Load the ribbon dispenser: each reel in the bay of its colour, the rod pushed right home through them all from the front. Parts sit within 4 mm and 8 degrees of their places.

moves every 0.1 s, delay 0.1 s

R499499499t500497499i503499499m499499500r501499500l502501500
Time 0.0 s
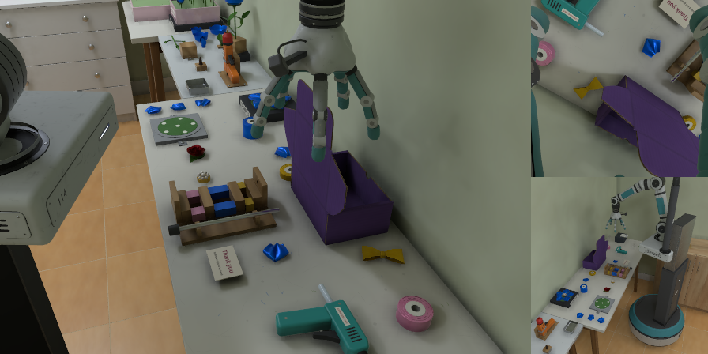C534 R520581416500600500503500600158t500410647i585472647m553573647r447573647l415472647e430471401

Rt500483490i511497494m497496501r503496501l504502501
Rt500483490i511497494m492488504r508488504l514504504
Ri510497494m492488504r508488504l514504504
Ri510497493m492489503r508488503l513504503
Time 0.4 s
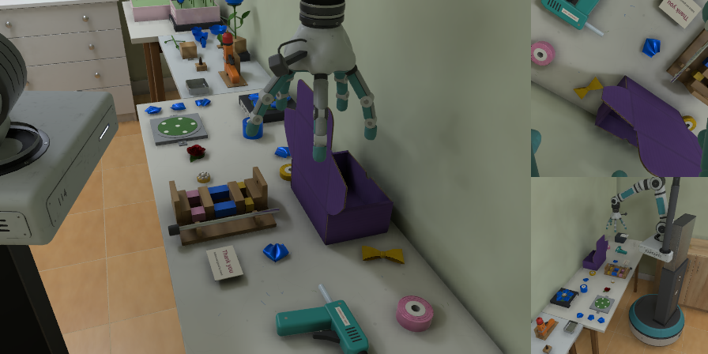C534 R520581416500600500503500600158t500395638i595470642m548566649r452566649l423475649e430471402

Ri509497493m494493501r509488502l509503501
Ri508497494m496495501r509488502l506502501
Rm496495500r509488501l506502500
Rm497495500r509488500l505502500
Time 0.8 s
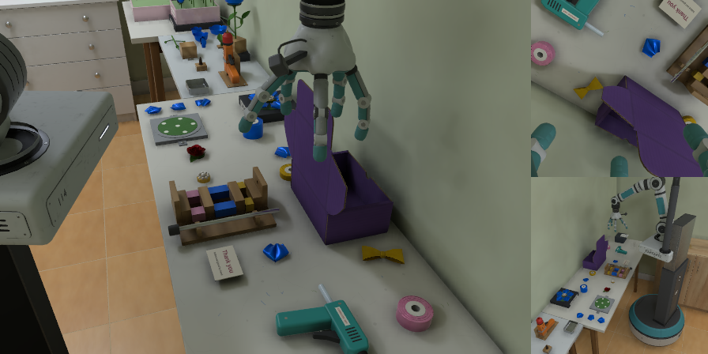C534 R520581416500600500503500600144t500393637i605466635m541556651r462551652l434478651e430471402

Rr509488499
Rm498496499r509489499l504501499
Rm497497499r508489498l504501499
Rm497497499r508489498l504501499
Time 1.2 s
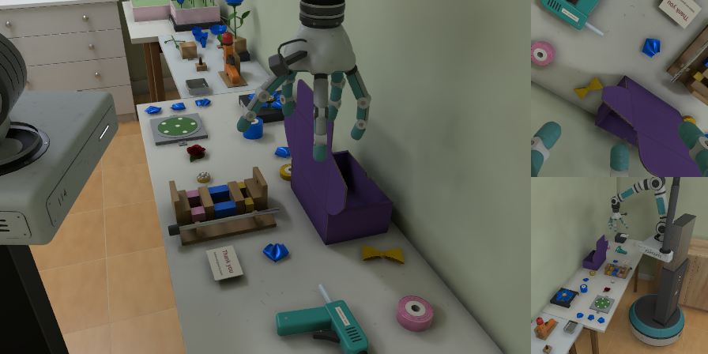C534 R520581416500600500503500600128t500393637i606466634m537551650r473537651l440480650e430471402

Rm497497499r508489497l504502499
Rt500499500m497496499r508489497l504502499
R498499498m498496499r508489496l504502499
R497498497t500498500m498496499r508489496l504501499
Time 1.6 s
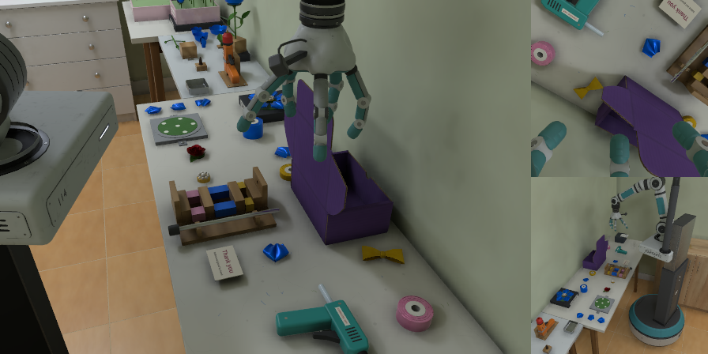C534 R520581416500600500503500600114t500392636i606466634m534547649r482524648l445482649e430471402

Rt500498499m498497498r507490494l504501498
Rm498497498r507490494l504501498
Rt500499499m498497498r507490493l504501498
Rr507491493
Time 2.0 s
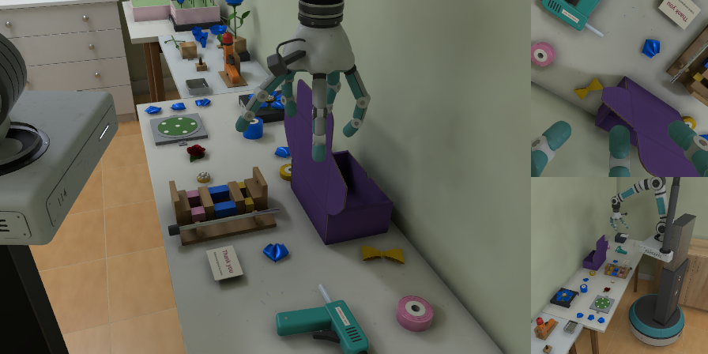C534 R519581415500600500503500600102t500390636i606466634m531543647r491512642l450484647e430471401

R499499500t500499499r506492493
R498499504498497499500t500499499r506492493
R496498510496493499500t500499499r505492492
R494497517494489498500t500499499r505493492
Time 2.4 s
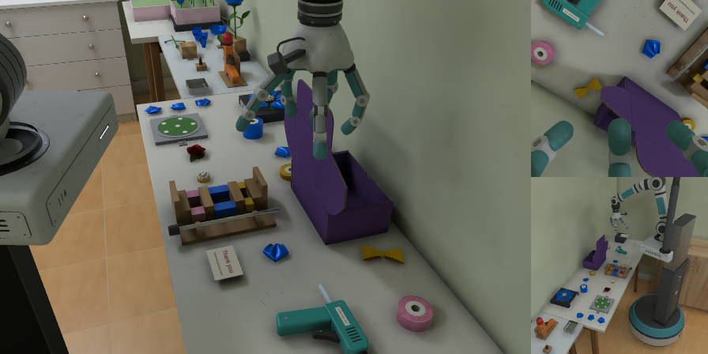C534 R519581417500600498500502600093t500389635i606466634m530541646r499502633l452484646e430471402

R492496525491485497500t500499500r505493492
R490494532489480496500r505493491
R489493537487477495500t500499500r505494491
R489492539487476494500r504494491
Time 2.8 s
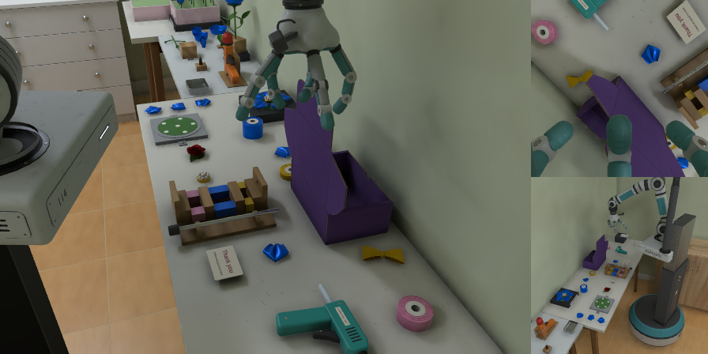C534 R516579428507599484476517596098t500387634i606466634m530541646r505493623l452484646e428471405

R488492540487476493500t500501500r504495491
R488491539488477492500r504495490
R488491540488477491500r504495490
R487490540488476490500t500499499r503496490
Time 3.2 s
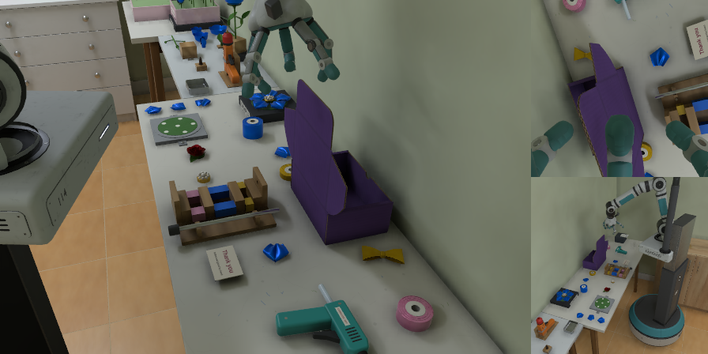C534 R513576446525592471449538577103t500388634i606465634m530541646r509487612l452484646e424471410

R487490541489476489500r503496490
R487490541490477489500r502497491
R486491542490477489500r501498493
R486493543490477488500r500499495
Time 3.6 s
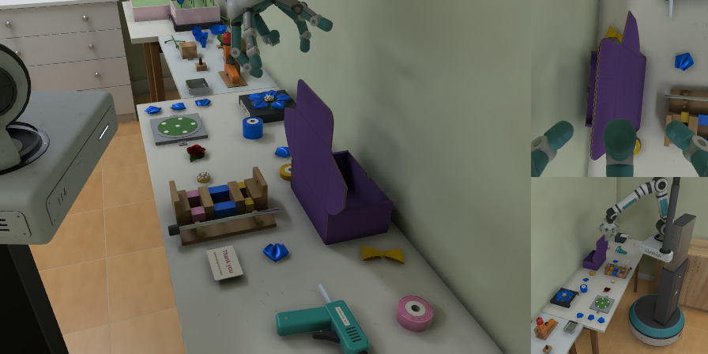C534 R508571464550581469434559547107t500387634i606465634m530541646r513483600l452484646e421471414

R486494544490477488500r500500495
R486496545490477487500
R486499545490477487500r500501496
R485504546490477487500
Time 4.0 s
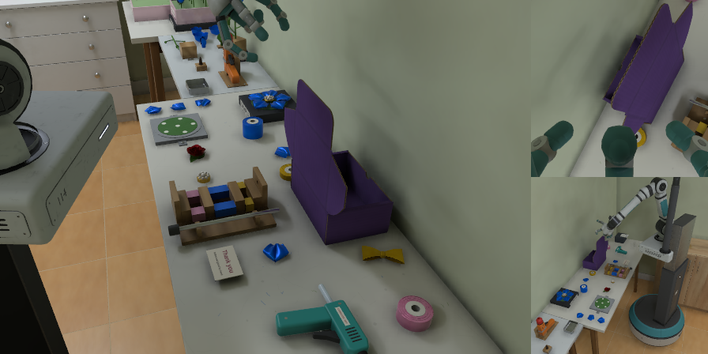C534 R504569484572565478436576514107t500387634i606465634m530541646r513483595l452484646e419472421

R485508547490477487500
R485514549489477487500
R485520549489477488500
R485527549490478489500
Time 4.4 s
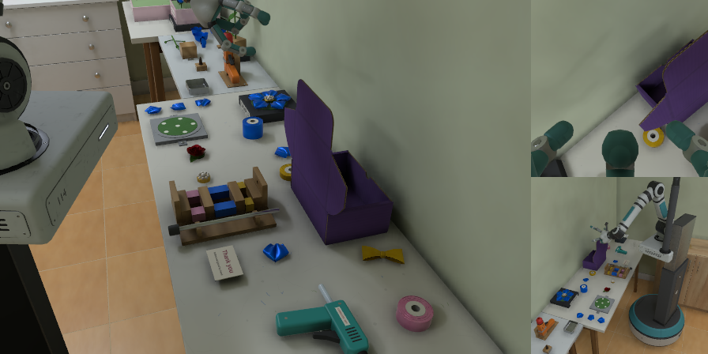C534 R498573505588548495452586481107t500387634i606465634m530541646r513483593l452484646e418476432

R486533548490479489500
R487539545491480490500
R488544542491481492500
R489548538492482493500
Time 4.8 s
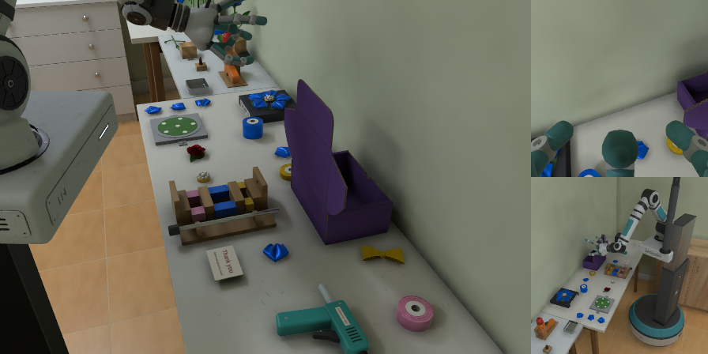C534 R492588527592536516474586456107t500387634i606465634m530541646r513483593l452484646e419486450

R490552535493484494500
R491554532494486495500
R492556529494487496500
R494558525495489497500
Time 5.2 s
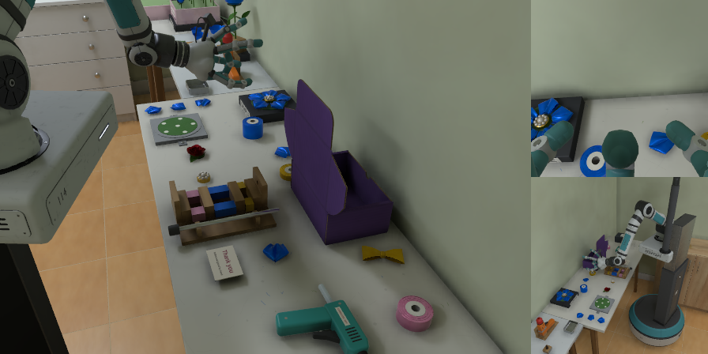C534 R488610543589530533493582443107t500387634i606465634m530541646r513483593l452484646e420502466

R495557521496490498500
R496552516496492499500
R498544511497494499500
R499531506498496500500
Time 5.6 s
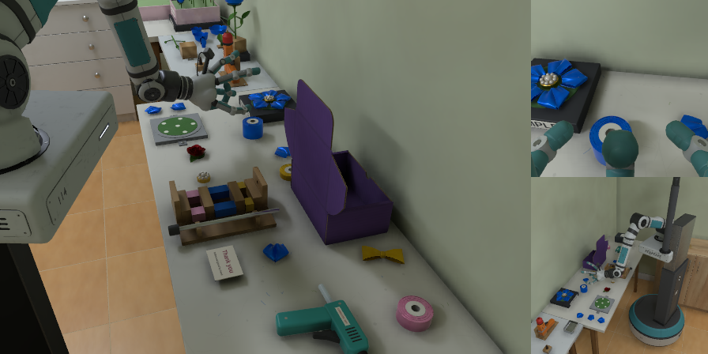C534 R485633552585530542503578437107t500387634i606465634m530541646r513483593l452484646e422522478

R499519502499497500500
R500508500
hold
R500499499
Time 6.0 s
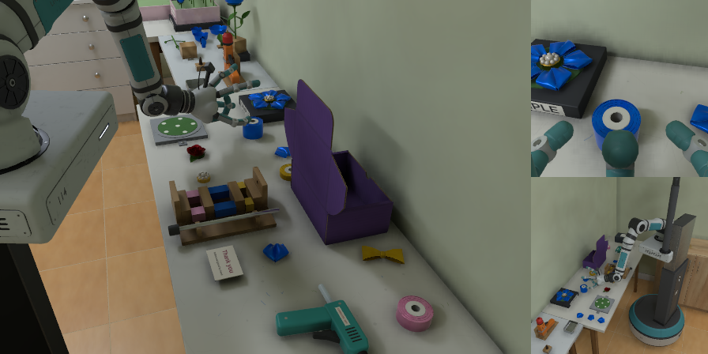C534 R485641554584531545506577436107t500387634i606465634m530541646r513483593l452484646e423530481

R500499499
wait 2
R501499499
hold
R501498499
hold
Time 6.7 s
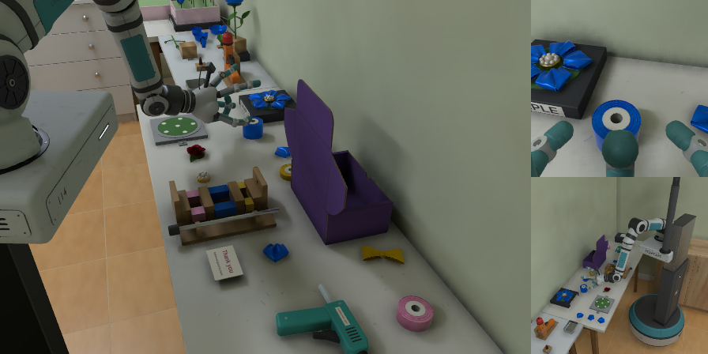C534 R485641554584531545506577436107t500387634i606465634m530541646r513483593l452484646e423530481

R500499499
hold
R501502500
R503505501
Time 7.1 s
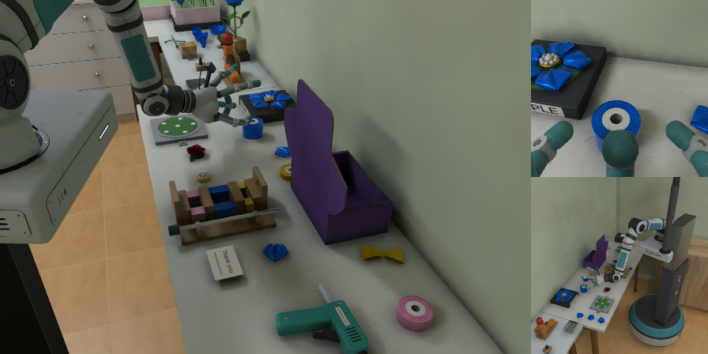C534 R485641554584531545506577436107t500387634i606465634m530541646r513483593l452484646e423530481

R506513503
R509520506
R511523507
R511522507
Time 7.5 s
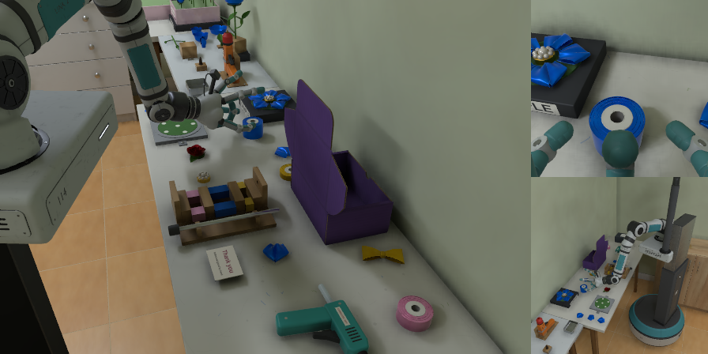C534 R489648556584531545506577436107t500387634i606465634m530541646r513483593l452484646e425536482

R508519505500500501500
R505514503
R503508501
R502505500
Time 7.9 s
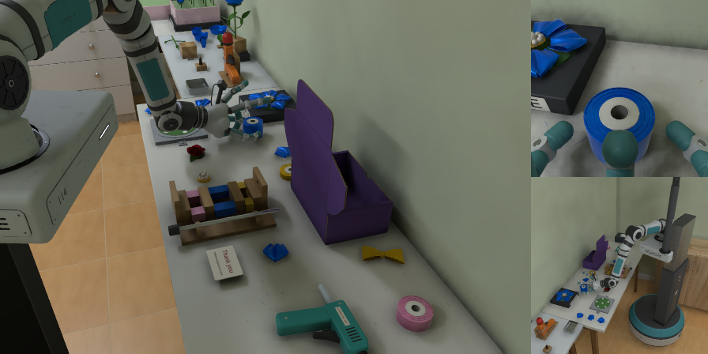C534 R492655559584531544505577436107t500387634i606465634m530541646r513483593l452484646e427545483

hold
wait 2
R500499499
Rm495494501l507502501
Rm496495501l506502501
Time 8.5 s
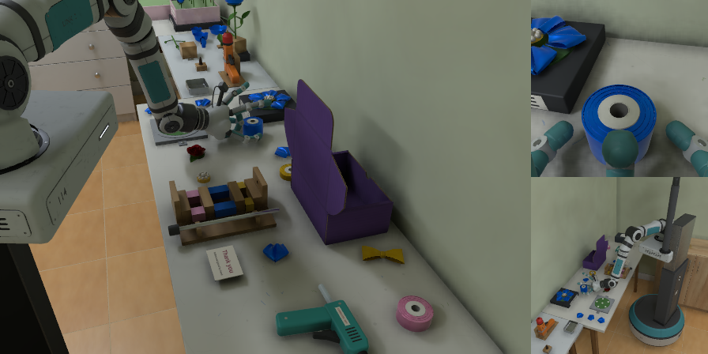C534 R492656559584532545505577436107t500387634i606465634m530541646r513483593l452484646e428547483

Rm496495501l506502501
Rm495494500l507502500
Rm495493500l508503500
Rm495493499l508503499
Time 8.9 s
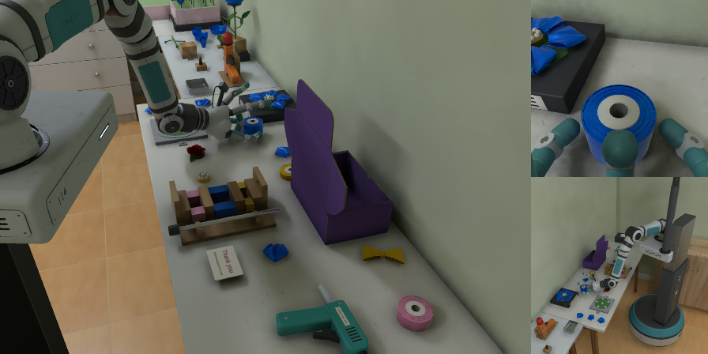C534 R492656559584532545505577436102t500387634i606465634m525535647r513483593l459486647e428547483

Rm496494499l508503499
Rm495493499l508503499
Rl508503499
Rm494494499l509503499
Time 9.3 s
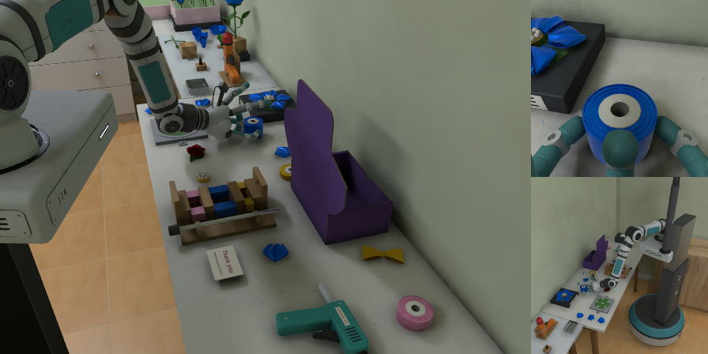C534 R492656559584532545505577436098t500387634i606465634m523530647r513483593l465488647e428547483

Rm492493497l510504497
Rm490492496l511506496
Rm489493496l510507496
R500498499
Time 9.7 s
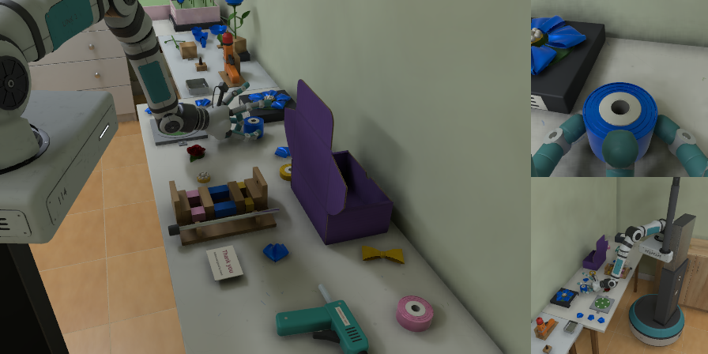C534 R492656559584532545505577436097t500387634i606465634m522529648r513483593l466487648e428547483

R500495499
R500489499
R499479498502501501500
R499469495503503503500
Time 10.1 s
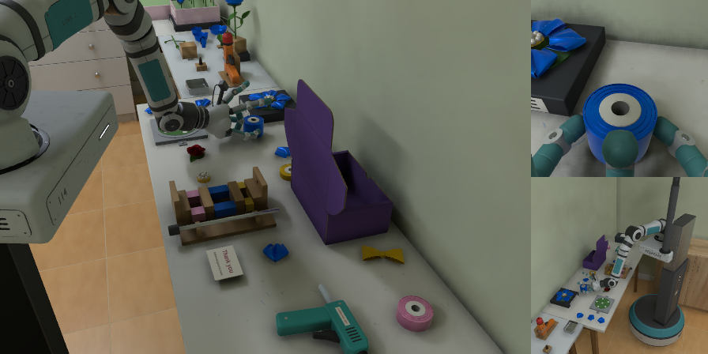C534 R493655559584532545505577436097t500387634i606465634m521530648r513483593l466488648e428545483

R498460489506505506500
R498455483509508509500
R497456476513512513500
R496460471516515515500
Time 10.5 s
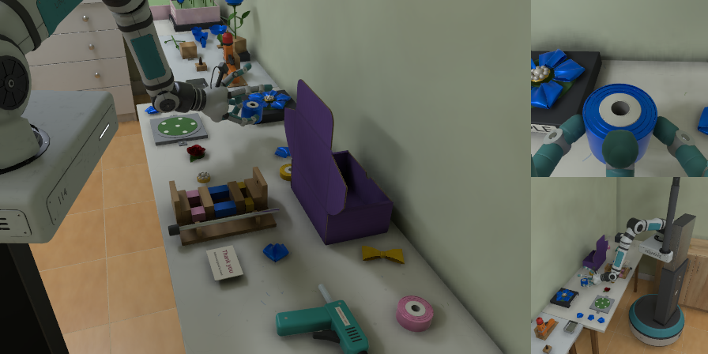C534 R492639555584535542494582443097t500387634i606465634m521530648r513483593l466488648e427529479

R496466468518516516500
R496472468518517516500
R495477468518518516500
R495481468518519515500
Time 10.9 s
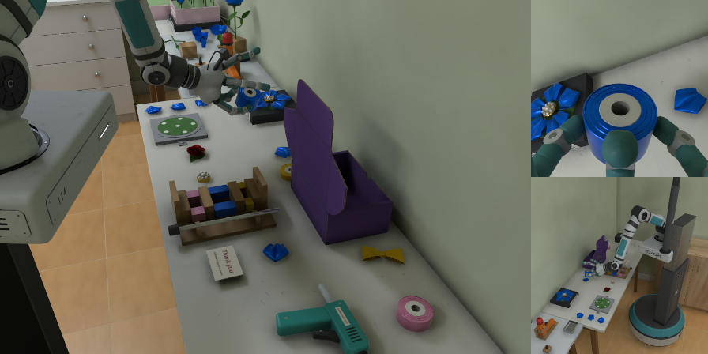C534 R490625542583544533465589470097t500387634i606465634m521530648r513483593l466488648e425509470

R495485469518519515500
R495487469518520514500
R495489469518520514500
R494492470517520513500
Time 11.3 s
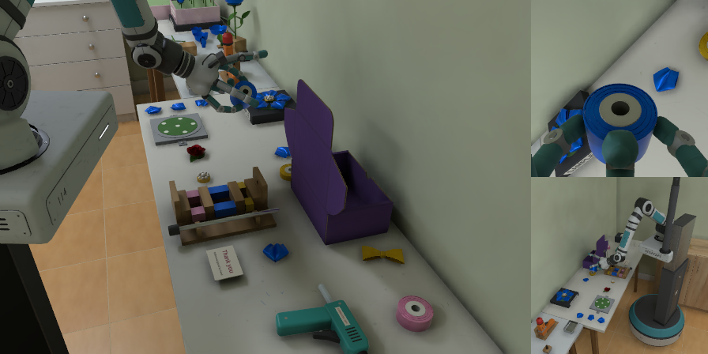C534 R488619529581554524443582507097t500387634i606465634m521530648r513483593l466488648e423498462

R494495470517521513500
R494497470517521513500
R495498471516521512500
R494500471515522511500
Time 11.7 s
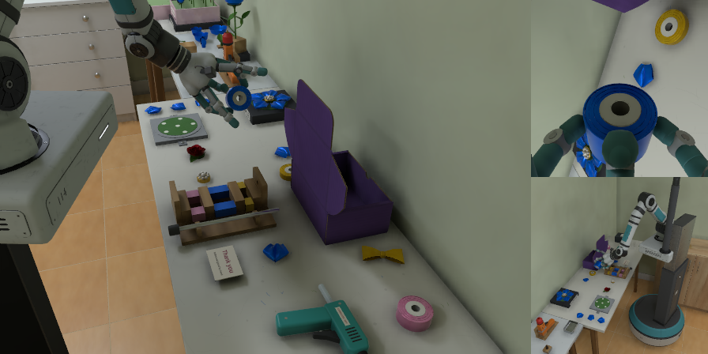C534 R485617516575564516437563545097t500387634i606465634m521530648r513483593l466488648e422490454

R493502472515523511500
R493504472515523511500
R494505472515523510500
R494506472514524509500
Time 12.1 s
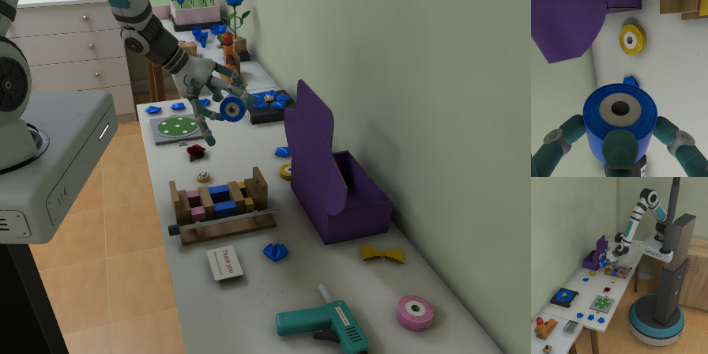C534 R481618504568573508449540576097t500387634i606465634m521530648r513483593l466488648e422485448

R493508473513524509500
R494508474513525509500
R494509474513525509500
R494510474512526508500
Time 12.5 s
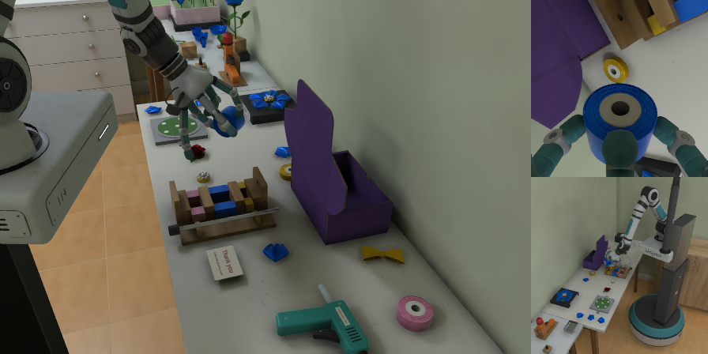C534 R478622493560580501477517596097t500387634i606465634m521530648r513483593l466488648e423483444

R494511475511526507500
R494512476511526507500
R494513476510527507500
R495514477509526506500
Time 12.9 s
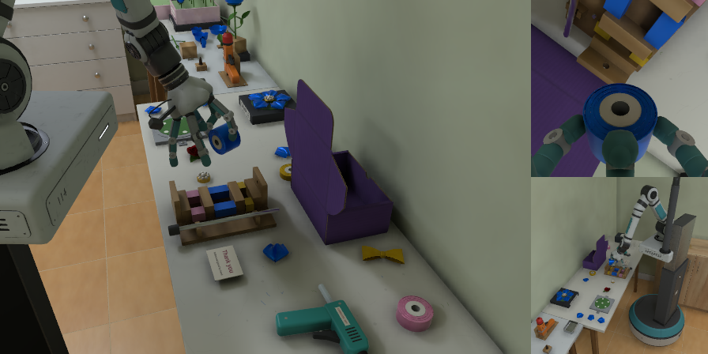C534 R475627482550586494514498599097t500387634i606465634m521530648r513483593l466488648e425482442

R495515480507524505500
R496513483506520504500
R497510488504514503500
R498506492502509502500
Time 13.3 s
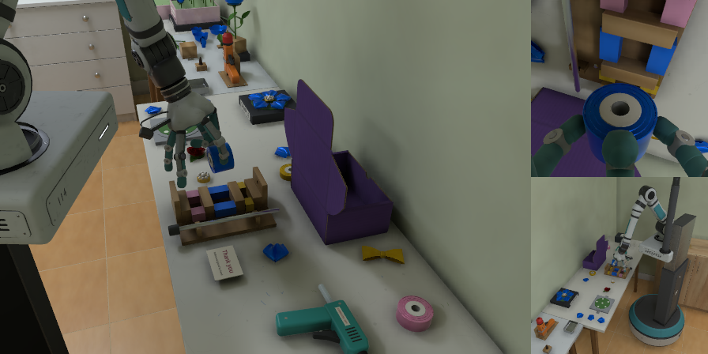C534 R473633474540591489548490587097t500387634i606465634m521530648r513483593l466488648e429483443

R499503496501505501500
R499500498
hold
hold
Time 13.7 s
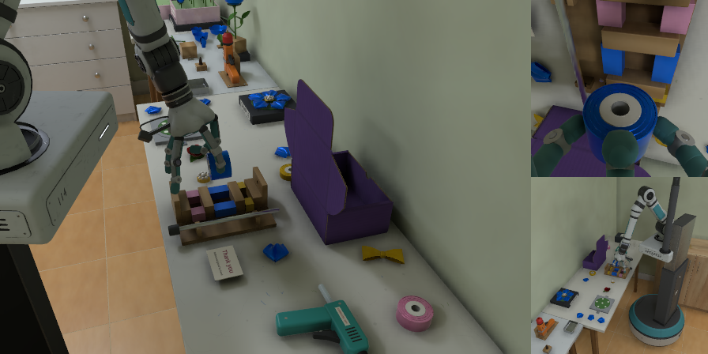C534 R472635472537592487556489582097t500387634i606465634m521530648r513483593l466488648e430484443

hold
R500500499
R500502499500498501500
R500506500500497502500
R500513500499497502500
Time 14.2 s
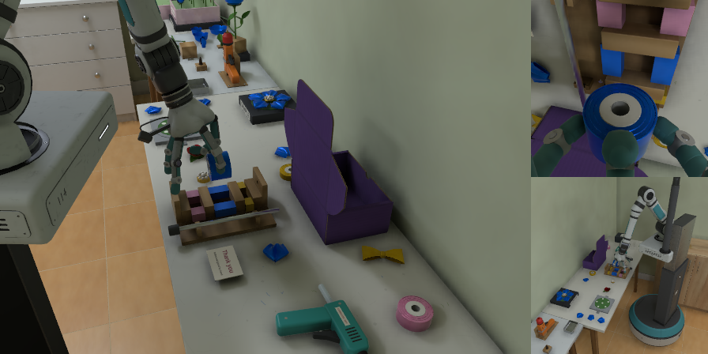C534 R472636472537592488554489583097t500387634i606465634m521530648r513483593l466488648e430484443

R500519499
R500522499500499501500
R500521499
R500518499
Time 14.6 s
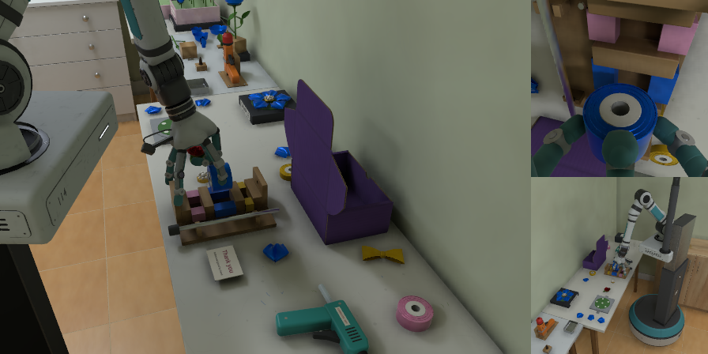C534 R473644472535593488553491585097t500387634i606465634m521530648r513483593l466488648e434489448

R499515499
R499512499
R499508499
hold
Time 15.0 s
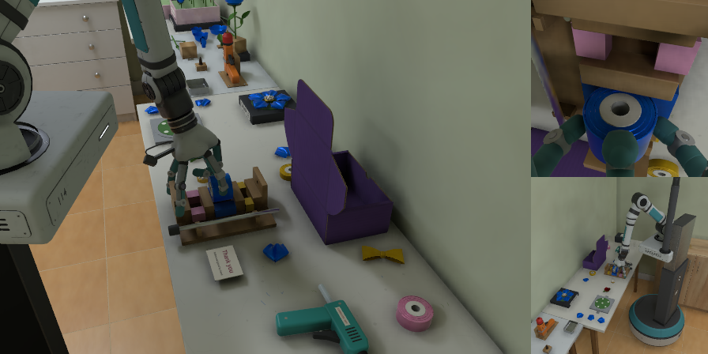C534 R473651472535593488553491585097t500387634i606465634m521530648r513483593l466488648e436494453

R500500499
hold
hold
Rm505507500l492497500
Rm505506500
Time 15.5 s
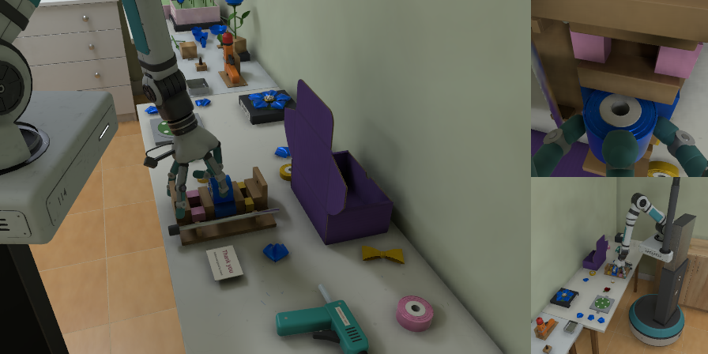C534 R473651472535593488553491585097t500387634i606465634m521530648r513483593l465488648e437495454

Rm505506500
Rm505506500l493498500
Rm502503499l496500499
Rm501501499
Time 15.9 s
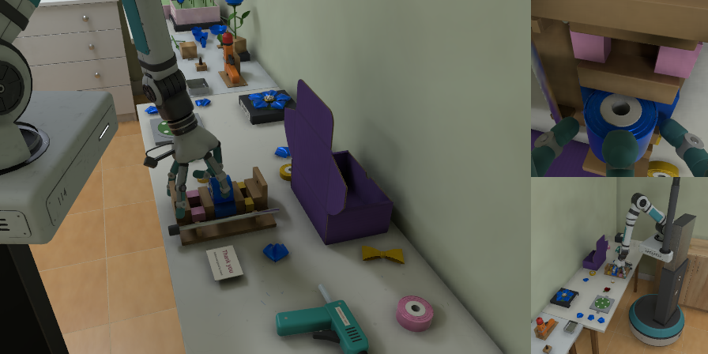C534 R473651472535593488553491585104t500387634i606465634m527538648r513483593l457485648e437495454

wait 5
R499500499
hold
hold
hold
R499494499
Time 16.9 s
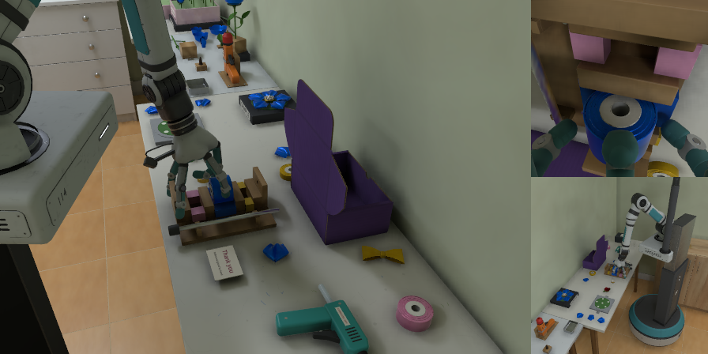C534 R473651472535593488553491585104t500387634i606465634m527538647r513483593l455485647e437495454

R500487499
R502479496501502500500
R504474492502505500500
R507471485504510501500
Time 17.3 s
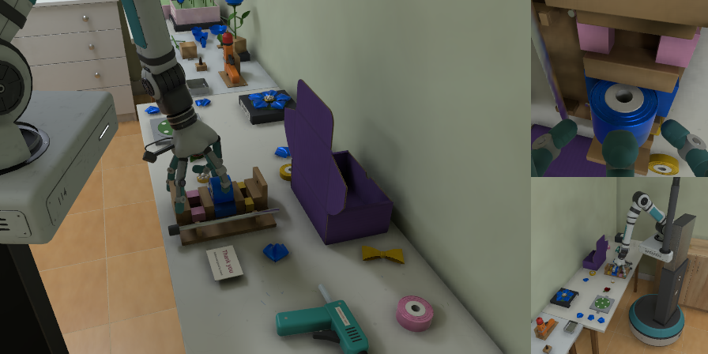C534 R473647472535593488553491584104t500387634i606465634m527538647r513483593l455485647e435492450

R511471478506515502500
R516475470508520502500
R519480464509524501500
R520483462510527501500
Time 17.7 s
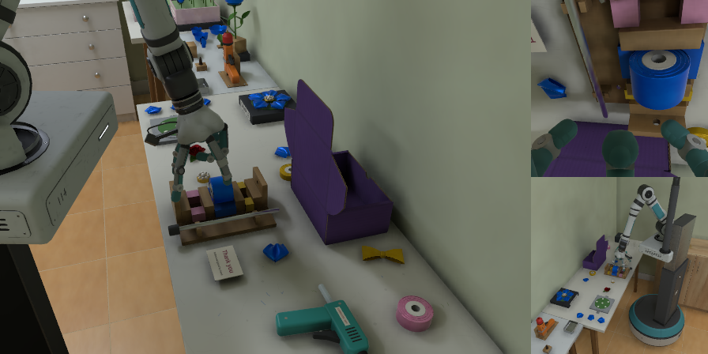C534 R477635463531595489570485570104t500387634i606465634m527538647r513483593l455485647e434482437

R520483463511527500500
R520483463511527499500
R519484463511527499500
R519485464512527498500
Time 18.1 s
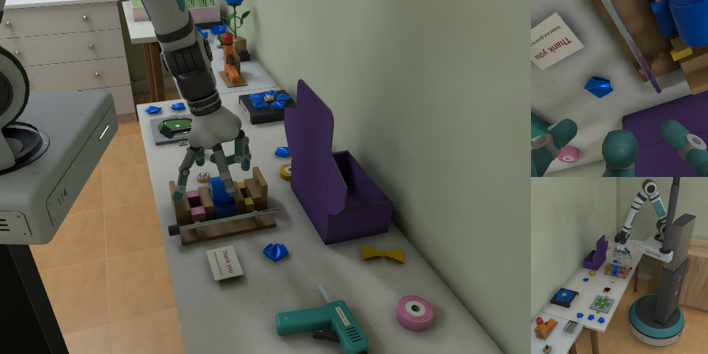C534 R486628447527596493591477535104t500387634i606465634m527538647r513483593l455485647e435476422

R520485464511527497500
R520485464511527497500
R520485465511527496500
R519486465511527495500
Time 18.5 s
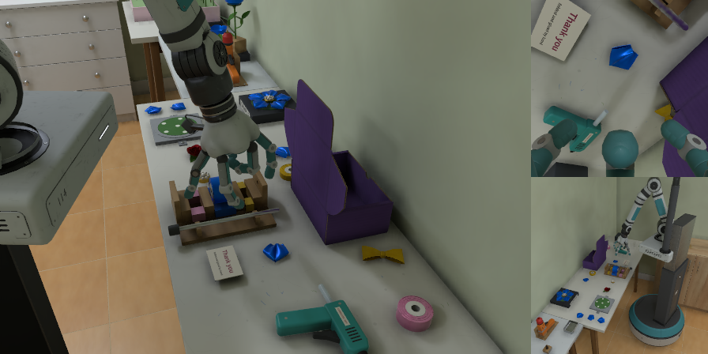C534 R494622432528596499596472492104t500387634i606465634m527538647r513483593l455485647e432473411

R519486466511527495500
R520487466512526495500
R521487466512526494500
R521488466512526494500
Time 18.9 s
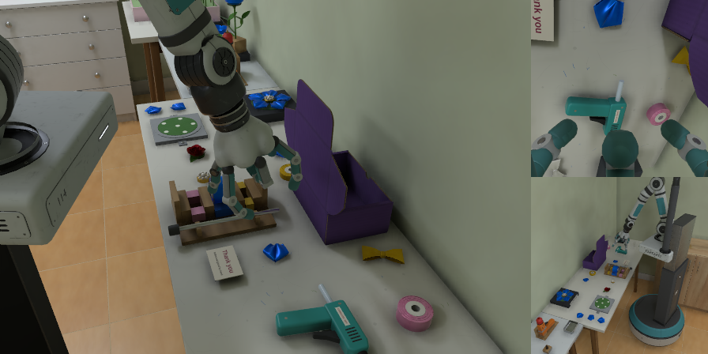C534 R503617418536593503582470451104t500387634i606465634m527538647r513483593l455485647e430471403

R521488467512526493500
R521489468512526493500
R521491469512525493500
R520493471513525493500
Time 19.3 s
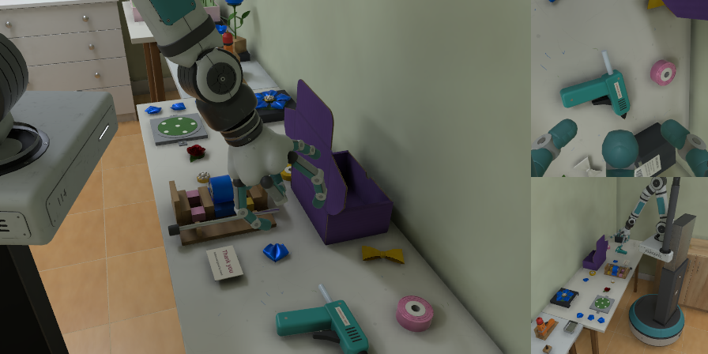C534 R512613405546589504554476419104t500387634i606465634m527538647r513483593l455485647e429471399

R520496472513525492500
R519499475513525492500
R519501478513525492500
R519504482514525492500
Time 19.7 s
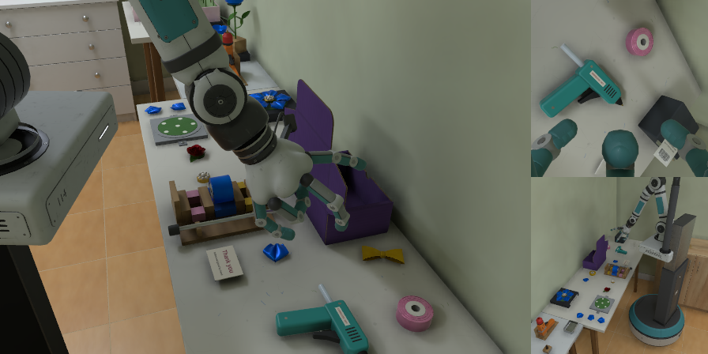C534 R521612393556583501518489402104t500387634i606465634m527538647r513483593l455485647e434472396

R519508486514525492500
R519512491514524492500
R519515496514524491500
R519519500514524491500
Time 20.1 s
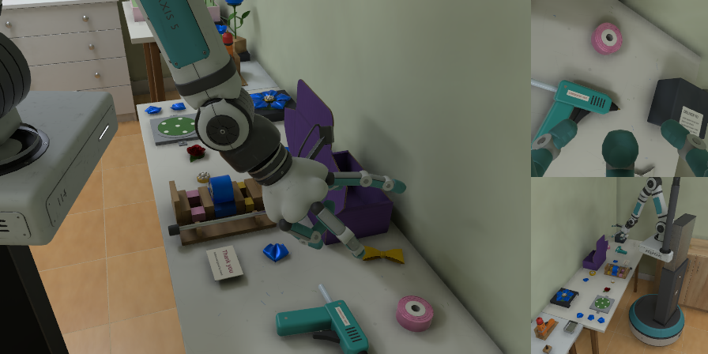C534 R529615387565576495481510402104t500387634i606465634m527538647r513483593l455485647e444476394

R520521503514524490500
R521524507513524489500
R522526509512524488500
R523526511510524486500
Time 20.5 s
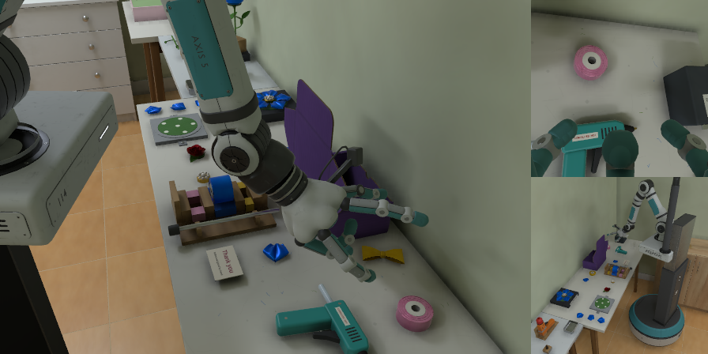C534 R539624388572568485452534419104t500387634i606465634m527538647r513483593l455485647e459486397

R524526513509523485500
R525526513509522483500
R524524512508521482500
R520521511506519483500
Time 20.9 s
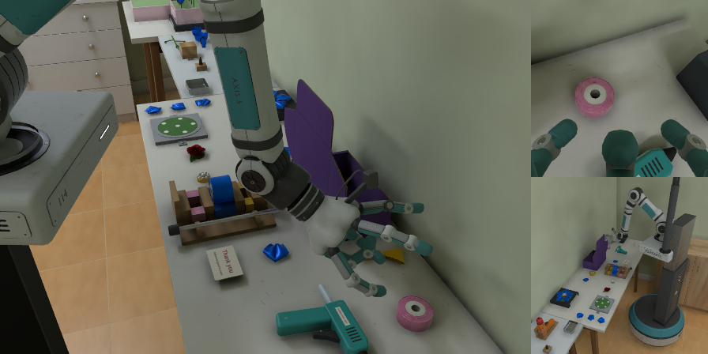C534 R550635392577555468438556446104t500387634i606465634m527538647r513483593l455485647e476502408

R516517510505516485500
R511512507503511489500
R506507503502506493500
R502503501501503496500
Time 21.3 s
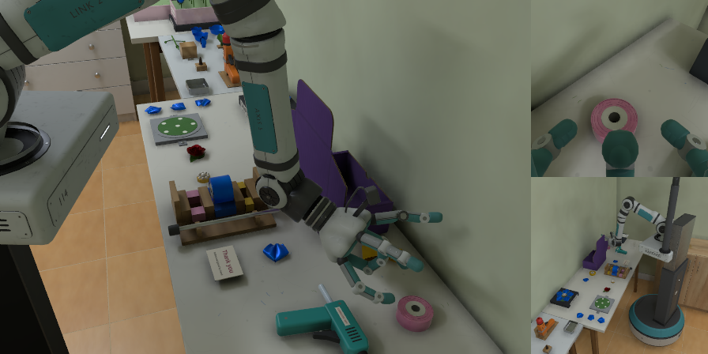C534 R557643396578541453441573465104t500387634i606465634m527538647r513483593l455485647e483519419

hold
hold
hold
R501503498
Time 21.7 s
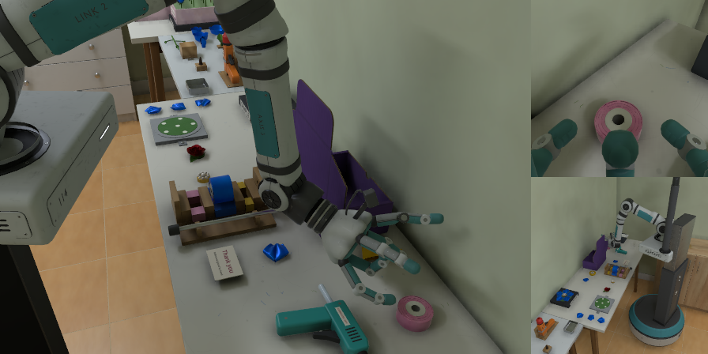C534 R558644397578538451443575467104t500387634i606465634m527538647r513483593l455485647e484521420

R504509496
R508517494
R510522493
R510524493
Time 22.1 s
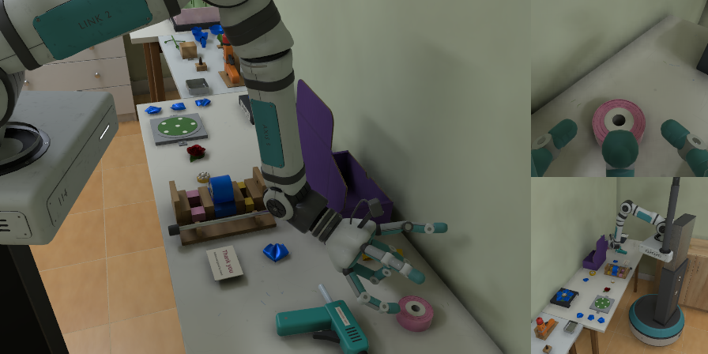C534 R561649395578538451443575467104t500387634i606465634m527538647r513483593l455485647e486525419

R509522494500499500500
R507517495
R504512496
R502507498500500500500
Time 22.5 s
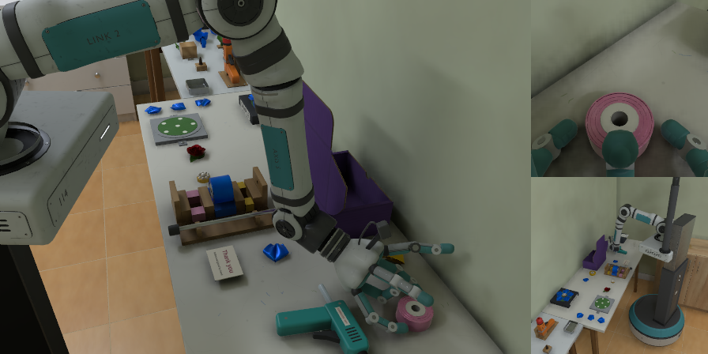C534 R565658393579538452443575466104t500387634i606465634m527538647r513483593l455485647e490535417

R501503498
R500501499
hold
hold
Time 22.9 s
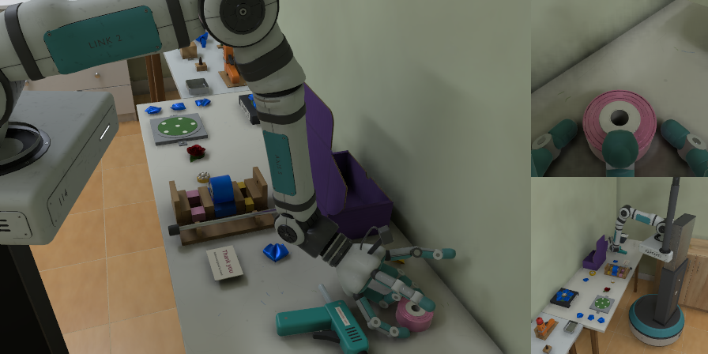C534 R565660393579538451443575466104t500387634i606465634m527538647r513483593l455485647e490537417

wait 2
Rm496493500l508503500
hold
Rm496494500l508503500
Rm495494500l508503500
Rm496494500l507502500
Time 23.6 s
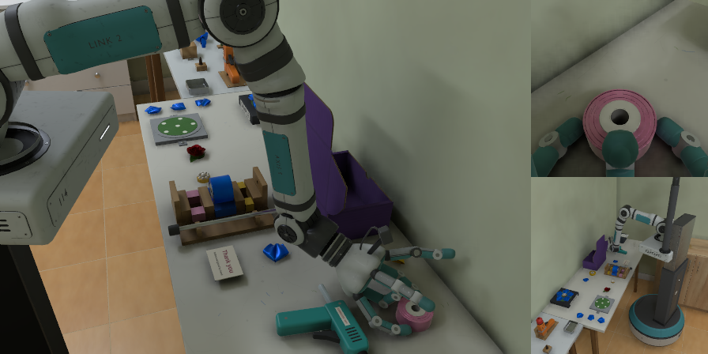C534 R565660393579538451443575466099t500387634i606465634m524532647r513483593l462488647e490537417

Rm495493499l507502499
Rm494492498l510503497
Rm492492496l511505496
Rm490492496l511506496
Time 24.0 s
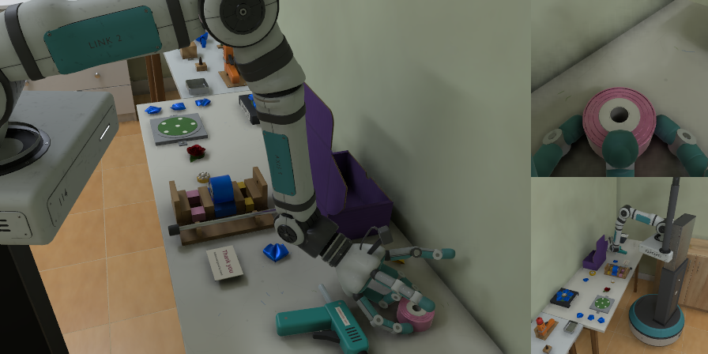C534 R565660393579538451443575466097t500387634i606465634m523529648r513483593l465487648e490537417

Rm489493496l510508496
Rm488494496l510509496
hold
R499498499
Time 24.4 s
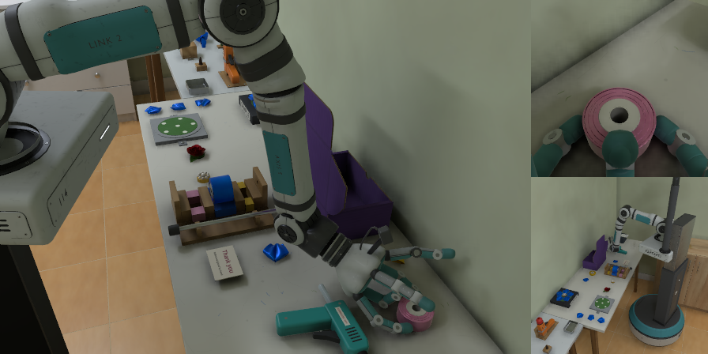C534 R565660393579538451443575466097t500387634i606465634m521530648r513483593l465488648e490537417

R499495499
R499490499
R496482499501500502500
R491475499503499504500
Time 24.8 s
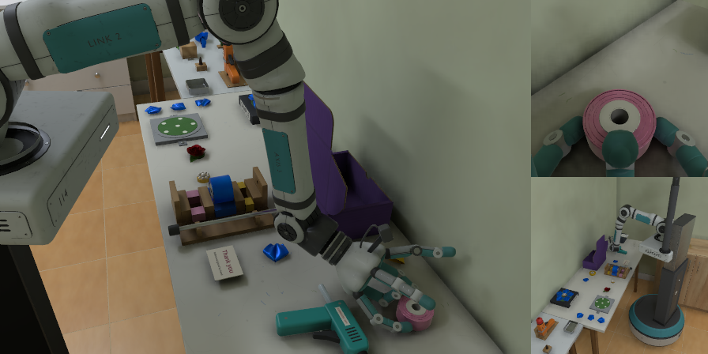C534 R565658393579538451443575466097t500387634i606465634m521531648r513483593l465489648e490536417

R481469499506498507500
R469467499509497511500
R456469499512497515500
R445474499514497518500
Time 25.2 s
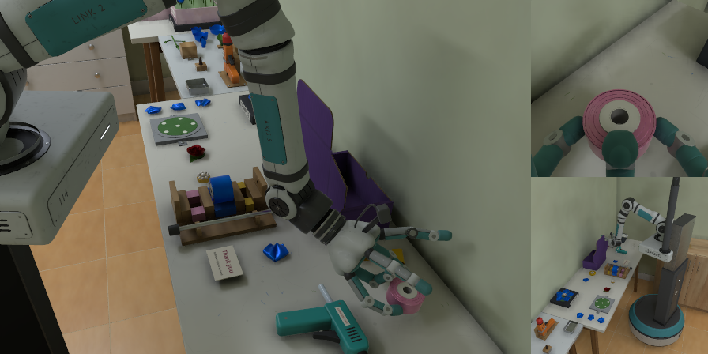C534 R558647393575550457436571470097t500387634i606465634m521531648r513483593l465489648e484517414

R439475499516498520500
R436475500518498521500
R437475502519499521500
R440476504519500520500
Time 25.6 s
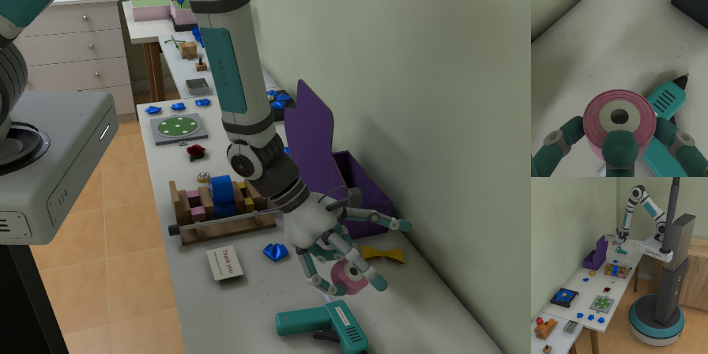C534 R533637394560576475420557482097t500387634i606465634m521531648r513483593l465489648e466491406

R457483504514500515500
R476490504508499510500
R487495503505499507500
R489495503505499506500
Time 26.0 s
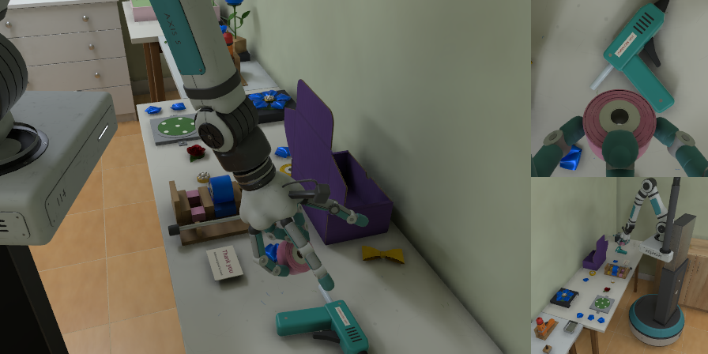C534 R514630397542590492409541492097t500387634i606465634m521531648r513483593l465489648e449479400

R489495503505499505500
R489495504505499504500
R488496503504499505500
R488495501503499505500
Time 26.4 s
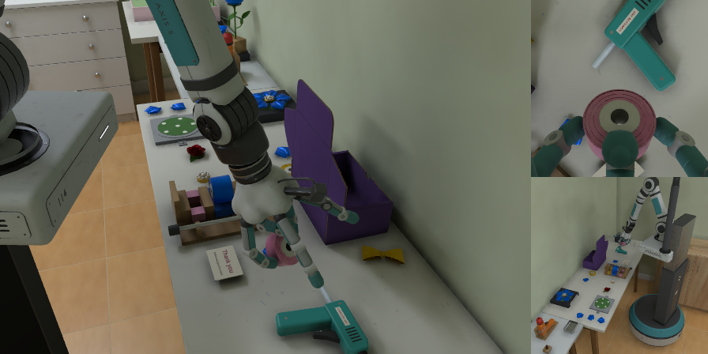C534 R509628399535594499407535493097t500387634i606465634m521531648r513483593l465489648e445477398

R487494503504499506500
R480492515506495512500
R473490528509491519500
R471492540508486522500
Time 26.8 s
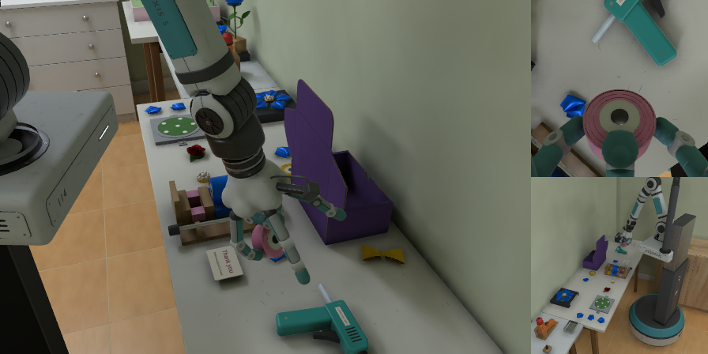C534 R503626402525597507404525492097t500387634i606465634m521531648r513483593l465489648e441475398

R473497549506482521500
R474504555503479519500
R473509559501478517500
R472511561500477515500
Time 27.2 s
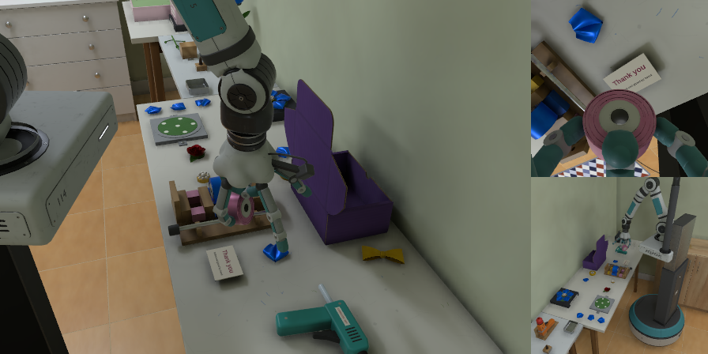C534 R491625422492598516405497469097t500387634i606465634m521531648r513483593l465489648e443476404

R470513561499476512500
R468514560499476510500
R467514559498477508500
R469513553498479507500
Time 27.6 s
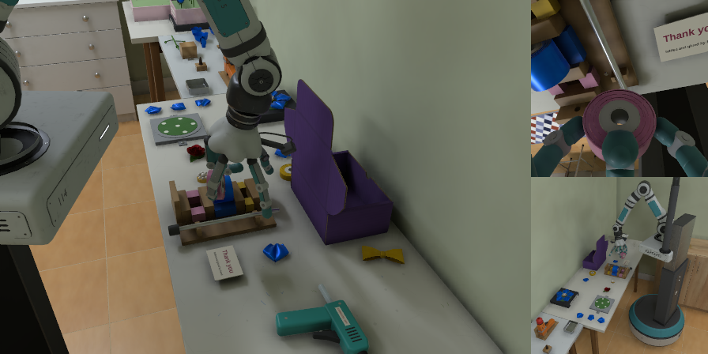C534 R479630448470595507423480440097t500387634i606465634m521531648r513483593l465489648e451483420

R472512545499482505500
R479509533500487503500
R485505521500492502500
R492502510501496501500
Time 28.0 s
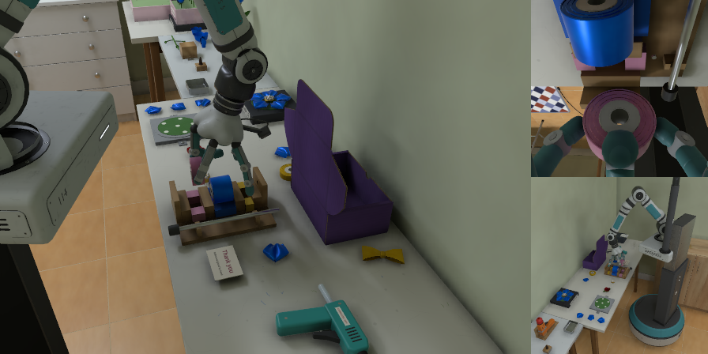C534 R468635467462592495443472423097t500387634i606465634m521531648r513483593l465489648e451490435

hold
R499499500
hold
hold
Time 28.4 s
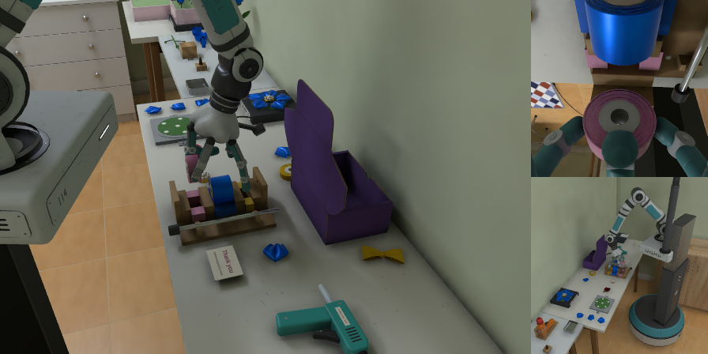C534 R466636470462592494446472421097t500387634i606465634m521531648r513483593l465489648e450491438

R499501499500499500500
R498503499
R497508499500498499500
R497513499500498499500
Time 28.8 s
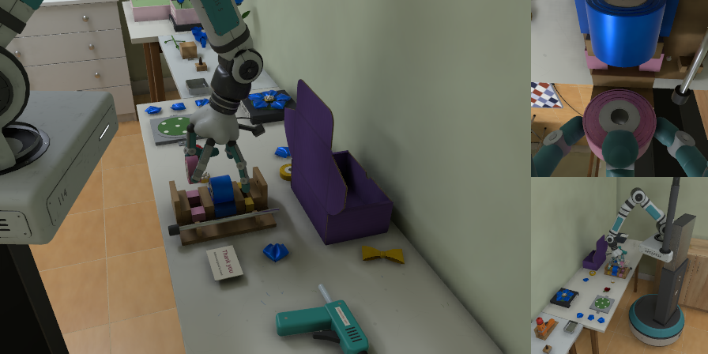C534 R466637470462592493447472420097t500387634i606465634m521531648r513483593l465489648e451491438

R498517499
R499519499
R499519498
R499516499
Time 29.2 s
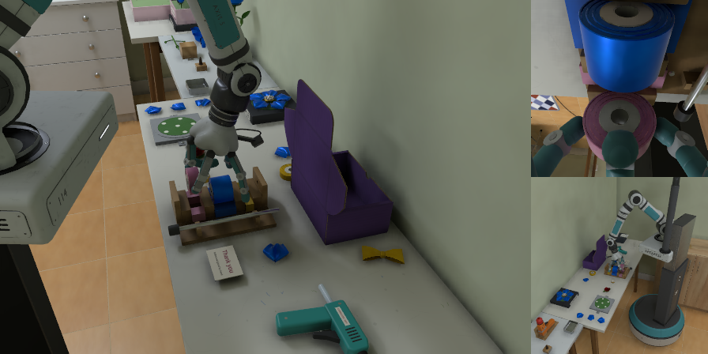C534 R465645469462592492448472419097t500387634i606465634m521531648r513483593l465489648e453496441

R499513499
R499512499
R499509499
R499506499
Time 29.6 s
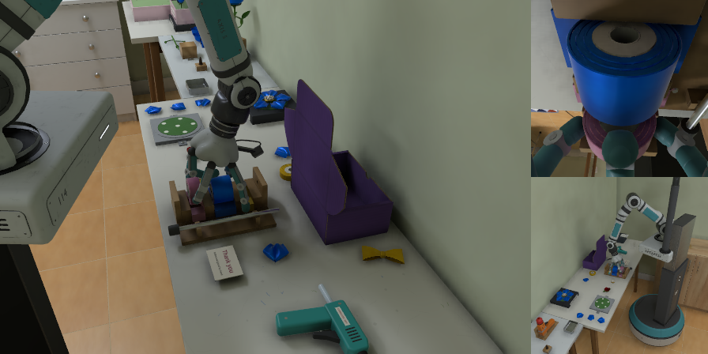C534 R465651469462592492448472419097t500387634i606465634m521531648r513483593l465489648e456500444

hold
R499500499
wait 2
Rm505506500l492498500
R499499500500499500500l493498500
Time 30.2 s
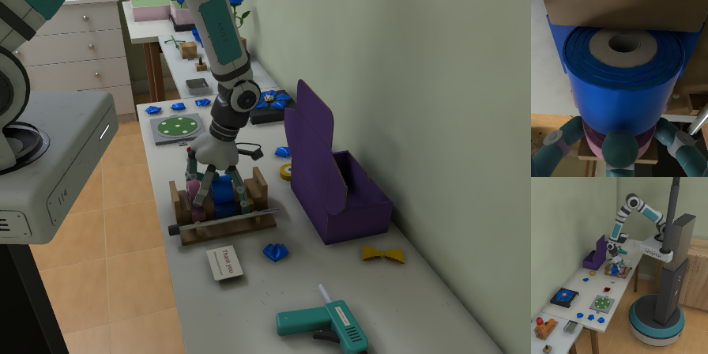C534 R465652469462592493448472419097t500387634i606465634m521531648r513483593l465489648e457501445

Rm504506500l493497500
Rm505506500l493497500
Rm503503499l496498499
Rm502501499l498499499
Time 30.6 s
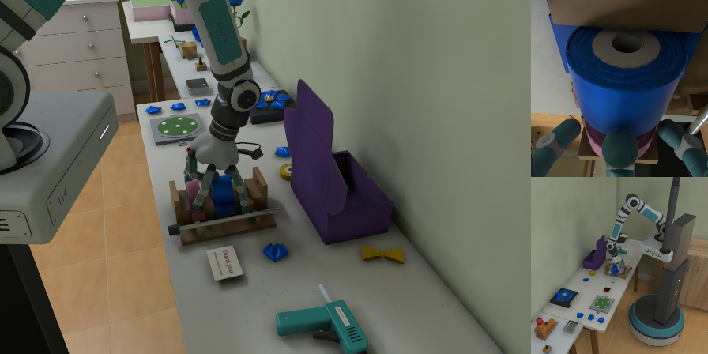C534 R465652470462592492449472419103t500387634i606465634m525537648r513483593l457486648e457502445

hold
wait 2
R499494499
R499487499
R499476499
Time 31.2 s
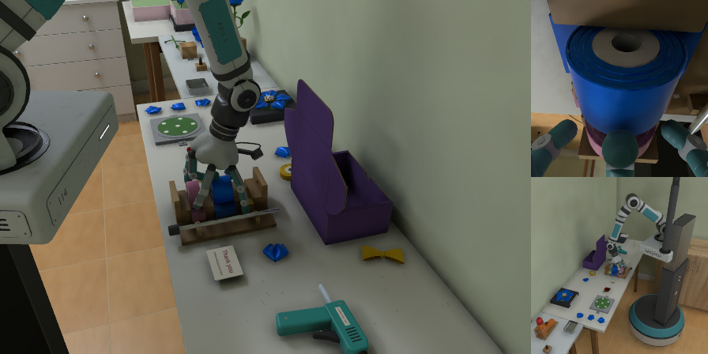C534 R465651470462592492449472419104t500387634i606465634m527538647r513483593l455485647e457501445

R499467498
R499461499
R499462499
R499470499
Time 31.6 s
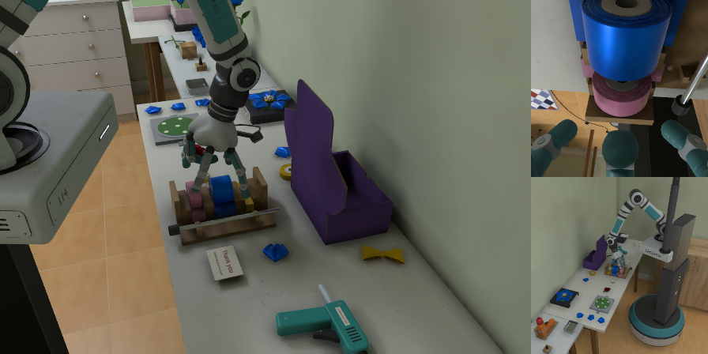C534 R465639469463592492448473419104t500387634i606465634m527538647r513483593l455485647e451492439

R499479499
R500489499
hold
hold
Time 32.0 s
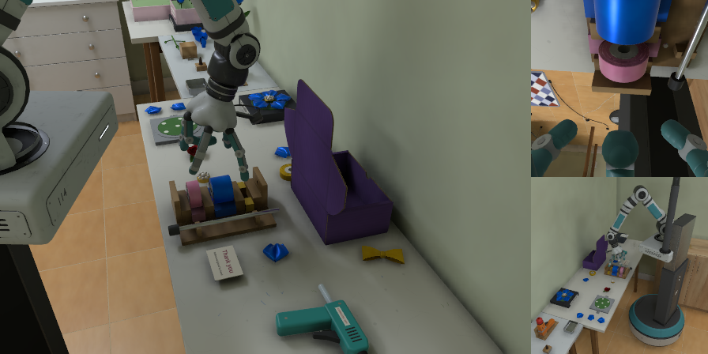C534 R465630469463592492448472419104t500387634i606465634m527538647r513483593l455485647e446487435

hold
hold
B499502500
B497505500
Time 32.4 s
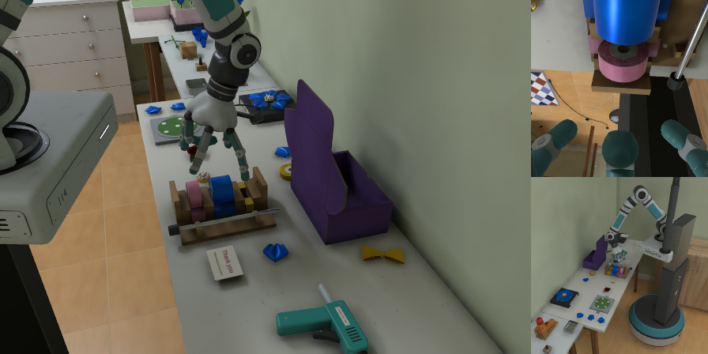C534 R465630469462592492449472419104t500387634i606465634m527538647r513483593l455485647e447487435

B495508500
R498499500 B493512500
B492516500
B490519499
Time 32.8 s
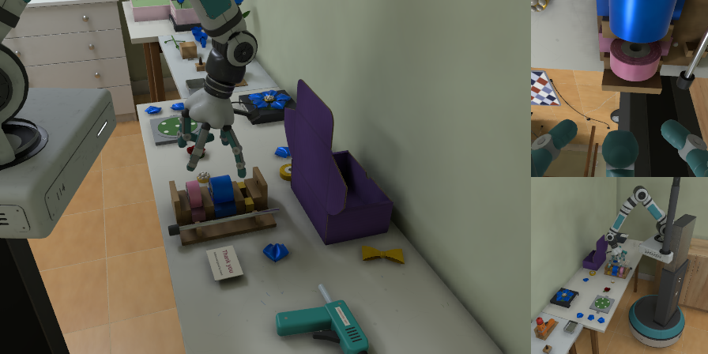C534 R463630473462592492449472419104t500387634i606465634m527538647r513483593l455485647e445487438

B488522499
B486525500
B484528500
B482531500
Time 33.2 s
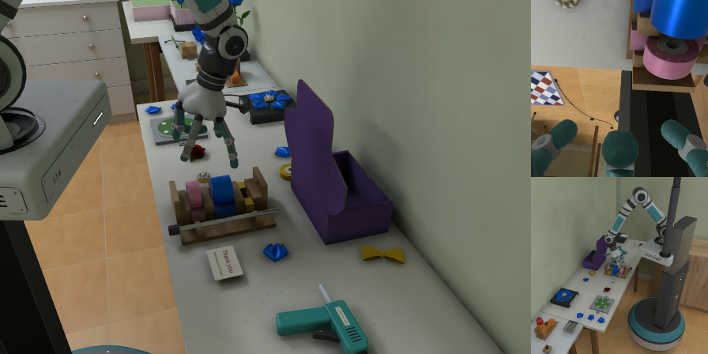C534 R458630483462592492448472419104t500387634i606465634m527538647r513483593l455485647e440487448

B481534499
B480537499
B479539499
B477541500
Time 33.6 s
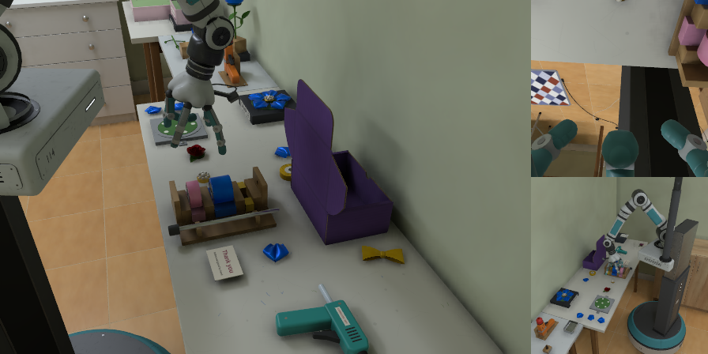C534 R450630498462592492448472419104t500387634i606465634m527538647r513483593l455485647e433487462

B476543500
B475544499
B475546499
B474547499
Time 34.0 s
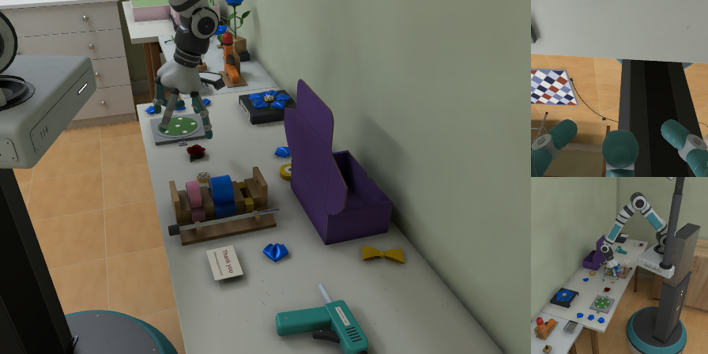C534 R441630517462592492448472419104t500387634i606465634m527538647r513483593l455485647e424487480

B473549499
B473549499
B473550500
B472550500
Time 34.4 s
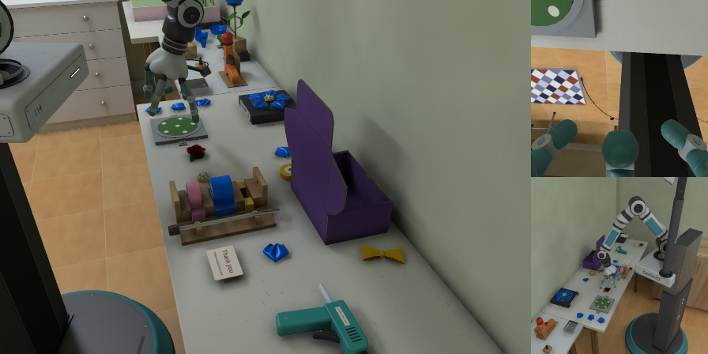C534 R431630538462592492448472419104t500387634i606465634m527538647r513483593l455485647e413487501

B472550499
B472549499
B473549499
B473548499
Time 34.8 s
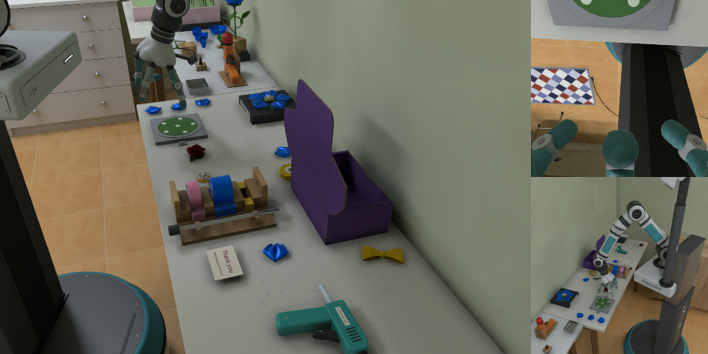C534 R420630560462592492448472419104t500387634i606465634m527538647r513483593l455485647e402487523

B474547499
B475546500
B476545500
B476543499
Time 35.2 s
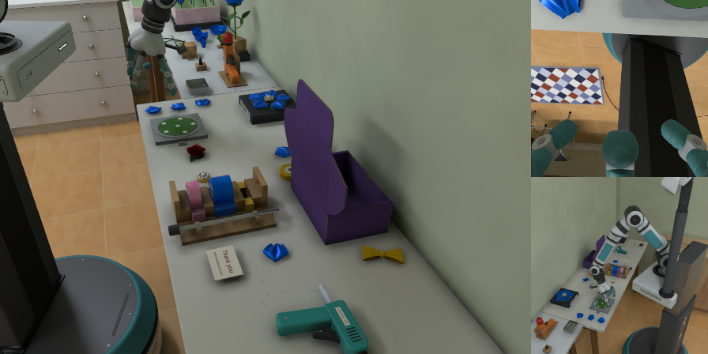C534 R410629580462592493448472419104t500387634i606465634m527538647r513483593l455485647e392487543

B477540499
B478538499
B480536500
B482534500
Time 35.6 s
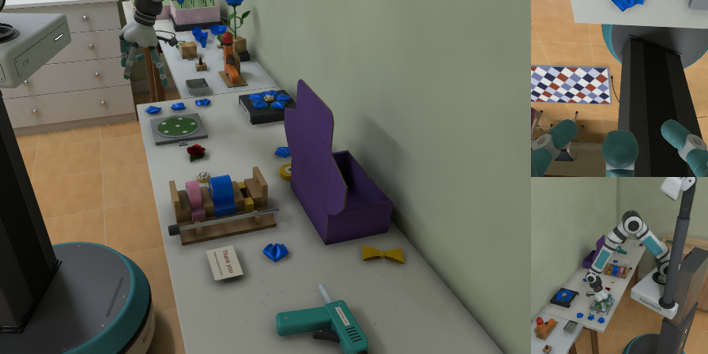C534 R401629597462592493447472420104t500387634i606465634m527538647r513483593l455485647e383487561

B483531500
B484528499
B486525499
B488522500
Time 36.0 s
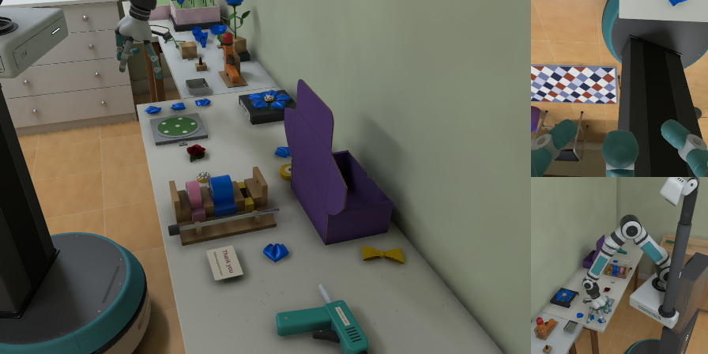C534 R395630610462592493447472420104t500387634i606465634m527538647r513483593l455485647e376487575

B490519500
B492515500
B494512499
B495508500
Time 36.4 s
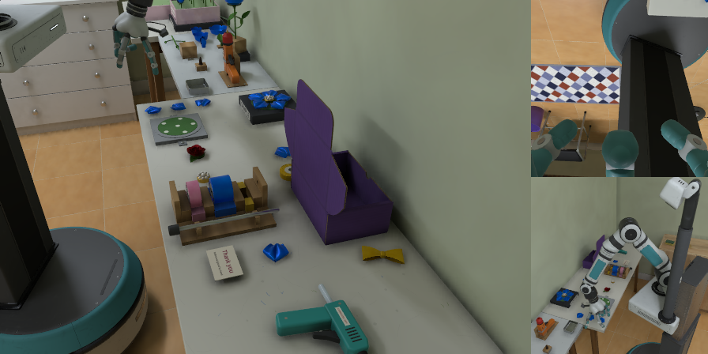C534 R391630618462592493447472420104t500387634i606465634m527538647r513483593l455485647e372487583

B497505500
hold
hold
hold
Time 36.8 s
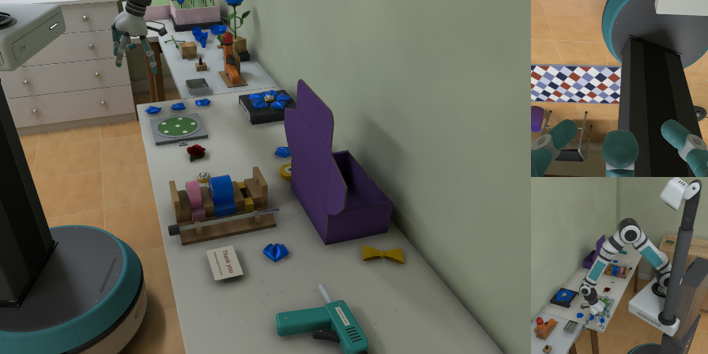C534 R390629620462592493447472420104t500387634i606465634m527538647r513483593l455485647e371487586

R504500495501503499500
R510500490503506498500
R519501482505511496500
R527502475507515493500
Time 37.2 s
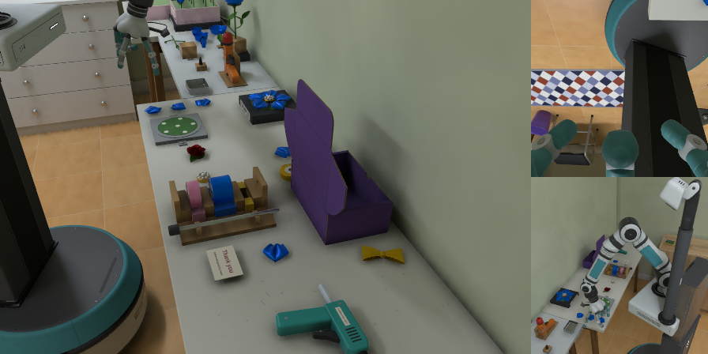C534 R393630617464593498442476422104t500387634i606465634m527538647r513483593l455485647e372487584

R534503467508519490500
R540503462508522488500
R544504458506523485500
R546505457504522483500
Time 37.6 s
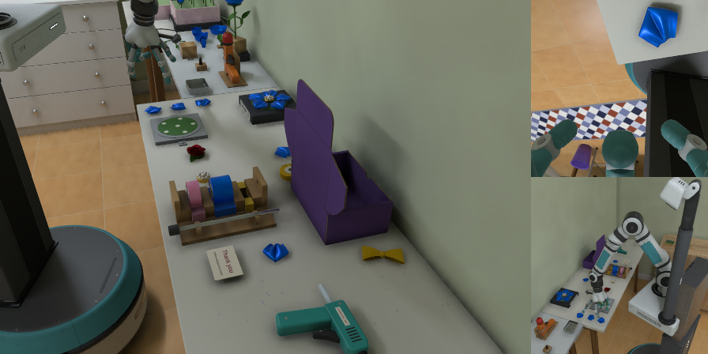C534 R409632603480597517419494441104t500387634i606465634m527538647r513483593l455485647e375483572

R546505457501520483500
R546504457499519482500
R547504457497517482500
R546505458495516482500
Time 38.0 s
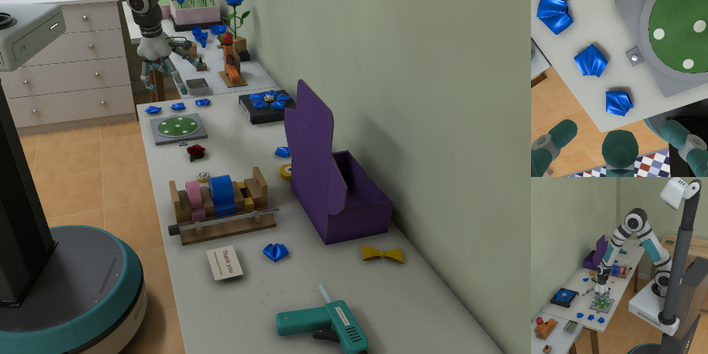C534 R430634585510598519407516467104t500387634i606465634m527538647r513483593l455485647e377482562

R542504463493513484500
R536504468493510486500
R534504471493509487500
R537505469491510487500
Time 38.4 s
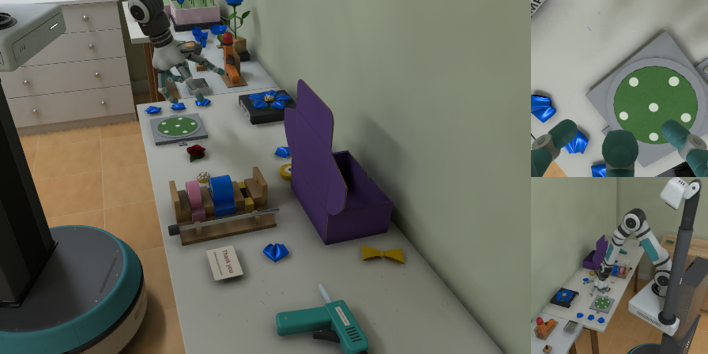C534 R448636569533594507408534481104t500387634i606465634m527538647r513483593l455485647e382485558

R541505466489511487500
R544506463487511487500
R547505462485511486500
R550506462484512486500
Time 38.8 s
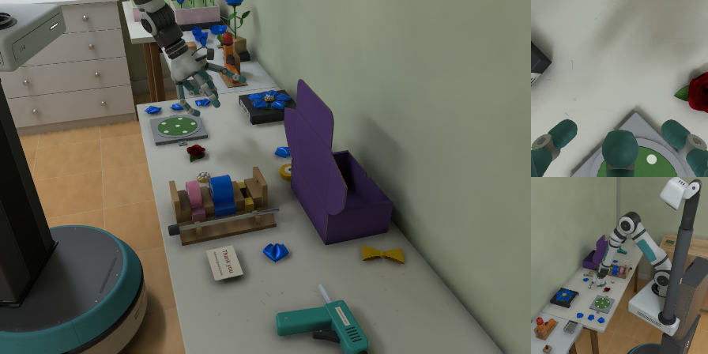C534 R466638553549586485413548489104t500387634i606465634m527538647r513483593l455485647e390491557

R551506462484512487500
R552507462483513487500
R552507462482514487500
R551507463483515487500
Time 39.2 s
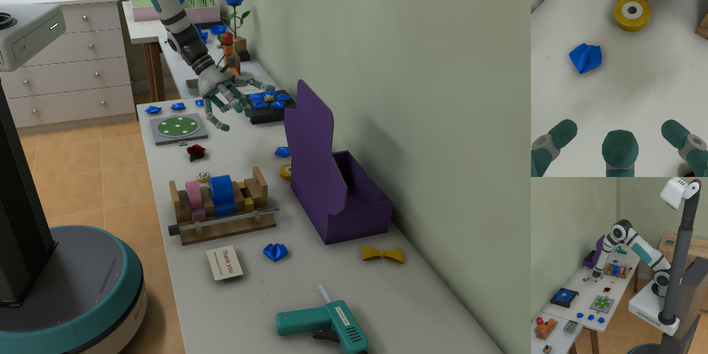C534 R488641535557569456421560492104t500387634i606465634m527538647r513483593l455485647e402505557

R551507464484515487500
R545507468485514488500
R535507473488513490500
R524504481492510492500
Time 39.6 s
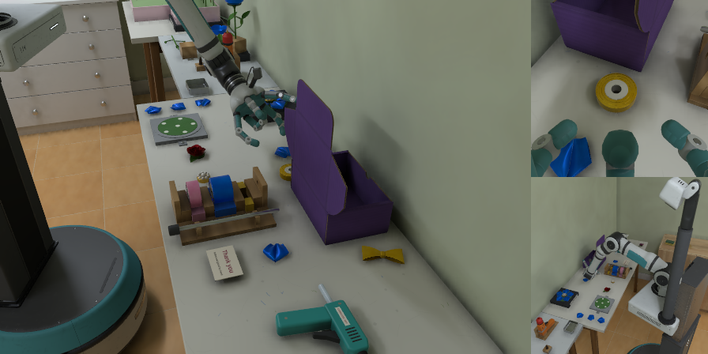C534 R507643519554548430429570493104t500387634i606465634m527538647r513483593l455485647e413527557

R515502489495507494500
R507501495
R502500499
R500499500499500499500
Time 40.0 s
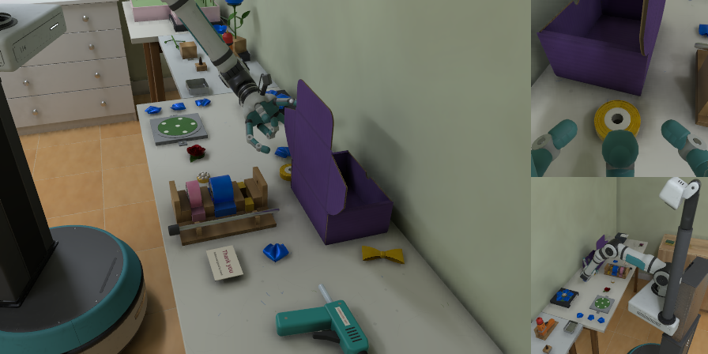C534 R513644514550540423433574495104t500387634i606465634m527538647r513483593l455485647e417540557

hold
hold
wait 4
R499498500
hold
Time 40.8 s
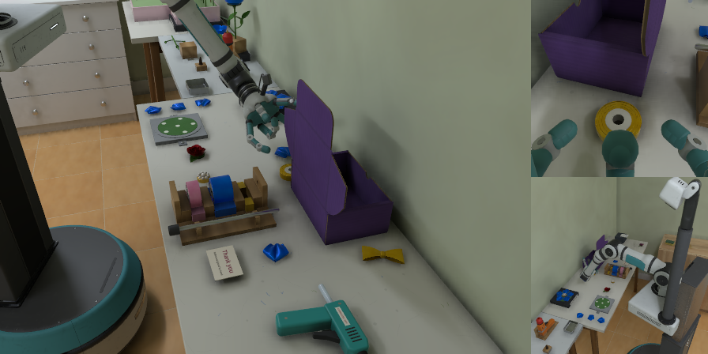C534 R513644514550539423434575494104t500387634i606465634m527538647r513483593l455485647e417541557

hold
hold
R500504497
R502509494
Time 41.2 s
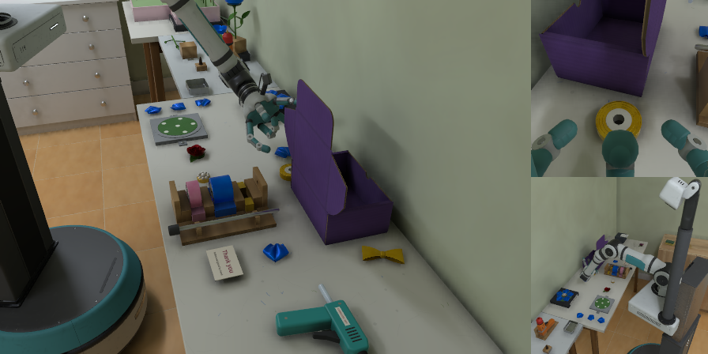C534 R513644514550539423434575494104t500387634i606465634m527538647r513483593l455485647e417541557

R505516490
R507522488501499500500
R507524487
R507522488
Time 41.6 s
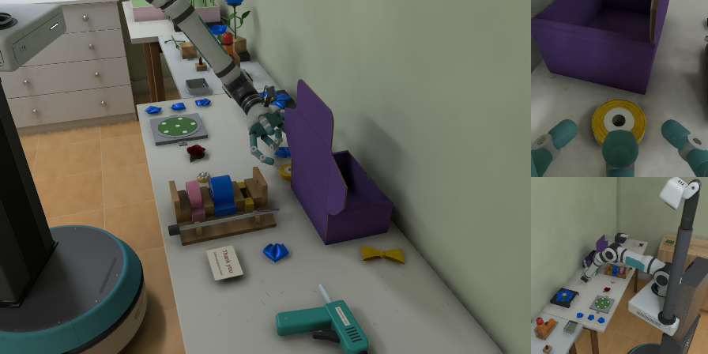C534 R516652510550539423433574494104t500387634i606465634m527538647r513483593l455485647e418548555

R505517491500500500500
R502512494
R501507497
R500504498
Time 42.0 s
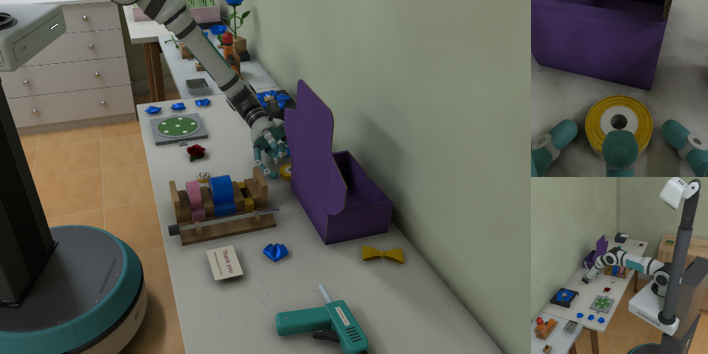C534 R518659507550539423433574494104t500387634i606465634m527538647r513483593l455485647e419557553

hold
hold
Rm496494500l508503500
Rm496494501l507502501
Rm496494501l507502501
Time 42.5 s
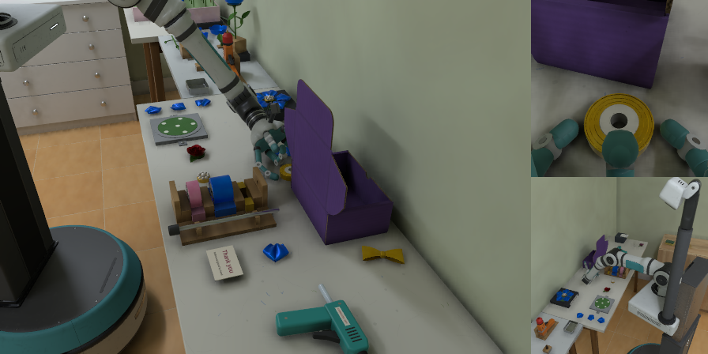C534 R518660507550539423433574494102t500387634i606465634m526536647r513483593l458486647e419559552

Rm496494500l508502500
Rm495493499l508503499
Rm496495499l506502499
Rm494493498l509504498
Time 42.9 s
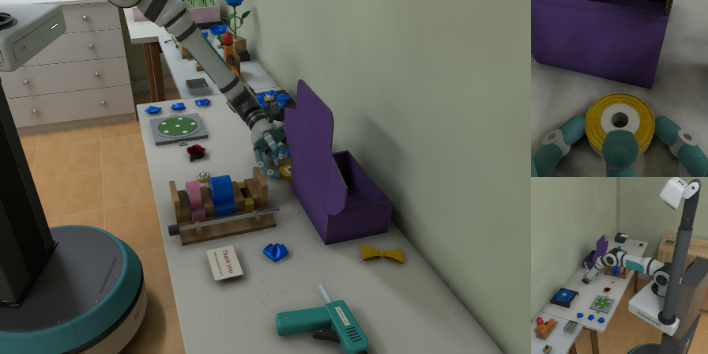C534 R518660507550539423433574494098t500387634i606465634m523530648r513483593l465488648e419559552

Rm493492498l510505497
Rm492492497l511506496
Rm490492496l510507496
Rm489493496l510508496
Rl510509496
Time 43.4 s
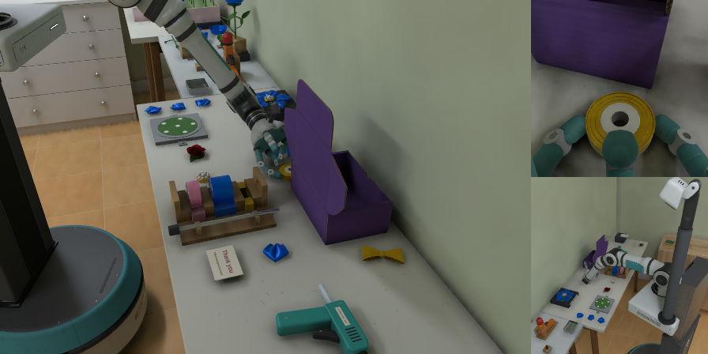C534 R518660507550539423433574494097t500387634i606465634m523529648r513483593l466488647e419559552

hold
R498496500
R496493503
R491487508
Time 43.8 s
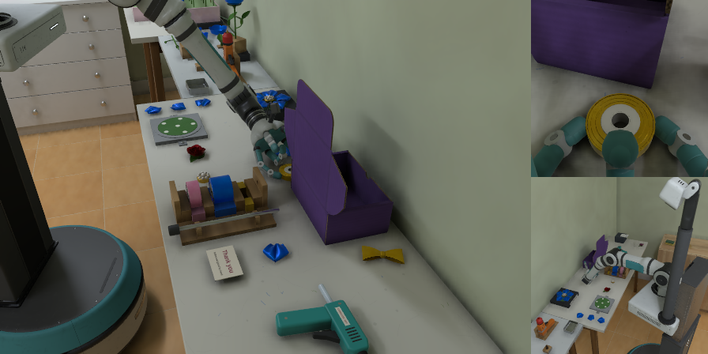C534 R518660507550539423433574494098t500387634i606465634m522530648r513483593l465490648e419558552

R485482512
R478474517
R471469520500500501500
R469463519499498503500
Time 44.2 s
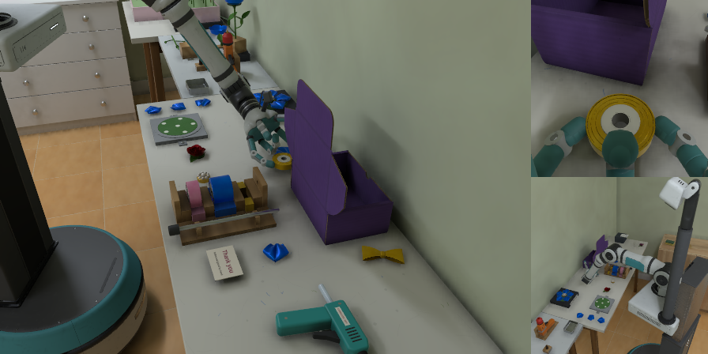C534 R512653512551539423433574494098t500387634i606465634m522530648r513483593l465490648e418547556

R471460514498496506500
R477459506497493510500
R484462499495489515500
R491466492493485518500
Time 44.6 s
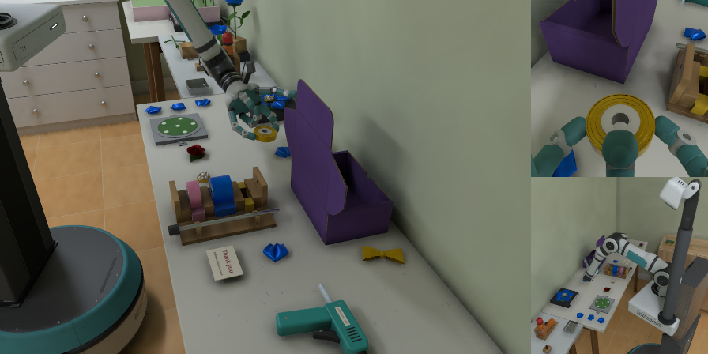C534 R501637519553542426428568488098t500387634i606465634m522530648r513483593l465490648e412525559

R496471489492483520500
R498475488491481521500
R498479488491480521500
R497482489491480519500
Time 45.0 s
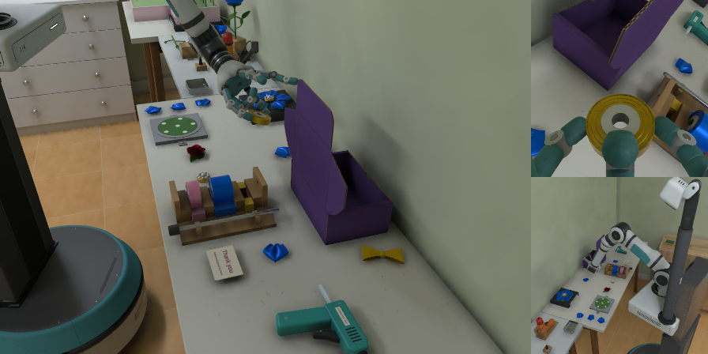C534 R499625516557550434418543462098t500387634i606465634m522530648r513483593l465490648e405509554

R497483489490479518500
R497485489490479518500
R497487489489479518500
R497489489489478517500
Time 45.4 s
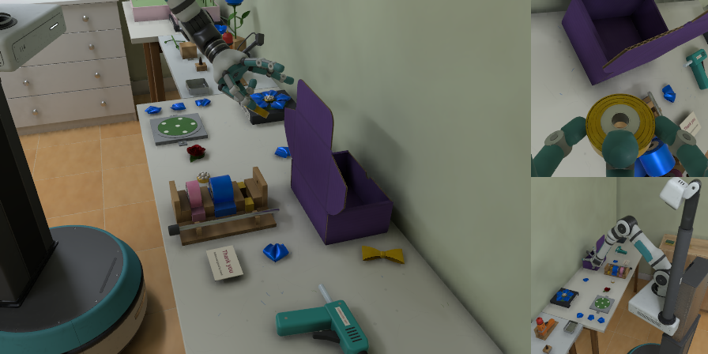C534 R498618512560558445426513434098t500387634i606465634m522530648r513483593l465490648e399500548

R496490489489477516500
R496491488489477515500
R496493488488477514500
R496495489488477514500
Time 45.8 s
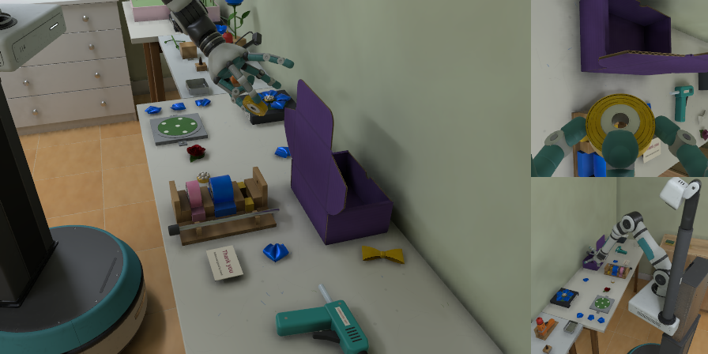C534 R497614508562564455453485413098t500387634i606465634m522530648r513483593l465490648e393495542

R496496489489476514500
R495496489489476513500
R495497488488476512500
R495499488488475512500
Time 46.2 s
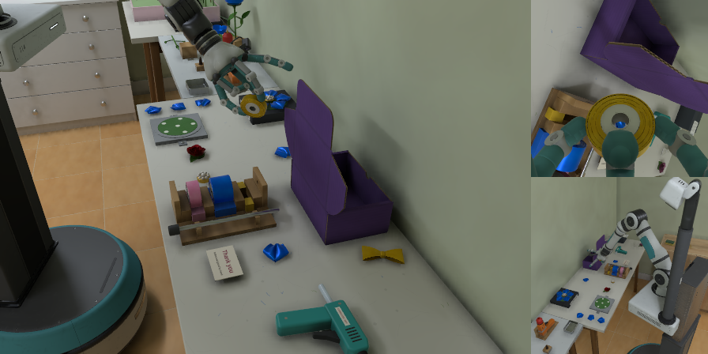C534 R495613504562570466490463407098t500387634i606465634m522530648r513483593l465490648e390492538

R495501488488475511500
R494501488488475510500
R494502488489474510500
R494503487489474510500
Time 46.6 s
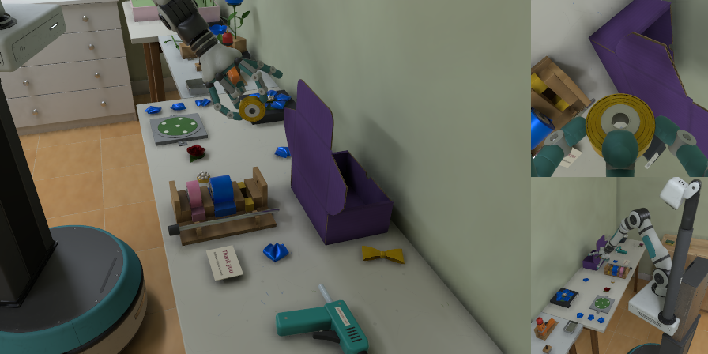C534 R493613499561575475530449419098t500387634i606465634m522530648r513483593l465490648e388491533

R494505487489474509500
R495506487489474508500
R495506487489473508500
R495507487489473507500
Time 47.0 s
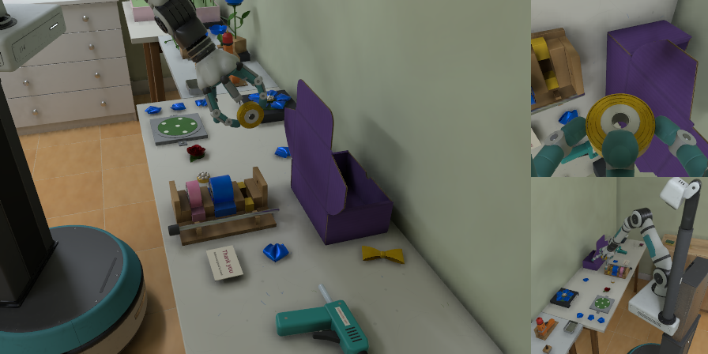C534 R491616494557581486564445447098t500387634i606465634m522530648r513483593l465490648e388493528

R494508486490473507500
R495509486491473506500
R496509486490472505500
R496510486491472505500
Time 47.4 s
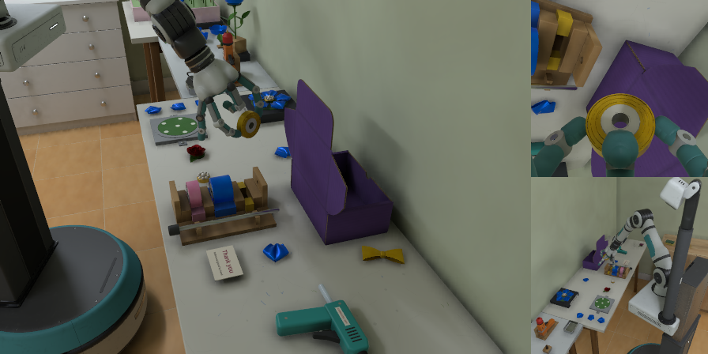C534 R489619489552585495584448485098t500387634i606465634m522530648r513483593l465490648e389496522

R496511486491472505500
R496512486491472504500
R496513486492471503500
R497515486492471503500
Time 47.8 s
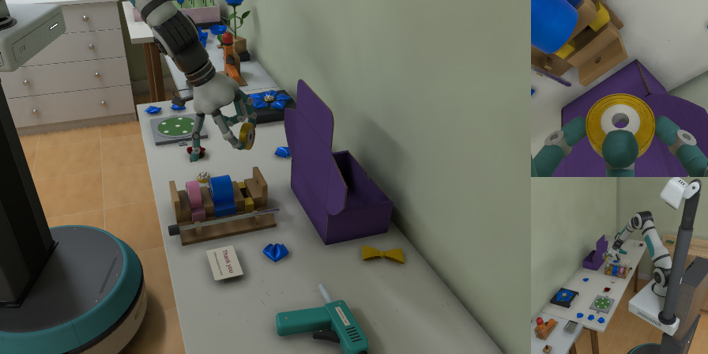C534 R488625483546589504585455528098t500387634i606465634m522530648r513483593l465490648e391501516

R498517486493472503500
R498517488494475502500
R498516490495478501500
R498512493497484501500
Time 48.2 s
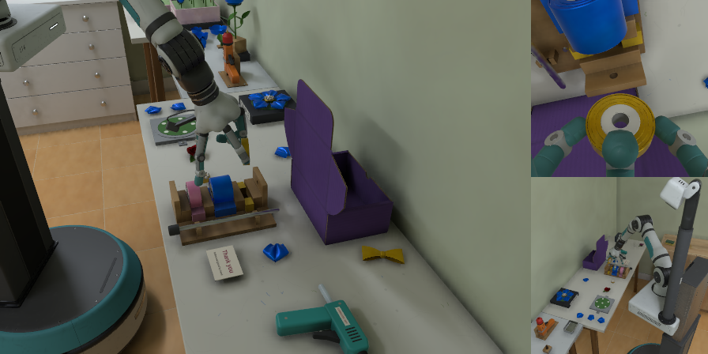C534 R487632478538591513567463564098t500387634i606465634m522530648r513483593l465490648e395510510

R498508495498490500500
R499503498499495500500
hold
hold
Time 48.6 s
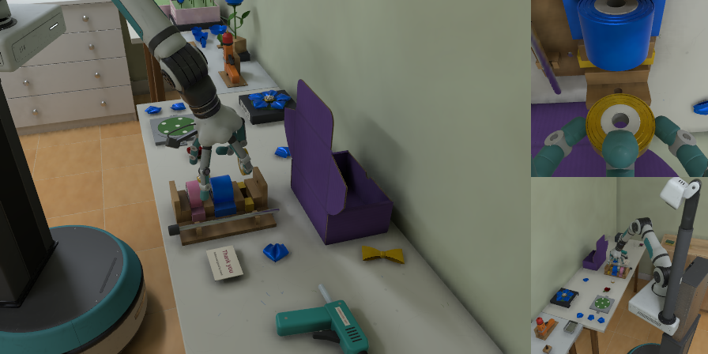C534 R486636475535592516555466576098t500387634i606465634m522530648r513483593l465490648e396515507

R499499501
hold
hold
hold
R499499501
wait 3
R499501500
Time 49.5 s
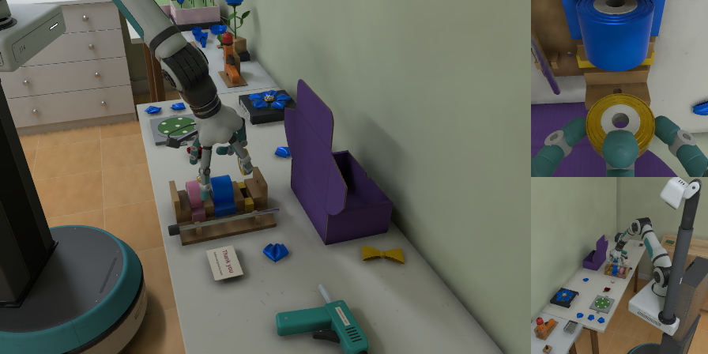C534 R486636475535592516555466576098t500387634i606465634m522530648r513483593l465490648e396515508

R499505500499500501500
R498513500
R498519501
R498522500
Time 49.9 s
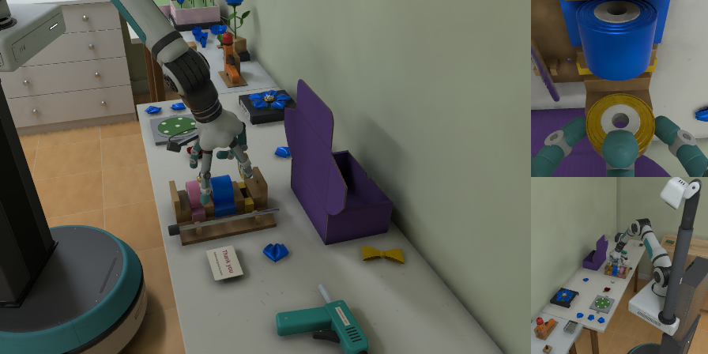C534 R486640475534593515556467576098t500387634i606465634m522530648r513483593l465490648e397517507

R499519500
R499517500
R500514501
R499511501
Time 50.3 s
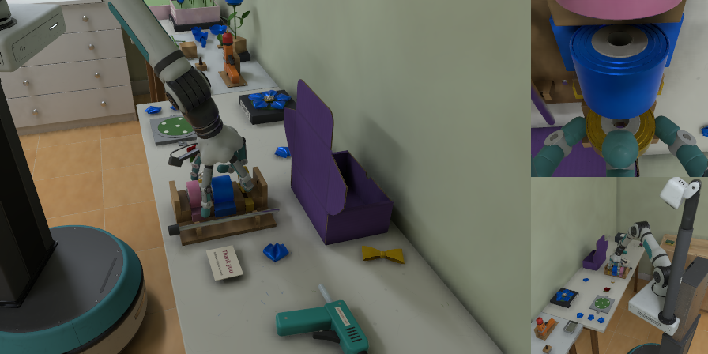C534 R486649475534593516556467576098t500387634i606465634m522530648r513483593l465490648e400522506

R499507500
hold
hold
R499499501r499500501
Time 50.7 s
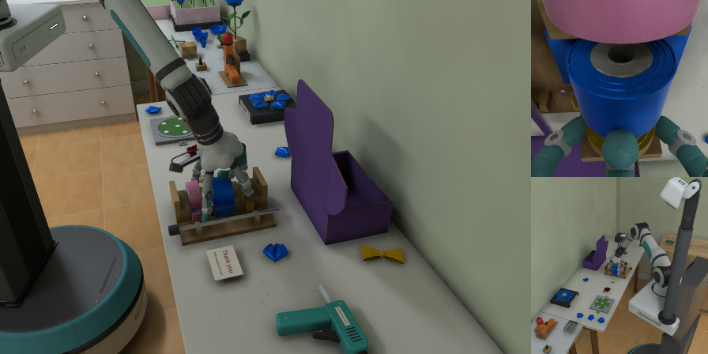C534 R486652475534593515556467576098t500387634i606465634m522530648r513483592l465490648e400525505

Rr499499502
Rm505507500l493498500
Rm505506500r499499503
Rm505506500r500500502l494498499
Rm504506500l493497500
Rm501502500r501501500l495498500
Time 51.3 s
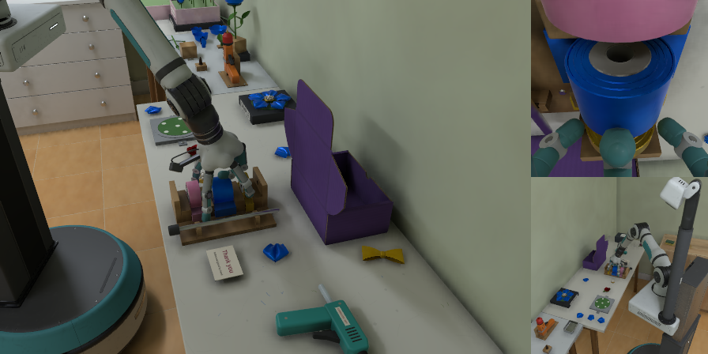C534 R486652475534593515556467576103t500387634i606465634m526536648r512482594l460488647e400525505

Rr501502499
Rm499499500l499500500
Rr501502498
Rr500501499
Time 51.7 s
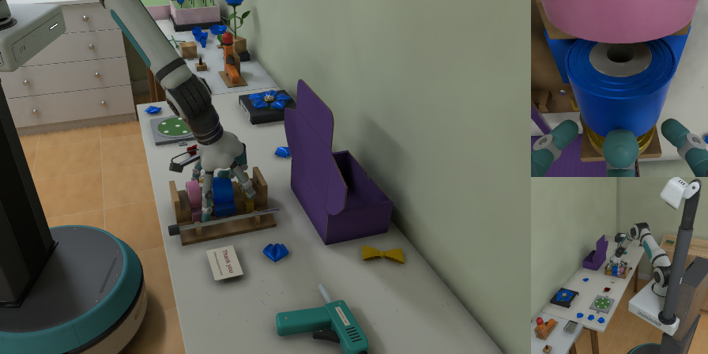C534 R486652475534593515556467576104t500387634i606465634m527538648r513484593l455487647e400525505

Rr499500500
Rr499499501
Rm500500499l500499500
Rr500498502
R499498500r500498502
R499494500r500498502
R499487500500500501500
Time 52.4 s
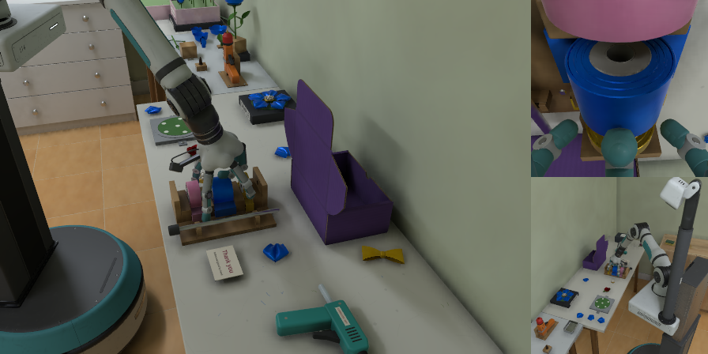C534 R486651475534593515556467576104t500387634i606465634m527537647r512482594l455486647e400525505

R499476500r500500499
R500467501499500502500
R500461501497500505500r500501498
R500461501496500507500r500501499l500500499
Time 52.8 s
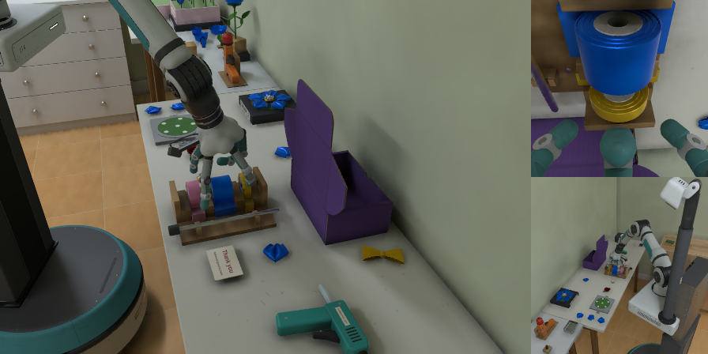C534 R486641475532594514557469576104t500387634i606465634m527537647r512482594l455486647e399519507

R500469501497500507500
R500479501498500506500
R499490500
R499495500
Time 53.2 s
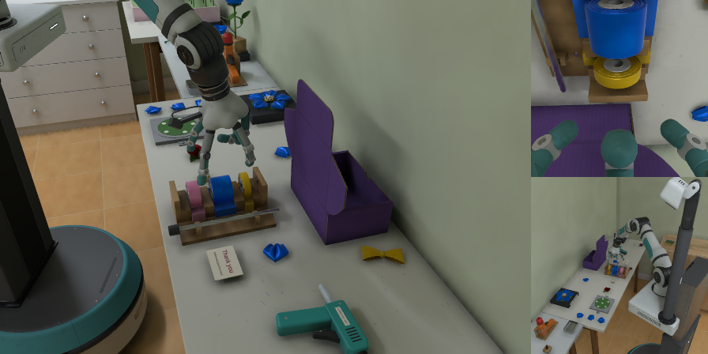C534 R486629475523597510559478577104t500387634i606465634m527537647r512483593l456486646e397513511

R499499500
hold
Rt500516510i494502505m495493500r499501507l507502501
Rt500520511i490503507m496494500r498503510l505501502
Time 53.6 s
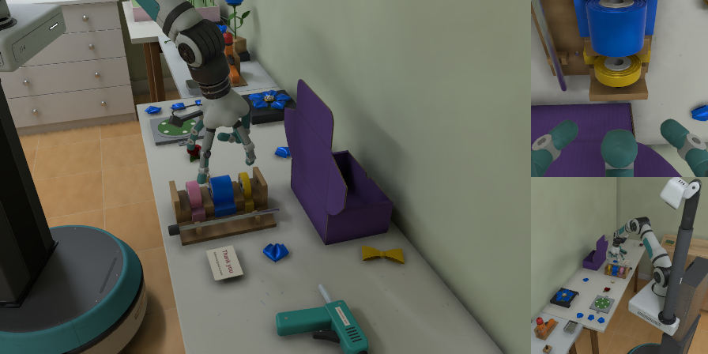C534 R486629475523597510559478578103t500388634i606465634m527537647r512483593l456486646e397513511

Rt500518509i489504507m496494500r498503510l505501502
Rt500513505i489504507m495493500r497504510l506502501
Rt500512503i488504506r497504510l507502500
Rt500511502i488504506r497504510l508503500
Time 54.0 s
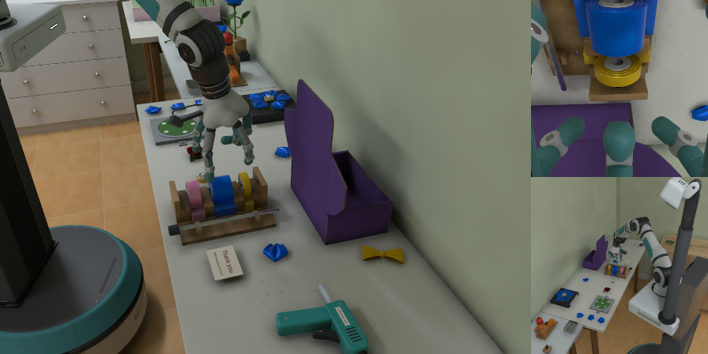C534 R486629475523597510559478578079t500411646i594470642m521529647r510486605l463488648e397513511

Ri488504505r497505510l508503499
Ri488504504r496505509l509503498
Ri488504504r496506509
Ri487504503r496506509l504501499
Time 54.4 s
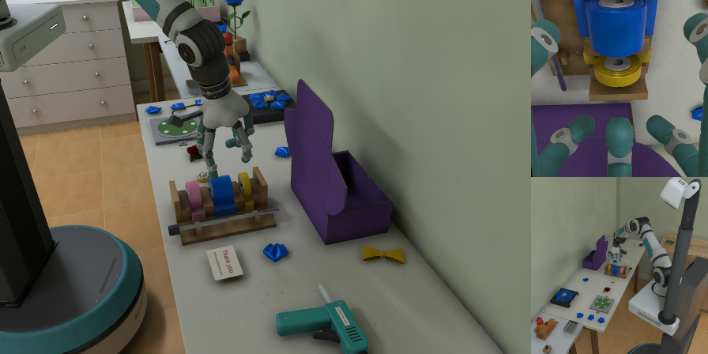C534 R486629475523597510559478578066t500420647i579475648m519526647r506492617l472491647e397513511

Ri487504503r495506509
Ri487504502r495507508
Ri487504502r495507508
R498499499i486504501r494508508
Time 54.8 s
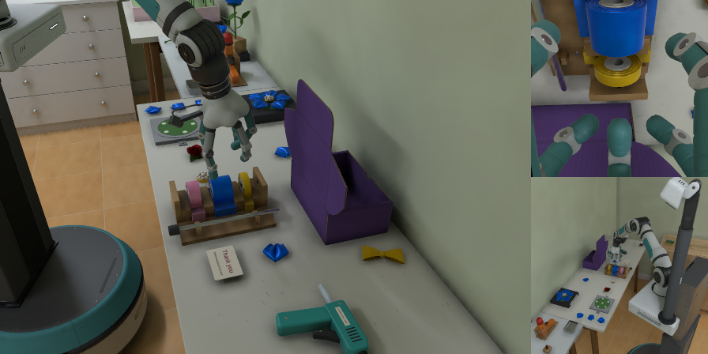C534 R486629475523597510559478578059t500420647i564479652m519526647r500499627l475492647e397513511

R496498495501503502500i486504500r494508508
R492497488501507504500i486505499r494509507
R487496477502512506500i486505499r493509507
R481496468503517509500i487505498r493509506
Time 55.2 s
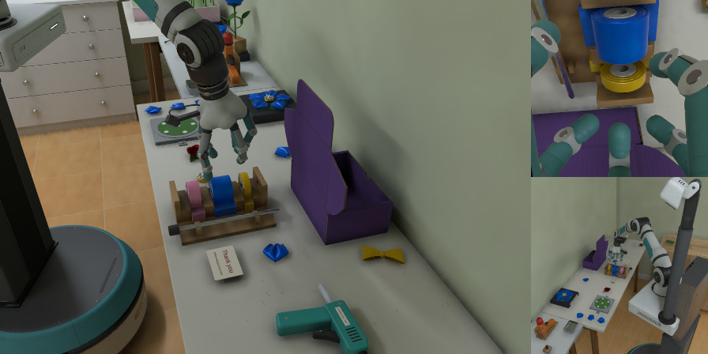C534 R484629472520598510565479573066t500420647i547485652m519526647r494509637l475492647e397514510

R476499459504522512500i487504498r493510506
R475504456503525513500i487504497r493510506
R476511459502524513500i488504497r493510505
R479515466501520512500i492503497r495508503
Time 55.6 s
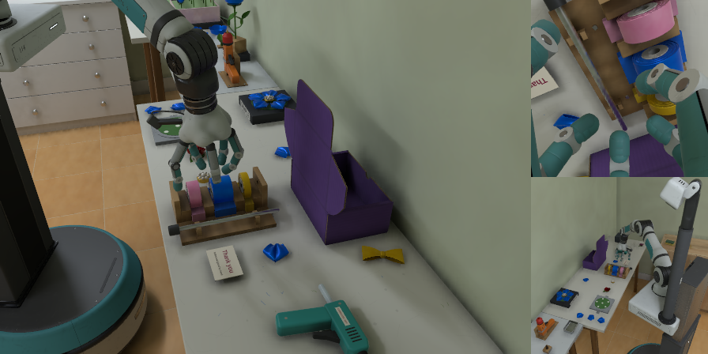C534 R474630455506599511588489547076t500420647i532490649m519526647r485520644l475492647e396520502

R484515476500514509500
R490512486499508505500
R495506494499504502500
hold
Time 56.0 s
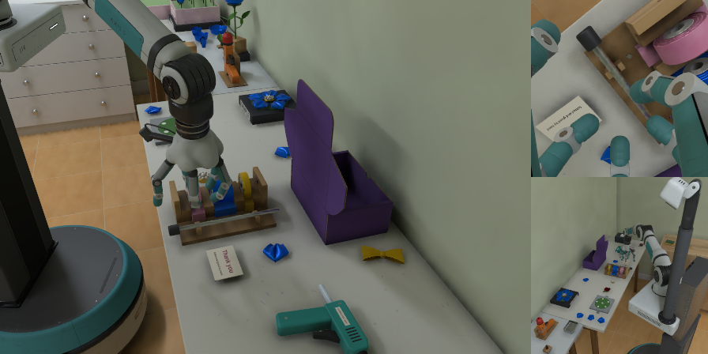C534 R468636445497599512595499530080t500420647i526492647m519526647r481526646l475492647e397531496

Ri499500500
R499499501
R499500501
R498507502
R498516503500500501500
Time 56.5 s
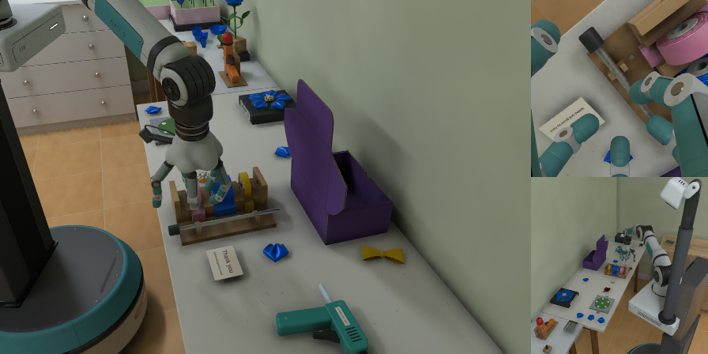C534 R468636445497599511596500529080t500420647i525492647m519526647r481527646l475492647e397532496

R498526504
R499532504
R498531504
R499526504
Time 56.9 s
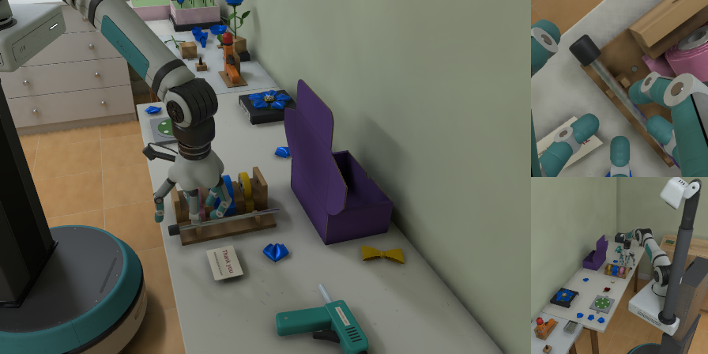C534 R467648446496599512596501529080t500420647i525492647m519526647r481527646l475492647e398538495

R501518504
R504512504
R508507505
R510503505
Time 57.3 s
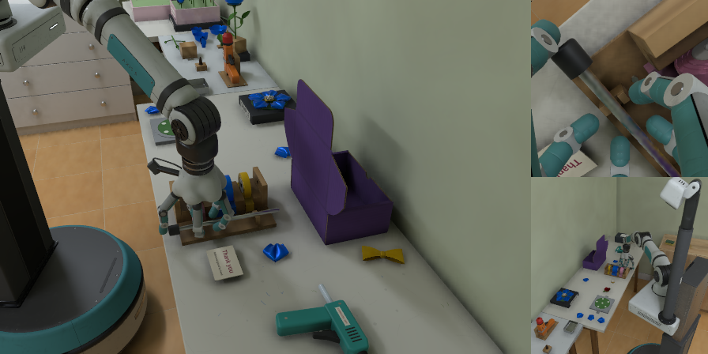C534 R469656448496599511596501529081t500420647i525492647m519526647r481527646l475492647e400545495

R508502504t500499499
R504501503t500497499
Rt500495499
Rt500498500
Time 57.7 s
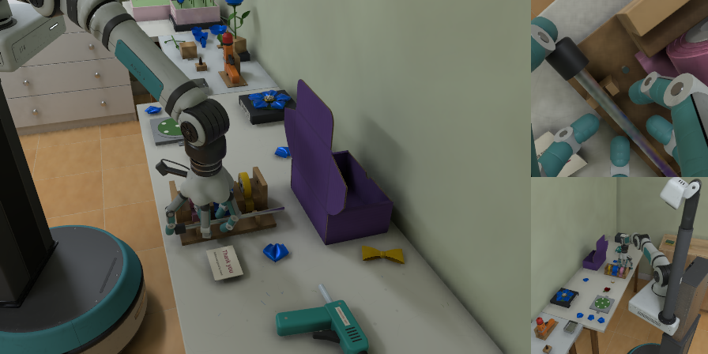C534 R472657449496599511596501529082t500417646i525492647m519526647r481527646l475492647e401549496

R499498500t500502501
Rt500505501
Ri494502501m496495501r503495501l506502501
Rm497495501
Rt500499500m497495501r503495501
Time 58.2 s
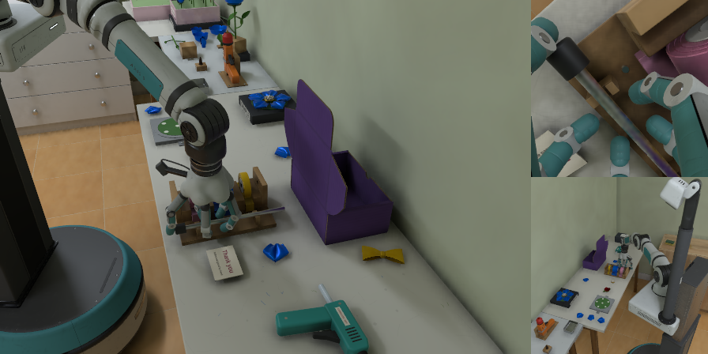C534 R472657449496599511596500529080t500419647i524492647m519526647r482526647l476492647e401549496

Rt500499500i494502500m497495501r503495501l506502500
Rt500501500i494502500m496495501r503495501l506502500
Ri494502500m496495500r503495500l506502500
Ri493502498m496495500r504495500l506502499
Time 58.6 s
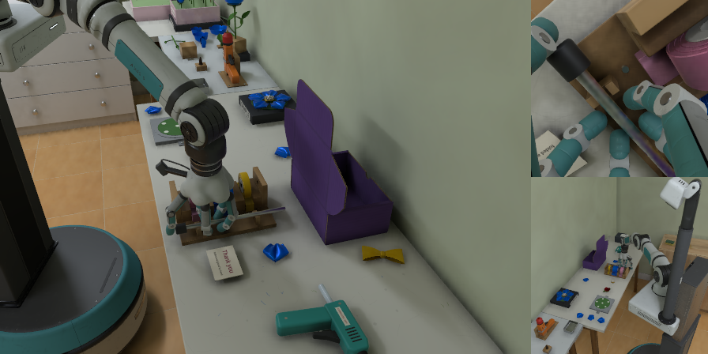C534 R472657449496599511596500529071t500418647i517495648m515520649r485520648l483494648e401549496

Ri491503497m496494499r504495500l508502498
Rt500498500i491503497m495494499r504495500l508503497
Rt500499500i491503496m495493498r504494499l509503496
Ri490503495m494493497r505494498l510503495
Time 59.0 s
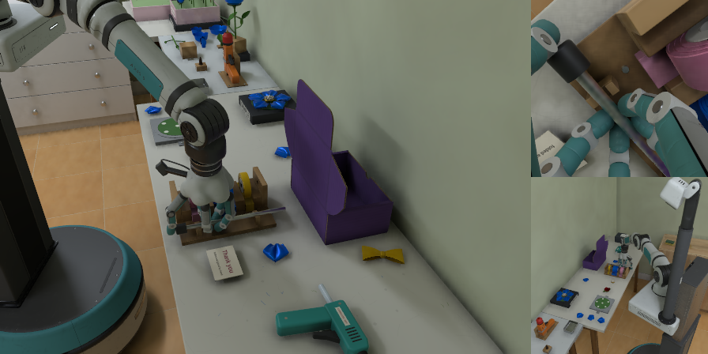C534 R472657449496599511596500529062t500419647i511497647m511514649r489515649l489496647e401549496

Rt500502500m493493496r506494497
Rm493495497
Ri491502495m494496497r506496498l509502495
hold
Rt500497500m494497497r506497498l509501496
hold
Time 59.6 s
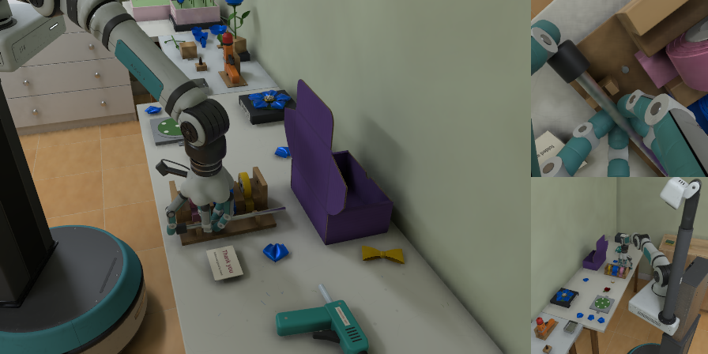C534 R472657449496599511596500529059t500418647i510497647m510512649r490512650l489496647e401549496

hold
R499498501499500499500
R499498501497500499500
R499498501495500498500
R499497502493500498500
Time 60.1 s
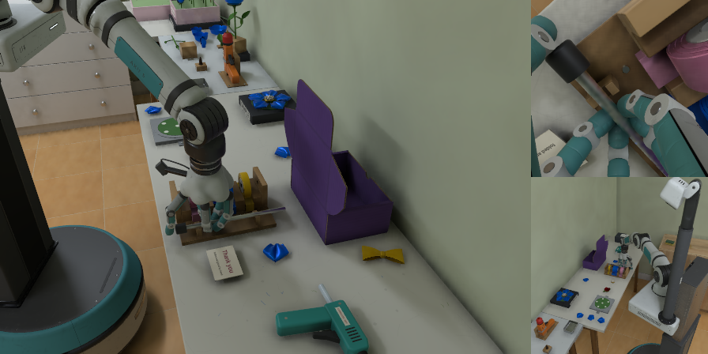C534 R472657449497600509596500529060t500417647i510497647m510512649r490512650l490496648e401547497

R499494502492500498500
R499491502493500498500
R499485500495500498500
R500480499497500499500
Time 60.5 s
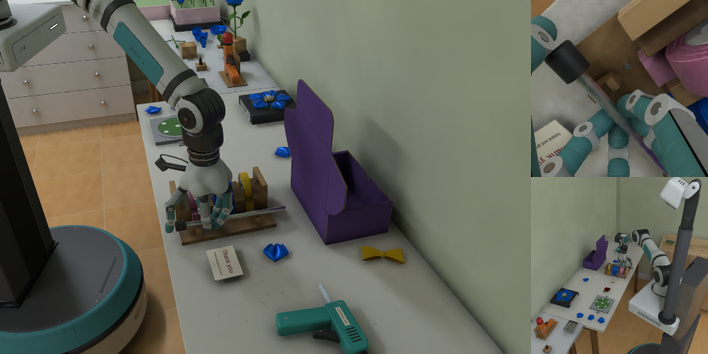C534 R472655449500600498596501529060t500417647i510497647m510512649r490512650l490496648e401539499

R500480499
R500485499
R499492499
R499496500
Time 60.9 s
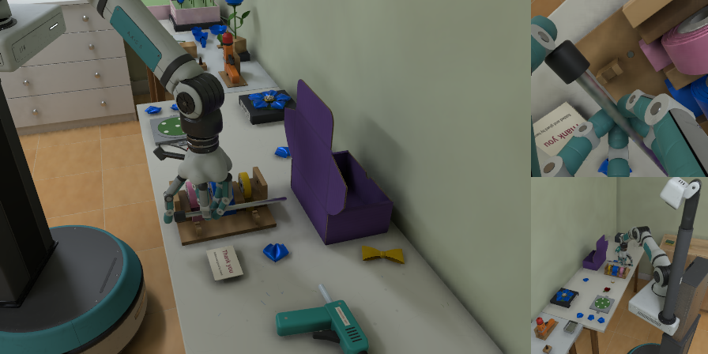C534 R472648448500600497596501529060t500417647i510497647m510512649r490512650l490496648e400533500

hold
hold
R493498499500500499500
R486498497
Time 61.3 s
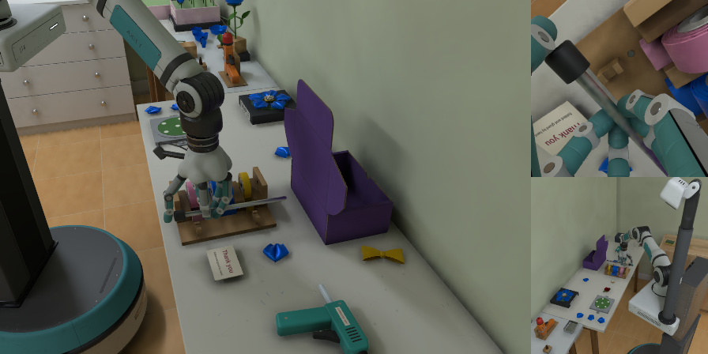C534 R472648448500600497596501529060t500417647i510497647m510512649r490512650l490496648e400533500

R475498493501500499500
R466498491
R457498488501500499500
R452498487502500499500
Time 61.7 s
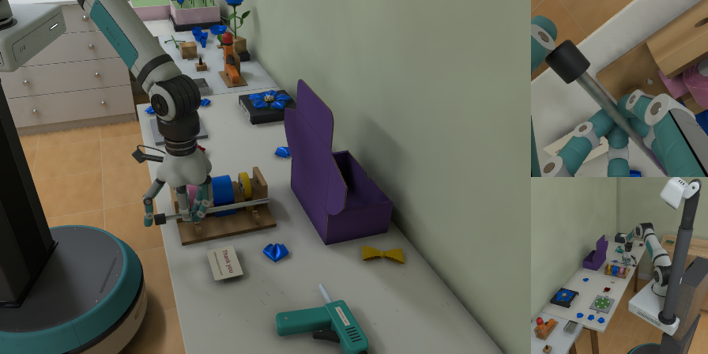C534 R461648445502600498596499529060t500417647i510497647m510512649r490512650l490496648e396526498

R450499486
R450499488501500500500
R450500490
R449500492501500500500
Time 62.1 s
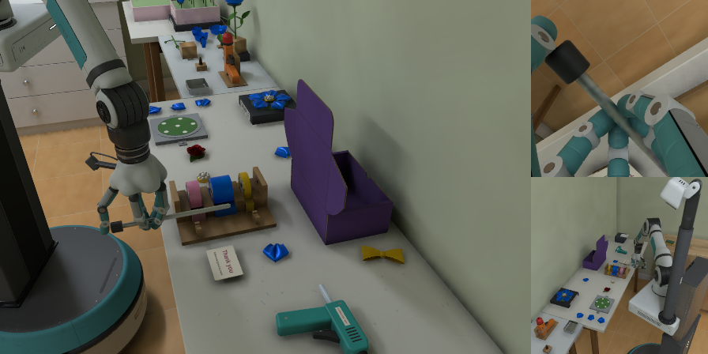C534 R439648440503600500596498529060t500417647i510497647m510512649r490512650l490496648e387517493

R449501495
R450502498
R455503504
R462503510
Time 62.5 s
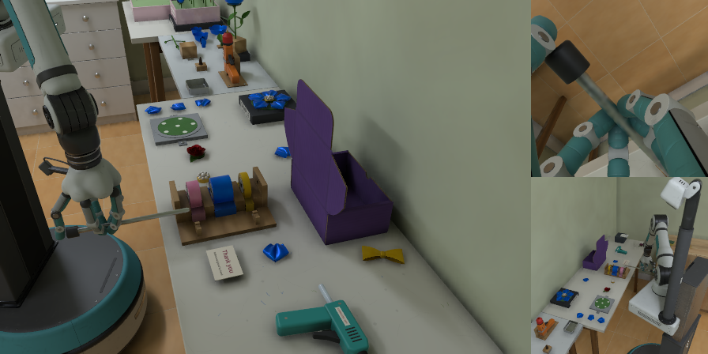C534 R418650438503600501596497529060t500417647i510497647m510512649r490512650l490496648e377510490

R472503518
R481503524
R489502525
R494501523
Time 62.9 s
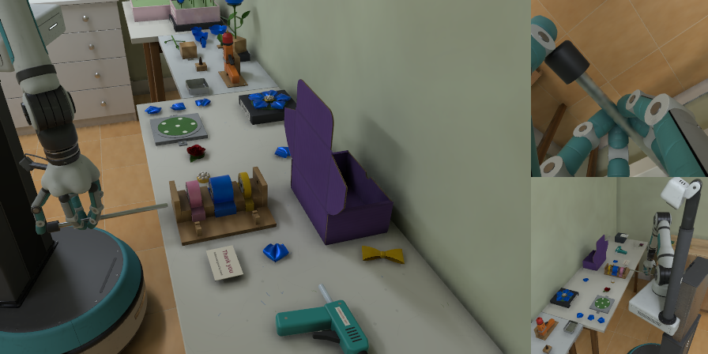C534 R408652446503600500596497529060t500417647i510497647m510512649r490512650l490496648e373505491

R498500517
R499500510
R500499504
R499499502
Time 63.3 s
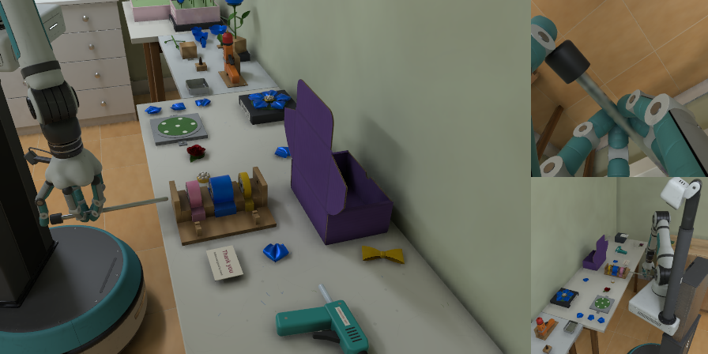C534 R407652452502600500596498529060t500417647i510497647m510512649r490512650l490496648e373503493

hold
hold
R500498501
R502498502
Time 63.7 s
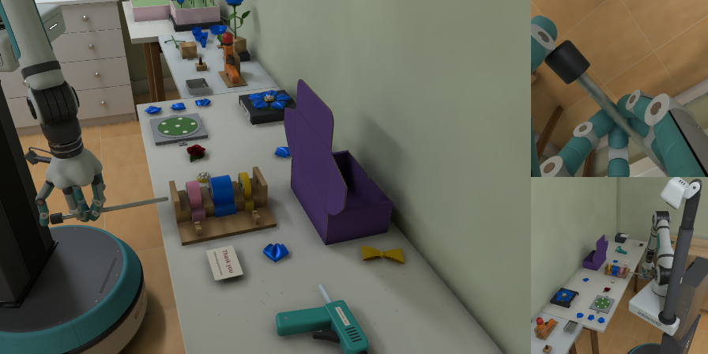C534 R407652452502600501596498529060t500417647i510497647m510512649r490512650l490496648e373503493

R504498502
R505498502
R504498502
R504498502
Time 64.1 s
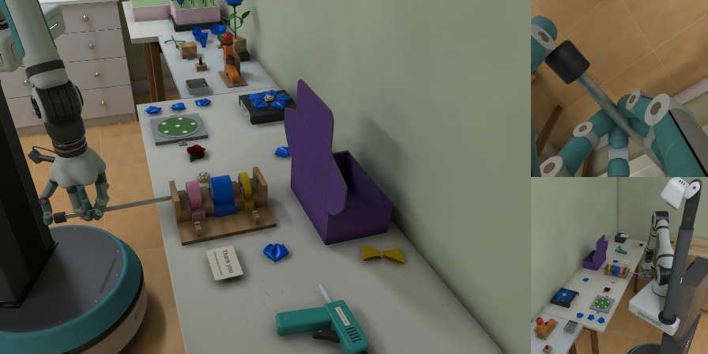C534 R409652453502600501596498529060t500417647i510497647m510512649r490512650l490496648e374503494

R503499502
R502499502
hold
hold
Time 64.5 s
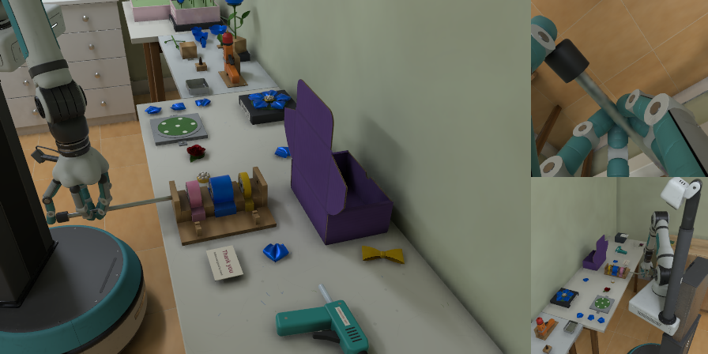C534 R410652453502600501596498529059t500417647i510496647m510511649r490511649l490496648e375503494

hold
R502498501
R505498501
R509498503
R513498504
R517498506499499500500
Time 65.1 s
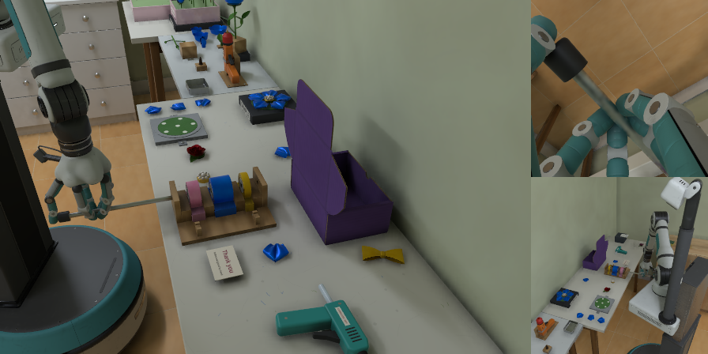C534 R412652453502600501596498529058t500417646i510495647m510510648r490510649l490495648e376503495

R521497507
R523497508t500505500
R522498508t500506501
R518499506t500507501
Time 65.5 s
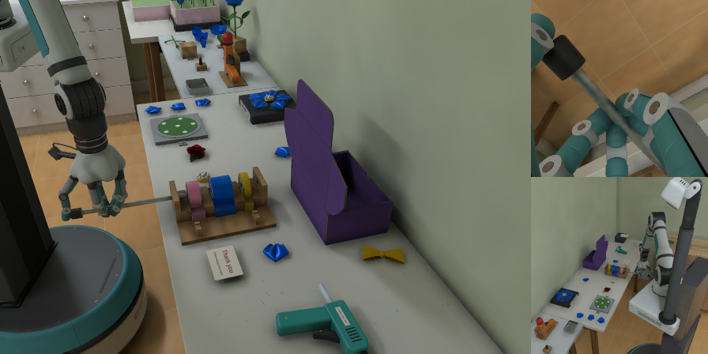C534 R419652455501600500595499530058t500416646i510495647m510509648r490509649l490494648e379504497

R514498504t500506502
R508498503
Rt500505503
hold
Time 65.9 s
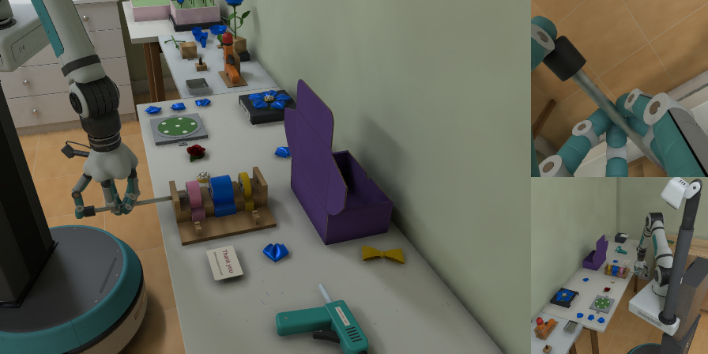C534 R424652457501600500595499530057t500417646i510495647m510510648r490509649l490495648e382506498

hold
R504498501
R507498502500500499500
R511498504
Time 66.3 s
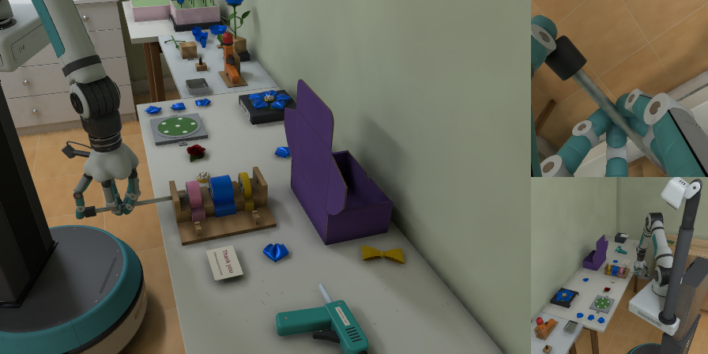C534 R424652457501600500595499530058t500417647i510496647m510510648r490509649l490495648e382506498

R515498505501500498500
R519498506
R522497507
R519497507
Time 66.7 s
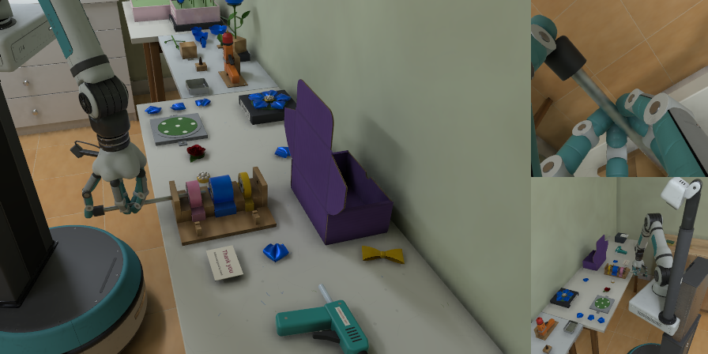C534 R429652458502600501596498529058t500416647i510496647m510510648r490509649l490495648e384507499

R514497505
R509497502
hold
hold
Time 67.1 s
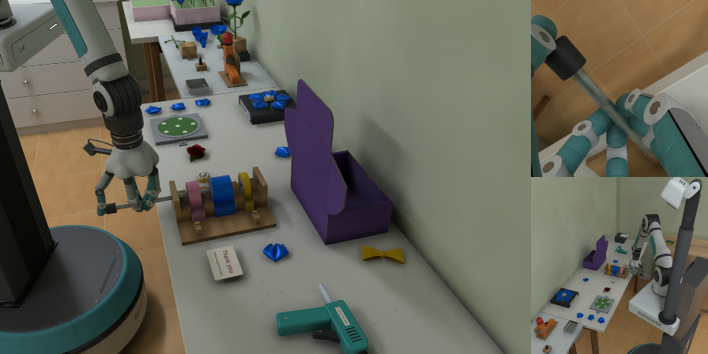C534 R434652460502600501595498530058t500417647i510496647m510510648r490509649l490495648e386509500

hold
Rt500503498i506498500m503505500r497505500l494498500
hold
Rt500503497m503505500r497505500
Rt500504500i506498500m503505500r496505500l494498500
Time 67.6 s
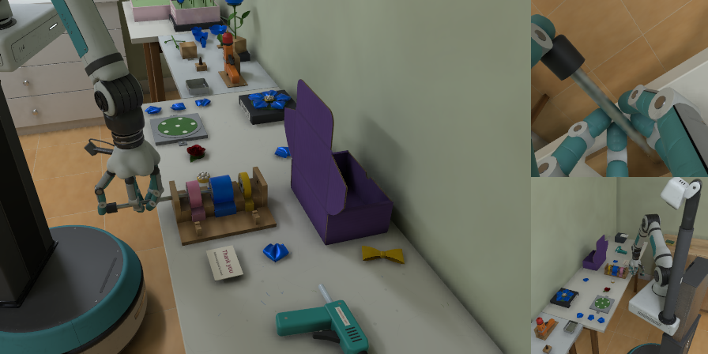C534 R435652460503600501595497530064t500416645i514494647m512513648r488513649l486493648e386509500

R500499501t500505503i506498500m504505500r496505500l493498501
Rt500507504i506498500r496505500l492497501
Rt500510505i508497501m505506500r495506501l491497502
Rt500510505i509497502m505507501r495507501l490497502
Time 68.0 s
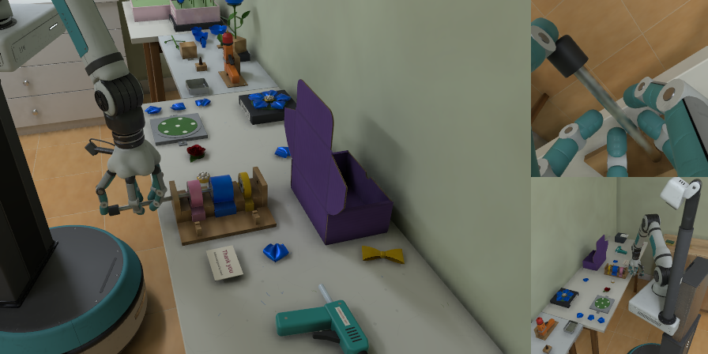C534 R435652460503600501595497530070t500419646i520492647m516518648r484518649l478491648e386508500

Rt500508504i510497502m505507501r494508501l490497502
Rt500503502i510497502m506508502r494508501l490497502
Rt500498499i510497501m506508501r494508501l490497501
Rt500495497i509497501m506508501r494509501l491497501
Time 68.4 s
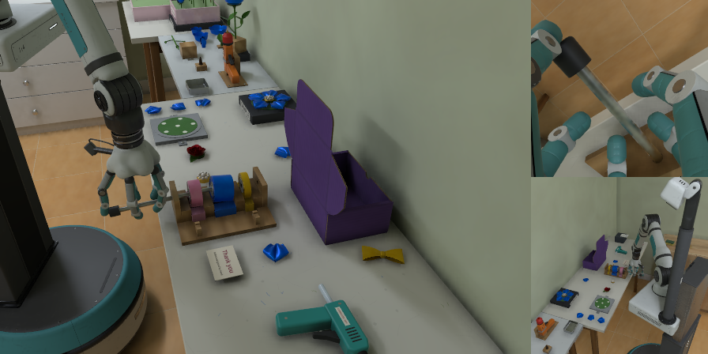C534 R435652460503600501595497530084t500420649i531489649m522527649r477527650l467487651e386508500

Rt500496495i509497500m506508500r494509500l491497500
Rt500498495i510497500m506508500r494509500l491497500
Rt500501498i509497500m505507499r495507499l492498499
Rt500503501i508498499m503506498r498506498l494499498
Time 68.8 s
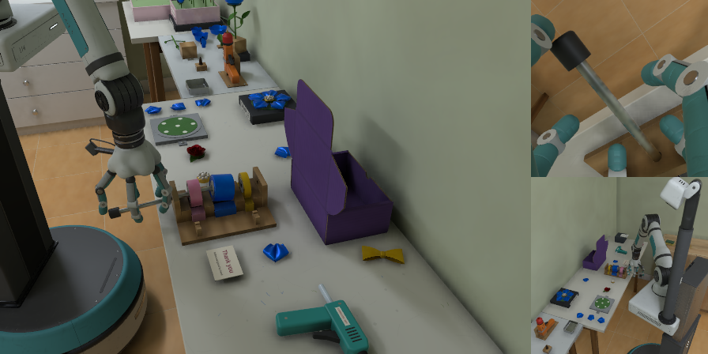C534 R436652460503600501595497530103t500416644i543485650m529536650r470537650l456484651e386508500

Rt500503503i508498499m502505498r498506498l494500498
Rt500503503i508499499m502506498r499505498l494499498
R498498501500500499500i508498498r499503498l493498498
R497497500501500496500t500501501i508498499l492498499
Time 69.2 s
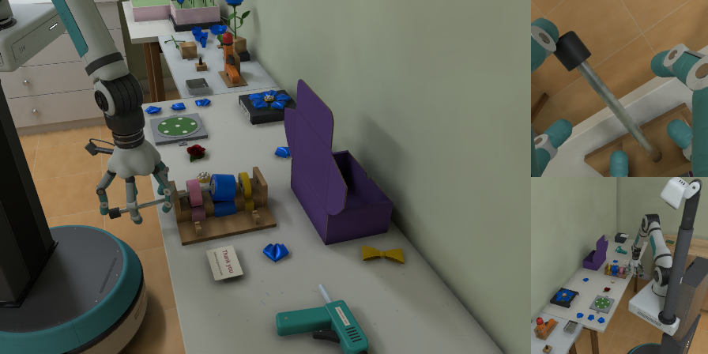C534 R435652460503600501595497530109t500419647i552483649m532543648r468544648l449483649e386508500

R495496499503500492500t500498500i508497498l491497498
R494495499504500489500t500496499i507498499l492498499
R494495499504501488500t500499500
R495497499503501488500t500502500
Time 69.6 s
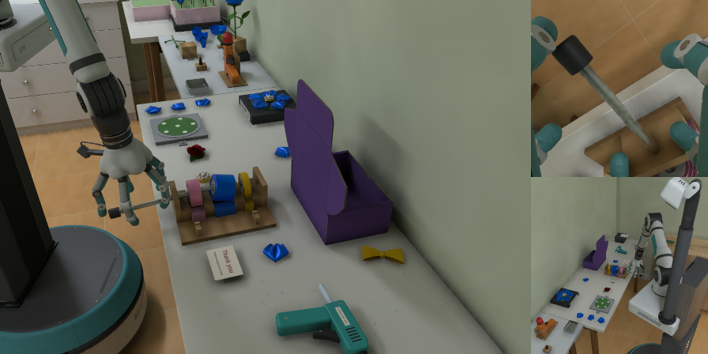C534 R434650460515599505594484529112t500417646i560480647m533544647r468544647l440480647e383506499

R498498500503500490500
R501499501502500493500t500503500
R504498502
R504498503t500501500
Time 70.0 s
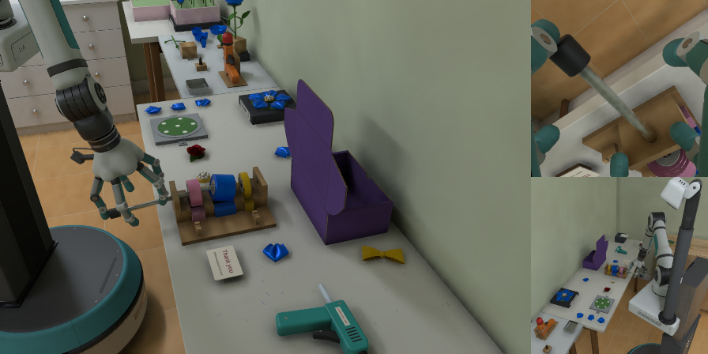C534 R434650460527596508592471528111t500419646i562480647m533544647r468544647l438480647e379505496

R505496502t500499501
R504495502t500499501
R503493502
R502492502t500505502
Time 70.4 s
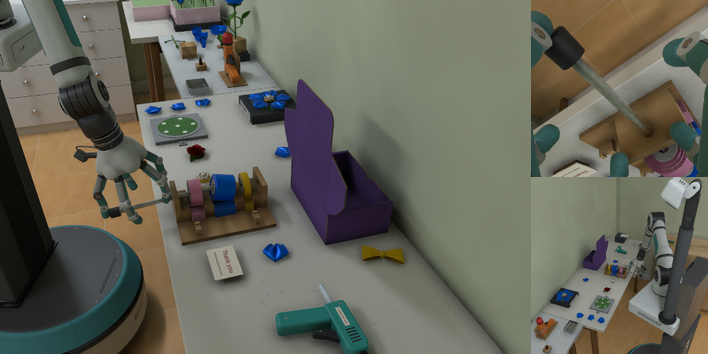C534 R436649460528596508592471528115t500413646i562480647m533544647r468544647l438480647e379504497

R502492501t500509503
R503493501t500513503
R505494502t500516503
R507495503t500517502
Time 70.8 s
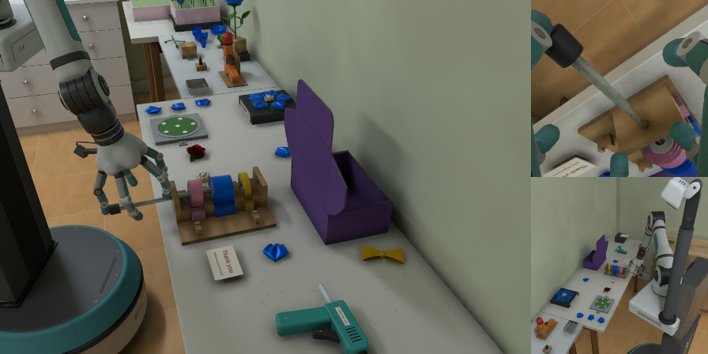C534 R436646461527596508592472528114t500414646i562480647m533544647r468544647l438480647e379503498

R509497503t500517502
R509498503t500519502
R507499503t500519503
hold
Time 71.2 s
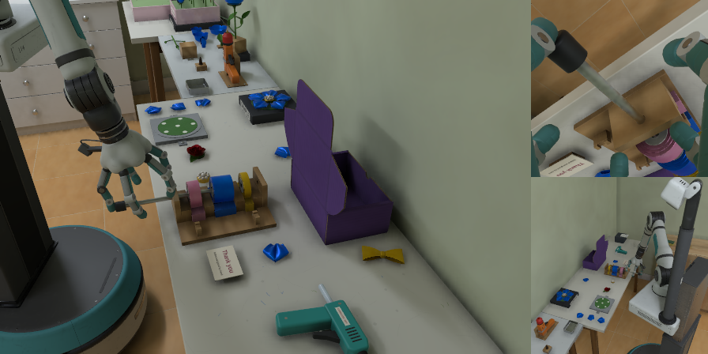C534 R439646461527596508592472528111t500419646i562480647m533544647r468544647l438480647e380503499

R503498501t500513505
Rt500509505
Rt500507504
Rt500501502
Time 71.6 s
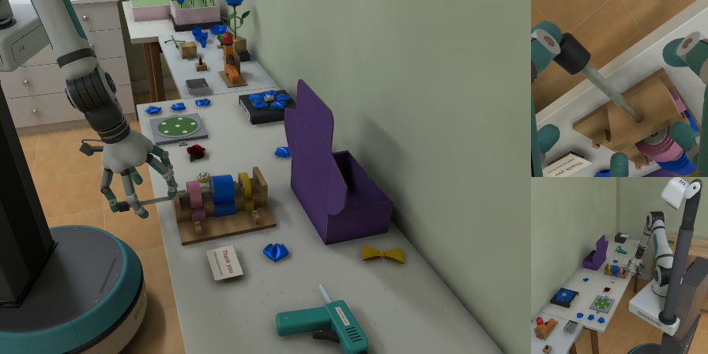C534 R439646461527596508592472528110t500420649i562480647m533544647r468544647l438480647e380503499

Rt500499499
Rt500497497
R502498502t500497496
R503498502t500498495
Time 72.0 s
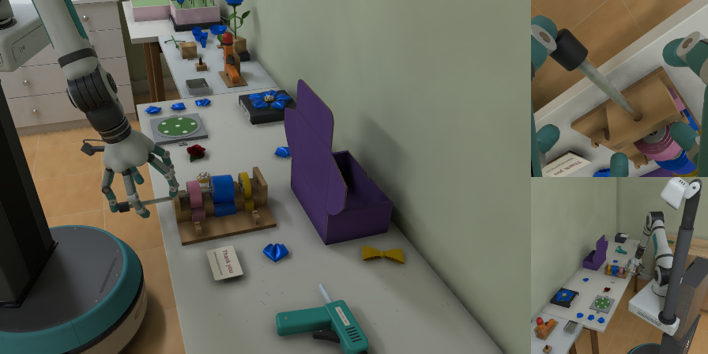C534 R440646462527596508592471528113t500416647i562480647m533544647r468544647l438480647e380503499

R505498503t500500496
R508499503t500503499
R511499504t500506504
R513499505t500509506
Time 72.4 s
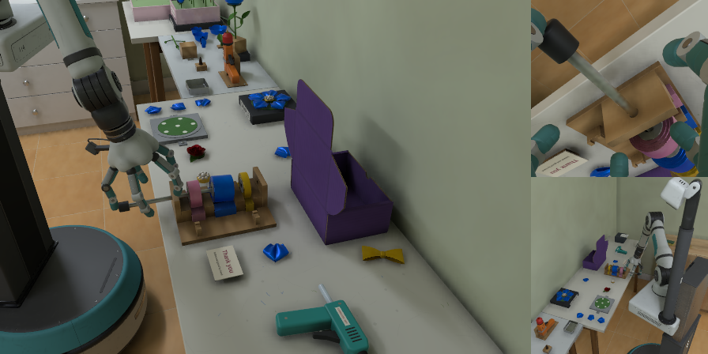C534 R442646462527596508592472528117t500409641i562480647m533544647r468544647l438480647e381504499

R514499506t500509507
R516499506t500511507
R517499506t500517508
R515499505t500528510
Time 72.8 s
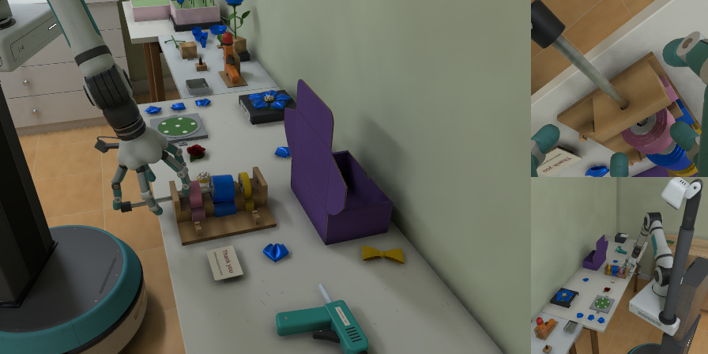C534 R447646464526596508592473528126t500396639i562480647m533544647r468544647l438480647e384505501

R513500504t500528511
R510500503t500528510
Rt500528508
Rt500529508
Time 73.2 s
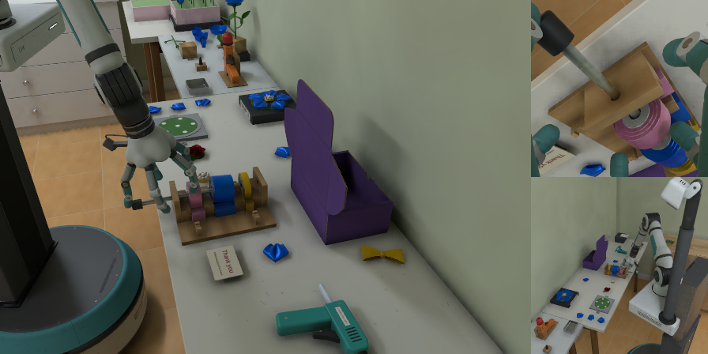C534 R450645465526596507592473528120t500406644i562480647m533544647r468544647l438480647e385506502

Rt500529506
Rt500528505
Rt500524503
Rt500519501
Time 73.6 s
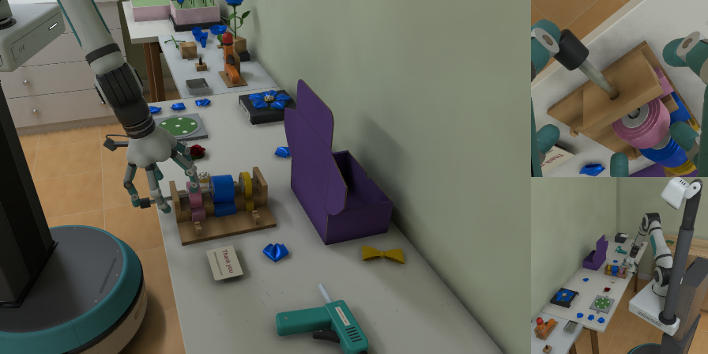C534 R450645465526596508592473528109t500422648i562480647m533544647r468544647l438480647e385506502

Rt500512500
Rt500502499
Rt500492498
Rt500486497
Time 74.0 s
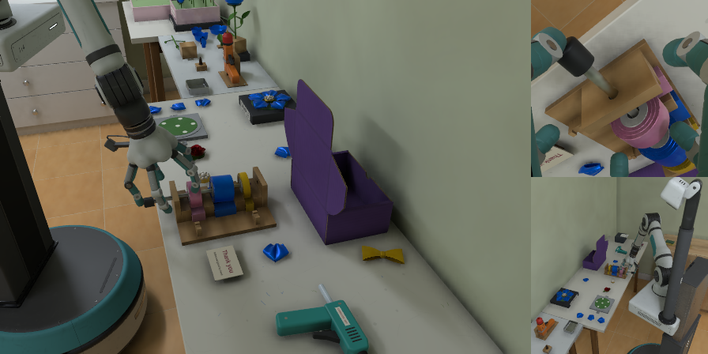C534 R451646465527596508592472528107t500424647i562480647m533544647r468544647l438480647e386506502

Rt500487497
R500499501t500494499
R501499501t500504502
R503499502t500508503
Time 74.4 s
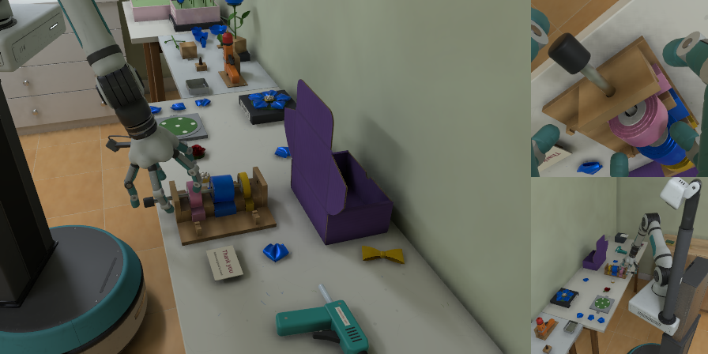C534 R452646465527596508592471528116t500412645i562480647m533544647r468544647l438480647e386506502

R504499502t500507502
R504499502
R505499502
R506498502t500506501
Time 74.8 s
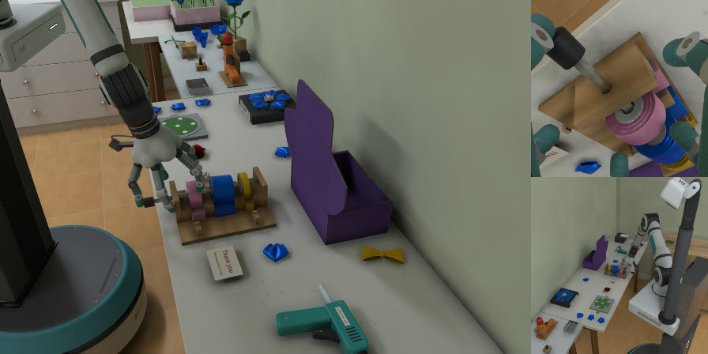C534 R453646466527596508592472528114t500415646i562480647m533544647r468544647l438480647e386507502

R507498503t500508502
R507498503t500513503
R507499503t500518505
R508499503t500522505
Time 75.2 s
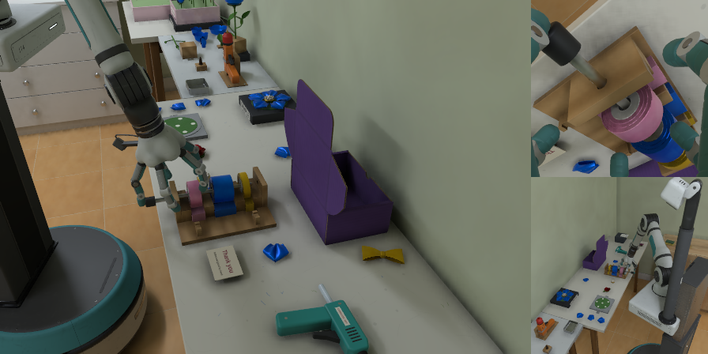C534 R455646466527596508592472528115t500412645i562480647m533544647r468544647l438480647e387507502

R508498503t500523505
R508498503t500523505
R508498503
R508498503t500513502
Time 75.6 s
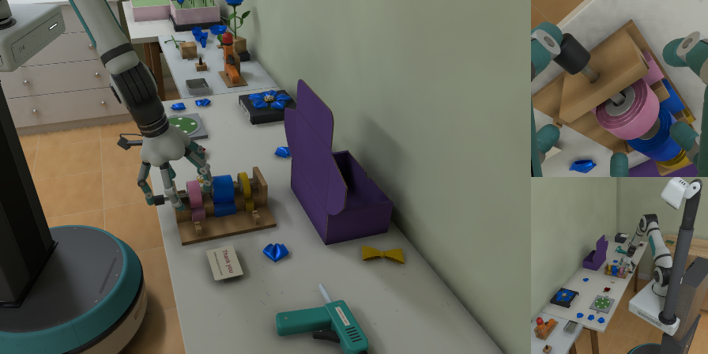C534 R457646467527596508592472528108t500423648i562480647m533544647r468544647l438480647e388508503

R508498503t500504500
R508498503t500496498
R508498503t500492497
R507498503t500491496
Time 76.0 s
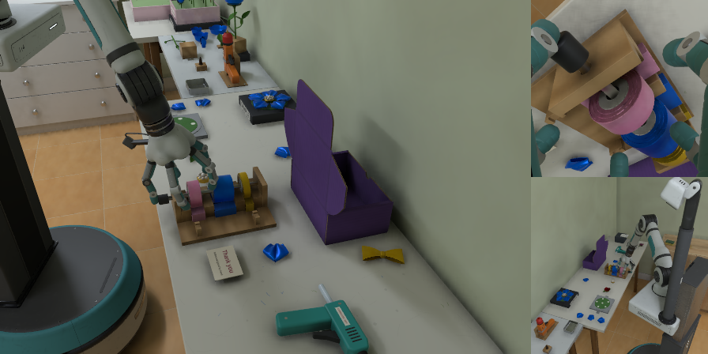C534 R460646468527596508592472528112t500418646i562480647m533544647r468544647l438480647e389509504

R506498503
R504499503t500500501
R503499502t500509504
Rt500516507
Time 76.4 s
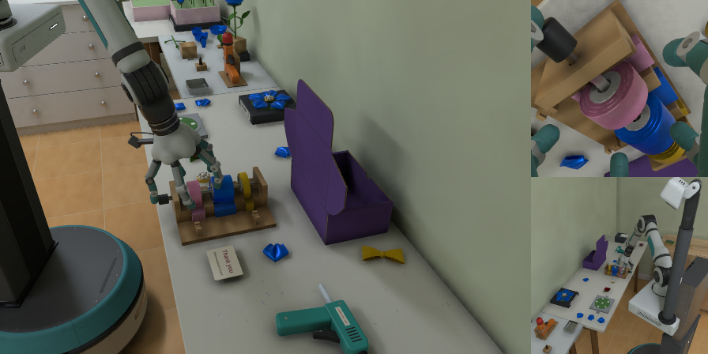C534 R463646469527596508592472528119t500407643i562480647m533544647r468544647l438480647e390510504

Rt500520507
R502499501t500524507
R503499501t500529505
Rt500526504
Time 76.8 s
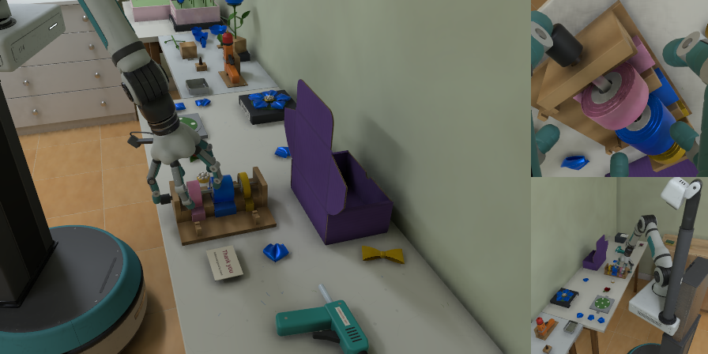C534 R462646468526596508592472528113t500415647i562480647m533544647r468544647l438480647e391510504

Rt500520502
Rt500512499i503499500m507510500r492511500l497499500
R502498501t500511498i506498499m509513499r490514499l494498499
R498496500t500508499i509497500m510514500r490514500l491497500
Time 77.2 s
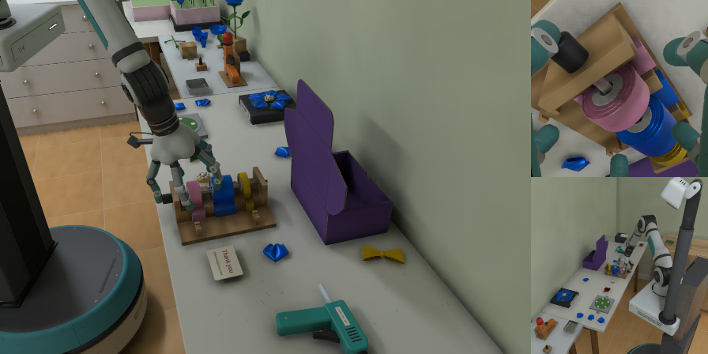C534 R462646468526596508592473528118t500420646i563480647m536549647r464549647l437480647e391510504

R491490497t500506501i510497500m508512500r492511500l489497500
R484483495t500502502i511496500m507510500r493510500l489496500
R478473494t500496501i511496499m507510499r493510499l489496499
R475466493t500487500i511496499m507509499r493509499l489496499
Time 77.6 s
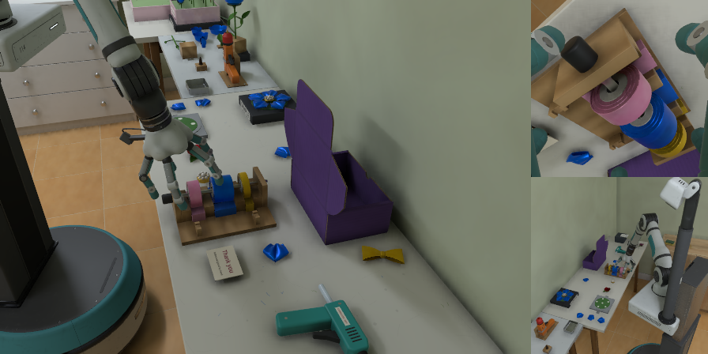C534 R458641467528596508592471528140t500424647i575475647m546564647r453564647l424476647e388506504

R475462493t500491501i509497500m506507500r495507500l492497500
R478464494m503504500
R483472496t500497500
R489482498
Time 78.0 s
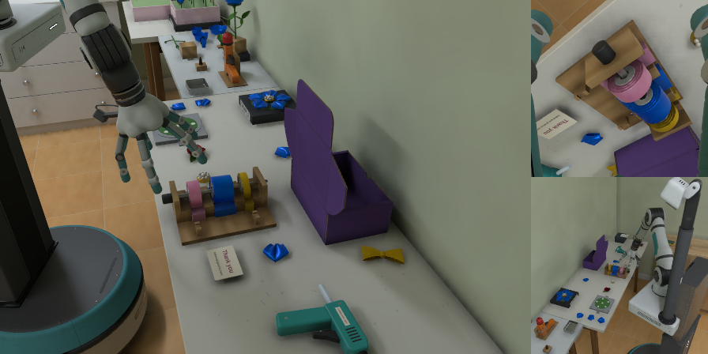C534 R448626464528596508592471528158t500413647i586472646m553573647r447573647l414472647e378495507

R494491498
Rt500499500
hold
hold
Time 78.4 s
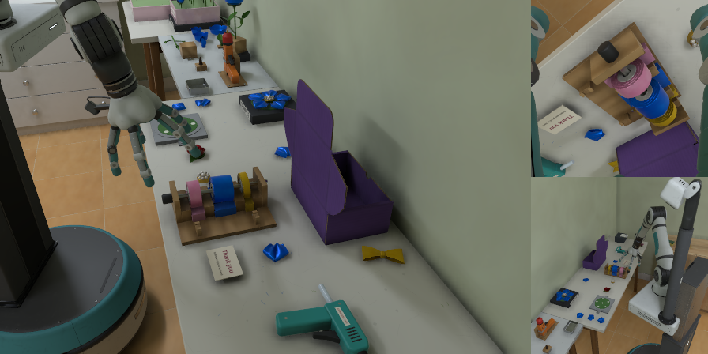C534 R446623463528596508592471528158t500410647i586472647m553573647r447573647l415472647e375492508

R499499501
hold
hold
hold
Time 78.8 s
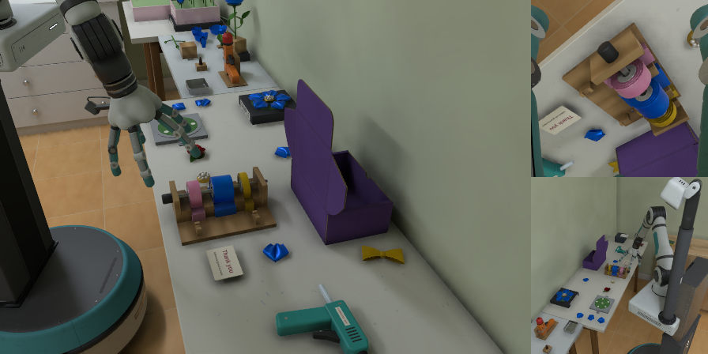C534 R446623464528596508592471528158t500410647i586472647m553573647r447572647l415472647e375492508

hold
hold
hold
hold
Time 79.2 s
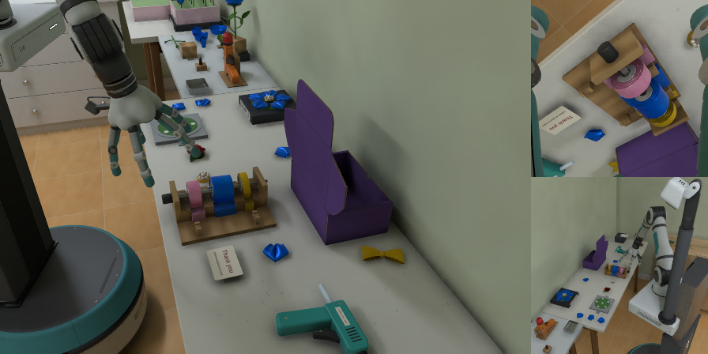C534 R446623464528596508592471528158t500410647i586472647m553573647r447572647l415472647e375492508

done
